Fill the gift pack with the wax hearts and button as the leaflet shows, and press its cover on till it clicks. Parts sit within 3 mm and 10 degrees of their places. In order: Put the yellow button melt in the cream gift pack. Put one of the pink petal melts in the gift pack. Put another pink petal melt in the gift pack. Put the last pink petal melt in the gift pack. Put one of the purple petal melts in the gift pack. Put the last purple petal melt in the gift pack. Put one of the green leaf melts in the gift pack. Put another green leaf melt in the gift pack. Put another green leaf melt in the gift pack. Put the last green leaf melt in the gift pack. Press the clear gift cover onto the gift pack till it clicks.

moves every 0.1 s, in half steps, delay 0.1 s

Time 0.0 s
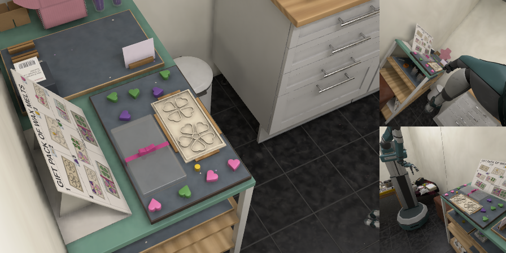C553 R609751355461588528434452558096t515488623i521606624m504606625e628635345

hold
B502500500
B506500500
B512500500
B519500500
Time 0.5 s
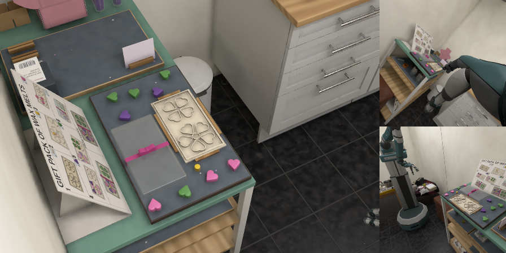C553 R608751357461588528434452558096t515488623i521606624m504606625e627635348

B526500500
B532500500
B537500500
B542500500
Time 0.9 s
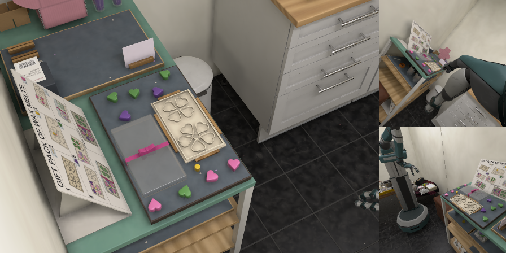C553 R605751371461588528434452558096t515488623i521606624m504606625e624635361

B547500499
B552500499
B556500500
B561500500
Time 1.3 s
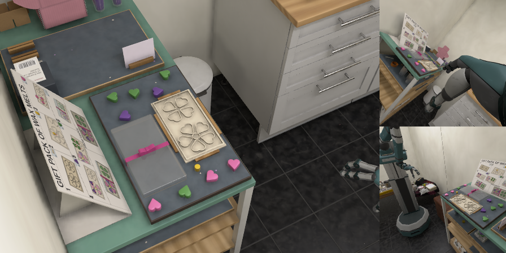C553 R600751393461588528435452559096t515488623i521606624m504606625e618635383

B564500500
B566500500
B568500499
B570500499
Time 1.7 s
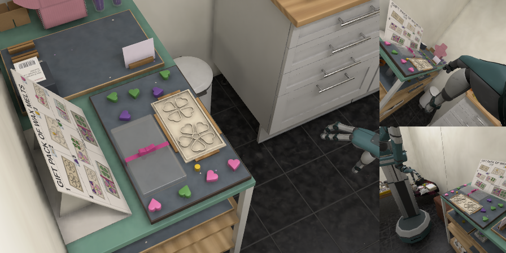C553 R592751421461588528435452559096t515488623i521606624m504606625e611635411

B572500500
B572500500
B573500499
B572500499
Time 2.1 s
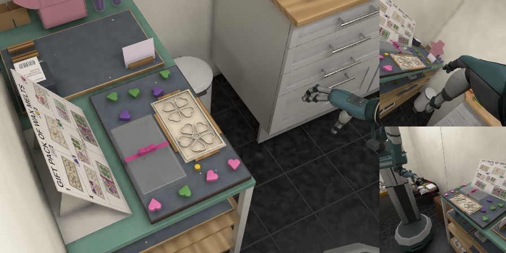C553 R585751452461588528435452559096t515488623i521606624m504606625e604635442

B570500500
B569500500
B567500500
B564500500
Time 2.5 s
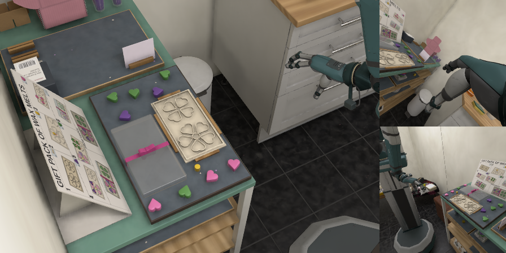C553 R577751482461588528435452559096t515488623i521606624m504606625e596635472

B560500499
B557500499
B553500500
B548500500
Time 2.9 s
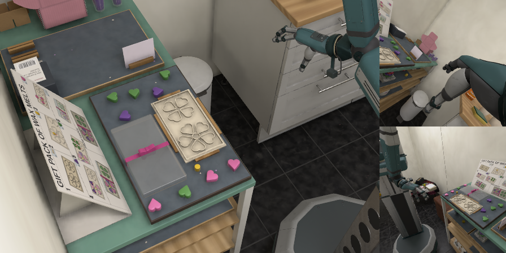C553 R571751507461588528435452559096t515488623i521606624m504606625e590635496

B543500500
B538500500
B532500500
B526500500
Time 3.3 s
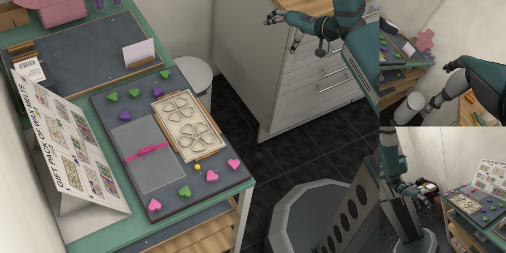C553 R567751523461588528435452559096t515488623i521606624m504606625e586635513

B520500500
B514500500
B508500500
hold
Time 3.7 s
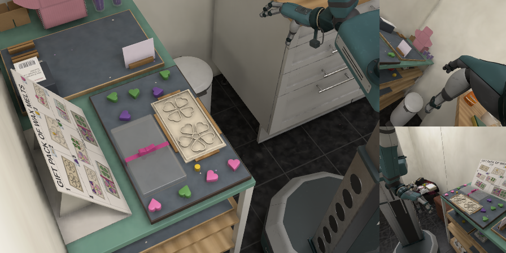C553 R565751530461588528435452559096t515488623i521606624m504606625e584635520

hold
hold
hold
hold
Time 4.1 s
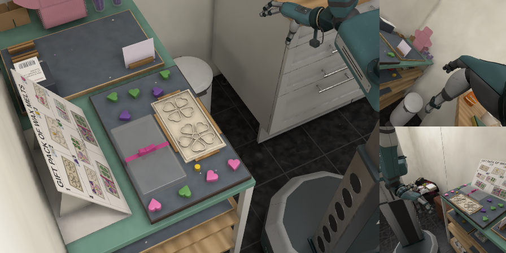C553 R566751530461588528435452559096t515488623i521606624m504606625e584635520

B500500501
B501500506
B503500514
B504500522
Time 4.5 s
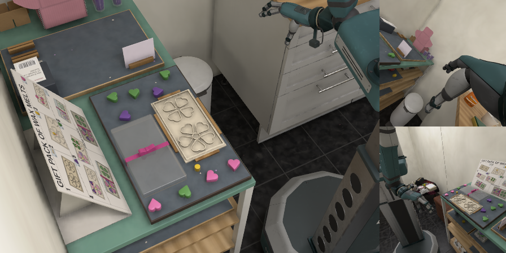C553 R564751529461588528434452558096t515488623i521606624m504606625e583635519

B505500528
B507500535
R500500498 B508500542
B509500549
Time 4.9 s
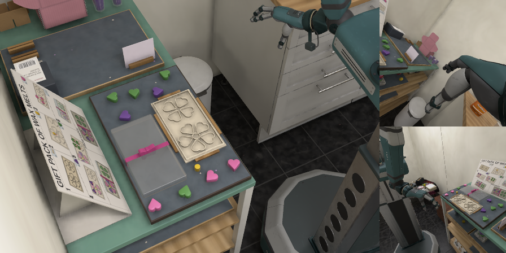C553 R556751522458588523428452550096t515488623i521606624m504606625e576635514

B511501555
B512501560
R498500500 B512501564
B513501568
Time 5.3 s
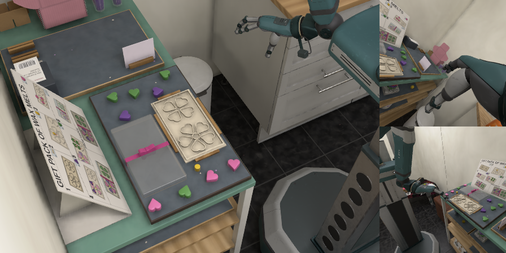C553 R544751509455588515420452536096t515488623i521606624m504606625e565635505

B514501572
R500500500500500500500 B515501576
B515501579
B515501581
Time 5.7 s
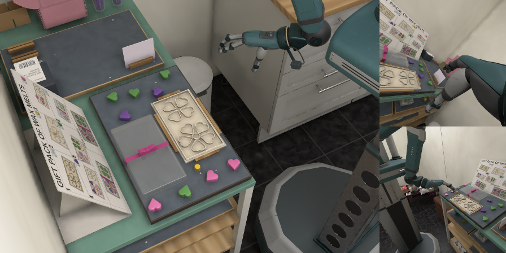C553 R532751490452588504414452517096t515488623i521606624m504606625e553635491

B516501582
B516501582
R500500500 B516501582
B516501582
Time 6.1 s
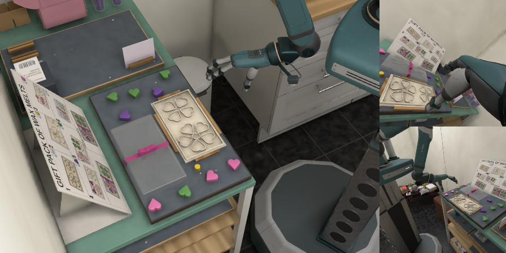C553 R524751466453588492412452495096t515488623i521606624m504606625e545635472

B515501581
B515501578
B515501575
B514501572
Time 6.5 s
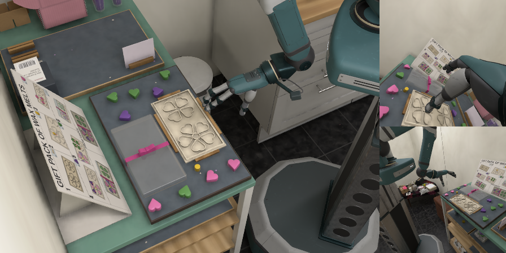C553 R523751442456588481416452474096t515488623i521606624m504606625e541635454

B513501568
B512501563
B511501558
B510501552
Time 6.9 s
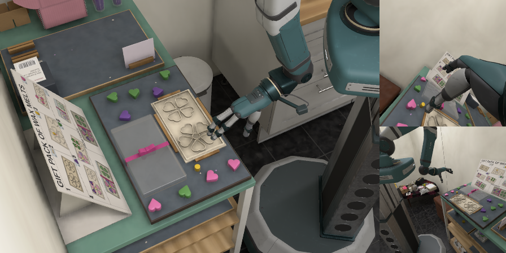C553 R526751423460588473423452458096t515488623i521606624m504606625e542635438

R500500502 B509501547
B508501540
B506501533
B505501526
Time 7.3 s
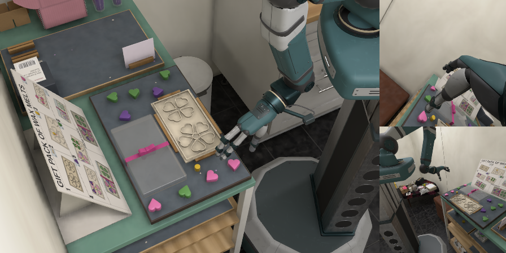C553 R530751412464588468429452448096t515488623i521606624m504606625e544635428

B504501519
B502501512
R498500502
hold
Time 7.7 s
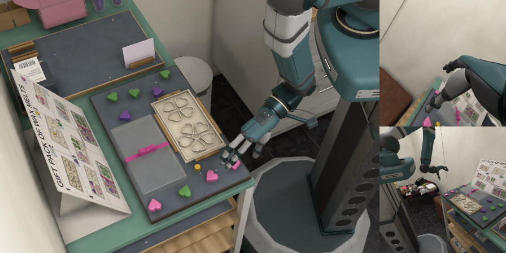C553 R532751408465588467431452446096t515488623i521606624m504606625e545635425

hold
hold
B500500500
R500508500e500508500
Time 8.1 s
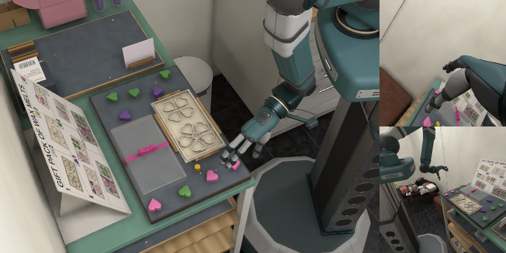C553 R532751408465588467431452446096t515488623i521606624m504606625e545635425

R500524500e500524500
R500538500e500540500
R500548500e498550498
R500552500e496556496
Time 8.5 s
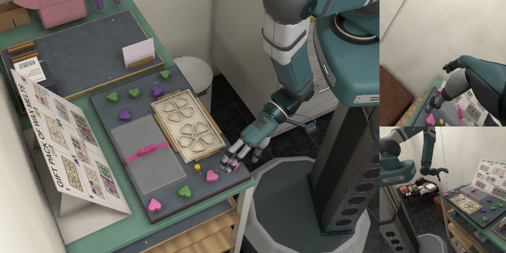C553 R532760408465588467431452446096t515488623i521606624m504606625e545644425

R500546500e498546498
R500540502e500540502
R500540502e500540502
R500540500e500540500
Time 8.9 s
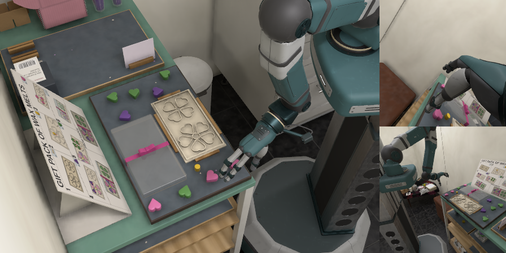C553 R532769408465588467431452446096t515488623i521606624m504606625e544654425

R498532500e502532502
R500518500e504516504
Re504504504
hold
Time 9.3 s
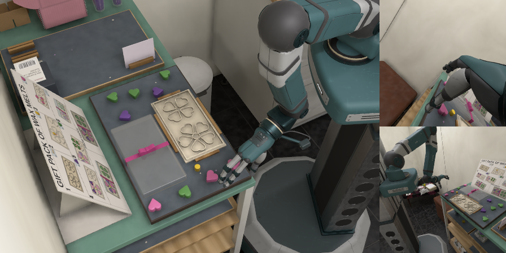C553 R532774408465588467431452446096t515488623i521606624m504606625e545658425

hold
hold
R498502502t500501500i500499500m500499500
R490504504502502498500t500512501i500488501m500488500
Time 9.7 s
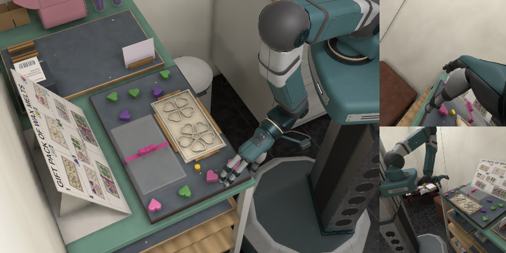C553 R532774408465588467431452446096t515488623i521605624m504606625e545658425

R480506506506504494500t500511501i500487501
R462512512512508486500t500514501i500487501m500488500
R444514521516514482500t500513500i500488500m500488500
R432510531520516476500t500513500i500489500m500488500
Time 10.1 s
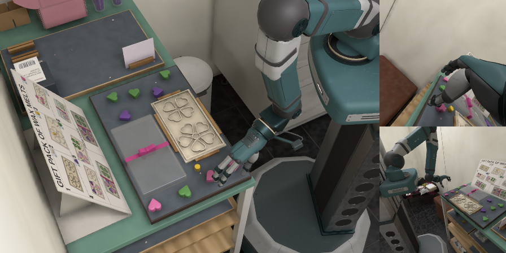C553 R524777411471593476424463447071t515504625i521589626m504591625e544652431

R427504541522518472500t500512500i500490500m500488500
R431492549522518472500t500511500i500489500m500488500
R437484553520518472500t500510500i500488500m500488500
R453480551516516474500t500509500i500495500m500495500
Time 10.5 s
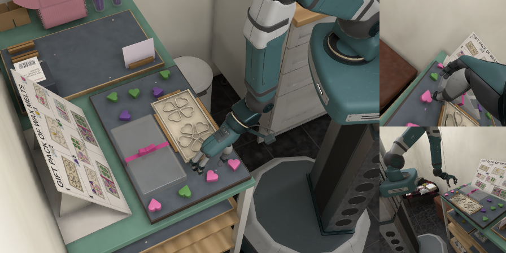C553 R510776421490599494412488454043t515518624i521575626m504576625e545639445

R467482544512512480500t500502500i500495500m500495500
R480486528508506488500t500503500m500497500
R490492514t500502499i500496499m500498499
R496498508500502498500t501511498i500492498m500496499
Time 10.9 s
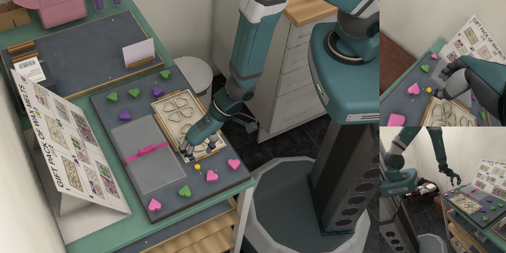C553 R506773428500600500409500459033t515522624i521570626m504571625e548634450

Rt500503500i500498500m500499500
R500500502500500500500t500507499i500496499m500497500
Rt499496501i500504501m500501501
R500500500
Rt500495501m500501500
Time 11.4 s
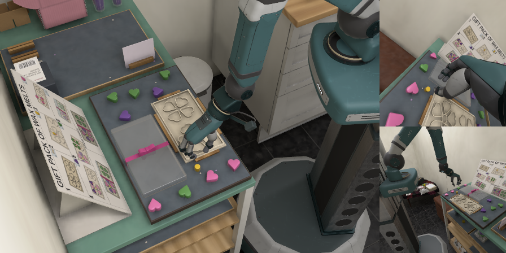C553 R506773428500600500408500460026t515527624i521567625m504569625e548634451

Ri500502500
hold
R500502500
R498510502
R496520502
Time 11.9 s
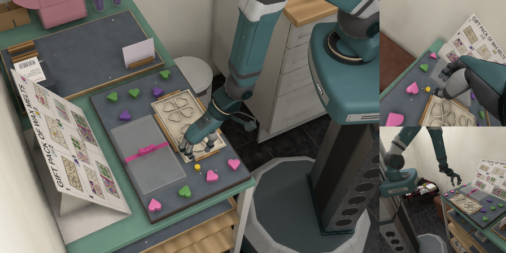C553 R506774428500600500408500460031t515524624i521570625m504570625e547635451

R496528502
R496532504500502500500
R498534504
R500532502
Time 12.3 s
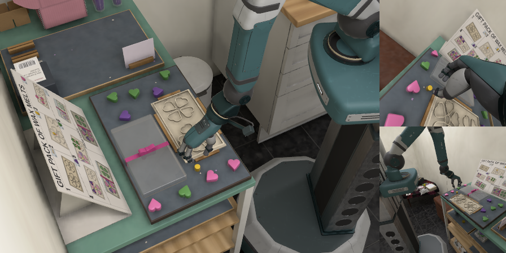C553 R505780429500600500408500461031t515524624i521570625m504570625e542641449

R498522500
R498512500
hold
hold
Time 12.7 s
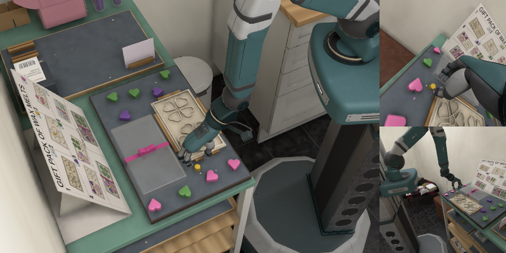C553 R505784429500600500408500461031t515524624i521570625m504570625e540644448

hold
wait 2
R502508500
R502516500
R502522498
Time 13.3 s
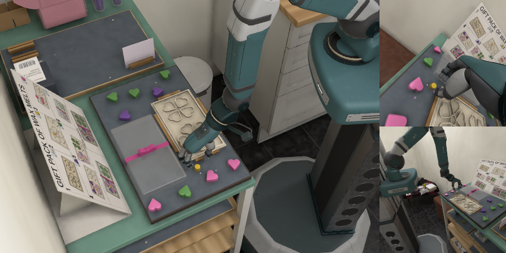C553 R505786429500600500408500461031t515524624i521570625m504570625e539646448

R502524500
R500524500
R500522500
R500516500
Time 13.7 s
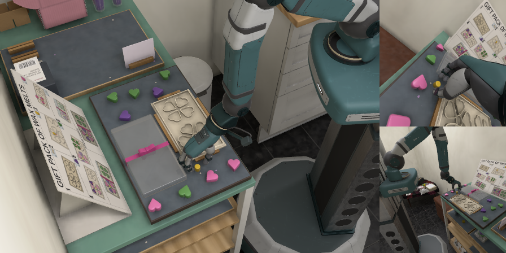C553 R505791429500600500408500461031t515524624i521570625m504570625e536650446

R500510500
R500504500
hold
Rm500501501
hold
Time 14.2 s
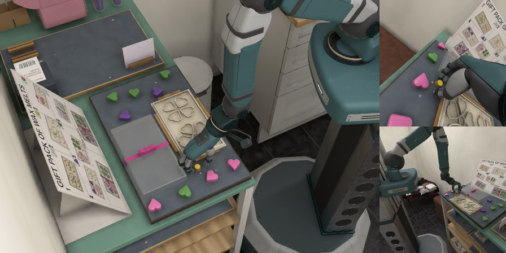C553 R505792429500600500408500461031t515524624i521570625m504569625e535652446

Rm500502501
R500504500
R500506500500500500500
R500506498m500502500
R498508498
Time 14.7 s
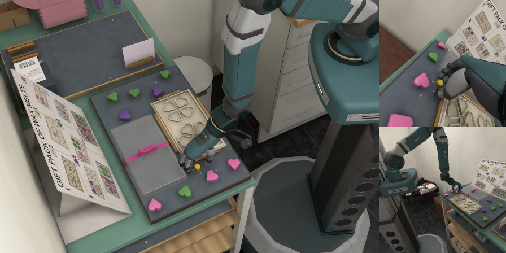C553 R505793429500600500408500461031t515524624i521570625m504569625e535652446

R498508498
R500498500
Rm500504501
R500500498
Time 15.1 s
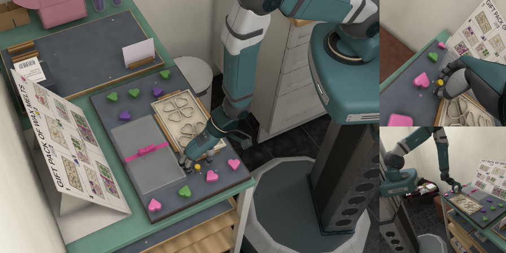C553 R505793429500600500408500461031t515524624i521570625m504570625e535652446

hold
hold
hold
R498496498t500506500i500496500m500495500
R498492498
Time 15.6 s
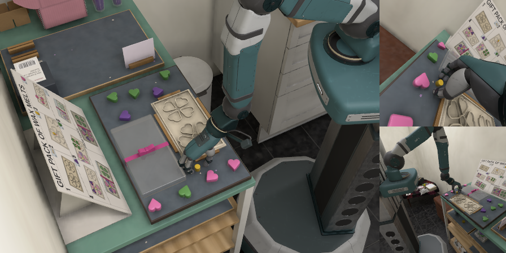C553 R505793429500600500408500461030t515525625i521569625m504570626e535652446

Ri500496500m500494500
Rt500505500i500495500m500494500
Rt500504500m500495500
Rt500504500i500495500m500494500
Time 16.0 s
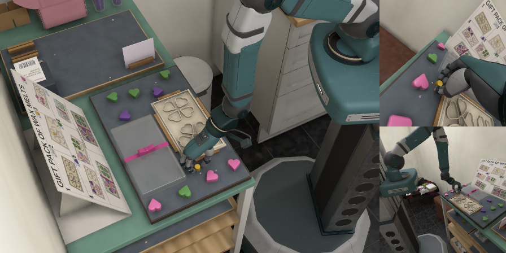C553 R505792428500600500408500460016t515532625i521563625m504562626e536652446

Rt500505500i500495500m500494500
Rt500505500i500495500m500494500
Rt499500500i500495500m500499500
Rt500504498i500498499m500498498
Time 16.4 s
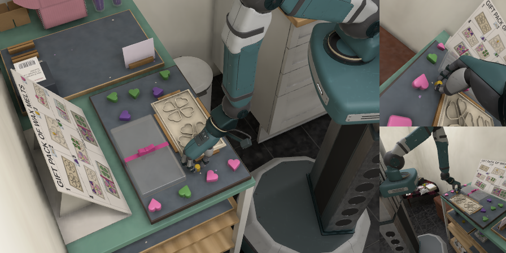C553 R505792428500600500408500460010t515533625i521559626m504558626e536651446

Rt500508497i500497498m500497498
Rt501513496i499495498m500496498
R500498500
R500492500t501510497
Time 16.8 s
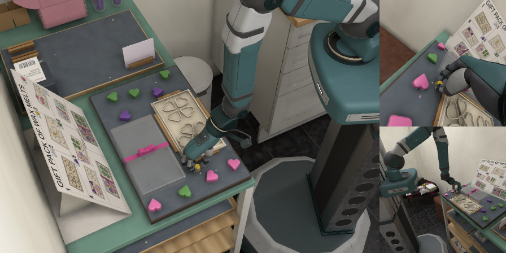C553 R505792428500600500408500460009t516535624i521560625m504558625e536651446

R500486500
R500476500i500493497
R502468504
R500470516500504500500
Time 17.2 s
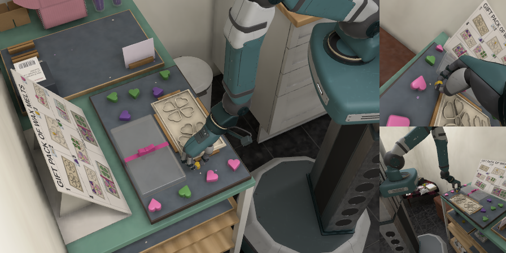C553 R505787429500600500408500461008t516535624i521559625m504558625e538647447

R498480536500508500500
R497490572500518500500t500508498i500495499
R497498600500526500500t500506498i500496499m500497499
R497502604500526500500t500507498
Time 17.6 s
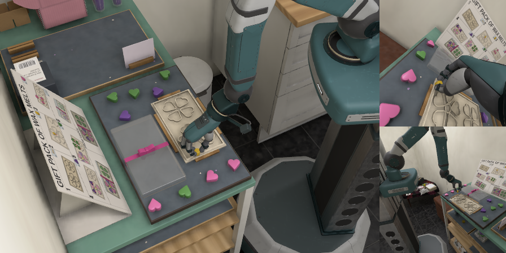C553 R505784443500600500404500473009t516535624i521559625m504558625e537644456

R497506592502524500500t500508497i499495498
R497508562502516500500t500509497i499494498m501496498
R498508532t500510497
R498504514500502500500
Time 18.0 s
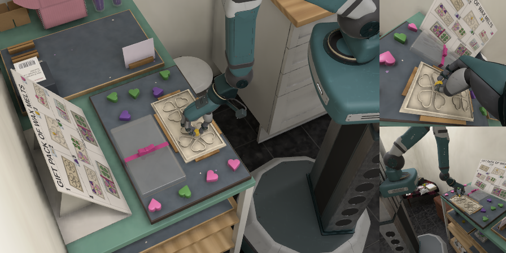C553 R504786456500600500401500484009t515535624i521559625m504558625e535645465

R500500506500502500500
R500500502
hold
hold
R500504502
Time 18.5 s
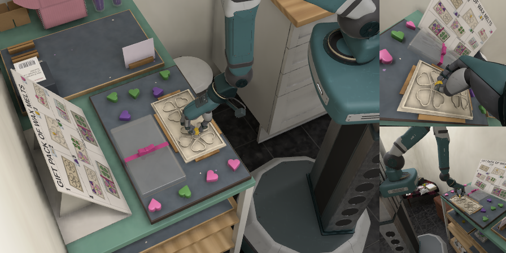C553 R504786456500600500401500485009t515535624i521559625m504558625e534645465

R500510502
R500516502
R500518502
R500514500
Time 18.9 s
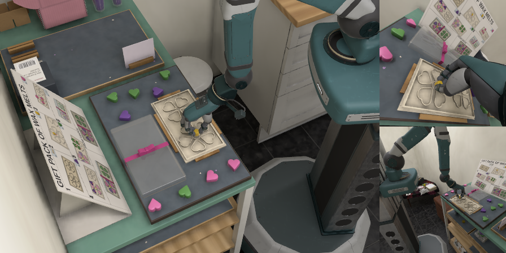C553 R504789457500600500401500485009t515535624i521559625m504558625e532648465

R500510500
R500506500
R500504500
hold
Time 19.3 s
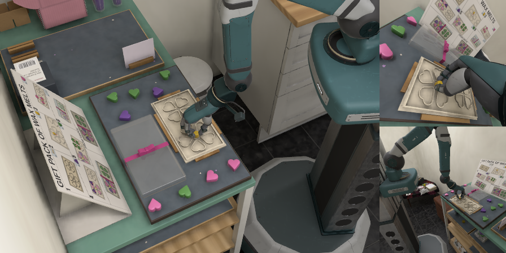C553 R504791457500600500401500485009t515535624i521559625m504558625e531650465

hold
hold
Rt500505499i500497499m500498499
Rt500501500i500499500m500499500
Rt500498500i500502500m500502500
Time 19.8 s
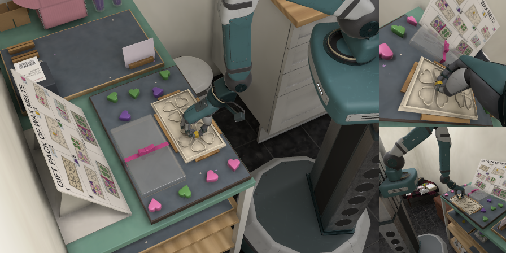C553 R504791457500600500401500485010t515534624i521559625m504558625e531650465

Rt500496500i500505500m500504500
Rt500492500i500509500m500510500
Rt500492500i500508500m500509500
Rt500495500i500504500m500506500
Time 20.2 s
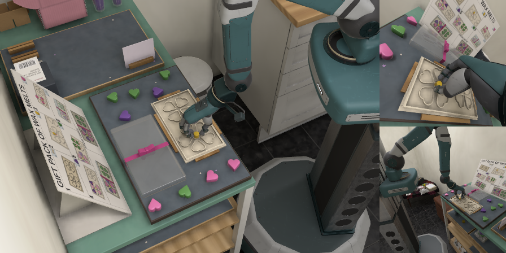C553 R504791457500600500401500485025t515527624i521567625m504567626e531650465

hold
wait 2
Rm500499500
R500496500
R500490500
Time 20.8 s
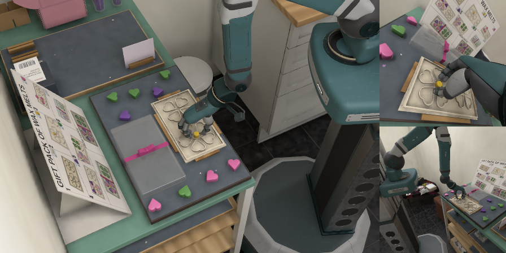C553 R504790457500600500401500485028t515525624i521568625m504568625e532649465

R500482500
R500480500
R500482500
R500486500
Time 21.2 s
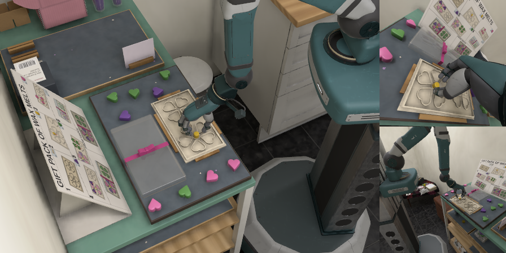C553 R504786457500600500401500485028t515525624i521568625m504568625e534646465

hold
hold
hold
Rt515512500i500489500m500486498
Rt517512500i500482495m501480490
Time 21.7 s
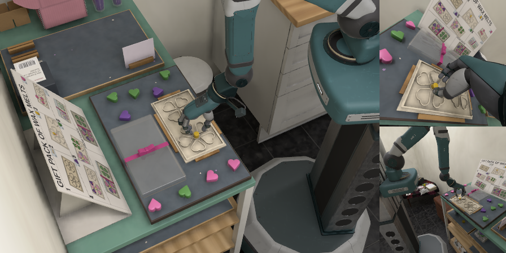C553 R504786457500600500401500485024t518527625i521566625m504565625e534645465

Rt516510499i499481494m501480489
Rt514504498i499484493m501481487
Rt512501498m500484485
Rt511500498m500485484
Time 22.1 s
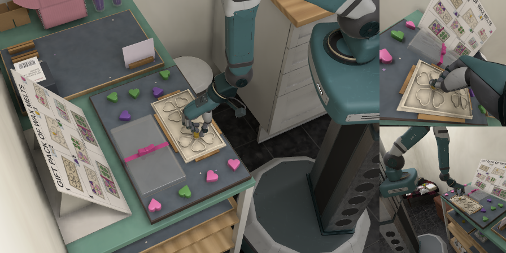C553 R504786457500600500401500485000t539536623i520545618m505539610e534645465

Rt510501498m500487484
Rt510501498m500492486
Rt510501497m500496489
Rt509501497m500499492
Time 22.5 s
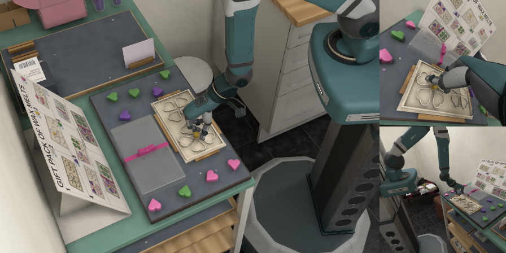C553 R504786457500600500401500485000t551537621i520543618m505526591e534645465

Rt509501496m500501493
Rt509501496m500502493
R500498500t509501496m500502494
R500492500502498500500t509501496m500502494
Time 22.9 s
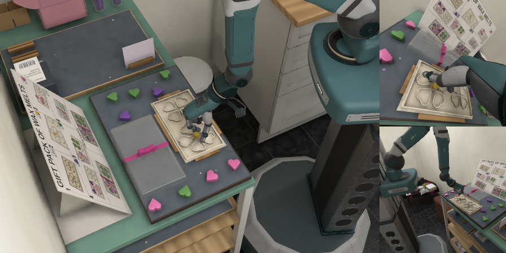C553 R504786457500600500401500485000t562539616i520543618m505528582e535645465

R500484496504494500500t508501496m500503494
R498480484512480498500t507501496m500503494
R496482468522460494500t506501496m500503494
R497490448534436492500t505501496m500503494
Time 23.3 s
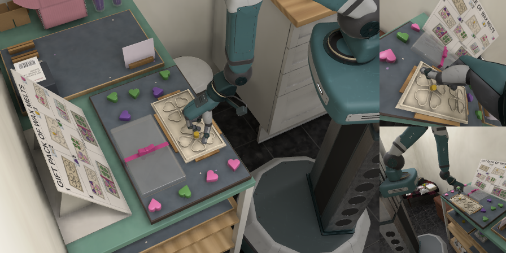C553 R504782454501600510405504469000t572540611i520543618m505531574e538640463

R501498434542418491500t505501497m500504495
R509504426544406491500t505501497m500504495
R517506424544402493500m500504495
R525508426542400495500t502501498m500505495
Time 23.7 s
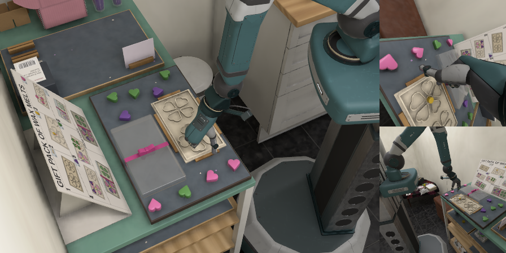C553 R505782440489591540446528421000t578541607i520543618m505536567e542639452

R531510430538398494500
R535512438536398494500
R539512446534400494500
R541510455532402494500
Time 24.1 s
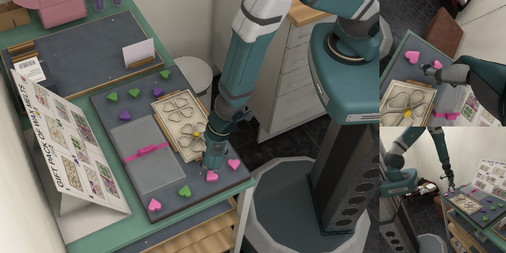C553 R511784427458580544515554417000t578542606i520543618m505540564e546641440

R538508462528402492500
R536508470526402492500
R534506476524406490500
R528502482520410490500
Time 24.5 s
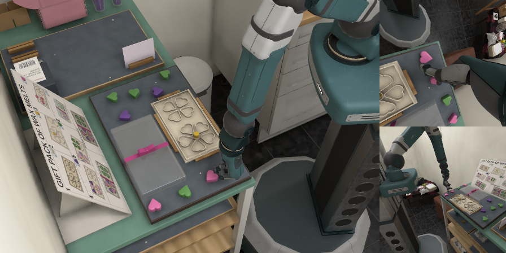C553 R518786420438576520566564461000t578542606i520543618m505540564e550642433

R522500488516418490500
R514500492512438490500
R508500494508460492500
R504500496504478496500
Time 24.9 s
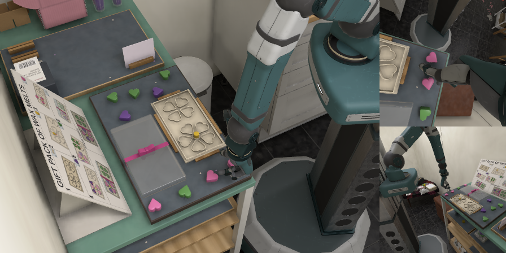C553 R521786417439579497579561503000t578542606i520543618m505540564e551643431

hold
hold
hold
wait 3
R492502500t501499500
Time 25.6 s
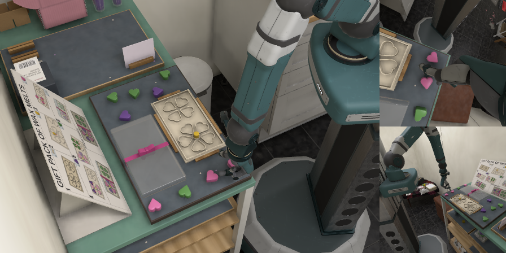C553 R522786416440580495579560506000t578542606i520543618m505540564e551643431

R482504496
R472510494500502500500
R466514492500504500500t501499500
R470518492500504500500
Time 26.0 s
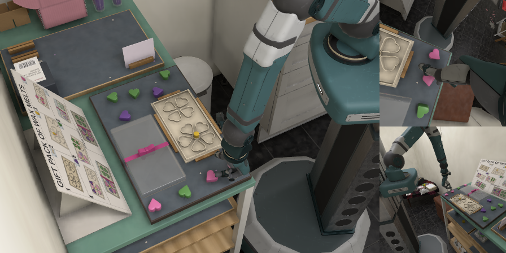C553 R517787415440580496580560505000t579541606i520543618m505540564e549646431

R480522496t501499500
R490524498t501499500
R496522500t501499500
R500518500t501498500
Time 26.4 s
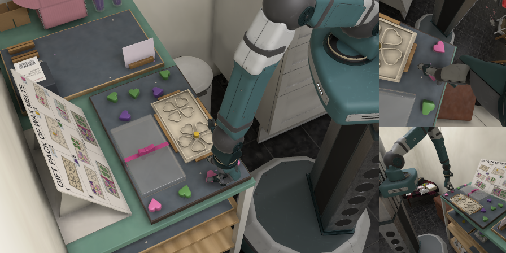C553 R513792414440580497580560504000t580539606i520543618m505540564e546651430

R500514500
Rt501498500
R500502500
hold
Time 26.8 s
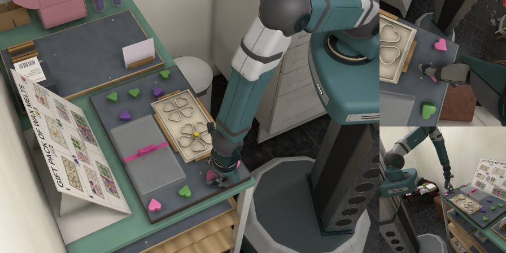C553 R513795414440580497580560504000t582537606i520543618m505540564e545652429

Rt501499500
Rt490509504
Rt490510503
Rt490510503
Rt491507502
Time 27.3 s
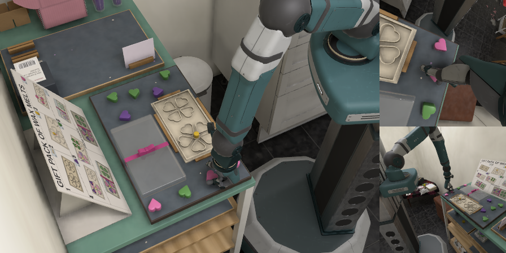C553 R513795414440580497580560504000t573545610i520543618m505540564e545652429

Rt491505502
Rt492503502
Rt492502502
Rt492502502
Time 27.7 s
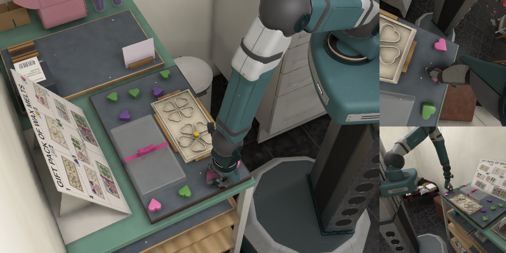C553 R513795414440580497580560504000t565549612i520543618m505540564e545652429

Rt492503502
Rt492504502
Ri500502501
R500502500t492505501i500504502
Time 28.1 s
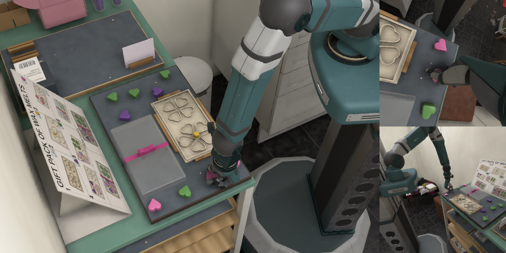C553 R513794415440580497580560504000t562548613i520541617m505540564e545652430

Rt493505501i501505503
hold
R500498500
R500492500t498502500i500502501
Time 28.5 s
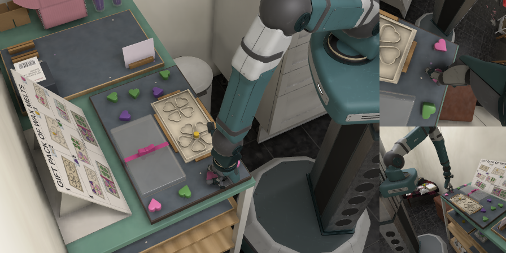C553 R513794414440580497580560504000t562549613i520543618m505540564e545652430

R500482500t499501500i500502501
R500472502500502500500t500499500
R498468508500506500500t499500500i500499499
R496470520500516500500t497501501
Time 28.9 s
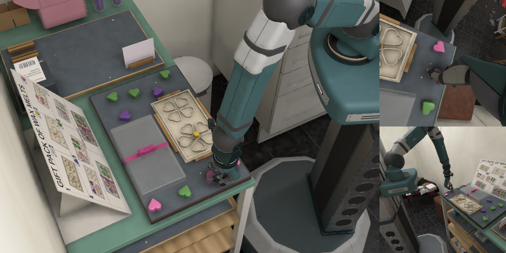C553 R513789415440580498580560503000t561550613i520544618m505540564e547647432

R494482532500524500500t496503501
R494494524500518500500t496503501
Rt497502500
R500500500t498500500
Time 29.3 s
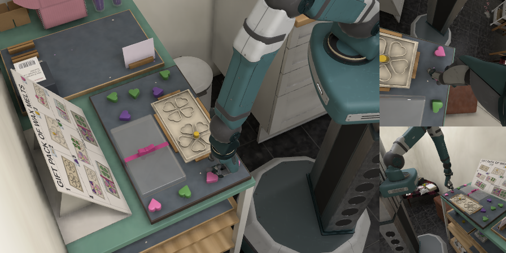C553 R512787420440580505580560493000t556553614i520544618m505540564e547645435

Rt498498501
Rt500496501
hold
Rt500496501
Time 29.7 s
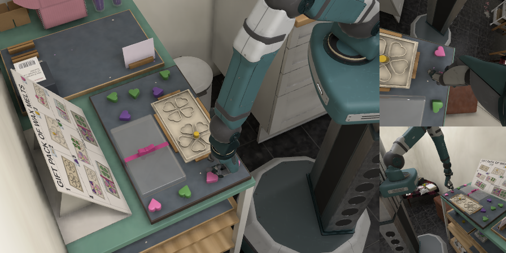C553 R512786420440580505580560493000t555549615i520544618m505540564e547645435

Rt500496501
Rt501496501
Rt501496501
Rt501496501
Rt501496501
hold
Rt501497500
hold
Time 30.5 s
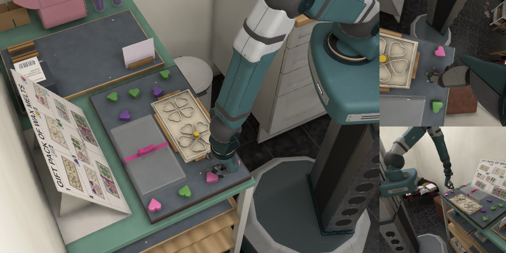C553 R512786420440580505580560493000t557541616i520544618m505540564e547645435

hold
R514498502500498500500t502499500
R528496502500496500500t506499499
R538494500500494500500
R540498503500494500500t506499499
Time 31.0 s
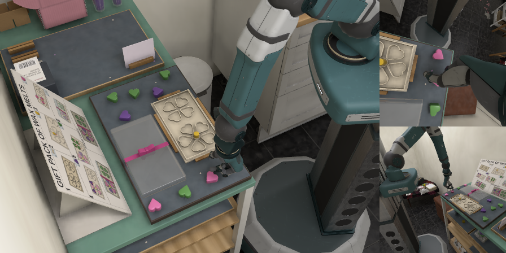C553 R517786420440580503580560496000t562539616i520544618m505540564e549643434

R526500502t506500498
R510500500t506500497
Rt506501497
Rt505501497
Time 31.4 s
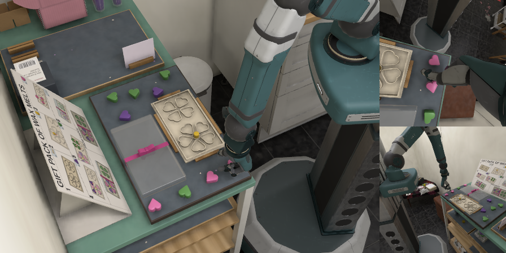C553 R521786420440580503580560497000t569539613i520544618m505540564e550642433

Rt505501497
Rt505501496
Rt505501496
Rt505501496
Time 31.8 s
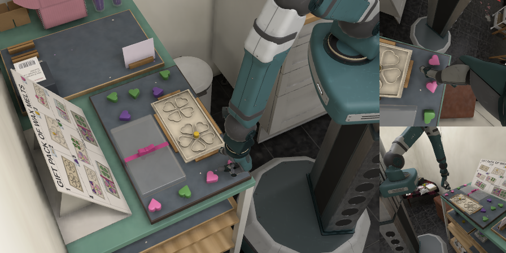C553 R521786420440580503580560497000t575541608i520544618m505540564e550642433

Rt503501498
hold
R500500500500498500500
R504500490500488500500
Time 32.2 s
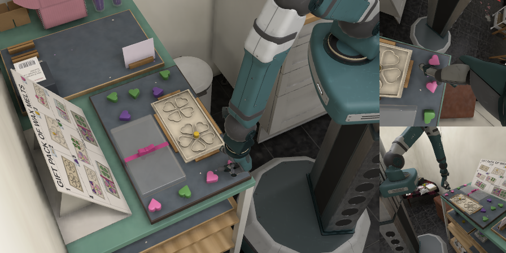C553 R521786420440580502580560497000t578541606i520544618m505540564e550643433

R506500480500478500500
R504500482500478500500
R502500490500486500500
R502500496
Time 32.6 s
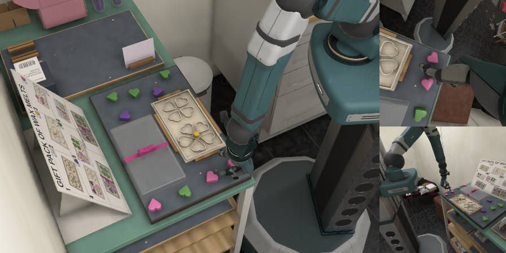C553 R522786416440580494579560508000t578542606i520544618m505540564e551643431

R502500498500498500500
hold
hold
hold
R492500498500502500500t501498500
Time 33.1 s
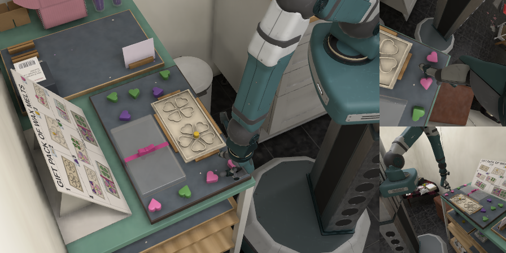C553 R522786416440580493579560509000t578542606i520544618m505540564e552643431

R482502496
R472510492500504500500
R464516490500506500500
R468520490t501499500
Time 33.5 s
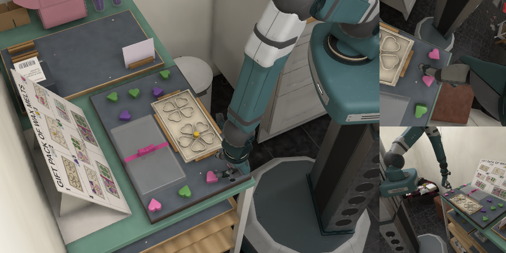C553 R517787415440580495580560507000t579540606i520544618m505540564e549646431

R478522494500502500500
R488522498
R498522500t501499500
R500518500
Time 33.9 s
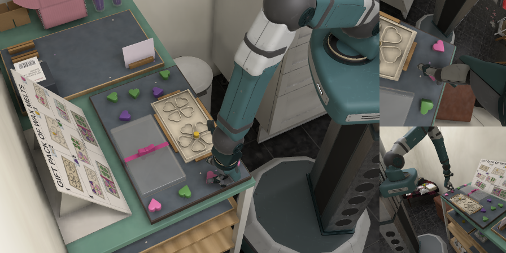C553 R513792414440580496580560506000t580539606i520543618m505540564e546651430

R500514500t501498500
hold
Rt501498500
R502500500
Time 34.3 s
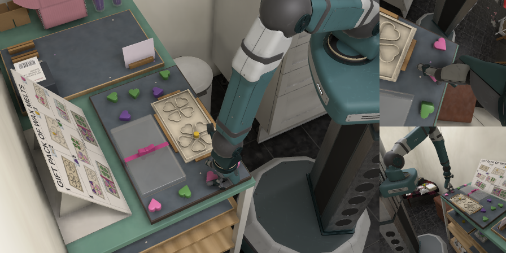C553 R513795414440580496580560506000t581537607i520544618m505540564e545652429

hold
Rt490509504
Rt490510503
Rt490510503
Rt491507502
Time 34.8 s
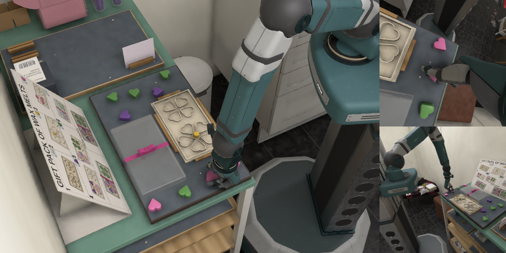C553 R513795413440580496580560506000t572545610i520544618m505540564e545652429

Rt491505502
Rt492504502
Rt492503502
Rt492503502
Ri500499500
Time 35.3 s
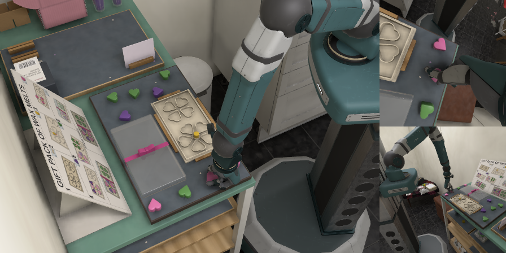C553 R513795414440580496580560506000t564549612i520543617m505540564e545652429

Rt492502502
hold
hold
R498496500i500504502
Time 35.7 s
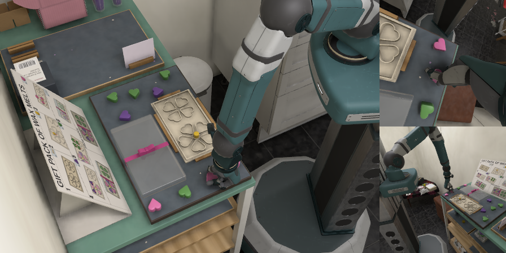C553 R513794414440580496580560506000t562548613i520541617m505540564e545652429

R498490500
R500480500
R500472502
R498470508500506500500t499503499i500499499
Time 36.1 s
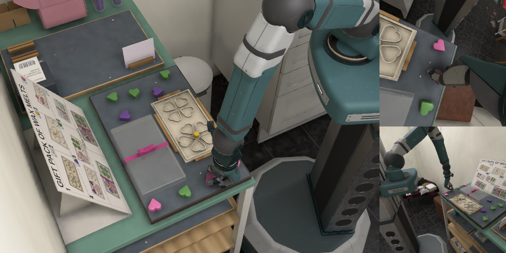C553 R513790414440580496580560506000t556550614i520545619m505540564e547649430

R496470520500516500500
R494482534500526500500t499502499
R494494524500518500500t500501500
R498500508500506500500t500501500
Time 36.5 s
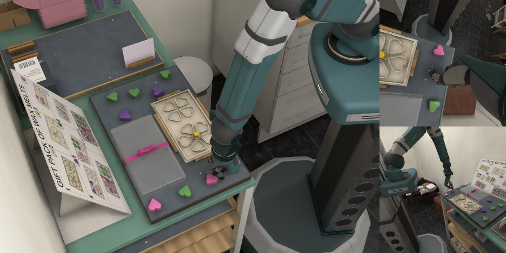C553 R512786419440580504580560495000t556553613i520544618m505540564e547645434

Rt500501500
Rt497500501
Rt500496501
hold
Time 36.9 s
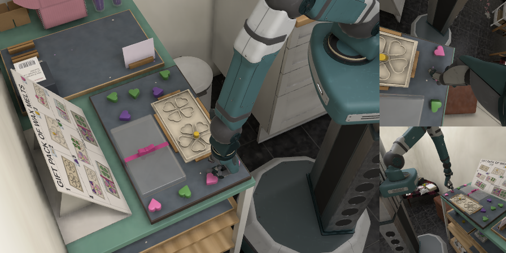C553 R512786419440580504580560494000t554552614i520544618m505540564e547645434

Rt500496501
Rt500496501
Rt500496501
Rt501496501
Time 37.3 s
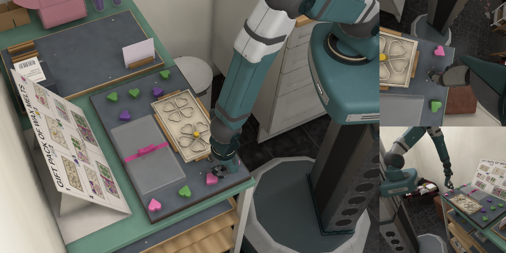C553 R512786419440580504580560495000t555547615i520544618m505540564e547645434

Rt501496501
Rt501496501
Rt501496501
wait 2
R514498500500498500500t506497500
R528496502500496500500
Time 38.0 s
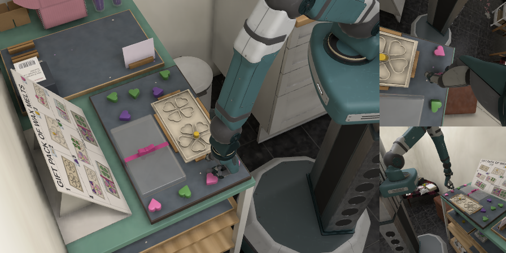C553 R513786419440580504580560495000t557541617i520544618m505540564e547645434

R538496502500494500500t506498499
R540498505500494500500t506500497
R526500502t506500497
Rt505500497
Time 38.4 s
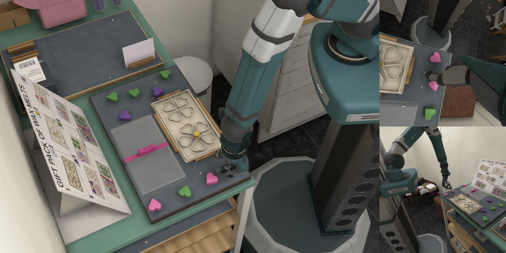C553 R520786420440580501580560498000t565539615i520544618m505540564e550643433

Rt505501497
Rt505501497
Rt505501497
Rt505501497
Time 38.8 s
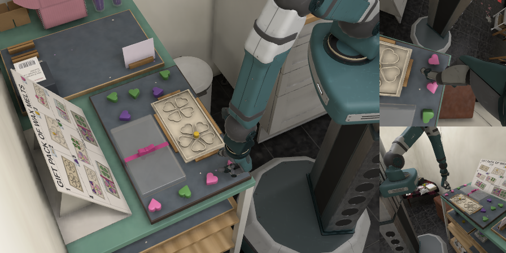C553 R521786419440580502580560498000t571540611i520544618m505540564e550643433

Rt505501497
Rt505501496
hold
hold
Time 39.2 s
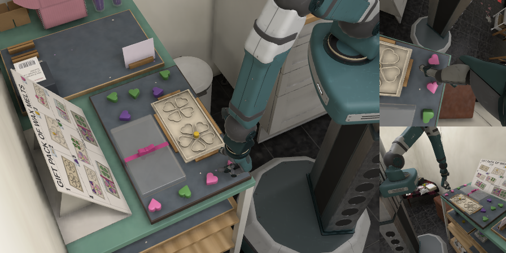C553 R521786419440580502580560498000t577541607i520544618m505540564e550643433

R504498488500488500500
R506498478500476500500
R504500480500478500500
R502500486500486500500
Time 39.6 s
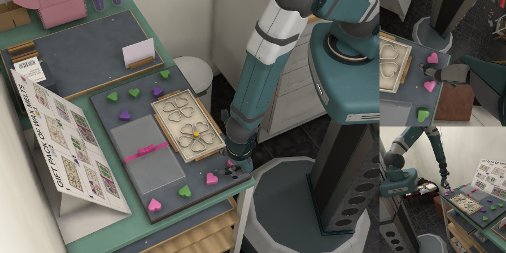C553 R522786416440580495579560507000t579541606i520544618m505540564e552643431

R502500494
hold
R500500500
hold
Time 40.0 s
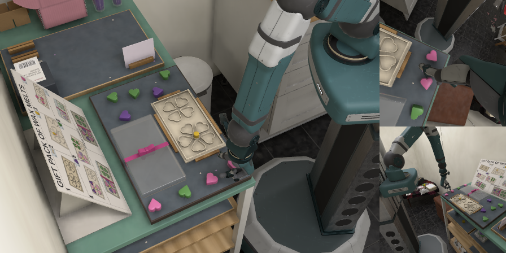C553 R522786415440580492579560510000t579541606i520544618m505540564e552643431

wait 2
R492502498
R482506496500502500500
R470510492500504500500
R464514490500506500500
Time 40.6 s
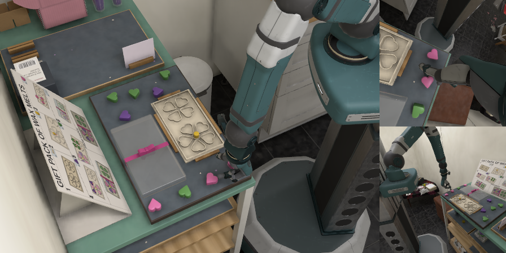C553 R519787414440580493579560509000t579541606i520544618m505540564e550645431

R468520490500506500500
R478526492500504500500
R488526496
R496522500
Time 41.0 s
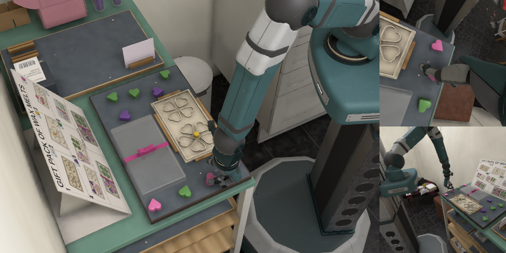C553 R513791412440580495580560506000t579541606i520544618m505540564e546651429

R500520502
R500514500
R500508500
hold
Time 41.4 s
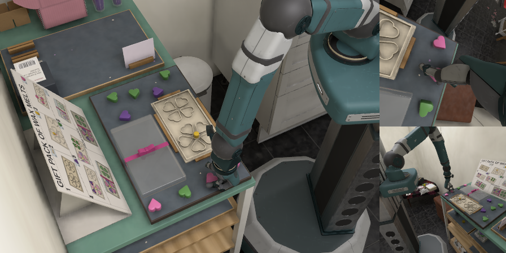C553 R513795412440580495580560506000t579541606i520544618m505540564e545653428

hold
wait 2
R500502500
R500506500
R500506500
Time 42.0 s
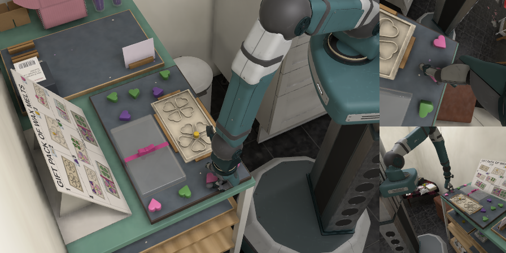C553 R513796412440580495580560506000t579541606i520544618m505540564e545654428

R502504500
R502504500
R500506500i500500501
R500506500i500500501
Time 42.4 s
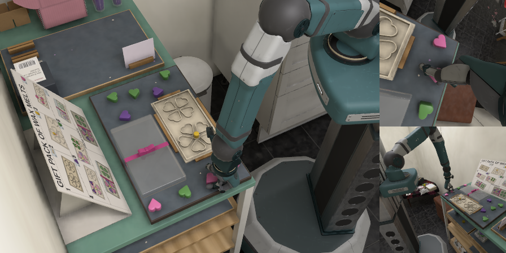C553 R513797412440580495580560506000t579541606i520542617m505540564e545655428

R498508500
R498500500i501504502
hold
hold
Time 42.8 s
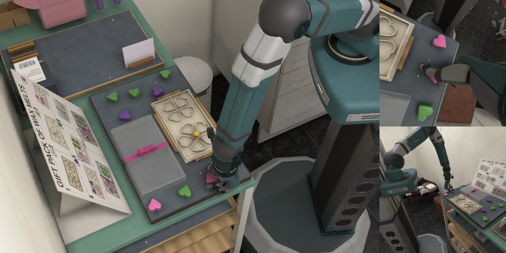C553 R513797412440580495580560506000t579541606i520542617m505540564e545654428

Ri500504502
hold
hold
R498498502
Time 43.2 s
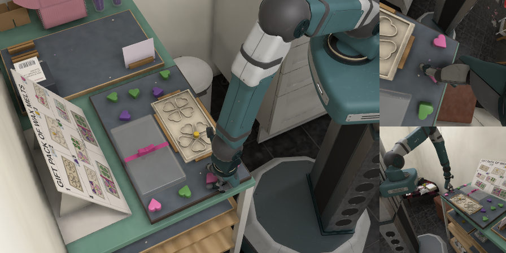C553 R513797412440580495580560506000t579541606i520542618m505540564e545654428

R498496502i500504501
R498496500
Ri500501500
R500500500i500499500
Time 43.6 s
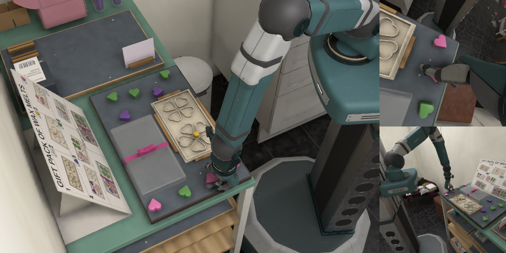C553 R513796412440580495580560506000t579541606i520545618m505540564e545654428

Ri500498500
Rt491507503i500498499
Rt491508503
Rt491508503
Rt491508502
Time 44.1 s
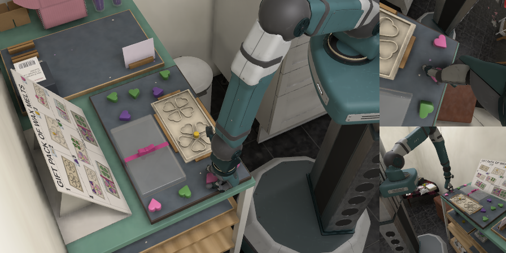C553 R513796412440580495580560506000t570548609i520543617m505540564e545654428

Rt492505502
Rt492503502
Rt493502502
Rt493502503i500498500
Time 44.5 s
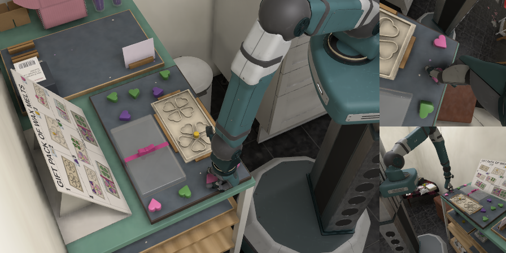C553 R513796412440580495580560506000t566550610i520544618m505540564e545654428

Rt493501503
hold
Rt493500503
hold
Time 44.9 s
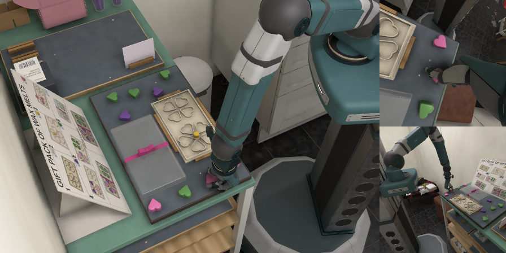C553 R513796412440580495580560506000t565548611i520542618m505540564e545654428

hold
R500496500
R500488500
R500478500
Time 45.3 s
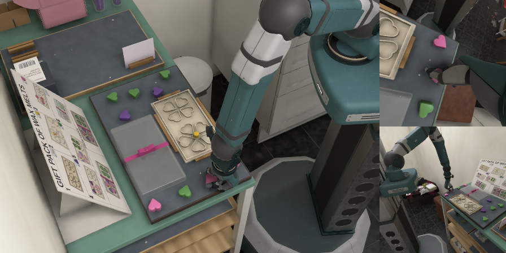C553 R513795412440580495580560506000t565547612i520542618m505540564e545653428

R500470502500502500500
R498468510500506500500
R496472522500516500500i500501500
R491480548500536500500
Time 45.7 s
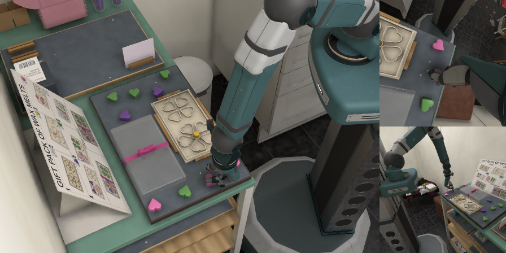C553 R512788415440580499580560501000t559549614i520542618m505540564e547647432

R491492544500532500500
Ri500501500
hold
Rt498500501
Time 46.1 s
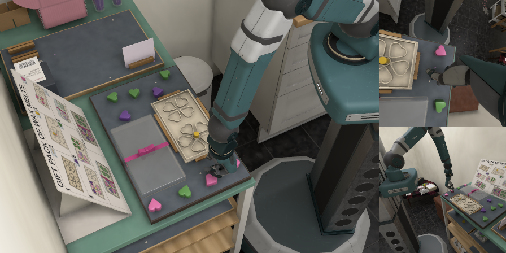C553 R511787421440580507579560490000t559549614i520543618m505540564e546646435

Rt501496501
R500500502t501496501
Rt501496501
Rt501496501
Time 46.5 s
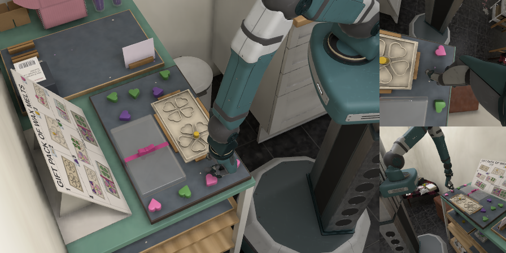C553 R511787421440580507579560490000t559546615i520543618m505540564e546646435

Rt501496501
Rt501496501
Rt501496501
Rt501496501
Rt501496500
Rt501496500
hold
Rt500499500
Rt503501499
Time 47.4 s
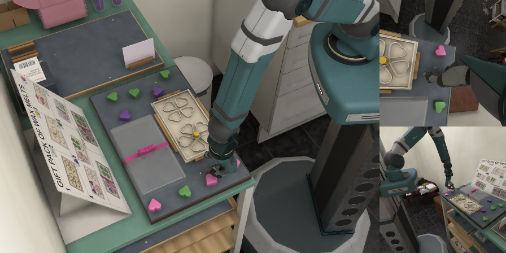C553 R511787421440580507579560490000t561536617i520543618m505540564e546646435

R510498494500496500500t505503497
R522496486500488500500t505502497
R536496478500478500500t505502497
R548498473500472500500t505501497
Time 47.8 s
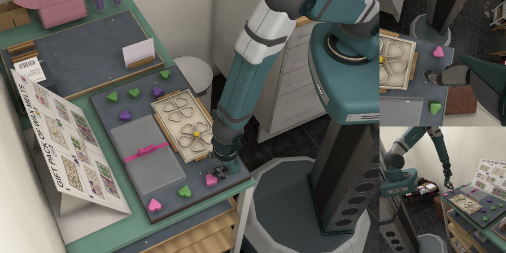C553 R516787417440580502580560498000t567539613i520543618m505540564e548645432

R540500479500478500500t505501497
R520500488500488500500t505501497
Rt505501497
Rt505501497
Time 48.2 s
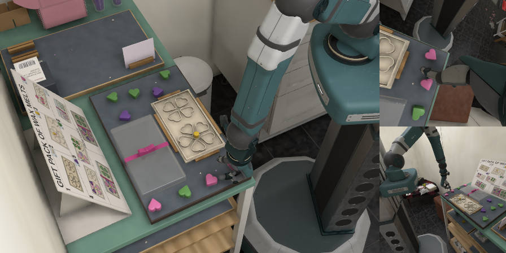C553 R521787414440580495579560506000t573540610i520543618m505540564e551644430

Rt505501497
hold
Rt502501498
Rt501501499
hold
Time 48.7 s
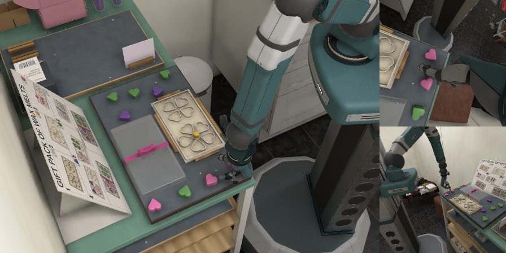C553 R521787414440580495580560506000t578542606i520543618m505540564e551644430

hold
R494500498500496500500t501499500
R484504494500492500500t501498500
R474510492500488500500
R468514490500486500500
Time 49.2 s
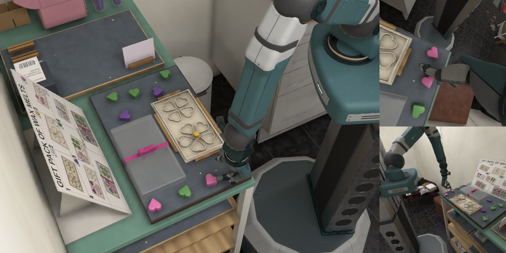C553 R518788413440580492579560511000t579540606i520543618m505540564e550646430

R472520492500486500500
R480522494500490500500
R490524496
R498524498
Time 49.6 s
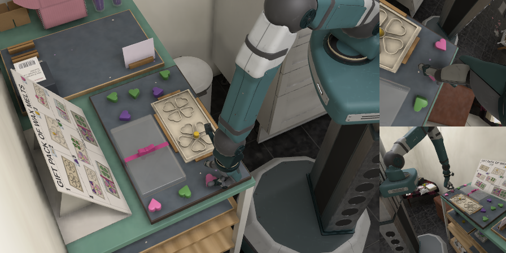C553 R513793411441580488578560516000t579540606i520543618m505540564e546651429

R500522502
R500516502
hold
hold
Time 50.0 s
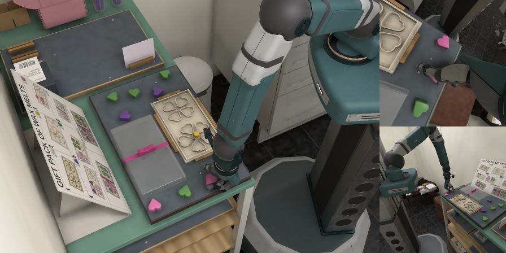C553 R513796411441580488578560516000t579540606i520543618m505540564e545654428

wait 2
Rt490509503
hold
Rt490509502
Rt491507502
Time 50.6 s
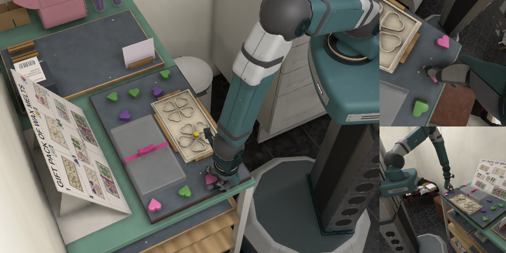C553 R513796411441580488578560516000t570548609i520543618m505540564e545654428

Rt492505502
Rt492505502
Rt492504502
hold
Rt493503502i500499500
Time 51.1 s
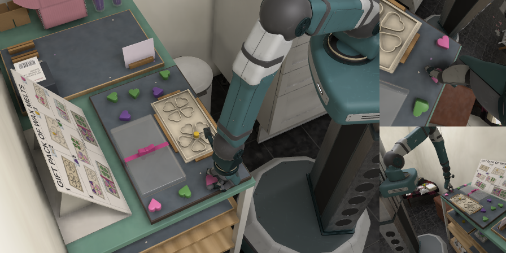C553 R513796411441580488578560516000t565550611i520544618m505540564e545654428

Rt494502502i500498500
hold
Rt494501502i500498499
hold
R500500498
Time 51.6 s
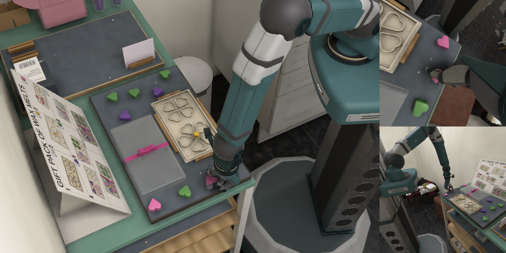C553 R514796411441580488578560516000t565549611i520542618m505540564e545654428

R500496498
R500492500
R500490502
R500490502
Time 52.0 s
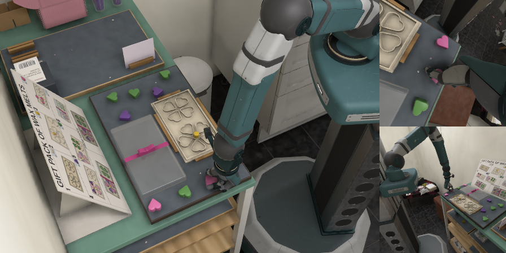C553 R514795411441580488578560516000t565549611i520542618m505540564e546652428

R500490500
hold
hold
R500498502
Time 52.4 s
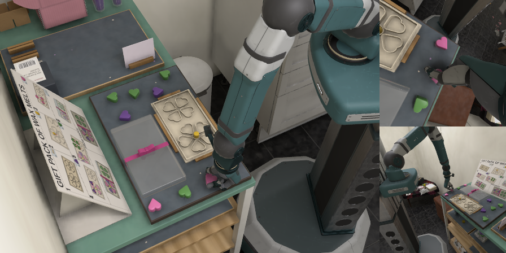C553 R513793411441580488578560516000t565549611i520542618m505540564e546651429

hold
hold
R500496500
R500490500
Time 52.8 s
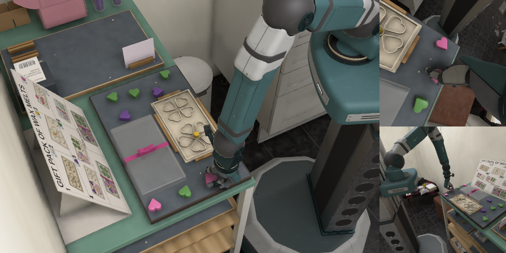C553 R513793411441580488578560516000t565549611i520542618m505540564e546651429

R500482500
R500476504500502500500
R496476520500516500500
R491480542500536500500
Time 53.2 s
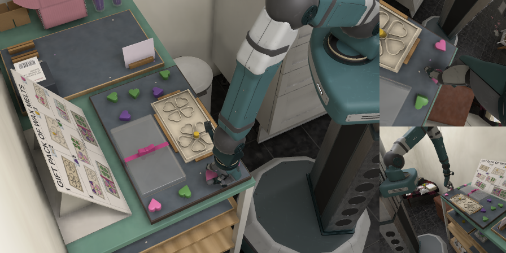C553 R513788413440580491579560512000t565549611i520542618m505540564e548647431

R485488576500562500500
R479496602500582500500
R476500616500596500500
R476500618500598500500
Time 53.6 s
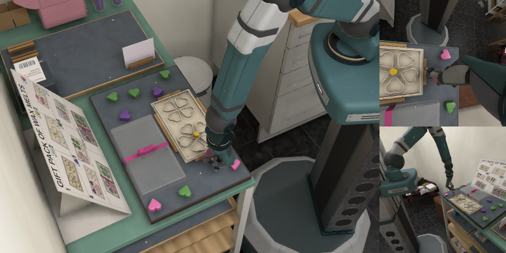C553 R509787435445580525572560467000t565549611i520542617m505540564e542645443

R483504600500582500500
R487508574500560500500
R493506540500534500500
R498504514500514500500
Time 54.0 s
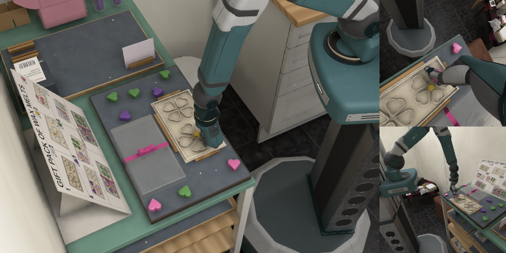C553 R507788453463580547549560437000t565549611i520542617m505540564e537645453

hold
hold
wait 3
R500504500500502500500t496502501i500502500
R500508502500504500500
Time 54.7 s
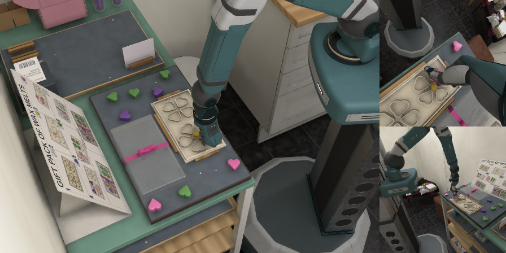C553 R507788453464580548548560436000t565549611i520542617m505540564e537646453

R500514502
R500518500500502500500i500501501
R500520500t496501502
R500518500
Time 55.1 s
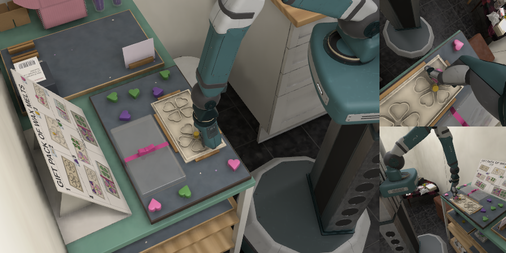C553 R507792453465580549547560435000t565549611i520545618m505540564e535649453

R498514500
R500510500
hold
Ri500502501
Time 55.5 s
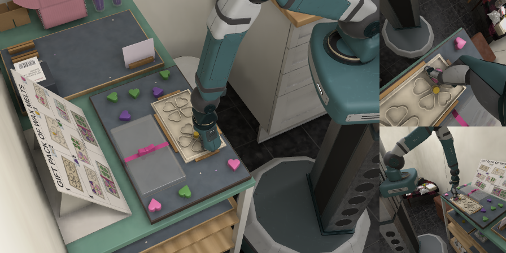C553 R507794453465580549546560435000t565548611i520543618m505540564e534651452

Ri500502501
hold
Rt504493501i500501500
Ri500501500
Rt502492502i500501500
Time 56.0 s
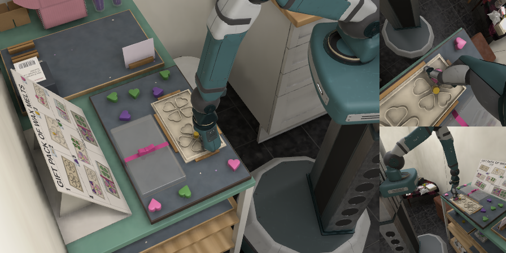C553 R507794453465580549547560435000t568544612i520542617m505540564e534651452

Rt503492501i500501501
Rt504493500
Rt505493499
Rt505493499
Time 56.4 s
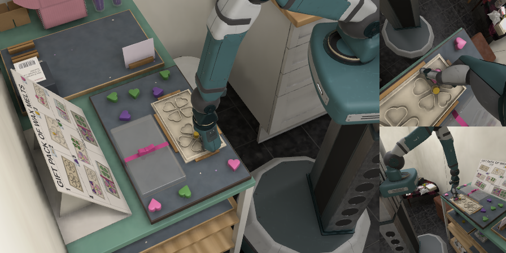C553 R507794453465580549547560435000t572536612i520542617m505540564e534651452

Rt505494498
Rt505496498
Rt505498497
Rt504500497
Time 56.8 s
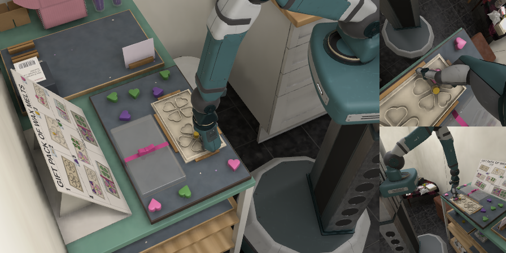C553 R507794453465580549547560435000t578530610i520542617m505540564e534651452

Rt505501497
Rt504501497
Rt510502492
R498500500
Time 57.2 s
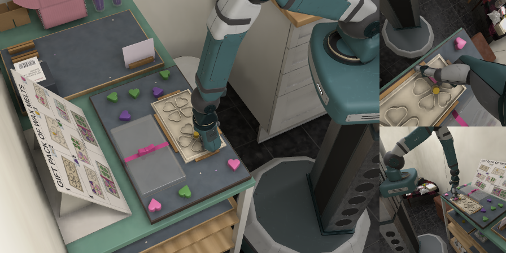C553 R507794453465580549547560435000t584531605i520542617m505540564e534651452

R498496500
R498488500
R498480500t498502501
R494470496500504500500t493505504
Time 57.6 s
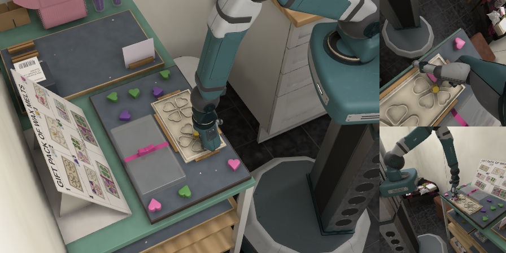C553 R507792453465580549547560435000t590533600i520543618m505540564e535649453

R486466488500512500500t491507505
R466476472500526500500t492506504
R449490453500542500500t494504502
R435498439500556498500t497503501
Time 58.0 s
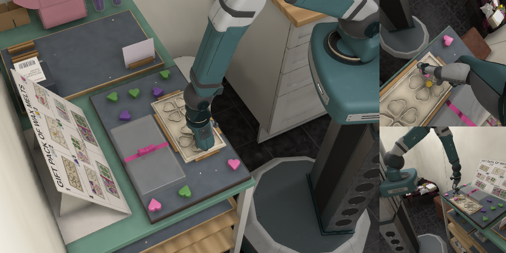C553 R500787447475580555533560427000t581540605i520543618m505540564e536648451

R427500431500564500500
R427500425500568500500t499501501
R429500423500568500500
R433502419500568502500
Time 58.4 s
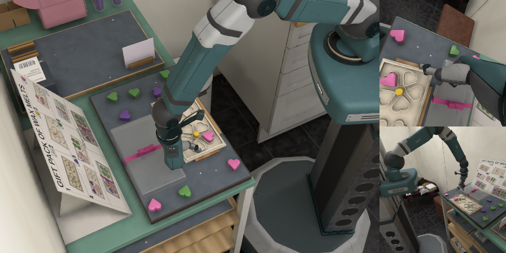C553 R485787431506580560494561421000t579542606i520543618m505540564e532659445

R437502419500566502500
R449500429500554502500
R461500445500542502500
R476500470500526502500
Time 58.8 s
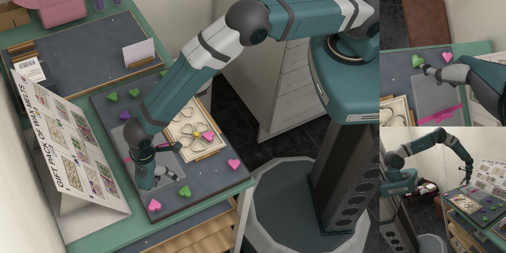C553 R475787416530579553462561430000t579542607i520543618m505540564e529672440

R490500488498510502500
R498500496
hold
R500500500500500500500
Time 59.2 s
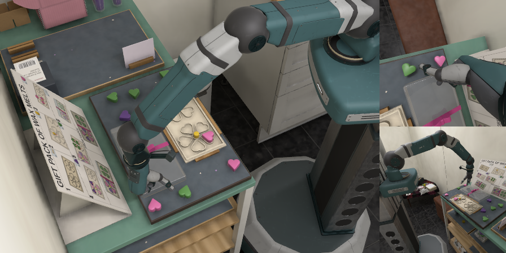C553 R474787414532580551458560432000t579542607i520543618m505540564e529674439

hold
hold
R496502490500498500500t501496500
R492504478500496500500
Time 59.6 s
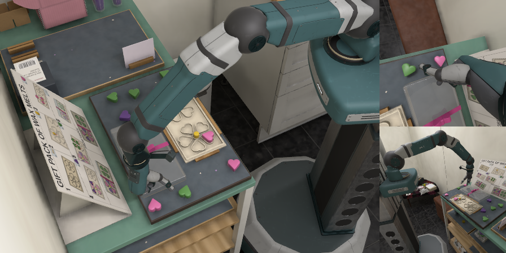C553 R473787413531580551459560432000t579541607i520543618m505540564e529675439

R488510466500494500500t501497500
R483516460500494500500
R484522464500496500500t500501500
R490524474500496500500
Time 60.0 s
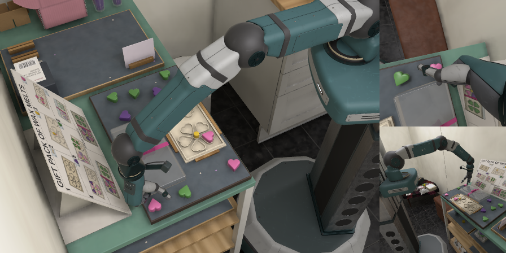C553 R470790405530580553462561430000t580538607i520543618m505540564e529685435

R496524486
R498524496t501500500
R500522500t501499500
R500516500
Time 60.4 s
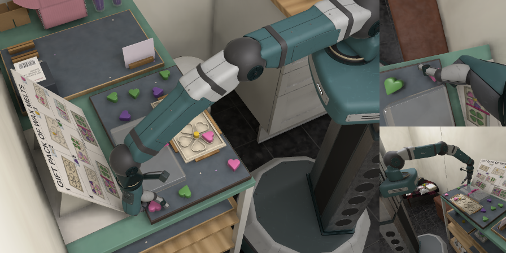C553 R469795403529579553462561430000t580539607i520543618m505540564e529692434

R500508500t501498500
hold
Rt501498500
Rt501498500
Rt490509503
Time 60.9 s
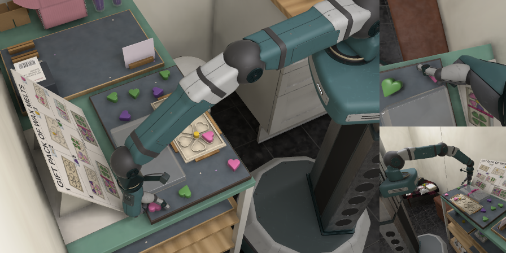C553 R469796403529580553462561430000t581536607i520543618m505540564e529693434

Rt490510503
Rt490510503
Rt491508502
Rt491506502
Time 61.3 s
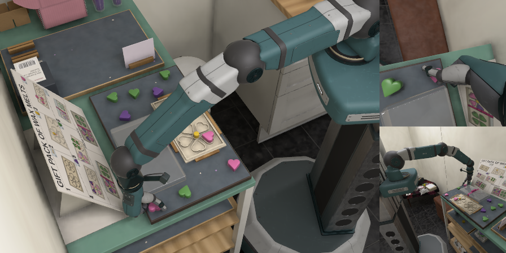C553 R469796403529580553462561430000t570547611i520543618m505540564e529692434

Rt492503502
Rt492503502
Rt492502502
hold
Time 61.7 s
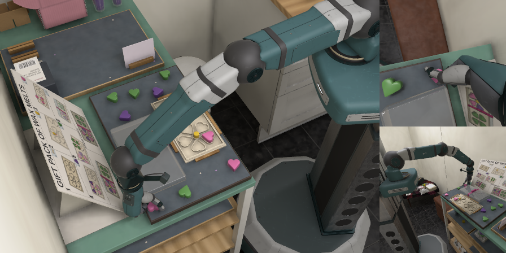C553 R470796403529580553462561430000t565548611i520543618m505540564e529692434

Rt492503502i500501500
hold
Rt493504501
hold
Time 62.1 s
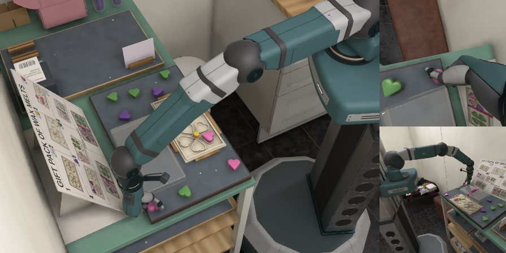C553 R470796403529580553462561430000t565548611i520544618m505540564e529692434

hold
R500496500
R500490500
R500480500
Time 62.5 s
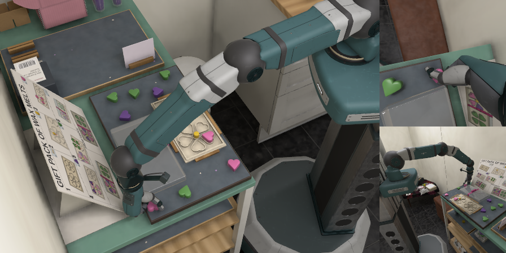C553 R469795403529580553462561430000t564549611i520545619m505540564e529691434

R500472502
R502470506500502500500
R504468514500508500500
R514476538500524500500
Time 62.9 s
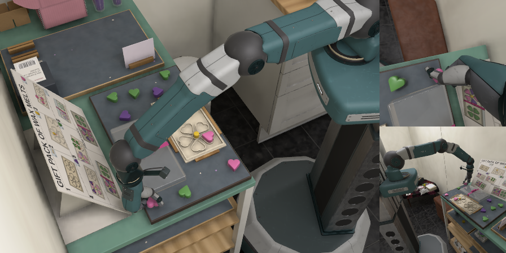C553 R470789405530580552460560431000t564549611i520545619m505540564e529684435

R527484568500542500500
R543492599500562500500
R554496621500576500500
R560498629500584500500
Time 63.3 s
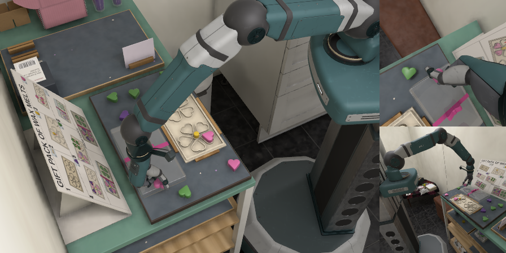C553 R479787424549580534434560454000t564549611i520546619m505540564e529665446

R564500629500586498500
R564500625500586498500
R561500615500582498500
R551504591500568498500
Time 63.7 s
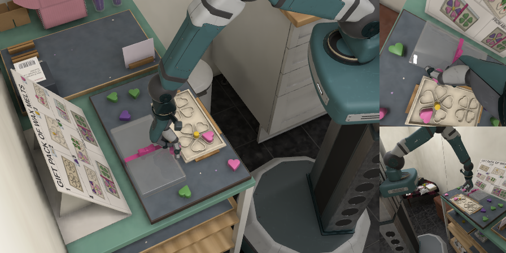C553 R494787450560580497420560504000t564549611i520546619m505540564e531652462

R537508564500548498500
R520508534500526500500
R508506512500510500500
hold
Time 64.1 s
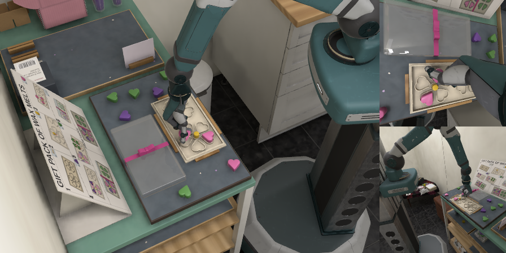C553 R499788458557580482423560523000t564549611i520546619m505540564e531650468

hold
R500500500
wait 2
R500504502t496502501
R500510502500502500500
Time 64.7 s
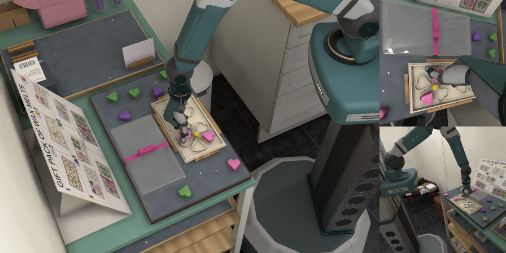C553 R499789458557580483423560523000t564549611i520546619m505540564e531650468

R502514500
R502518500500502500500
R500518500
R500518500t496501501i500499500
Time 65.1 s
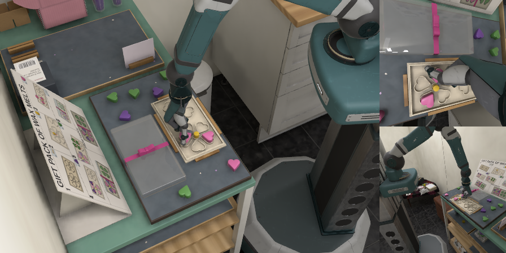C553 R499792458557580482424560524000t565549610i520546619m505540564e529653468

R500514500
R500508500
R500504500
hold
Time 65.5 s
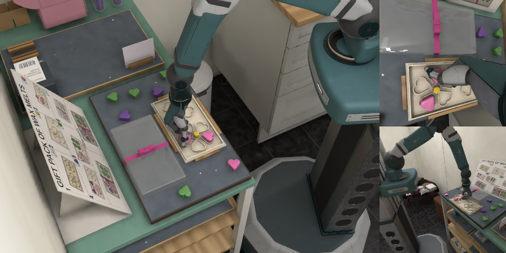C553 R499794458557580482424560524000t565549610i520543618m505540564e528654468

hold
Rt504493501i500501500
hold
Rt503493501
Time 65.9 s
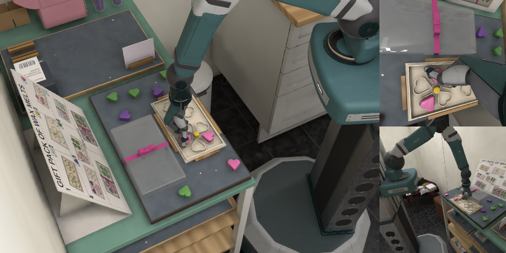C553 R499794458557580482424560524000t568544611i520543618m505540564e528654468

Rt504493500
Rt505493499i500501501
Rt505494499
Rt505497498
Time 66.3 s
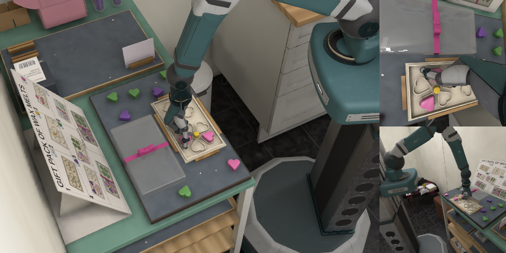C553 R499794458557580482424560524000t573537610i520543618m505540564e528654468

Rt505499498
Rt505499497
R500502500t505500497
Rt505500497
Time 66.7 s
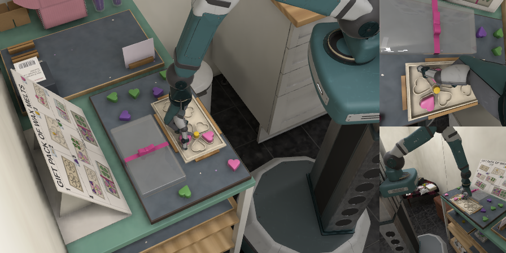C553 R499794458557580482424560524000t579535607i520543618m505540564e528655468

Rt505501497
Rt510502492
R502500502
R502496502
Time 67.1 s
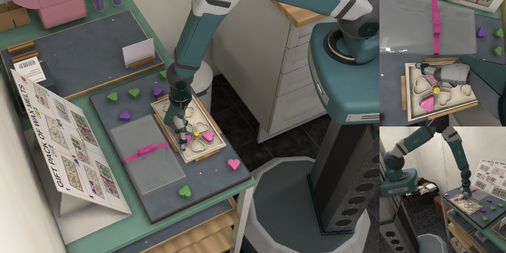C553 R499794459557580482424560524000t589537600i520543618m505540564e528654468

R500490502
R500482500t497501502
R506472498500504500500t493503505
R512466494500510500500t491504506
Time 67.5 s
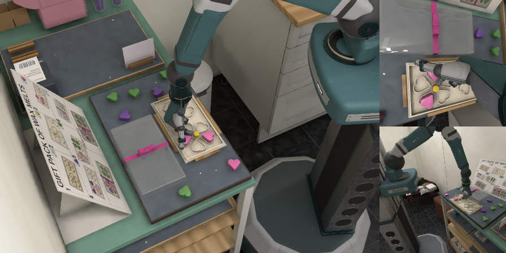C553 R500791458557580481424560525000t588538601i520544618m505540564e530651468

R530474486500524500500t492504505
R550488475500538500500
R570496463500552500500t497501502
R585498455500560498500
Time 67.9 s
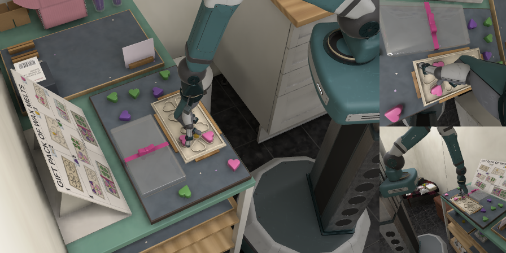C553 R510787452549580466434560545000t580542606i520544618m505540564e535645465

R591500453500558498500
R585500453500552500500t499500500
R567500461500540500500
R546500473500528500500
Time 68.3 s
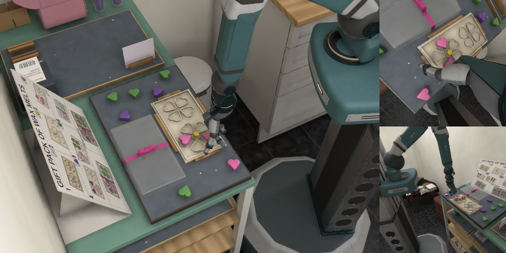C553 R527787442533580450456560567000t578542606i520544618m505540564e540641456

R524500484500516498500
R508500494
R502500500500500500500
R500500500
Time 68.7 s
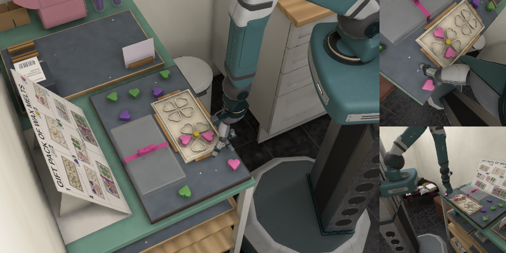C553 R530787440529580448461560570000t578542606i520544618m505540564e541640453

hold
hold
hold
R508502496500498500500t501499500
R518504490500494500500
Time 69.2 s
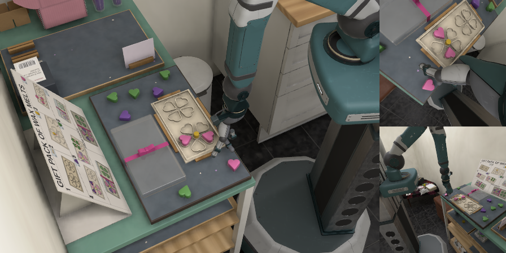C553 R531787439530580448460560569000t578541606i520544618m505540564e541640453

R528508484500490500500
R534514480500488500500t501499500
R530520482500490500500
R522522488500492500500
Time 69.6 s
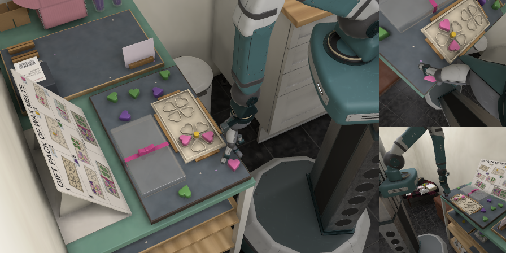C553 R537790435534580450455560566000t580540606i520544618m505540564e541643447

R512524494t501499500
R504524498
R500520500t501499500
R498514500t501498500
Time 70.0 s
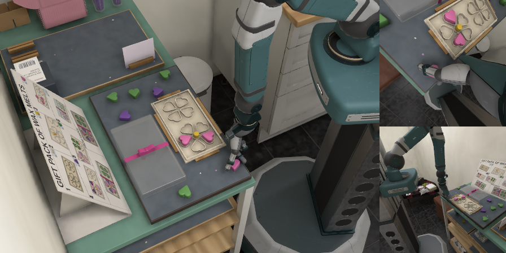C553 R539795435535580451454560565000t581539606i520544618m505540564e539648445

R500508500
Rt501498500
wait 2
Rt490510503i500499499
hold
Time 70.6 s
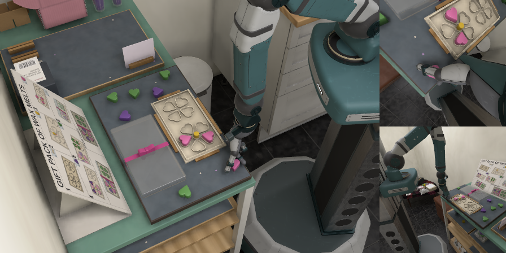C553 R539796435535580451454560565000t582537606i520544618m505540564e538649444

Rt490510503
Rt491507502
Rt491505502
Rt492503502
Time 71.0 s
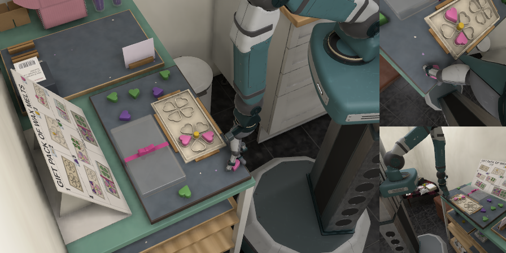C553 R539796435535580451454560565000t568548610i520543617m505540564e538649444

Rt492503502i500501501
Rt492503502
Rt492503502
hold
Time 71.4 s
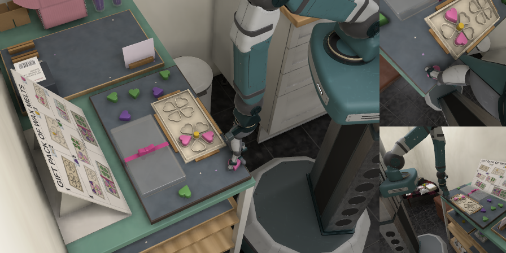C553 R539796435534580451454560565000t564549612i520544618m505540564e538648444

hold
R500496500i500499499
R500488500
R500478500
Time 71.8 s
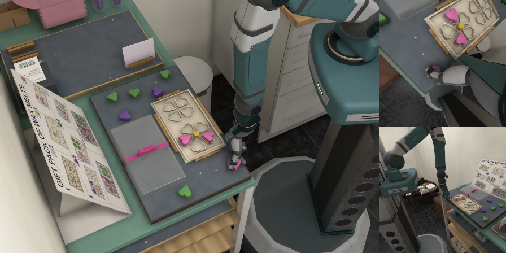C553 R539795435535580451454560565000t563549612i520544618m505540564e539647445

R500470502
R494466508500504500500
R488470518500510500500
R469480542500522500500
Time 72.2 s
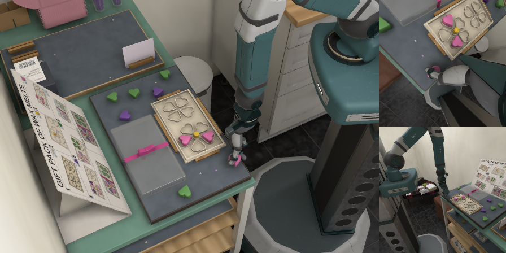C553 R538789436533580450455560566000t563549612i519544618m505540564e542641449

R451490565500536500500
R435496585500546500500
R429500593500548500500
R435502585500542500500
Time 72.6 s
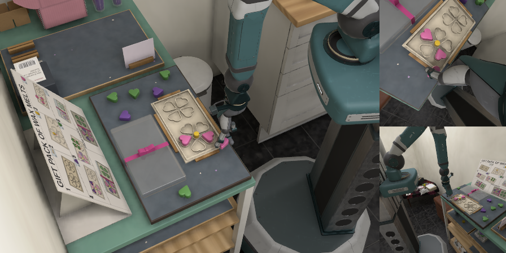C553 R526787451518580443476560576000t563549612i519544618m505540564e538640465

R447506569500534500500
R465508542500522500500
R484508520500510500500
R494504506
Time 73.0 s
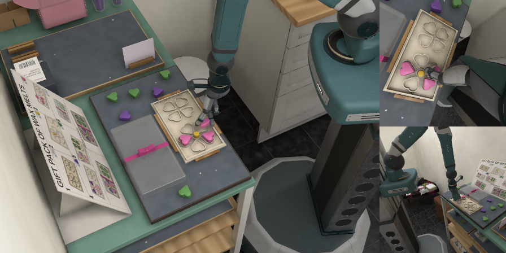C553 R516788464505580440493560580000t563549612i519544618m505540564e536642473

hold
hold
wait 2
R500504500500498500500t495502502
R500510502500494500500
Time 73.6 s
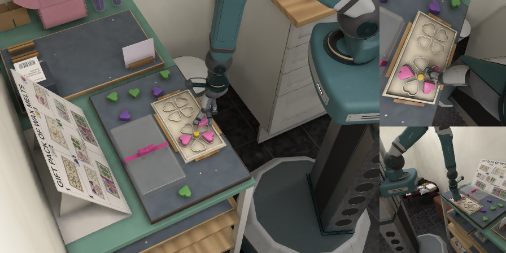C553 R515788464505580440493560580000t563548612i519544618m505540564e535643473

R500516502
R500518500500496500500t495502502
R500518500t495502502
R500518500t496501502i500499500
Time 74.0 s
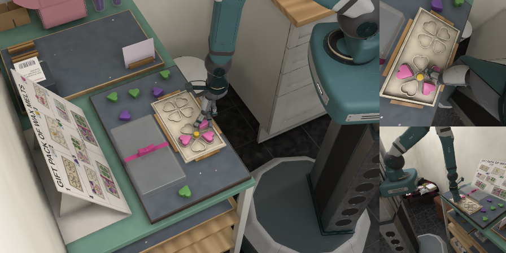C553 R515792464508580440490560579000t563547614i519544618m505540564e533646473

R500514500
R500508500
hold
R502504498
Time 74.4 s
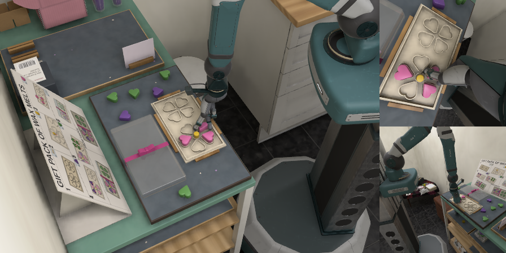C553 R515794464507580440490560579000t563545614i519543618m505540564e532648474

hold
hold
Rt504492500
hold
Rt502492502
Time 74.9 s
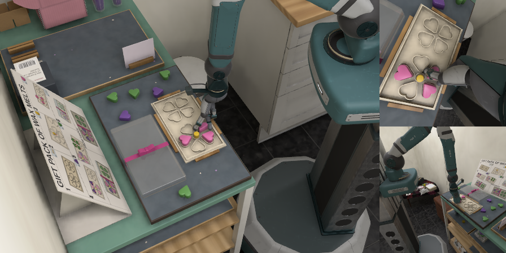C553 R515794464507580440490560579000t565543614i520542617m505540564e532648473

Rt502492501
Rt503492500i500501500
Rt504493499
Rt503496499
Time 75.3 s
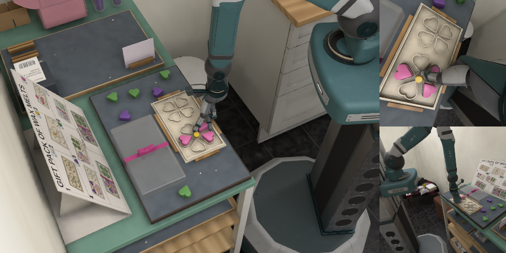C553 R515794464507580440490560579000t568533615i520541617m505540564e532648473

Rt503499499
Rt503500499
Rt503500499i500501501
Rt504500498
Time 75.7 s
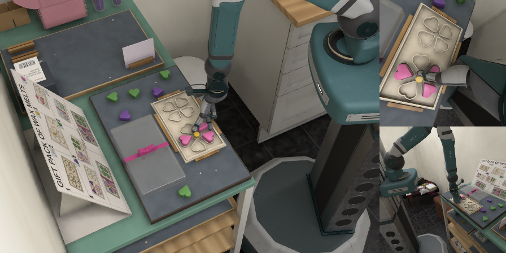C553 R515794464507580440490560579000t572530614i520541616m505540564e532648473

Rt504500498
Rt515503489
R500498500t514503489
R502496500
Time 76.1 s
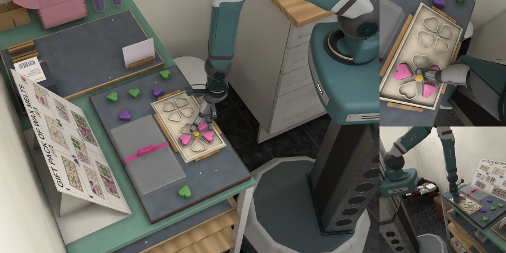C553 R516794464507580440490560579000t583531607i520541617m505540564e532648473

R502488500
R500480500
R490470500500504500500t495504503
R476466500500506500500t492506504
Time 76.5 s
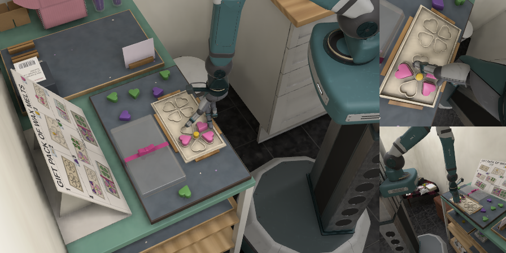C553 R515791464507580440490560579000t589533601i520542617m505540564e534644473

R442476499500514500500t492506504
R410492499500522500500t494505502
R382500498500528500500
R366500498500532500500
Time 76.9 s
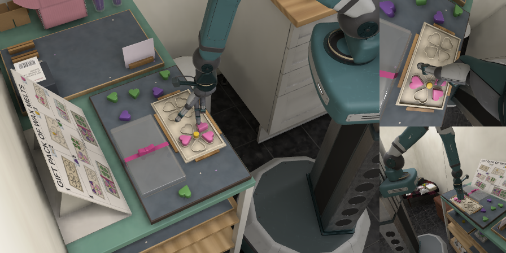C553 R500787464499580440501560580000t580540606i520542617m505540564e533646473

R360500498500534500500t499501500
R362500498500534500500
R382500498500528502500
R410500501500522502500
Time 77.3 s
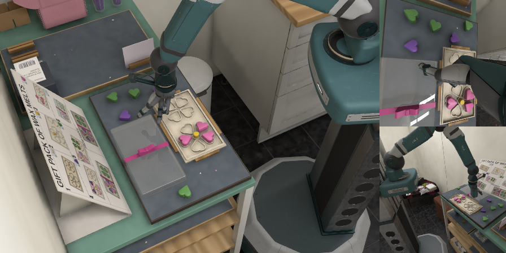C553 R469787464485580442521560577000t579542606i520542617m505540564e526658473

R446498501500514502500
R476498500500506502500
hold
hold
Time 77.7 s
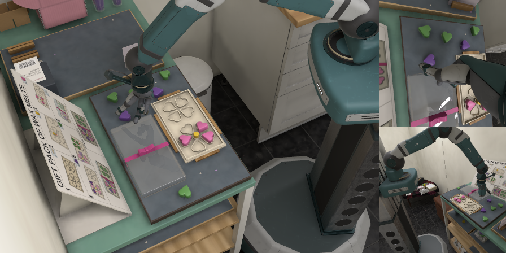C553 R459787464480580444528560575000t579542606i520542617m505540564e525662473

R500500500
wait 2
R496502508500502500500t501499500
R490506516
R486510524500504500500
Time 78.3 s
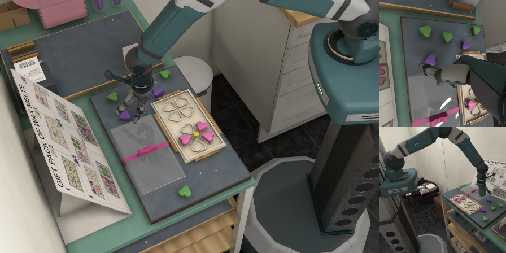C553 R458787465479580444528560575000t579541606i520542617m505540564e524663474

R484514528500506500500t501499500
R484518524t501499500
R490524518500504500500t501499500
R494526510t501498500
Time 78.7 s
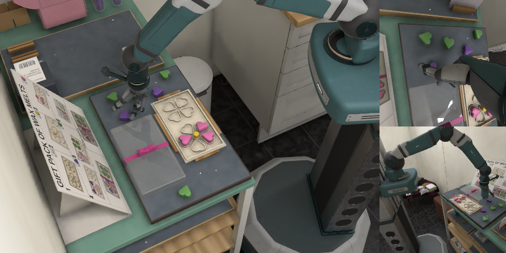C553 R455791470478580444530560574000t580540606i520542617m505540564e522668476

R498524504
R500520500t501498500
R500514500
hold
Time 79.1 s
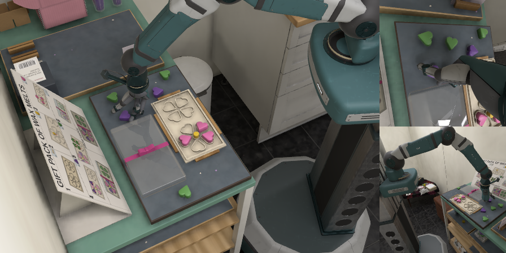C553 R454796471477580445531560574000t581538606i520542617m505540564e521672477

Rt501499500
hold
Rt501499500
Rt490508504i500501501
Rt490510503
Rt490510503i500501500
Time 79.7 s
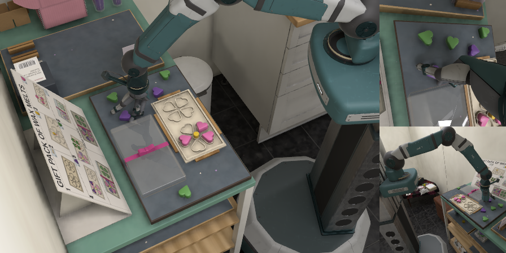C553 R454796471477580445531560574000t578540608i520542618m505540564e521672477

Rt491507502
Rt491505502
Rt492503502
Rt492503502
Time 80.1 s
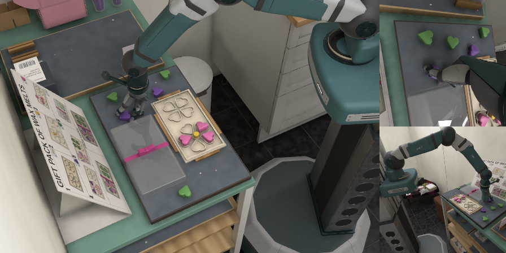C553 R454796471477580445531560574000t567549611i520543618m505540564e521672477

Rt492503502
Rt492504502
Rt492504502
hold
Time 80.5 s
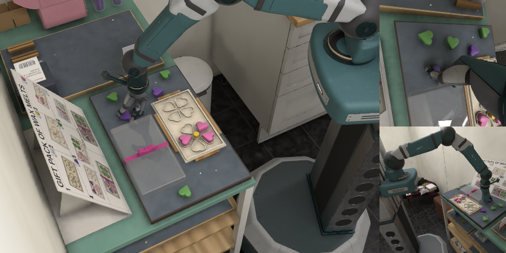C553 R454796471477580445531560574000t563549612i520544618m505540564e521672477

Rt493503502i500499500
Rt494503501
hold
R502498500
R500492500
R498482500
R500474500
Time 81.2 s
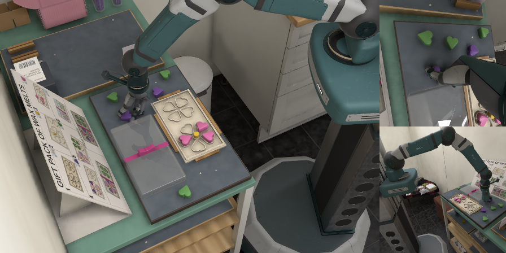C553 R455795471477580445531560574000t563549612i519544618m505540564e522670477

R500470500500498500500
R502472504500494500500
R506478514500484500500
R512486524500470500500
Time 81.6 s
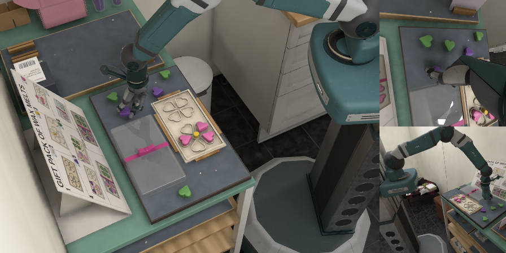C553 R455789472479580444528560575000t563549612i519544618m505540564e523666478

R518492536500454500500
R519498548500442500500
R519504548500440500500
R517510542500446500500
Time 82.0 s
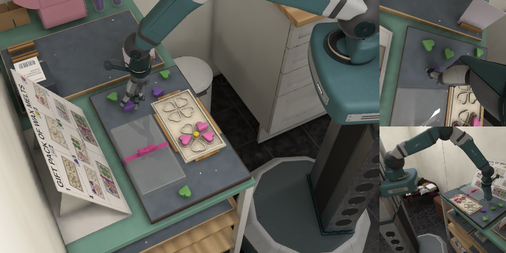C553 R459787480500580440499560580000t563549612i519544618m505540564e524664484

R512516530500460500500
R506516518500476500500
R502510510500490500500
hold
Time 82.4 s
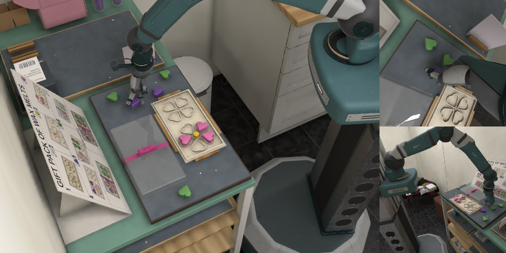C553 R462791486516580442479560577000t563549612i519544618m505540564e524667487

hold
hold
R500510500
R500518500
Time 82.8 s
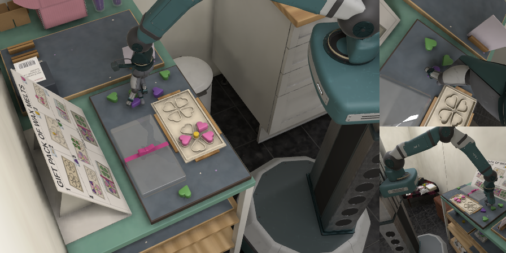C553 R462792486516580442479560577000t563549612i519544618m505540564e523667487

R500520500
R500516500
R500512500
R500510500
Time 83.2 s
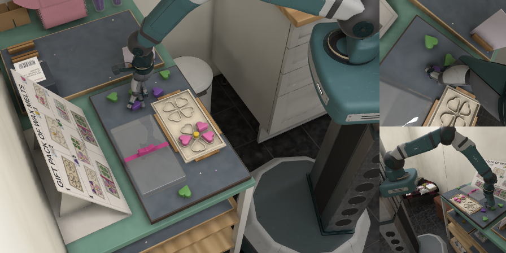C553 R462795486516580442479560577000t563549612i519544618m505540564e523670487

hold
hold
hold
Rt506489501i500499500
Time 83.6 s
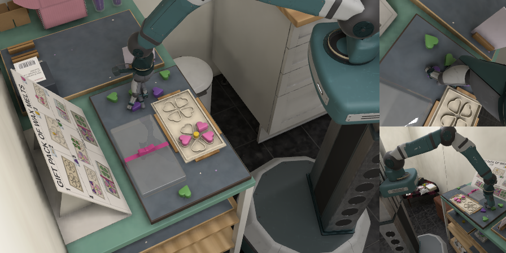C553 R462796486516580442479560577000t563548612i519544618m505540564e522671487

Ri500499500
Rt504489502i500501500
Rt504488501i500501500
Rt502493501
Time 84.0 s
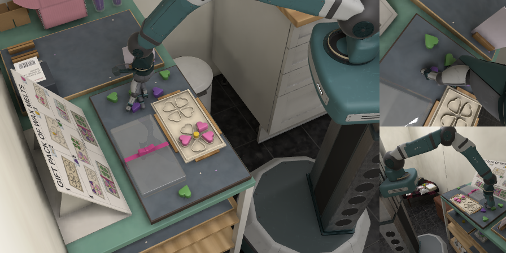C553 R462796486516580442479560577000t569536614i519544618m505540564e522671487

Rt503497499
Rt502500499
Rt503501499
Rt502501499
Rt503501498
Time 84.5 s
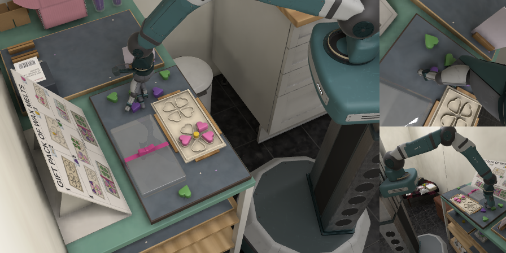C553 R462796486516580442479560577000t573533613i519544618m505540564e522671487

Rt504500498
Rt503500498
Rt512502491
R500492500
R500480500
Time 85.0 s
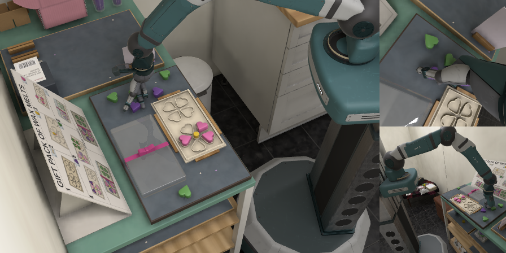C553 R462796486516580442479560577000t582534607i519544618m505540564e523670487

R500466500t500503499
R502458500500506500500t496504502
R506468502500522500500t494505503
R510482502500542500500t495504502
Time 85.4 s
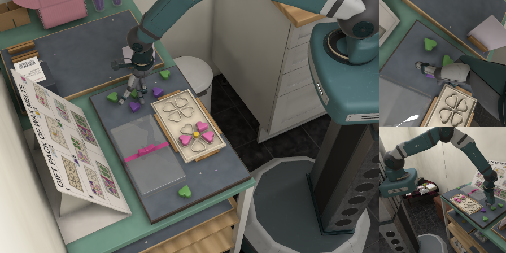C553 R463788486513580441482560578000t584538604i519544618m505540564e525664487

R514492502500562500500t496503501
R516498498500578500500
R514500494500584500500
R510500492500586498500
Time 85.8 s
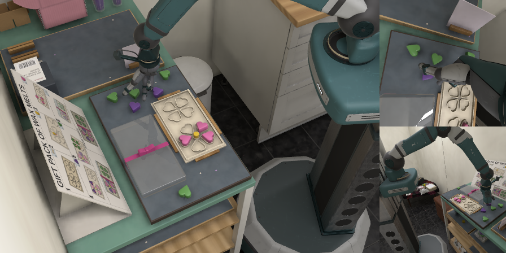C553 R464787486483580442522560577000t579542606i519544618m505540564e527659486

R506500490500584498500
R500500488500580500500
R498500490500566500500
R498500492500548500500
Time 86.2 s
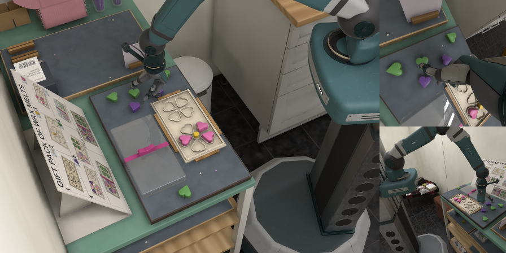C553 R464787485453580463562560550000t579542606i519544618m505540564e527657482

R498500496500528500500
R498500498500512500500
hold
hold
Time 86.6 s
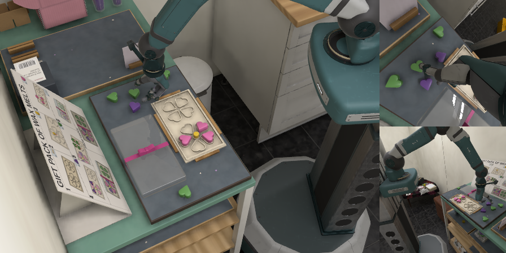C553 R463787484446580472570561537000t579542606i519544618m505540564e527657481

hold
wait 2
R494502496500496500500t501499500
R488506490500490500500
R480510482500486500500t501499500
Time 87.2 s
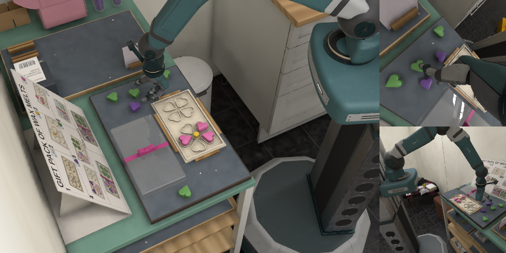C553 R463787484447580471569560539000t579541606i519544618m505540564e526659481

R474514478500482500500t501499500
R478520480500484500500t501498500
R482522486500490500500
R490524494500494500500
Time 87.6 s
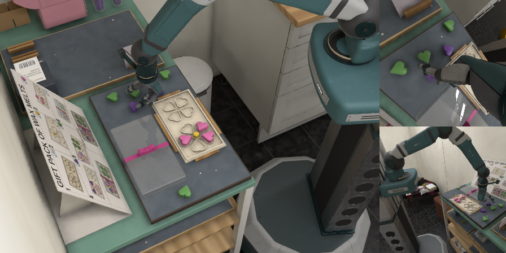C553 R458791479451580465565560547000t580540606i519544618m505540564e524665479

R498524498
R502520500
R502514500
R500506502
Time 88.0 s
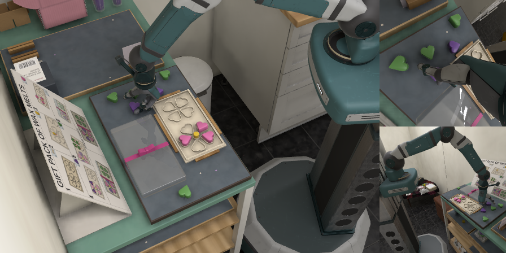C553 R458796479452580464564560548000t581539606i519544618m505540564e522668479

hold
R500500500
hold
Rt491507504i500499500
Rt490509503i500499499
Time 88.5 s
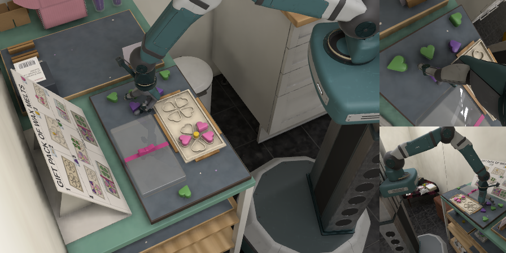C553 R457796479452580464564560548000t579540607i519544618m505540564e522668479

Rt490509503
Rt491507502
Rt491505502
Rt492504502
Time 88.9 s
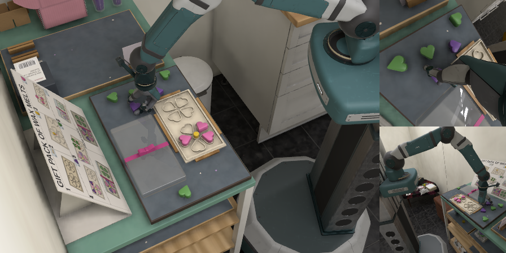C553 R457796479452580464564560548000t567549611i519543617m505540564e522668479

Rt492504502
Rt492504502i500500501
Rt492503502
Rt493502502
R500502500t494501502i500499499
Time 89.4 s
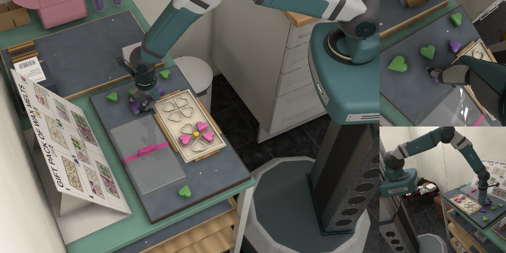C553 R457796479452580464564560548000t564550611i519544619m505540564e522668479

Rt495500502
hold
hold
R500496500
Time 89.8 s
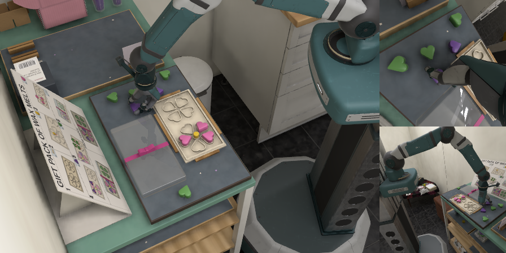C553 R457796479452580464564560548000t564549611i519543618m505540564e522668479

R500490500
R500480500
R500472498
R506468498500498500500
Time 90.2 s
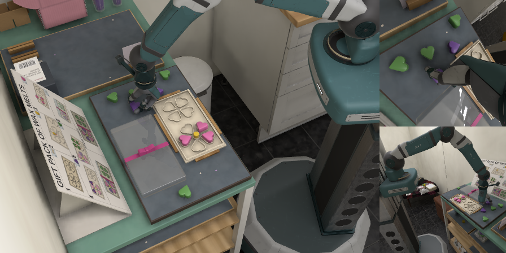C553 R457793479452580464564560548000t564549611i519544618m505540564e523665479

R514468494500492500500
R542478487500476500500
R570488475500460500500
R596494465500444500500
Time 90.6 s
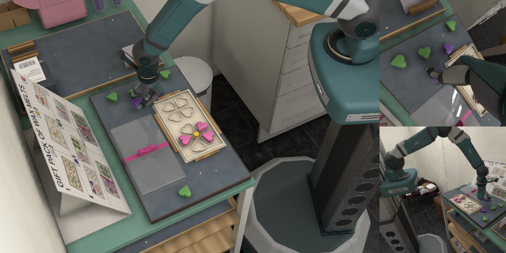C553 R464787476457580458557560556000t564549611i519544618m505540564e527656478

R615498459500430498500
R621500460500426498500
R615500461500428500500
R592502467500440500500
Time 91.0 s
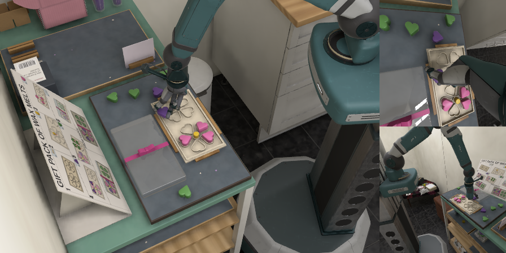C553 R490787467483580442522560577000t564549611i519544618m505540564e533646474

R566506477500456498500
R538508486500474498500
R516506494500488498500
hold
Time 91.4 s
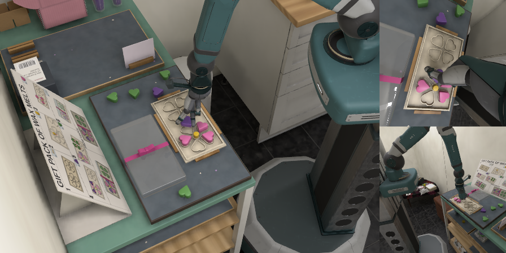C553 R503788462500580440499560580000t564549611i519544618m505540564e534645472

hold
R500500500
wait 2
R498502500500498500500t495502502
R498508500t496502501
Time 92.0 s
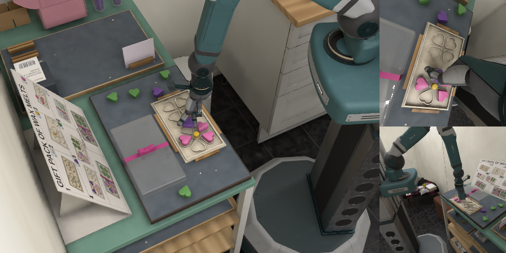C553 R504788462502580440498560580000t564549611i519544618m505540564e534645472

R498514500500498500500
R498518500
R500518500t496501502
R500518502
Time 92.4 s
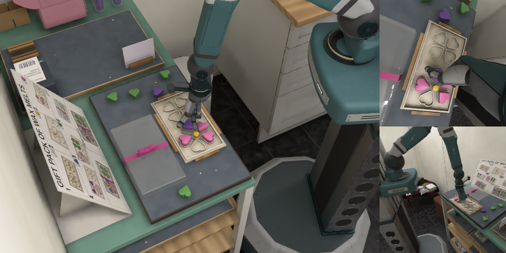C553 R503792462502580440497560580000t564550611i519544618m505540564e532648472

R500514502
R500508500500500502500
hold
hold
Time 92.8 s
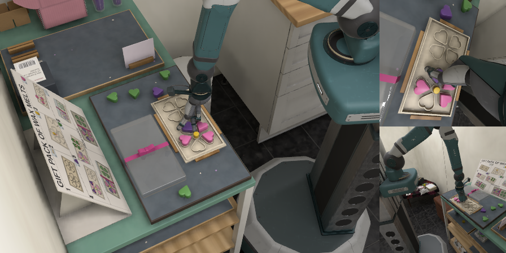C553 R503794462502580440497560580000t564549611i519543618m505540564e531650472

Rt504493501
hold
Rt502492502
Rt502492502
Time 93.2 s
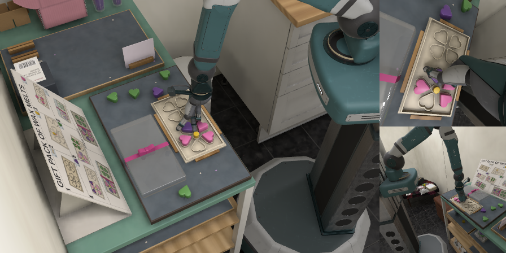C553 R503794462502580440497560580000t568544612i519543618m505540564e531650472

Rt503492501
Rt504492500
Rt505493499
Rt505493498
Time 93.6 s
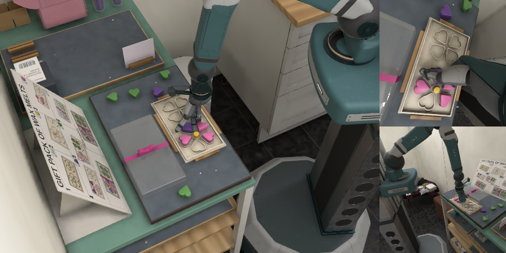C553 R503794462502580440497560580000t571535613i519543617m505540564e531650472

Rt505495498
Rt505497498
Rt504499498
Rt505500497
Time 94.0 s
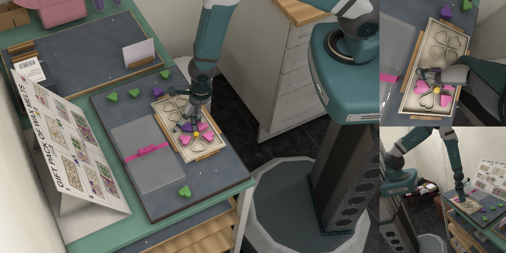C553 R503794462502580440497560580000t577529611i519543617m505540564e531650472

Rt513502490
hold
R502496500
R502486500
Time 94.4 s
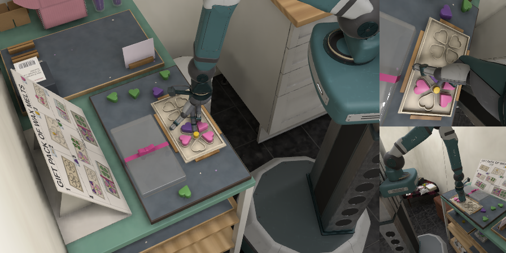C553 R503794462502580440497560580000t590531602i519543617m505540564e531650472

R500478502t497503502
R498470508500494500500t492507504
R494468516500488500500t491508504
R486478538500474498500t493505503
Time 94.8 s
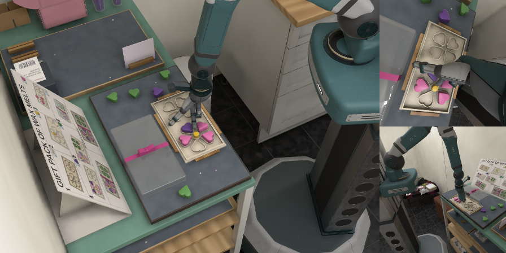C553 R503789463503580440494560580000t586535604i519543617m505540564e534645473

R475492560500458498500t495504502
R465498580500444500500t497503501
R459500591500434500500
R457500597500430500500
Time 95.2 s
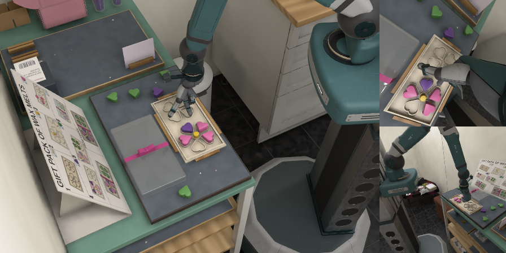C553 R498787478524580445468560573000t580541606i519543617m505540564e533647485

R455500595500432500500t499501500
R457500583500440500500
R465500566500450500500
R479500540500470502500
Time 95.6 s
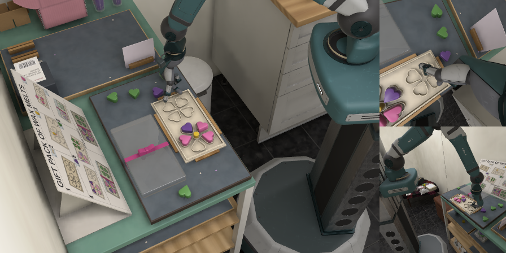C553 R489787498548579462438561550000t579542606i519543617m505540564e531654495

R490500518500486502500
hold
R500500500
hold
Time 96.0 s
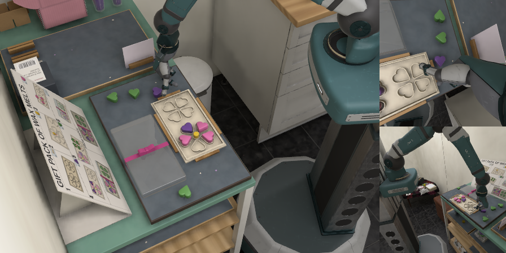C553 R487787502551580468433560543000t578542606i519543617m505540564e531655496

hold
hold
R490502504t501498500
R478504508
R468510514
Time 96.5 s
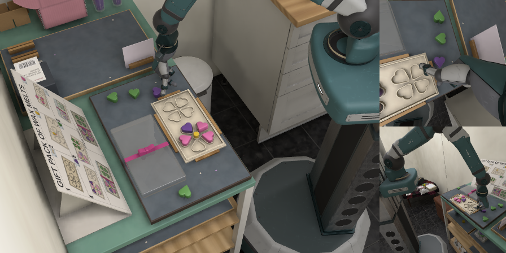C553 R485787503551580468433560543000t579541606i519543617m505540564e530656497

R460514517500502500500
R466520514
R476524510
R486524506
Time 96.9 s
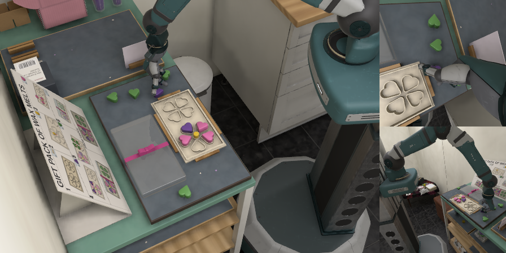C553 R478791506551579467433561543000t579540606i519543617m505540564e527664498

R496522502
R500520500
R500514500
R500508500
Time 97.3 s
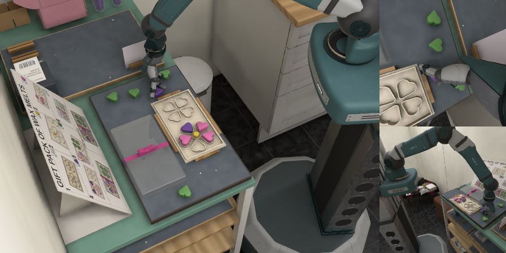C553 R477796506551580467433561544000t579540606i519543617m505540564e526668498

hold
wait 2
Rt490509503
hold
Rt490509502
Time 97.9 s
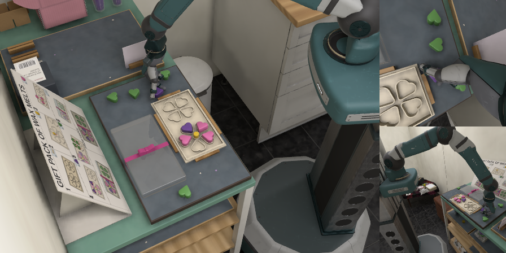C553 R477796506551580467433560544000t572546609i519543617m505540564e526668498

Rt491507502
Rt492505502
Rt492503502
Rt493502502i500501500
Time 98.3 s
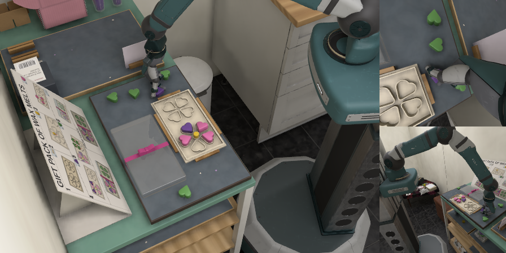C553 R477796506551580467433560544000t564551610i519543618m505540564e526668498

Rt493501503
hold
Rt493500503i500500501
Rt494498504
Rt494497504i500499500
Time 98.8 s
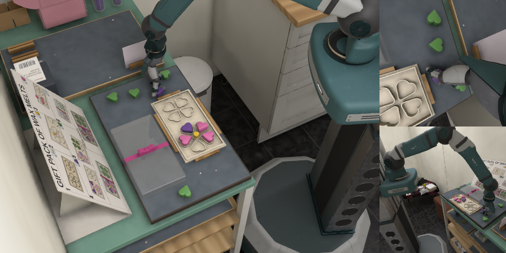C553 R477796506550580467433560544000t563550611i519544618m505540564e526668498

hold
R502496500
R502490500
R500480500
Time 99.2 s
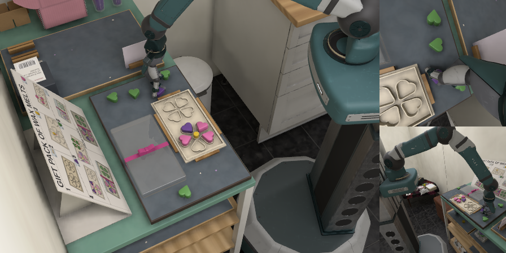C553 R478795506551580467433560544000t563548612i519544618m505540564e526667498

R500472500
R502468494500496500500
R506470486500490500500
R516478464500472500500
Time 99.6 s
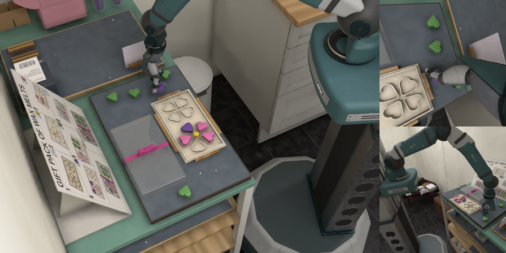C553 R478789505551580468432560542000t563548612i519544618m505540564e528661497

R529488438500452500500
R537494412500432500500
R545498395500418498500
R550500385500410498500
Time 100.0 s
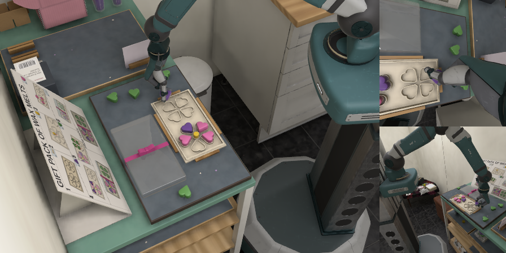C553 R485787491559580492421560511000t563548612i519544618m505540564e528655485

R552498381500408500500
R552498379500406500500
R550500383500408498500
R541504403500422498500
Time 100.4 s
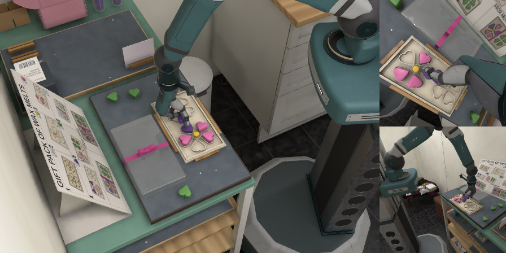C553 R496787466550580533433560456000t563548612i519544618m505540564e531650466

R533508426500442500500
R521508456500466500500
R508506482500486500500
hold
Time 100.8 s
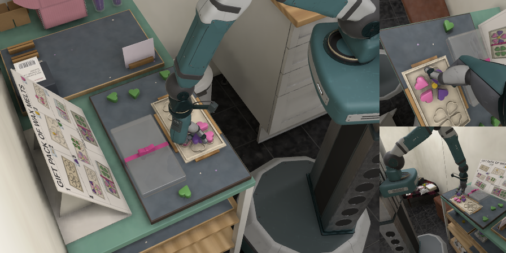C553 R501788453535580549454560435000t563548612i519544618m505540564e532650458

hold
hold
hold
hold
R500504500t495503501
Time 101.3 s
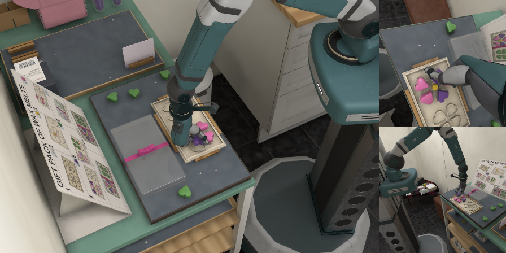C553 R501788453534580549454560435000t563548612i519544618m505540564e532650458

R498508500
R498514500
R498518500t495503502
R500520500
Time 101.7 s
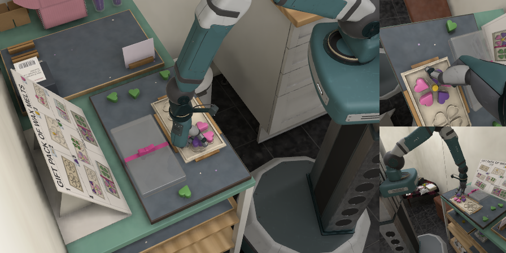C553 R501791453534580549454560435000t563550612i519544618m505540564e531653457

R502518500t495502502
R500512500
R500508500
hold
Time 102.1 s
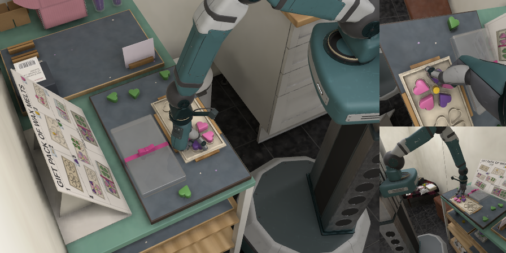C553 R501794453535580549454560435000t564550612i519543618m505540564e530655457

hold
hold
Rt504493501
hold
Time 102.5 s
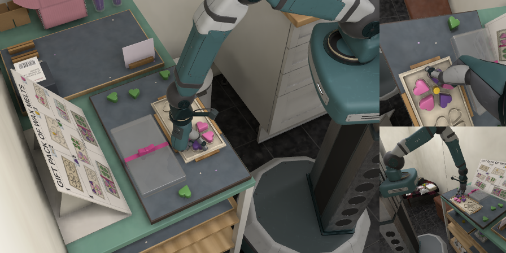C553 R501794453534580549454560435000t564549612i519543618m505540564e530655457

Rt502492502
Rt502492502
Rt504492500
Rt505492499
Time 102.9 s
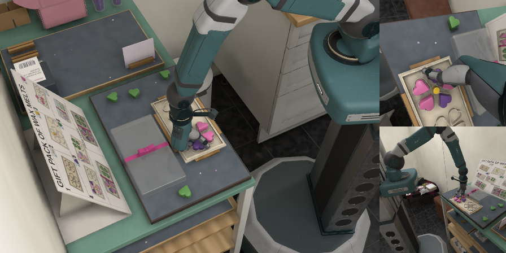C553 R501794453534580549454560435000t568539614i519543618m505540564e530655457

Rt505494499
Rt504495499
Rt504498498
Rt505499497
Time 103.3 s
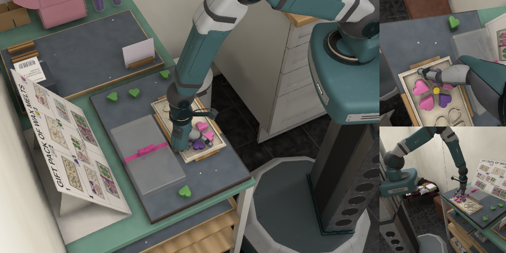C553 R501794453534580549454560435000t574533612i519543618m505540564e530655457

hold
Rt504500497
Rt513502490
Rt512502491
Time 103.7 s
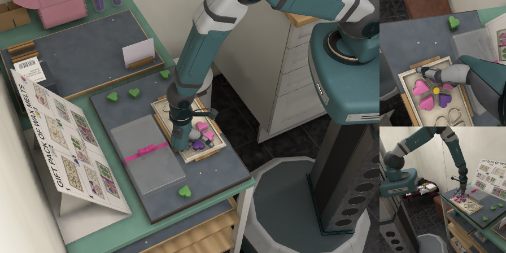C553 R501794453534580549454560435000t581533607i519543618m505540564e530655457

R498496502
R498490502
R500484502t497503502
R506480504500506500500t493505504
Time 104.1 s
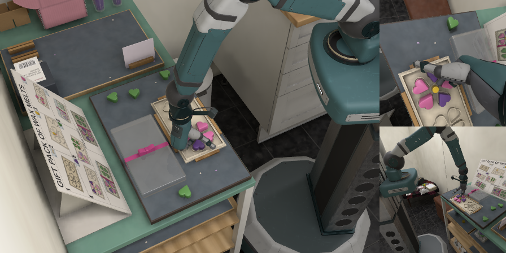C553 R501792453534580549454560435000t589535601i519543618m505540564e530654458

R510480508500514500500t491505504
R522482520500530500500t494502503
R532486532500544500500t496502502
R538494536500550500500t497502501
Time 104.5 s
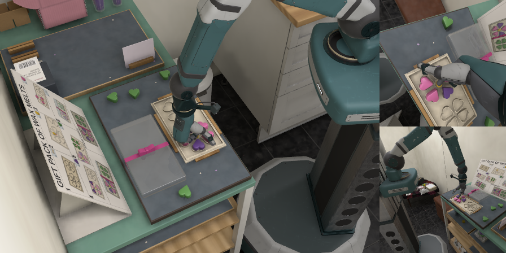C553 R506789457544580541441560446000t581539606i519543618m505540564e533649461

R536502534500550498500
R526510524500536498500
R514514512500520500500
R506514504
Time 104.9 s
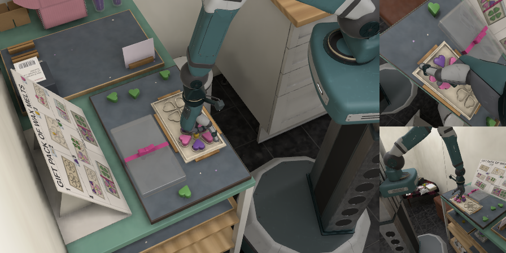C553 R512790462554580527429560464000t578542606i519543618m505540564e532648465

R502512502500502500500
R500508502
R498504502
R496502504
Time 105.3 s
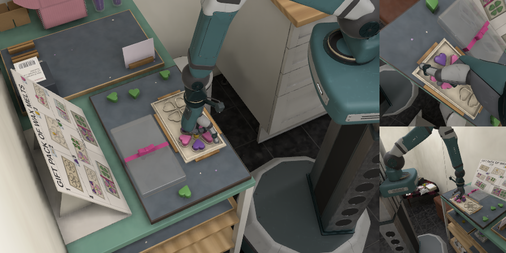C553 R512792462554580526428560465000t578542606i519543618m505540564e531649466

R496500506
R498500506
R498500506
hold
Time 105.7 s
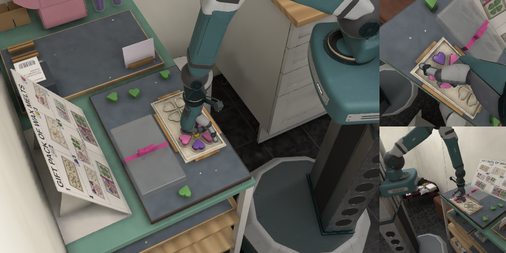C553 R511792463554580527428560465000t578542606i519543618m505540564e531650467

hold
hold
R500490500
R500480502500504500500
R498476512500518500500
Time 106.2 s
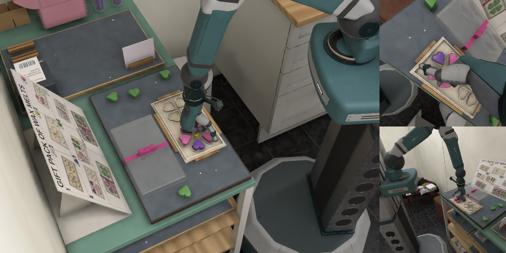C553 R511791463554580526428560465000t578542606i519543618m505540564e532648467

R496476522500536500500
R492486534500562500500
R485494542500584500500
R479500542500596500500
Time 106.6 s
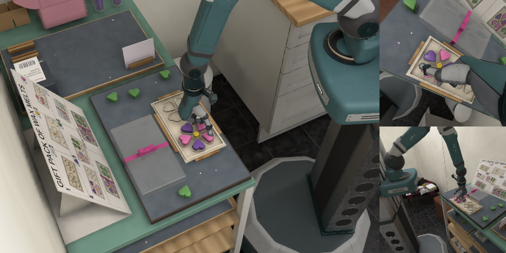C553 R510787468560580505420560493000t578542606i519543618m505540564e533645474

R472500538500602500500
R464500530500600500500
R454500525500596500500
R444500521500594500500
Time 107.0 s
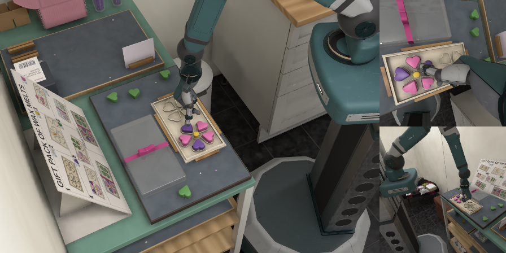C553 R502787474547580462438560550000t578542606i519543618m505540564e533647481

R436500519500594500500
R428500519500592502500
R420500521500590502500
R412500523500588500500
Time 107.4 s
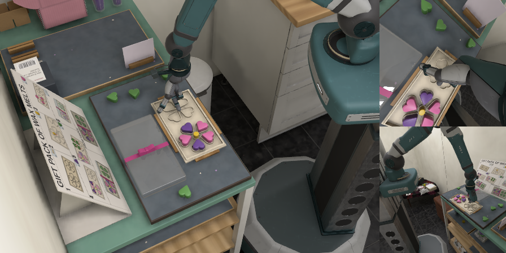C553 R486787478511580441485560579000t578542606i519543618m505540564e530651483

R408500523500584500500
R418500521500572500500
R436500519500556502500
R462500514500532502500
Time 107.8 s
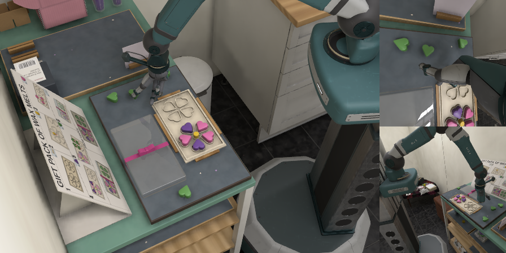C553 R466787483477580445531560574000t578542606i519543618m505540564e527658484

R484500506500514500500
hold
hold
R500500500
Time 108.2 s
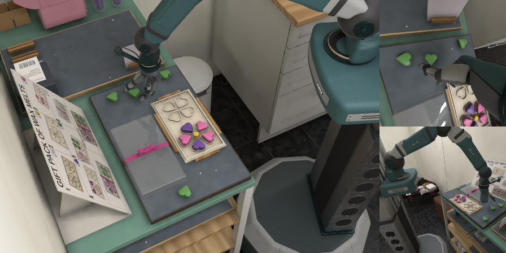C553 R462787485471580447539560570000t578542606i519543618m505540564e526660484

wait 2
R496502508500502500500t501499500
R492504520
R488510532500504500500t501498500
R486514538500506500500
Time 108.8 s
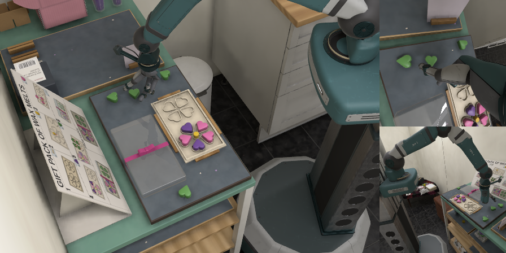C553 R461788488470580448540560569000t579541606i519543618m505540564e525662486

R486520534500506502500
R490522524
R496524512500502500500
R498522504
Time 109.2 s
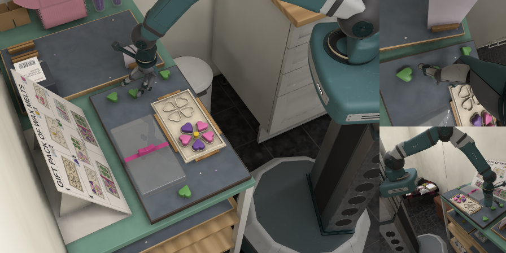C553 R458792494468580449542560568000t580540606i519543618m505540564e524667489

R500520500
R500514500
hold
R500502500
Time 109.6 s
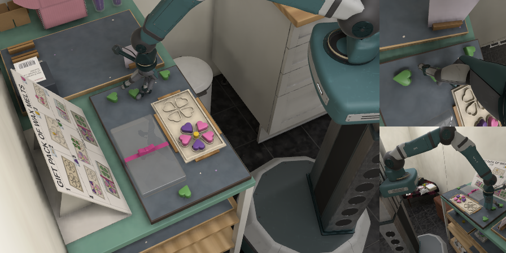C553 R458796494468580449542560568000t580540606i519543618m505540564e523670490

hold
hold
Rt491507504
Rt490509503
Rt490509503
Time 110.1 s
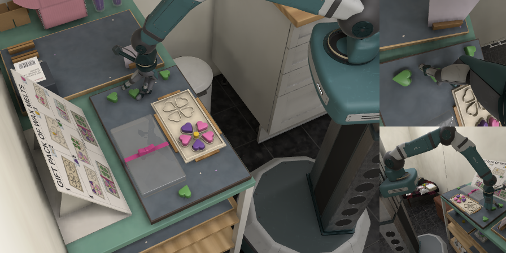C553 R458796494468580449542560568000t573544609i519543618m505540564e523670490

Rt491507502
Rt492505502
Rt492503502
Rt492502502i500501500
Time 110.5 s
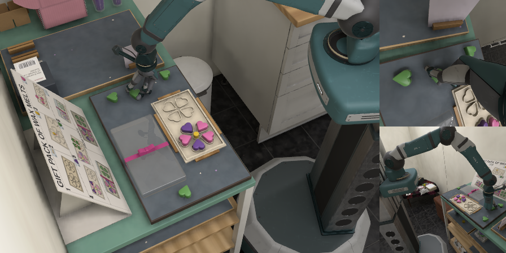C553 R458796494468580449542560568000t565550611i519543618m505540564e523670490

Rt493501503
Rt493501503i500501500
Rt493500503
Rt493499503
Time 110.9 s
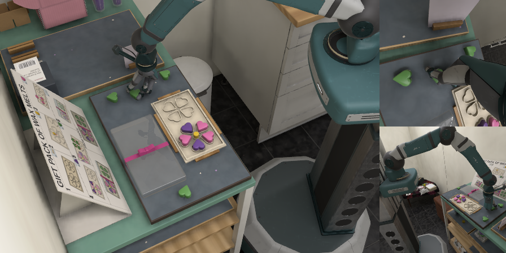C553 R458796494468580449542560568000t564549612i519544618m505540564e523670490

Rt494498503i500500499
hold
R500496500
R500490500
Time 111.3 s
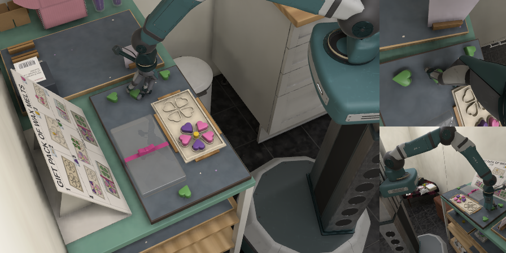C553 R458796494468580449542560568000t564547612i519544617m505540564e523669490

R500478500
R500468500
R508466496500504500500
R522472492500510500500
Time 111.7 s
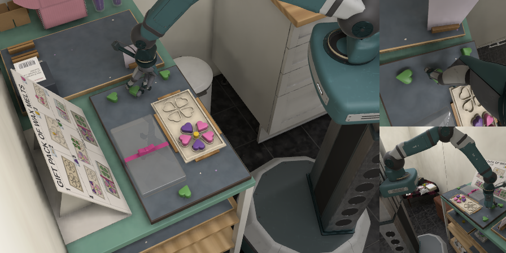C553 R459790494467580449543560567000t564547612i519545618m505540564e525664489

R550480485500520500500
R580488477500534500500
R606494469500544500500
R616498466500548498500
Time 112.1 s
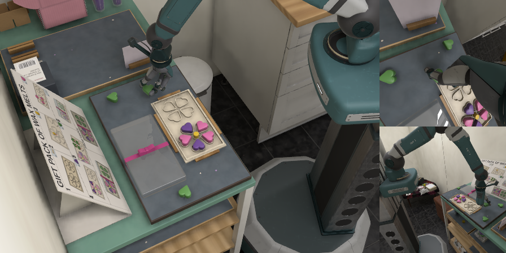C553 R475787490456580459557561555000t564547612i519545618m505540564e530652486

R604502469500542498500
R580506475500534498500
R548508485500520498500
R522508494500508498500
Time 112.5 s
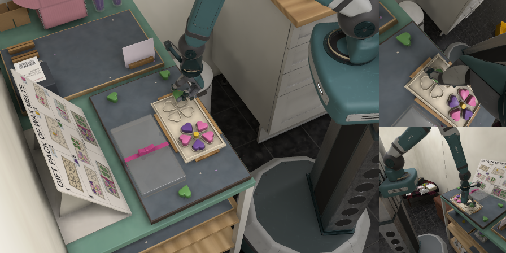C553 R493788484447580471570561538000t564547612i519545618m505540564e533646482

hold
hold
hold
hold
hold
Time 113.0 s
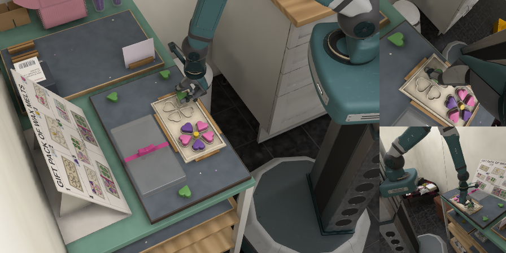C553 R493788484447580472571560538000t564547612i519545618m505540564e533646482

R498504500500508500500t496500502
R496508500500514500500
R496514500500514500500
R498518500500510500500
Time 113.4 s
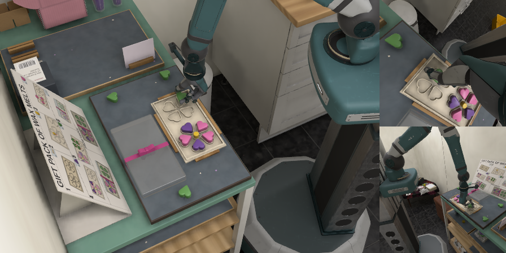C553 R493790484445580476573560532000t564547612i519545618m505540564e532648482

R500520500
R500518500
R500514500
R500508500
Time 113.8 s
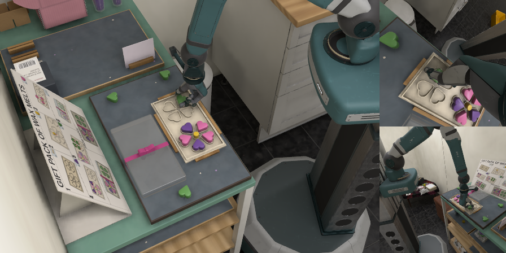C553 R493794485445580477574560531000t564547612i519544617m505540564e530651482

hold
R500502500
hold
hold
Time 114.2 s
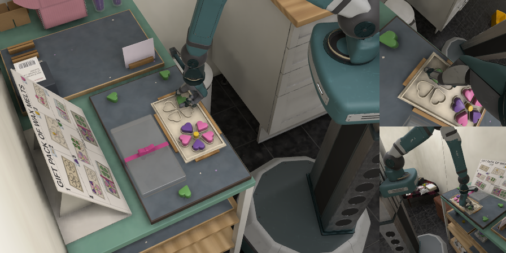C553 R493794485445580477574560531000t564547612i519543617m505540564e530651482

Rt504493501
hold
Rt503492502
Rt504492500
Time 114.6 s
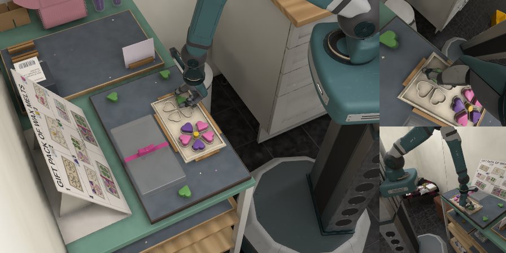C553 R493794485445580477574560531000t568540613i519543617m505540564e530651482

Rt505493499
Rt506493498
Rt506494498
Rt505496498
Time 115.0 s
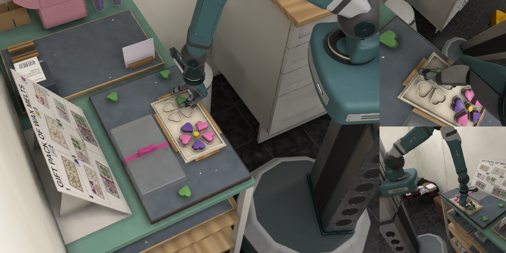C553 R493794485445580477574560531000t574532612i519543617m505540564e530651482

Rt505498497
Rt505499497
Rt505500497
Rt505501497
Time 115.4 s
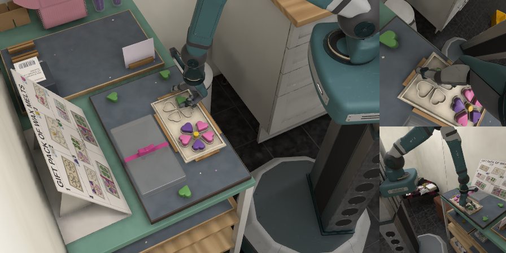C553 R493794485445580477574560531000t580530608i519543617m505540564e530651482

Rt511502491
R500498498
R500496498
R500490498t502501498
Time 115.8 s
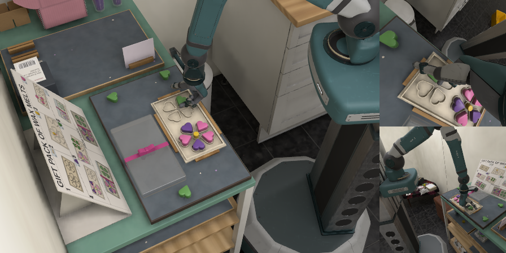C553 R493794484445580477574560531000t591532600i519544617m505540564e530651482

R500480500t495505503
R494472502500498500500t491507505
R484468504500496500500t490507505
R460476505500490500500t493505504
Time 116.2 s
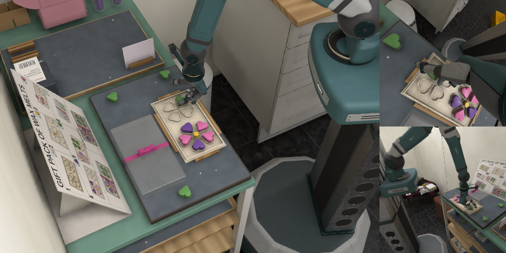C553 R491788485445580476573560532000t583538604i519544617m505540564e533647482

R432488509500484500500t496503502
R406496515500476500500t497502501
R388500519500472500500
R384502520500472502500
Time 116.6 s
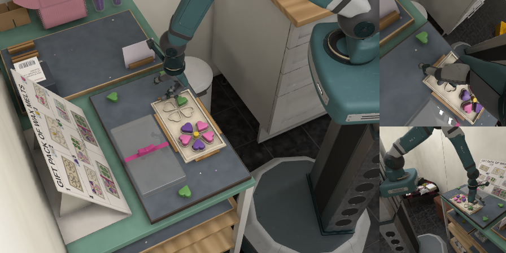C553 R472787487450580467567560544000t578542606i519544617m505540564e529654484

R390500519500472502500
R412500515500478502500
R436500511500484502500
R466500506
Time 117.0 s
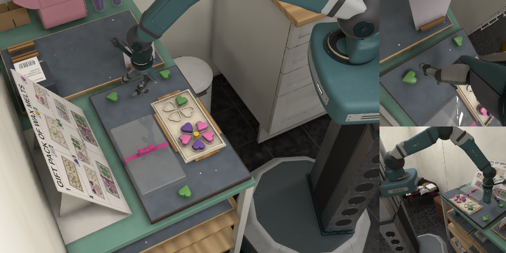C553 R452787490456580459559560555000t578542606i519544617m505540564e524666486

R488500502500498502500
hold
R500500500500500500500
hold
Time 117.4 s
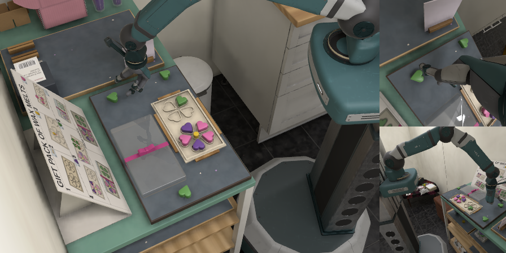C553 R451787491457580458558560555000t578542606i519544617m505540564e523667486

hold
R500500500
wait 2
R490502498t501499500
R480504496500498500500
R468510492
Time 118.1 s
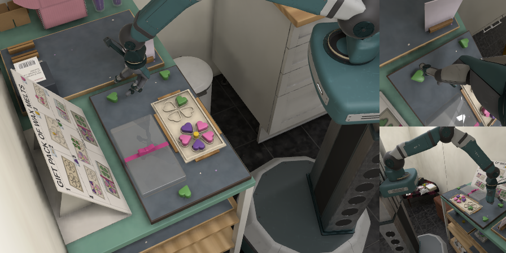C553 R449787490457580458558560555000t579541606i519544617m505540564e523669485

R460514489500498500500t501499500
R464520492500496500500
R474522494t501499500
R486524498t501499500
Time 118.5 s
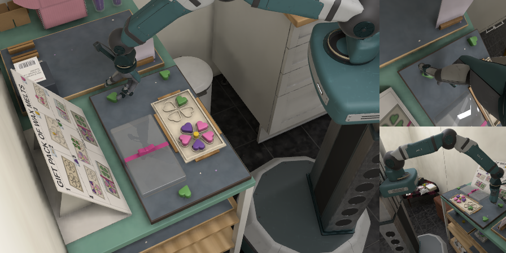C553 R442791488458580457557560557000t580540606i519544617m505540564e520679484

R496522500t501499500
R500520500t501499500
R500514500t501498500
hold
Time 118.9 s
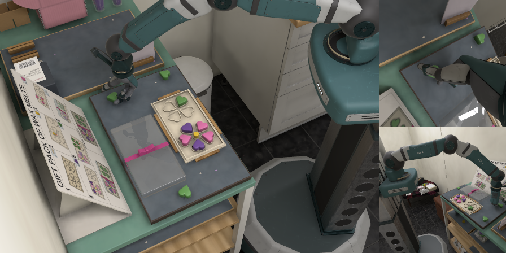C553 R441795488458580457556560557000t581539606i519544617m505540564e520683484

Rt501498500
hold
hold
Rt490510503i500499500
hold
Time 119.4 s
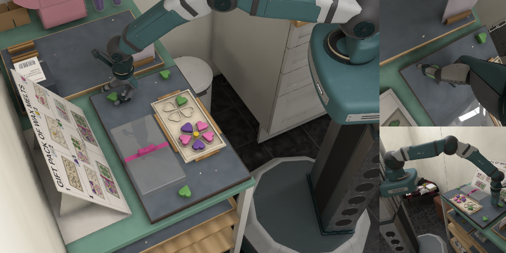C553 R441796488458580457556560557000t580538607i519544617m505540564e520683484

Rt490510503
Rt491507502i500500501
Rt491505502
Rt492503502
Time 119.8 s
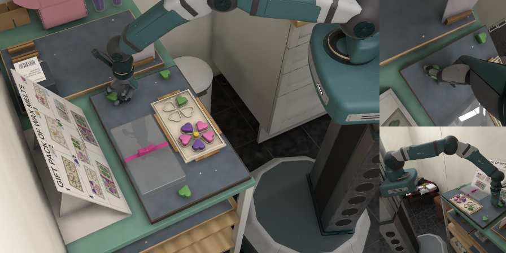C553 R441796488458580457556560557000t567549611i519543618m505540564e520683484

Rt492502502
Rt492502502
Ri500499499
R500502500t493503502
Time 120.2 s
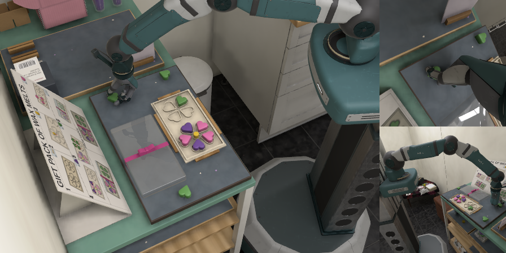C553 R441796488458580457556560557000t563549612i519544618m505540564e520683484

Rt493503502
Rt493504502i501498499
hold
R500498500
R500490500t496502501
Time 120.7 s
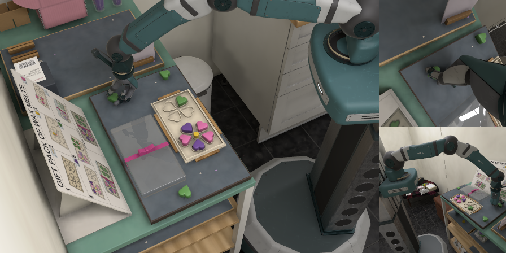C553 R441796488458580457556560557000t563549612i520544618m505540564e520683484

R500480500t496500501
R500472500t496499502
R502468500500496500500t496499502
R508470500500490500500t495501502
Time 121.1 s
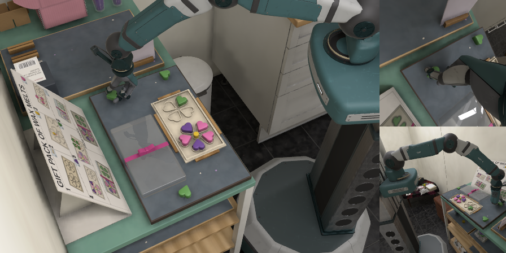C553 R441791488458580457556560557000t564546612i520543617m505540564e520678484

R522478504500474500500t494503502
R536488506500456500500
R546494509500440500500
R552498509500428500500
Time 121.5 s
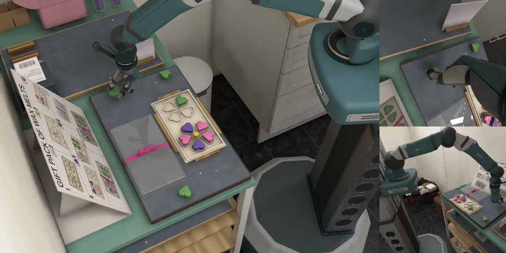C553 R447787489470580448540560569000t564546613i520543617m505540564e523670486

R552498511500424500500
R552498511500424498500
R548500511500422498500
R544500511500422500500
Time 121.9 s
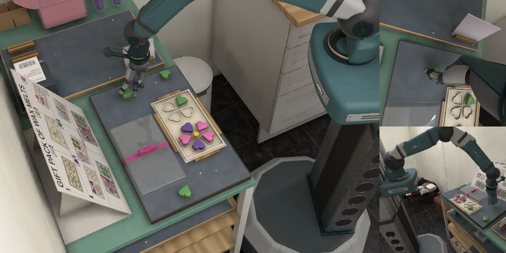C553 R460787490503580440496560580000t564546613i520543617m505540564e525664489

R542500509500420500500
R540500507500420500500
R536500506500420500500
R534500504500418498500
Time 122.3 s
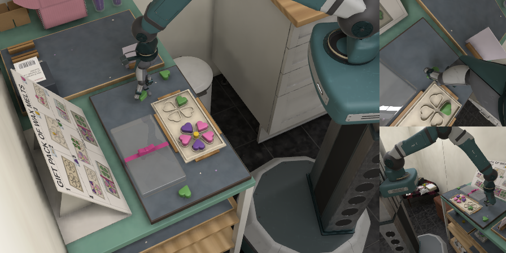C553 R470787493537580453451560563000t564546613i520543617m505540564e526661491

R532500502500416498500
R530500498500416500500
R528500494500416500500
R526500490500418500500
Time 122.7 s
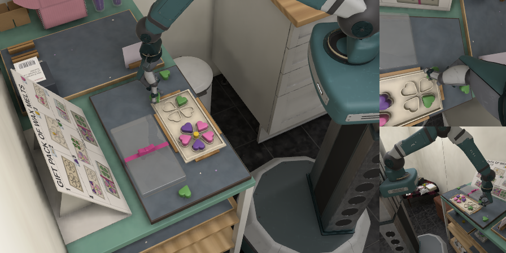C553 R478787494558580484423560521000t564546613i520543617m505540564e527660489

R522504490500430500500
R516506492500448498500
R510506496500470498500
R504506498500486500500
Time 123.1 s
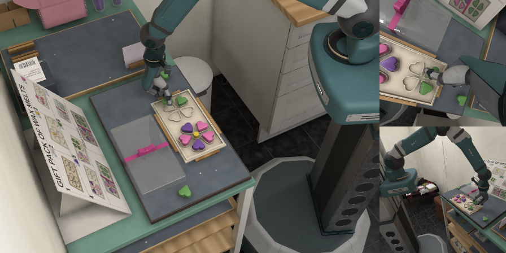C553 R482788493559580512422560484000t564546613i520543617m505540564e527659487

hold
hold
hold
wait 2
R500502500500504500500t496502501
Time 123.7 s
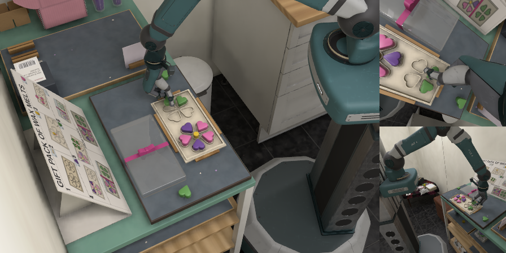C553 R482788493559580514422560481000t564546613i520543617m505540564e527659487

R498508502500506500500
R498514502500504500500
R500518502500502500500
R500520500
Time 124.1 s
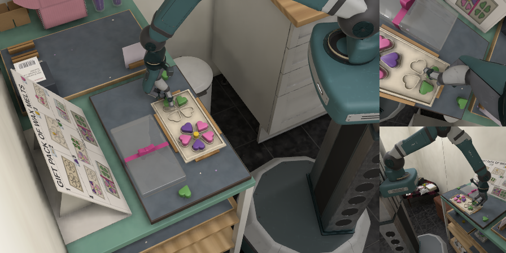C553 R482791493559580512422560483000t564545613i520543617m505540564e526661488

R500518500
R500514500
R500508500
hold
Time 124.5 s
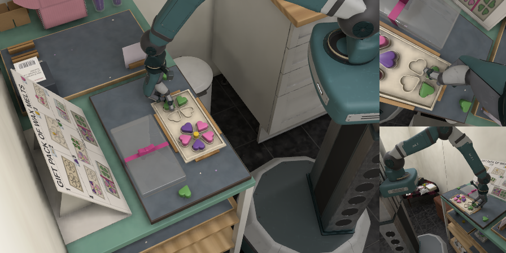C553 R482794494559580512422560484000t564545613i520543617m505540564e525664488

hold
Rt504493500
hold
Rt502492502
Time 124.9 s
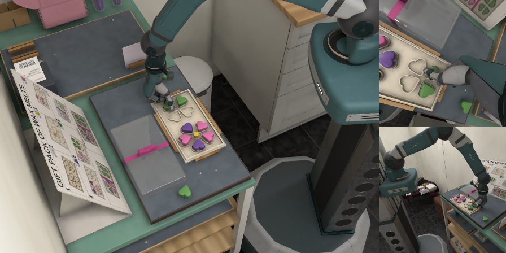C553 R482794493559580512422560484000t566542613i520542617m505540564e525664488

Rt502492501
Rt504492500
Rt505493499
Rt505495499
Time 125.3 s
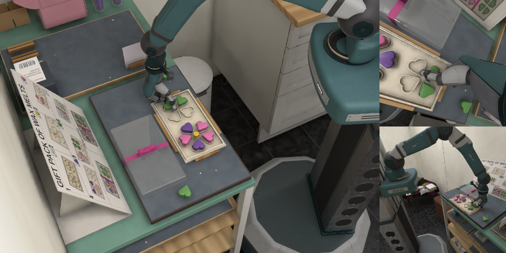C553 R482794493559580512422560484000t570533614i520542617m505540564e525664488

Rt505497498
Rt505498497
Rt505499497
Rt505500497
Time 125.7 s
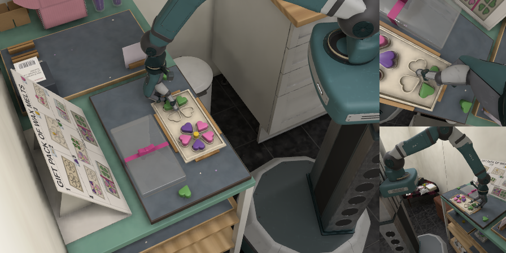C553 R482794493559580512422560484000t576529612i520542617m505540564e525664488

Rt504501497
Rt513503490
R500498502
R500496502
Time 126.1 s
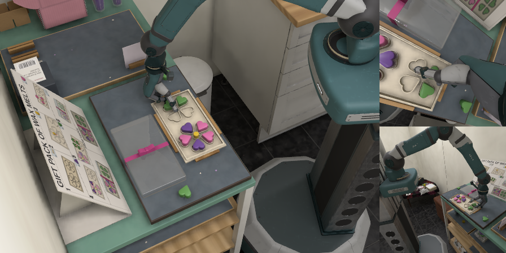C553 R482794494559580512422560484000t586530605i520542617m505540564e525664488

R500488502t502502498
R500480500t498502501
R500464494500496500500t494505503
R502454482500490500500t492507504
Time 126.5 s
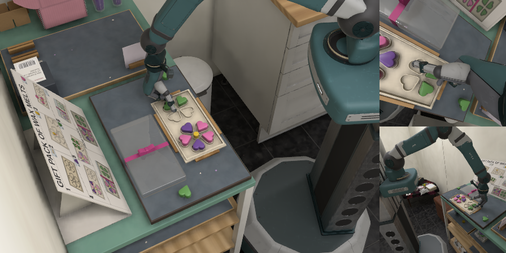C553 R482791494559580512422560483000t589533601i520542617m505540564e526660487

R503460458500472500500t492506504
R501472434500452500500t494505503
R501486406500436498500t496503501
R501496386500424498500t498502501
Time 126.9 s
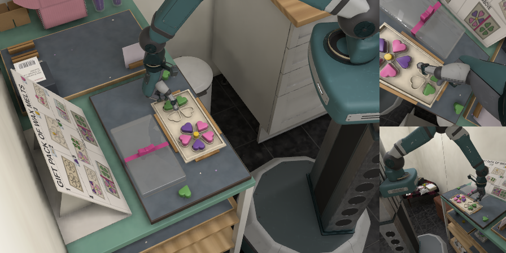C553 R482783483553580528429560463000t581540606i520542617m505540564e528654477

R502500374500416500500
R502500366500414500500t499501500
R504500360500416500500
R508502358500416500500
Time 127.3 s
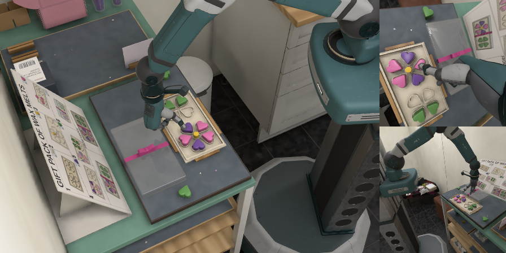C553 R481783455526580554466560428000t579542606i520542617m505540564e530655458

R510502356500416500500
R512504360500420500500
R514514384500436500500
R511522414500454500500
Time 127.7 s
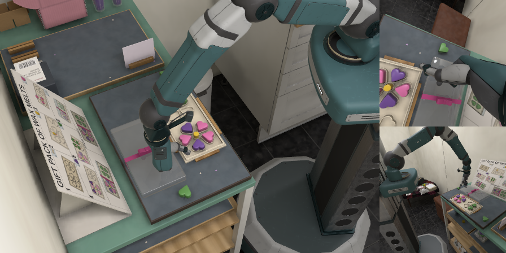C553 R482784425490580559514560421000t578542606i520542617m505540564e534660440

R507516452500474500500
R502506482500490502500
hold
R500500500500500500500
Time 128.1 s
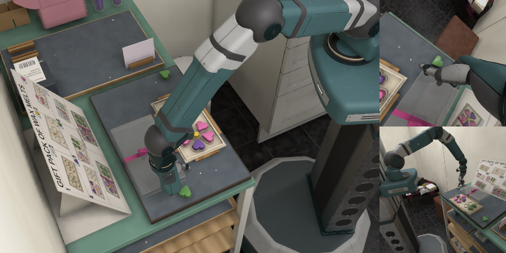C553 R483787415480580557527560425000t578542606i520542617m505540564e535663436

R500500500500500500500
hold
R500500502
hold
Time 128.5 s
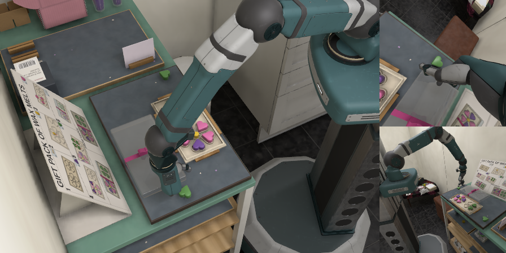C553 R483787415480580557527560425000t578542606i520542617m505540564e535663436

hold
hold
R504502492500498500500t501499500
R510504484500494500500
R516510474500492500500
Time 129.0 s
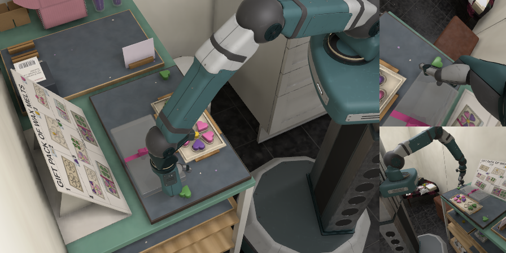C553 R484787414478580556529560426000t579541606i520542617m505540564e535663435

R518514470500490500500t501499500
R516518472500490500500
R512522480500494500500t501499500
R506524490500496500500t501499500
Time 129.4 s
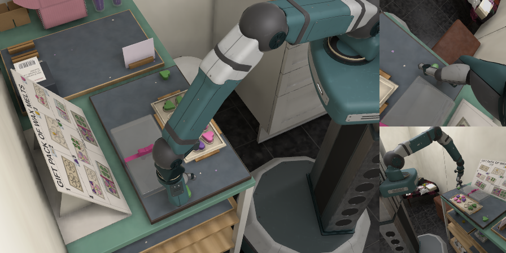C553 R487791408475580555534560428000t580540606i520542617m505540564e536666431

R502524498t501498500
R500520500
R500514500t501498500
hold
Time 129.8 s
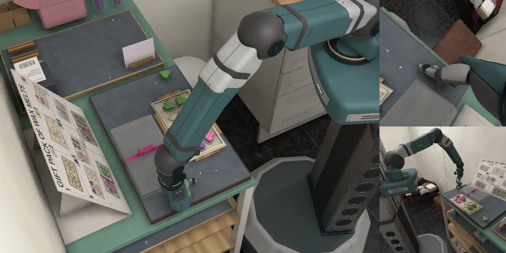C553 R488796407475580555534560428000t581538606i520542617m505540564e536669430

R500502502
hold
Rt501499500
R500500500
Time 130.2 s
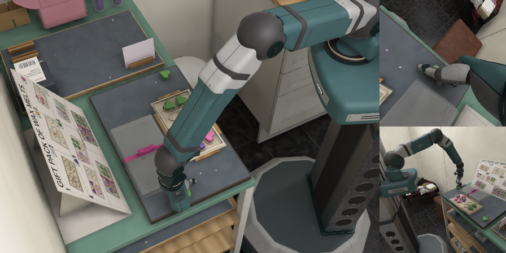C553 R488796408474580555534560428000t582537606i520542617m505540564e536669430

Rt490509504i500501501
hold
Rt490510503
Rt491506502
Rt491504502
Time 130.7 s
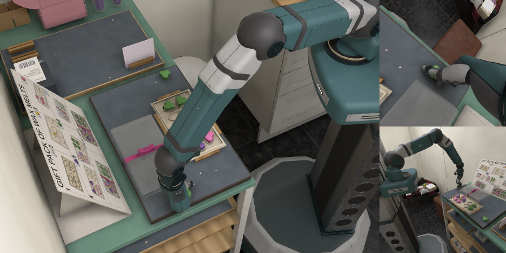C553 R488796407474580555534560428000t570547610i520543618m505540564e536670430

Rt492503502
Rt492503502i500501500
Rt492504502
Rt492505501i500502500
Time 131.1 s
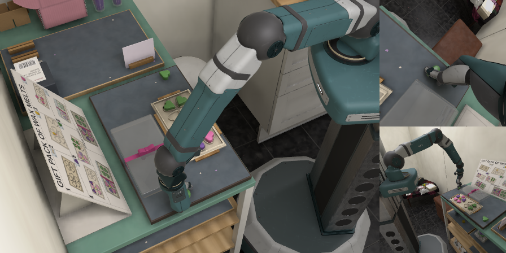C553 R488796408475580555534560428000t564548612i520543618m505540564e536669430

Rt492505501
Rt492505501
Ri500500501
Rt493506501i500499500
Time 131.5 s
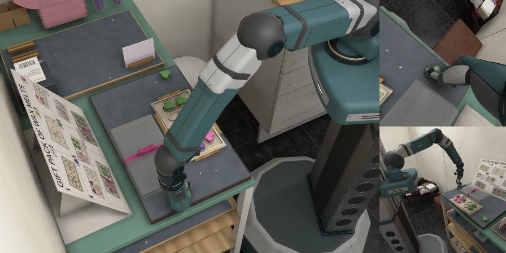C553 R488796408475580555534560428000t563548612i520544618m505540564e536669430

hold
R498496500
R498490500
R500480500
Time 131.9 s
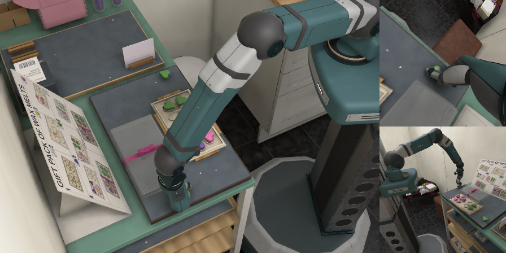C553 R487795408475580555534560428000t563550612i520544618m505540564e536669430

R500470502
R500468508
R498470522500502500500
R493478552500504500500
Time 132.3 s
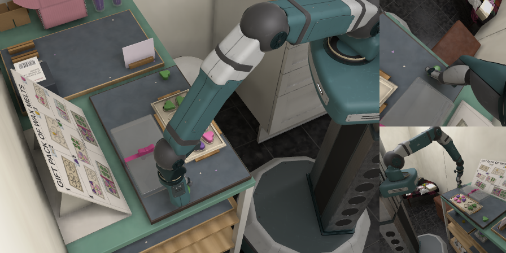C553 R487788410475580555534560428000t563550612i520544618m505540564e537663432

R489488586500506500500
R487496614500508500500
R484498630500510500500
R482500636500512498500
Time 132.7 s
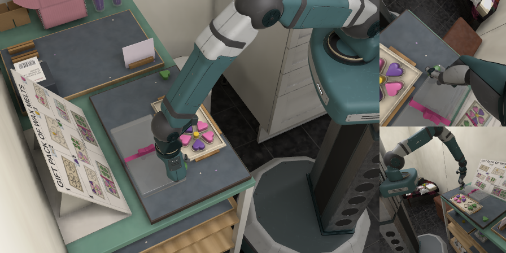C553 R485787433477580556529560426000t563550612i520544618m505540564e533657445

R482500638500512498500
R482500638500512500500
R484500634500512500500
R487502614500512500500
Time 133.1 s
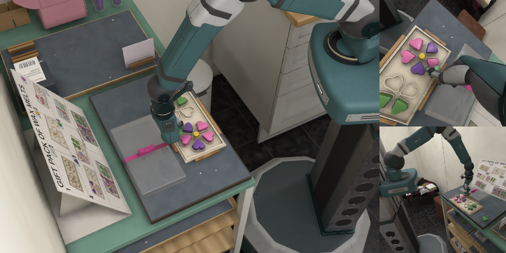C553 R481787463483580558522560423000t563550612i520544618m505540564e529655463

R489506586500510500500
R493508550
R498506520
R498502506
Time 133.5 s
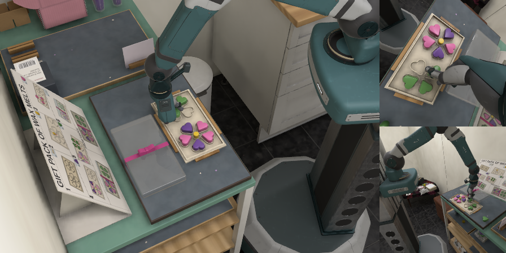C553 R480788476486580558519560422000t563550612i520544618m505540564e527656470

hold
R500500500
hold
hold
R500502500500496500500t494498503
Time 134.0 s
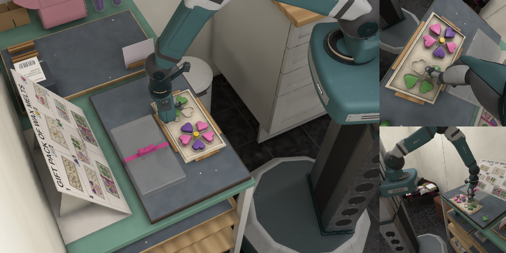C553 R480788476486580558519560422000t563550612i520544618m505540564e527656471

R498508500500492500500t496498503
R498514500500492500500t496498503
R500518500500494500500t496498502
R502520502t495499502
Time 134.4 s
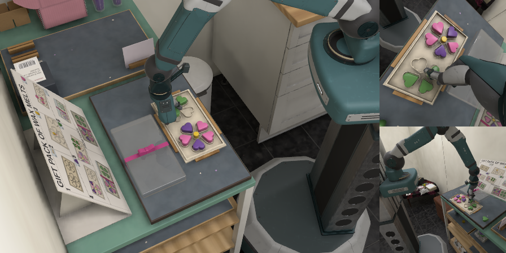C553 R479791476483580558523560424000t563545614i520544618m505540564e526658470

R500518502t495501501
R500514500
hold
R500504500
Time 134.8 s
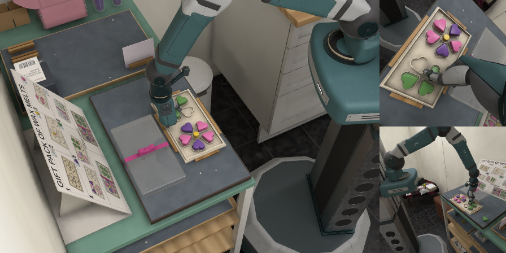C553 R479794476482580558523560424000t563542614i520543618m505540564e526660470

hold
hold
Rt504492500
hold
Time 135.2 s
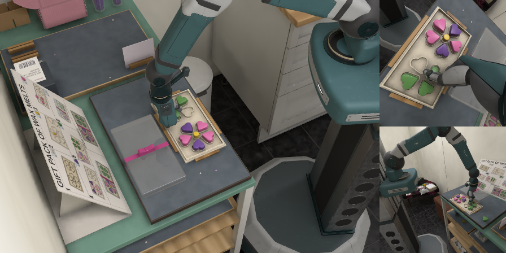C553 R479794476483580558523560424000t563541614i520543617m505540564e525660470

Rt504492500
Rt505493499
Rt505497498
Rt505499498
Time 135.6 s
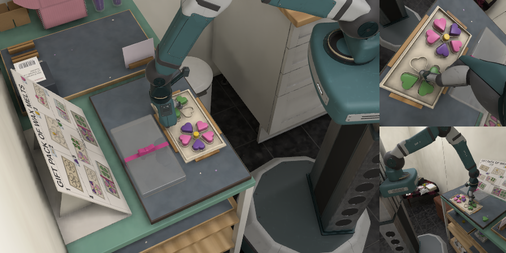C553 R479794476482580558523560424000t569532613i520542617m505540564e525660470

Rt505500498
Rt505500497
Rt505500497
Rt505499497
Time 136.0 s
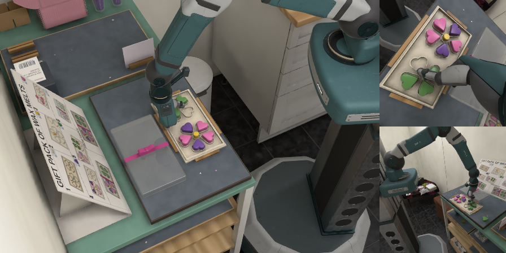C553 R479794476482580558523560424000t576532610i520542617m505540564e525660470

Rt505500497
Rt505500497
Rt512503490
R500500500
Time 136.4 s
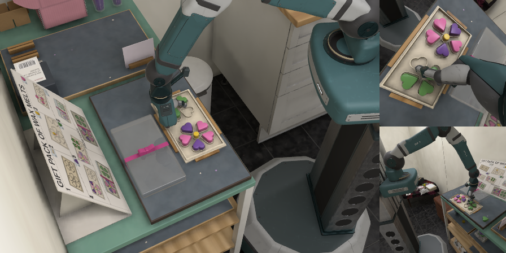C553 R479794476482580558523560424000t583533605i520542617m505540564e525660470

R498496500
R498486500
R500478500
R500468500500502500500t496503503
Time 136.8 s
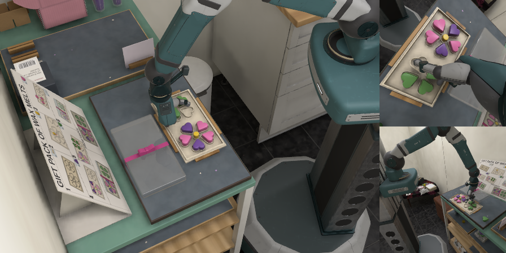C553 R479792476482580558523560424000t591535599i520543617m505540564e526658470

R498462500500508500500t492505506
R494472498500528500500t491506506
R488488496500552500500t492504504
R486498500500576498500t495502502
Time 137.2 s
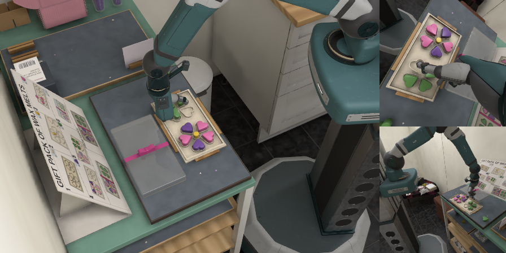C553 R478786476495580560506560420000t582541605i520543617m505540564e528655471

R486500504500592500500t497501501
R488500510500600500500
R494500514500602500500
R498500514500590500500
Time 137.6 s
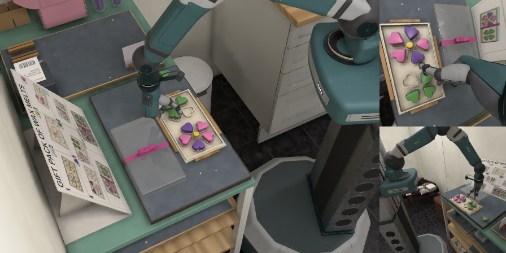C553 R478786477537580548451560437000t579541606i520543617m505540564e526659474

R502500512500572500500
R504500508500544502500
R502500504500520502500
R500500502500508500500
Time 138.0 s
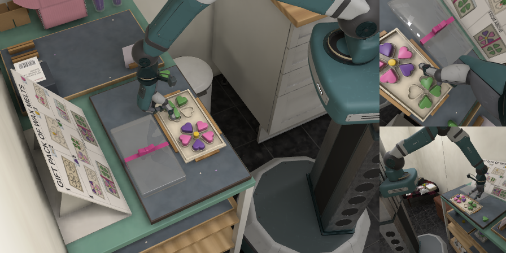C553 R479786478552580531431560459000t579541606i520543617m505540564e526659477

hold
hold
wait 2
R508502506
R518506514500502500500
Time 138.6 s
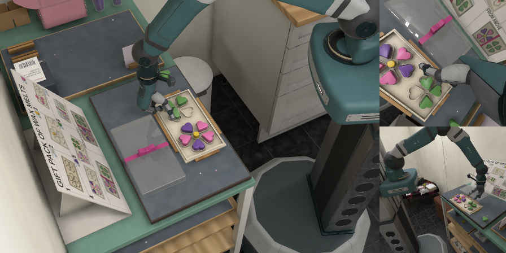C553 R479786479552580530431560460000t579541606i520543617m505540564e526658477

R526508522500504500500
R528512524500506500500
R522516520
R516516514500502500500
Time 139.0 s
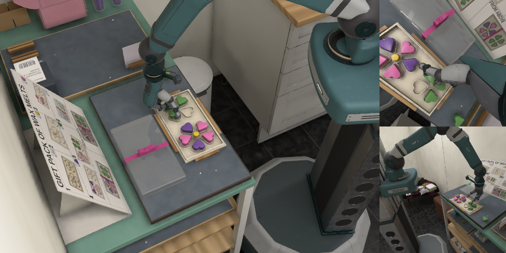C553 R484788483553580529430560462000t579542606i520543617m505540564e527658480

R508516506
R502514502
R500510500
R502506498
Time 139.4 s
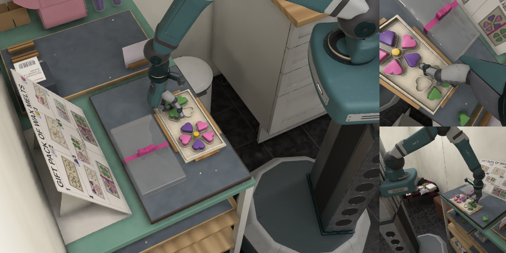C553 R486791484553580528430560462000t579542606i520543617m505540564e526659481

R502502494
R502502494
R502502494
R504500494
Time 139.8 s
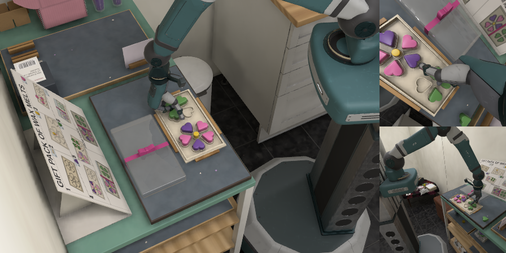C553 R486792483553580528430560462000t579542606i520543617m505540564e526659480

R504500494
R502500494
hold
hold
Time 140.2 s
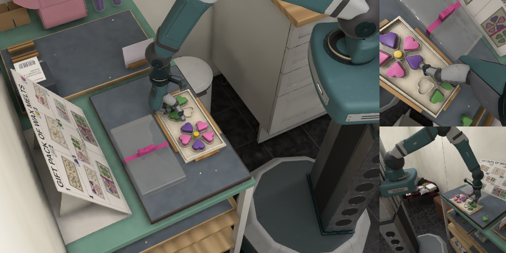C553 R487792482553580528430560462000t579542606i520543617m505540564e526659479

hold
R500490500
R500480500500498500500
R496474506500486500500
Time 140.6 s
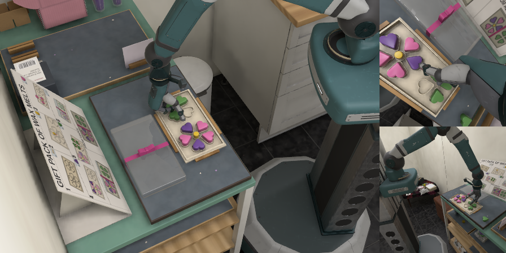C553 R486790482553580529430560462000t579542606i520543617m505540564e527657479

R490476514500472500500
R484486524500450500500
R482494534500430500500
R481498540500418500500
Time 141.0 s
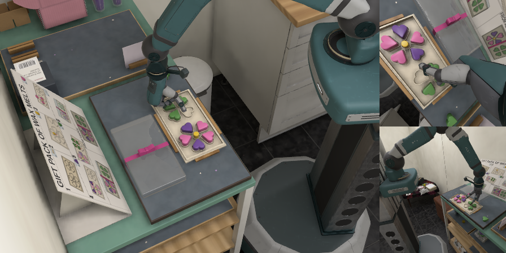C553 R483787488539580546448560439000t579542606i520543617m505540564e527656481

R483500544500414500500
R487500550500414500500
R491500554500416500500
R493500558500418500500
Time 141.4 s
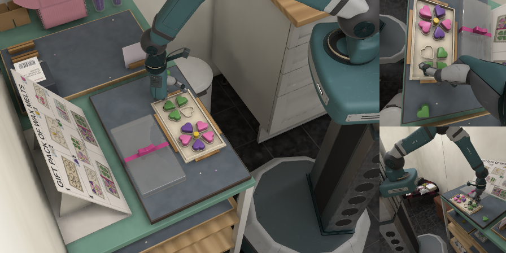C553 R479787499503580560495560420000t579542606i520543617m505540564e527657485

R495500560500422500500
R495500554500436500500
R495500542500450500500
R498500526500470500500
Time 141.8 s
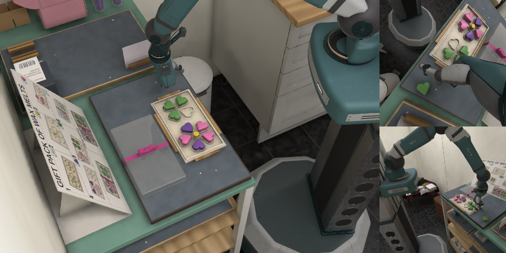C553 R476787511474580554534560428000t579542606i520543617m505540564e528657491

R500500512500488500500
R500500502500496500500
R500500500
hold
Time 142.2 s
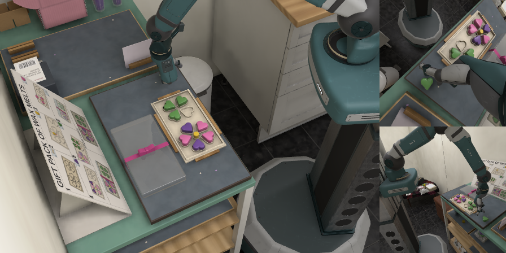C553 R476787512471580553538560430000t579542606i520543617m505540564e529657492

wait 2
R494502506
R488504514500502500500
R482510524500504500500
R478514528500504500500
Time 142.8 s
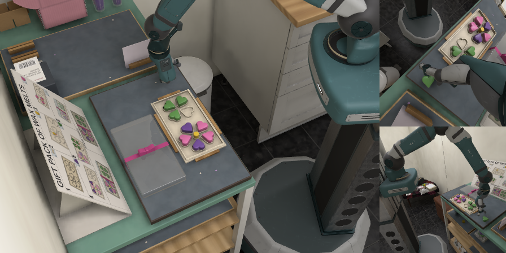C553 R474788515472580553537560429000t579542606i520543617m505540564e528659493

R478518524
R484522518500502500500
R492524508
R498524502
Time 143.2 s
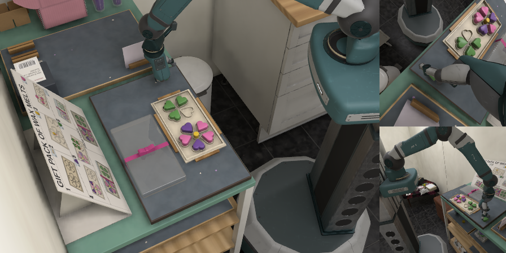C553 R470793519473580554536560429000t579542606i520543617m505540564e526666496

R500518500
R502514500
hold
R500502500
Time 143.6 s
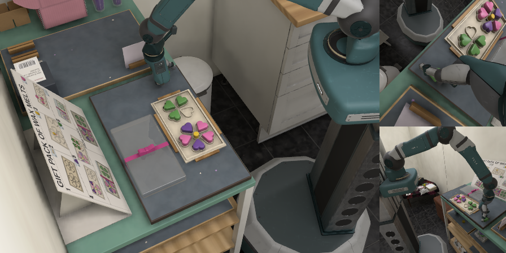C553 R471796519473580554536560429000t579542606i520543617m505540564e525668496

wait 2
Rt491507504
Rt491508503
Rt491509502
Rt491506502
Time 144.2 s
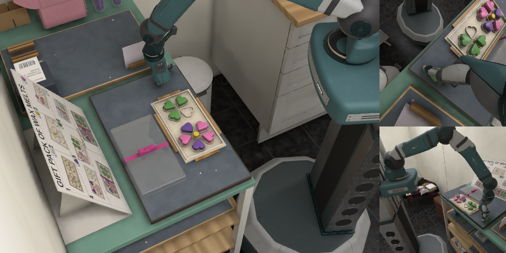C553 R470796519473580554536560429000t570549609i520543617m505540564e525668496

Rt492504502
Rt492503502
Rt493502503
Rt493502503i500501501
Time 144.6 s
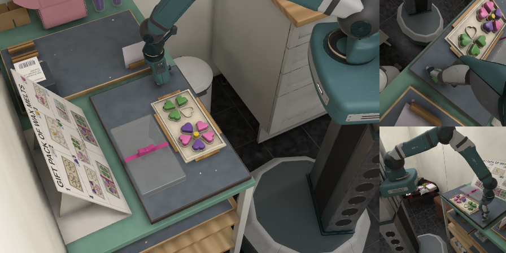C553 R471796519473580554536560429000t565551611i520543618m505540564e525668496

Rt493501503
Rt493499504
Rt494497504
Rt495495504i500499500
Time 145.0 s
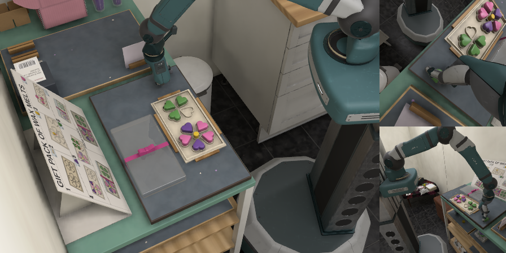C553 R471796519473580554536560429000t564549612i520544618m505540564e525668496

hold
R500498500
R500490500
R500480500
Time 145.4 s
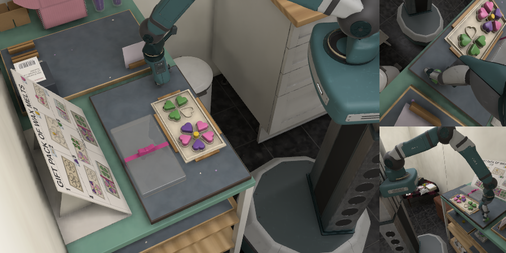C553 R470795519473580554536560429000t564545613i520543618m505540564e525667496

R500474500
R502470496
R506470488
R518476466
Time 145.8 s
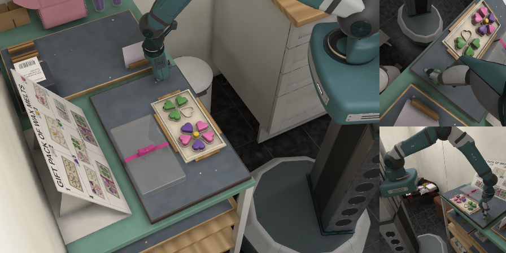C553 R471789518472580554536560429000t564545613i520543618m505540564e527662495

R531486440500502500500
R543494415
R553498397
R557498391500498498500
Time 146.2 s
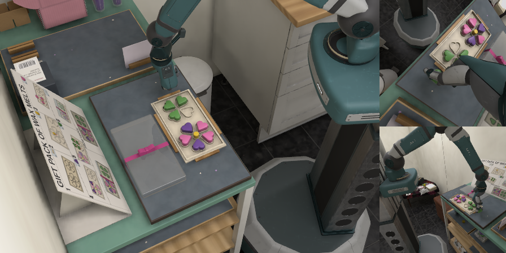C553 R480787500473580554535560429000t564545613i520543618m505540564e529654485

R555500395
R545506417500496500500
R531510440
R518508468
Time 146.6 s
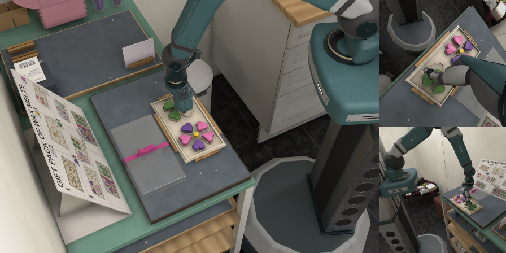C553 R490788481471580553537560429000t564545613i520543618m505540564e531650473

R506504488
hold
R500500500
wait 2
R500500500
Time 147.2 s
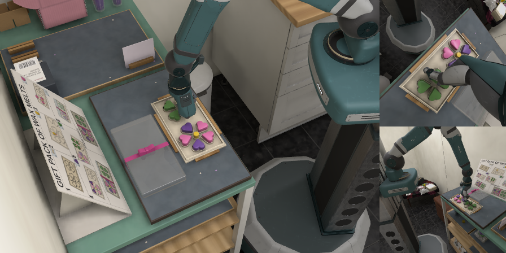C553 R491788480472580553537560429000t564545613i520543618m505540564e531650472

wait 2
R500504500500506500500t495504501i500501500
R498510500500510500500
R498514500500510500500t495503501
R500518500500508500500t495500502
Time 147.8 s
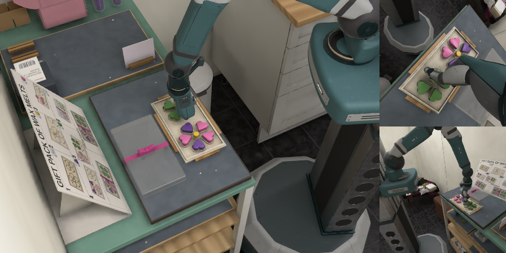C553 R491790480475580555533560427000t564548612i520544619m505540564e530652472

R500520500
R500518500t497499502
R498512500
R500508500
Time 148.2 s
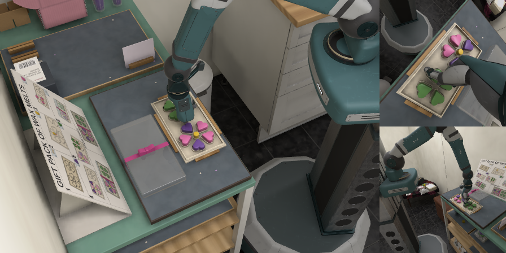C553 R490794480476580555532560427000t565547612i520544618m505540564e528655472

hold
R500502500
hold
hold
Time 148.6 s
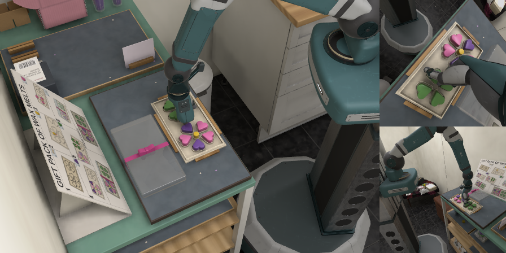C553 R491794480476580555532560427000t564546612i520543618m505540564e528655472

Rt504493501i500501500
Ri500501500
Rt502492502i500500501
Rt504492500i500500501
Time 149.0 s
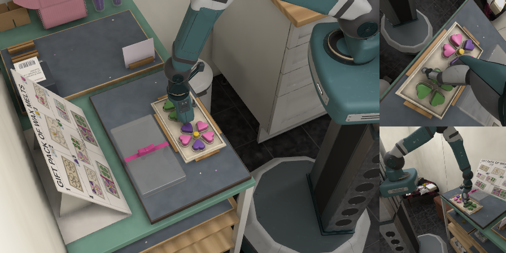C553 R490794480476580555532560427000t568540614i520543617m505540564e528655472

Rt505493499
Rt505493499
Rt505493498i500501500
Rt505495498
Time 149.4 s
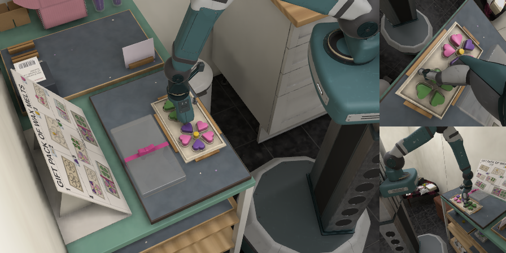C553 R490794480476580555532560427000t573532613i520542618m505540564e528655472

Rt505497497
Rt505500497
Rt505501497
Rt504501497
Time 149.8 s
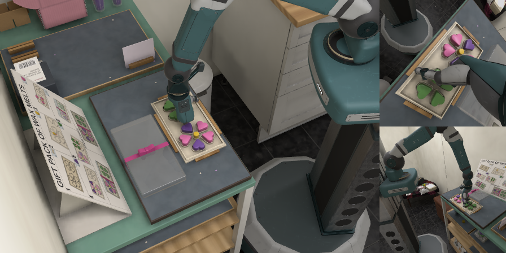C553 R490794480476580555532560427000t579530609i520542618m505540564e528655472

Rt512503491
R500498500
R498496498
R498488498t499503499
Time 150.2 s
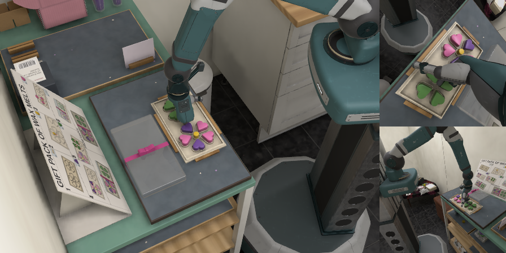C553 R490794479476580555532560427000t591532600i520543618m505540564e528655472

R498478500t493506504
R496462498500506500500t491506505
R490450492500514498500t492505504
R478456478500532498500t494504502
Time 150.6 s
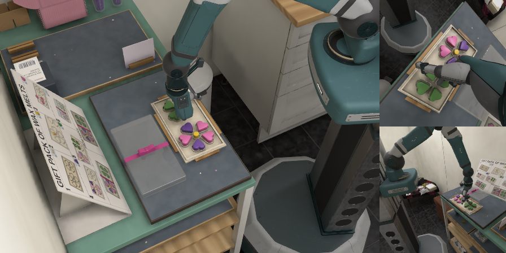C553 R489786479479580556528560425000t583538605i520543618m505540564e531649472

R466472464500550500500t496503501
R455486453500568500500
R451496449500580500500
R453502447500584500500
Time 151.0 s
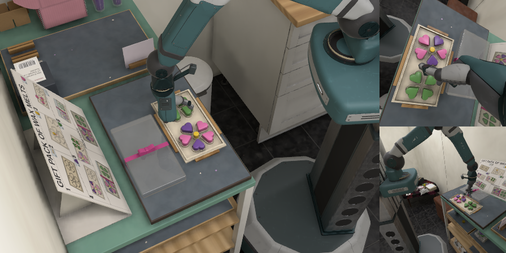C553 R481782469508580560490560421000t579541606i520543618m505540564e529653467

R455502445500584500500
R457500443500584502500
R459500443500584502500
R465500448500580502500
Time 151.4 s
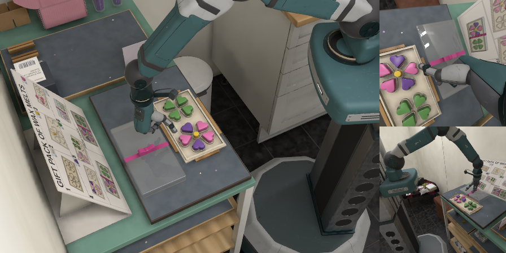C553 R473782456542580543445561443000t579541606i520543618m505540564e526661463

R471500452500572502500
R478500464500552502500
R486500478500532500500
R494500490500516500500
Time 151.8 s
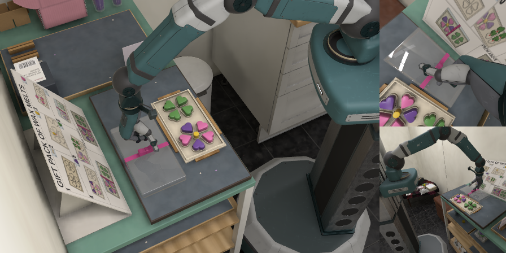C553 R468782447556580523426561470000t579542606i520543618m505540564e525665460

hold
hold
R500500500t486506506i500498498
Rt484507506
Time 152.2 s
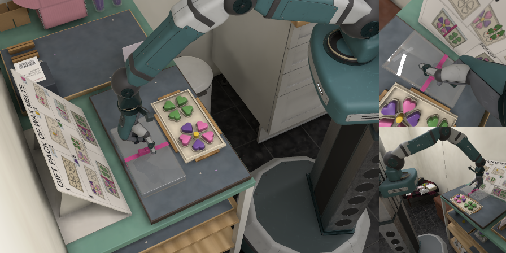C553 R468782447556580522426560471000t576542607i520543618m505540564e525665460

hold
hold
hold
hold
hold
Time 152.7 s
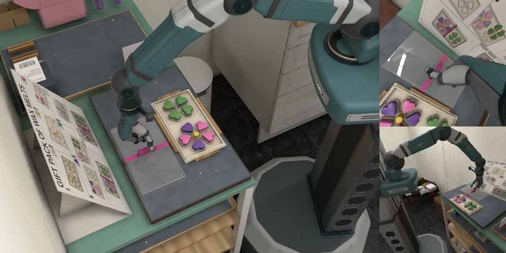C553 R468782447556580522426560471000t563548612i520541616m505540564e525665460

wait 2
R498508498t500499500
R494516496500502500500
R494520496
R498522498
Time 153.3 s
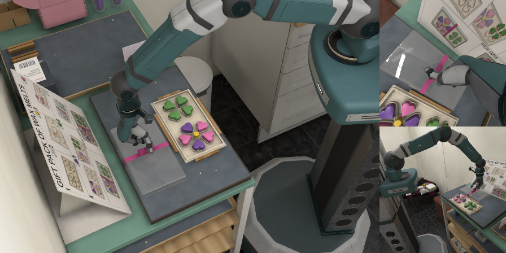C553 R467785446557580521425560472000t563548612i520541616m505540564e524668460

R502522500
R502520500
R500514500
R498508500
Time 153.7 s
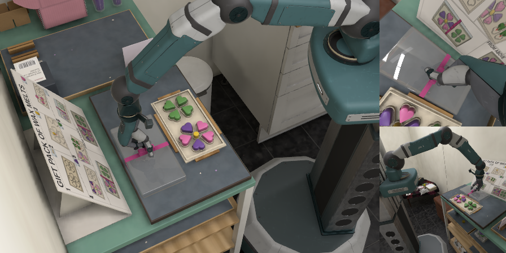C553 R468789446557580521426561472000t563548612i520541616m505540564e523671460

hold
hold
hold
Rt488512499
hold
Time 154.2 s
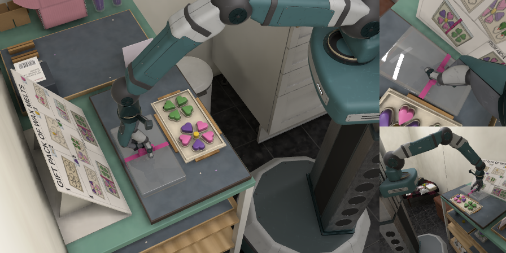C553 R467790446556580521425560472000t560549612i520541616m505540564e523672460

Rt488511499
Rt490506500
Rt490506500
Rt490505500
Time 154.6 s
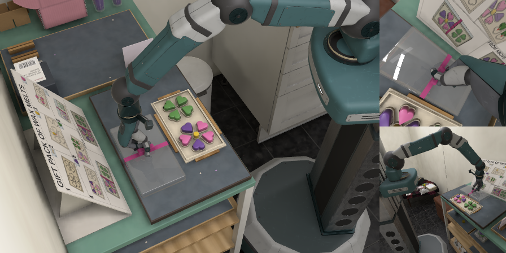C553 R468789446556580521425560472000t550557612i520542616m505540564e523671459

Rt490504501
R500504502t491502501i500499499
Rt493501502
Rt496499502
Rt498498502i500499499
hold
R500502502
R500498502t496503500i500501501
R500492502t495502500
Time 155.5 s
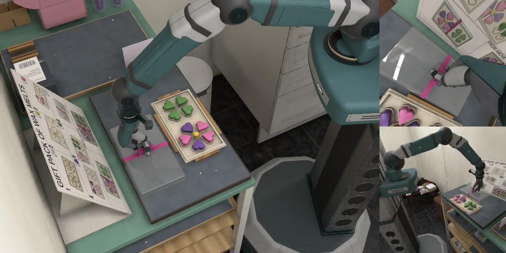C553 R467790446556580521425560472000t550556613i519541615m505540564e523671460

R500480502t495501501i500501501
R500468500t495499502i500499500
R502462500i500498499
R504460502t496498502i501496498
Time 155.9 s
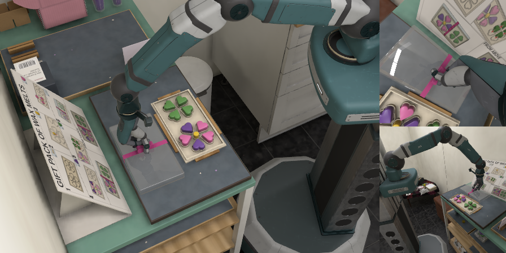C553 R467785446556580521425560472000t549557613i519543617m505540564e524667460

R514466512
R528474528
R553484551t494507498i500500499
R575494571i500502500
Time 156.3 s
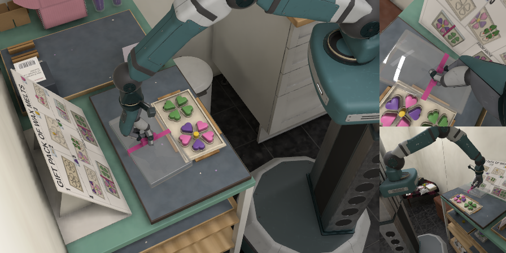C553 R472778451556580521425560472000t552552614i520540615m505540564e528657463

R587498583500502500500t492509498i500503501
R589500587500504500500t492506500
R577510573500504498500t492503501
R559520555500504498500i500498499
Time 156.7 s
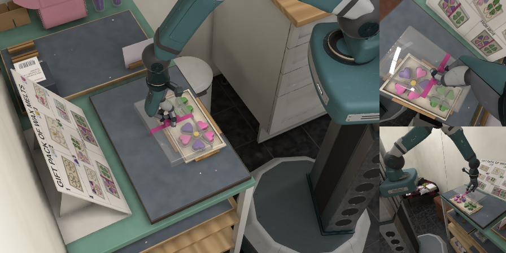C553 R491778468556580520424560473000t550557612i520543616m505540564e533646473

R534516530
R514508514
hold
hold
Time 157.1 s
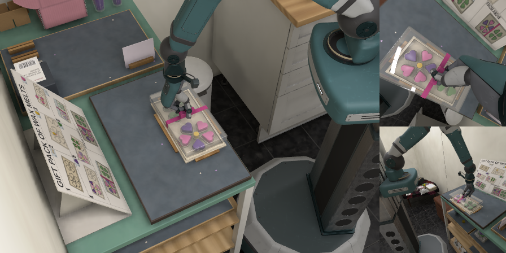C553 R498781474557580519424560474000t550556613i520542616m505540564e533646475

hold
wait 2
R502504502500502500500
R502510504500504500500
R500516504
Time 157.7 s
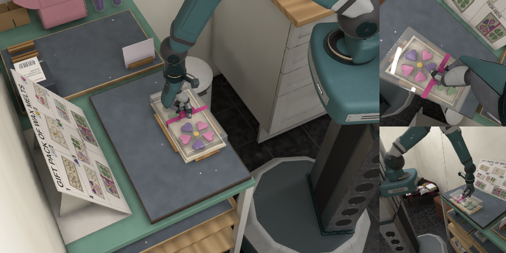C553 R498782475557580519424560475000t550555613i520542616m505540564e533647476

R500518502
R500518502
R500518500
R500516500
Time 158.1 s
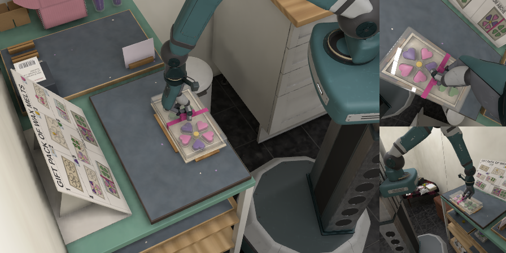C553 R498786475558580518424560476000t550555613i520542616m505540564e531650476

R500514500
R500512500
R502512500
R502516502t498505499
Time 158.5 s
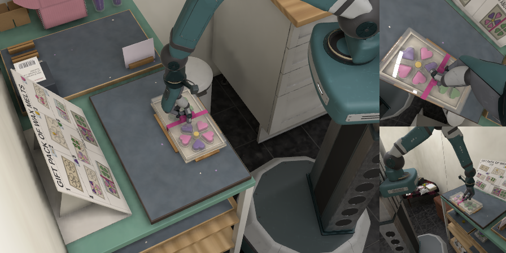C553 R497788475557580518424560476000t551554613i520540615m505540564e530651476

R504518502t498505498
R504520500t498506498
R506520500
Rt496506499
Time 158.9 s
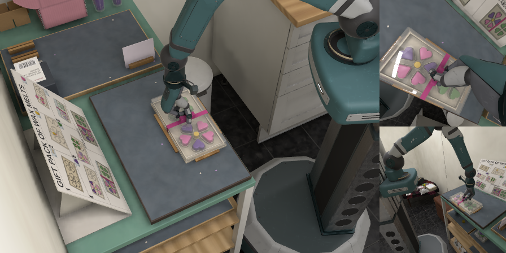C553 R497789475557580518424560476000t552553613i520540615m505540564e529652476

R506518500t496504500
R506510500
R508500500
hold
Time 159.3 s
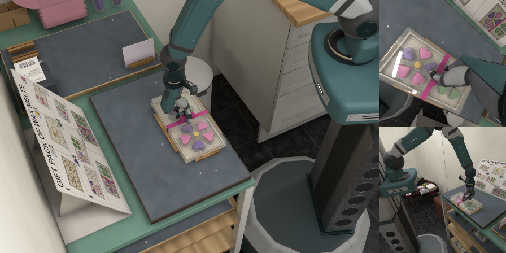C553 R497788475557580518424560476000t552554613i520541615m505540564e530651476

hold
Rt507488503
R504502500t507485504
Rt508484503
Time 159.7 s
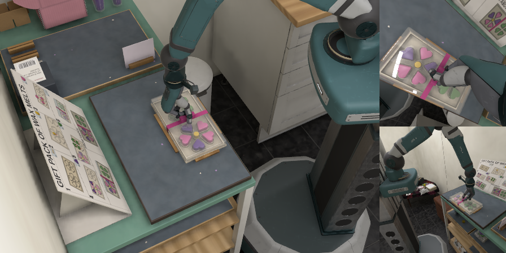C553 R497789475557580518424560476000t556546615i520541615m505540564e530651476

Rt509484501
Rt509486499
Rt509490498
Rt509496496
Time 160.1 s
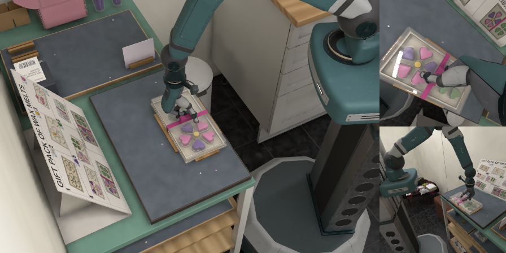C553 R497789475557580518424560476000t567530615i520541615m505540564e530651476

Rt509499496
Rt509501495
Rt509501495
Rt509502494
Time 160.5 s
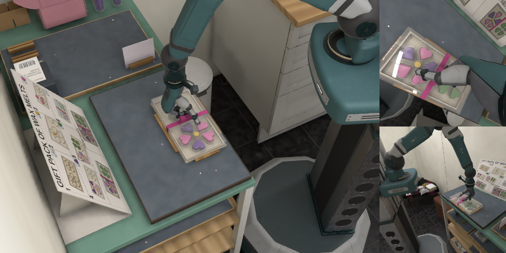C553 R497789475557580518424560476000t578529610i520541615m505540564e530651476

Rt508502493
Rt511504490
R504492500
R504480500
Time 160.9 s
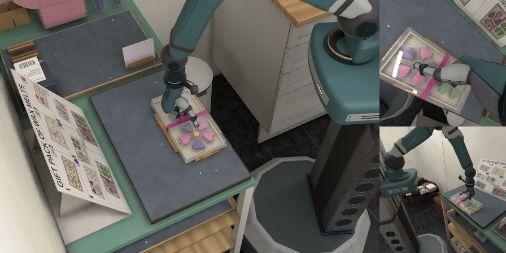C553 R498788475557580518424560476000t590533599i520541616m505540564e530651476

R506462500500500500500
R510448504500502500500t499501500
R528438514500504500500t493504505
R552434529500508500500t490506507
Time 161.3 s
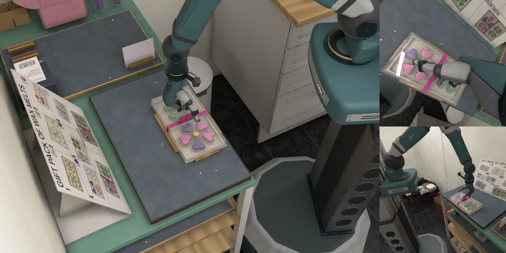C553 R501777476557580517423560477000t590535599i520541615m505540564e536642477

R575438541500512500500t490506506
R589446547500516498500t493505504
R577462543500516498500t496503502
R558480531500512498500
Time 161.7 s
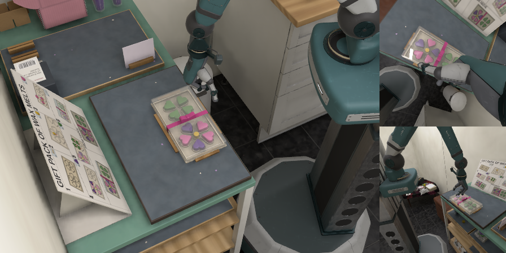C553 R518766485558580511421559486000t580541606i520541615m505540564e549628482

R532492516500506498500t499501500
R512498506
Rt499500500
hold
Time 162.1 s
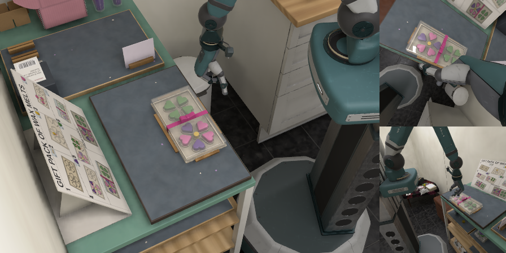C553 R522765487559580509421560488000t579542606i520541615m505540564e552626484

hold
hold
hold
hold
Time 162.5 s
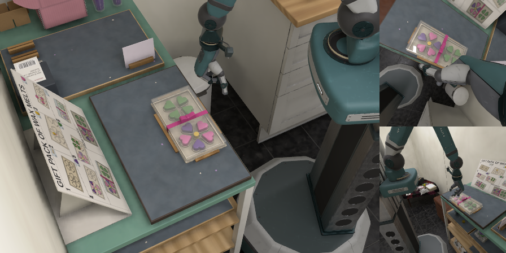C553 R522765487559580509421560488000t578541606i520541615m505540564e552626484

hold
hold
hold
hold
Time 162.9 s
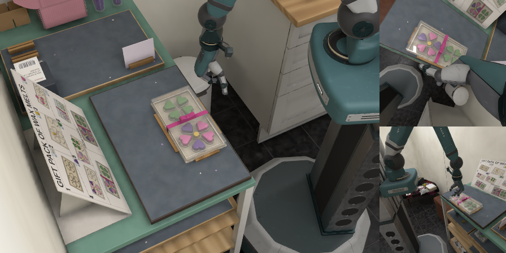C553 R522765487559580509421560488000t578541606i520541615m505540564e552626484

done
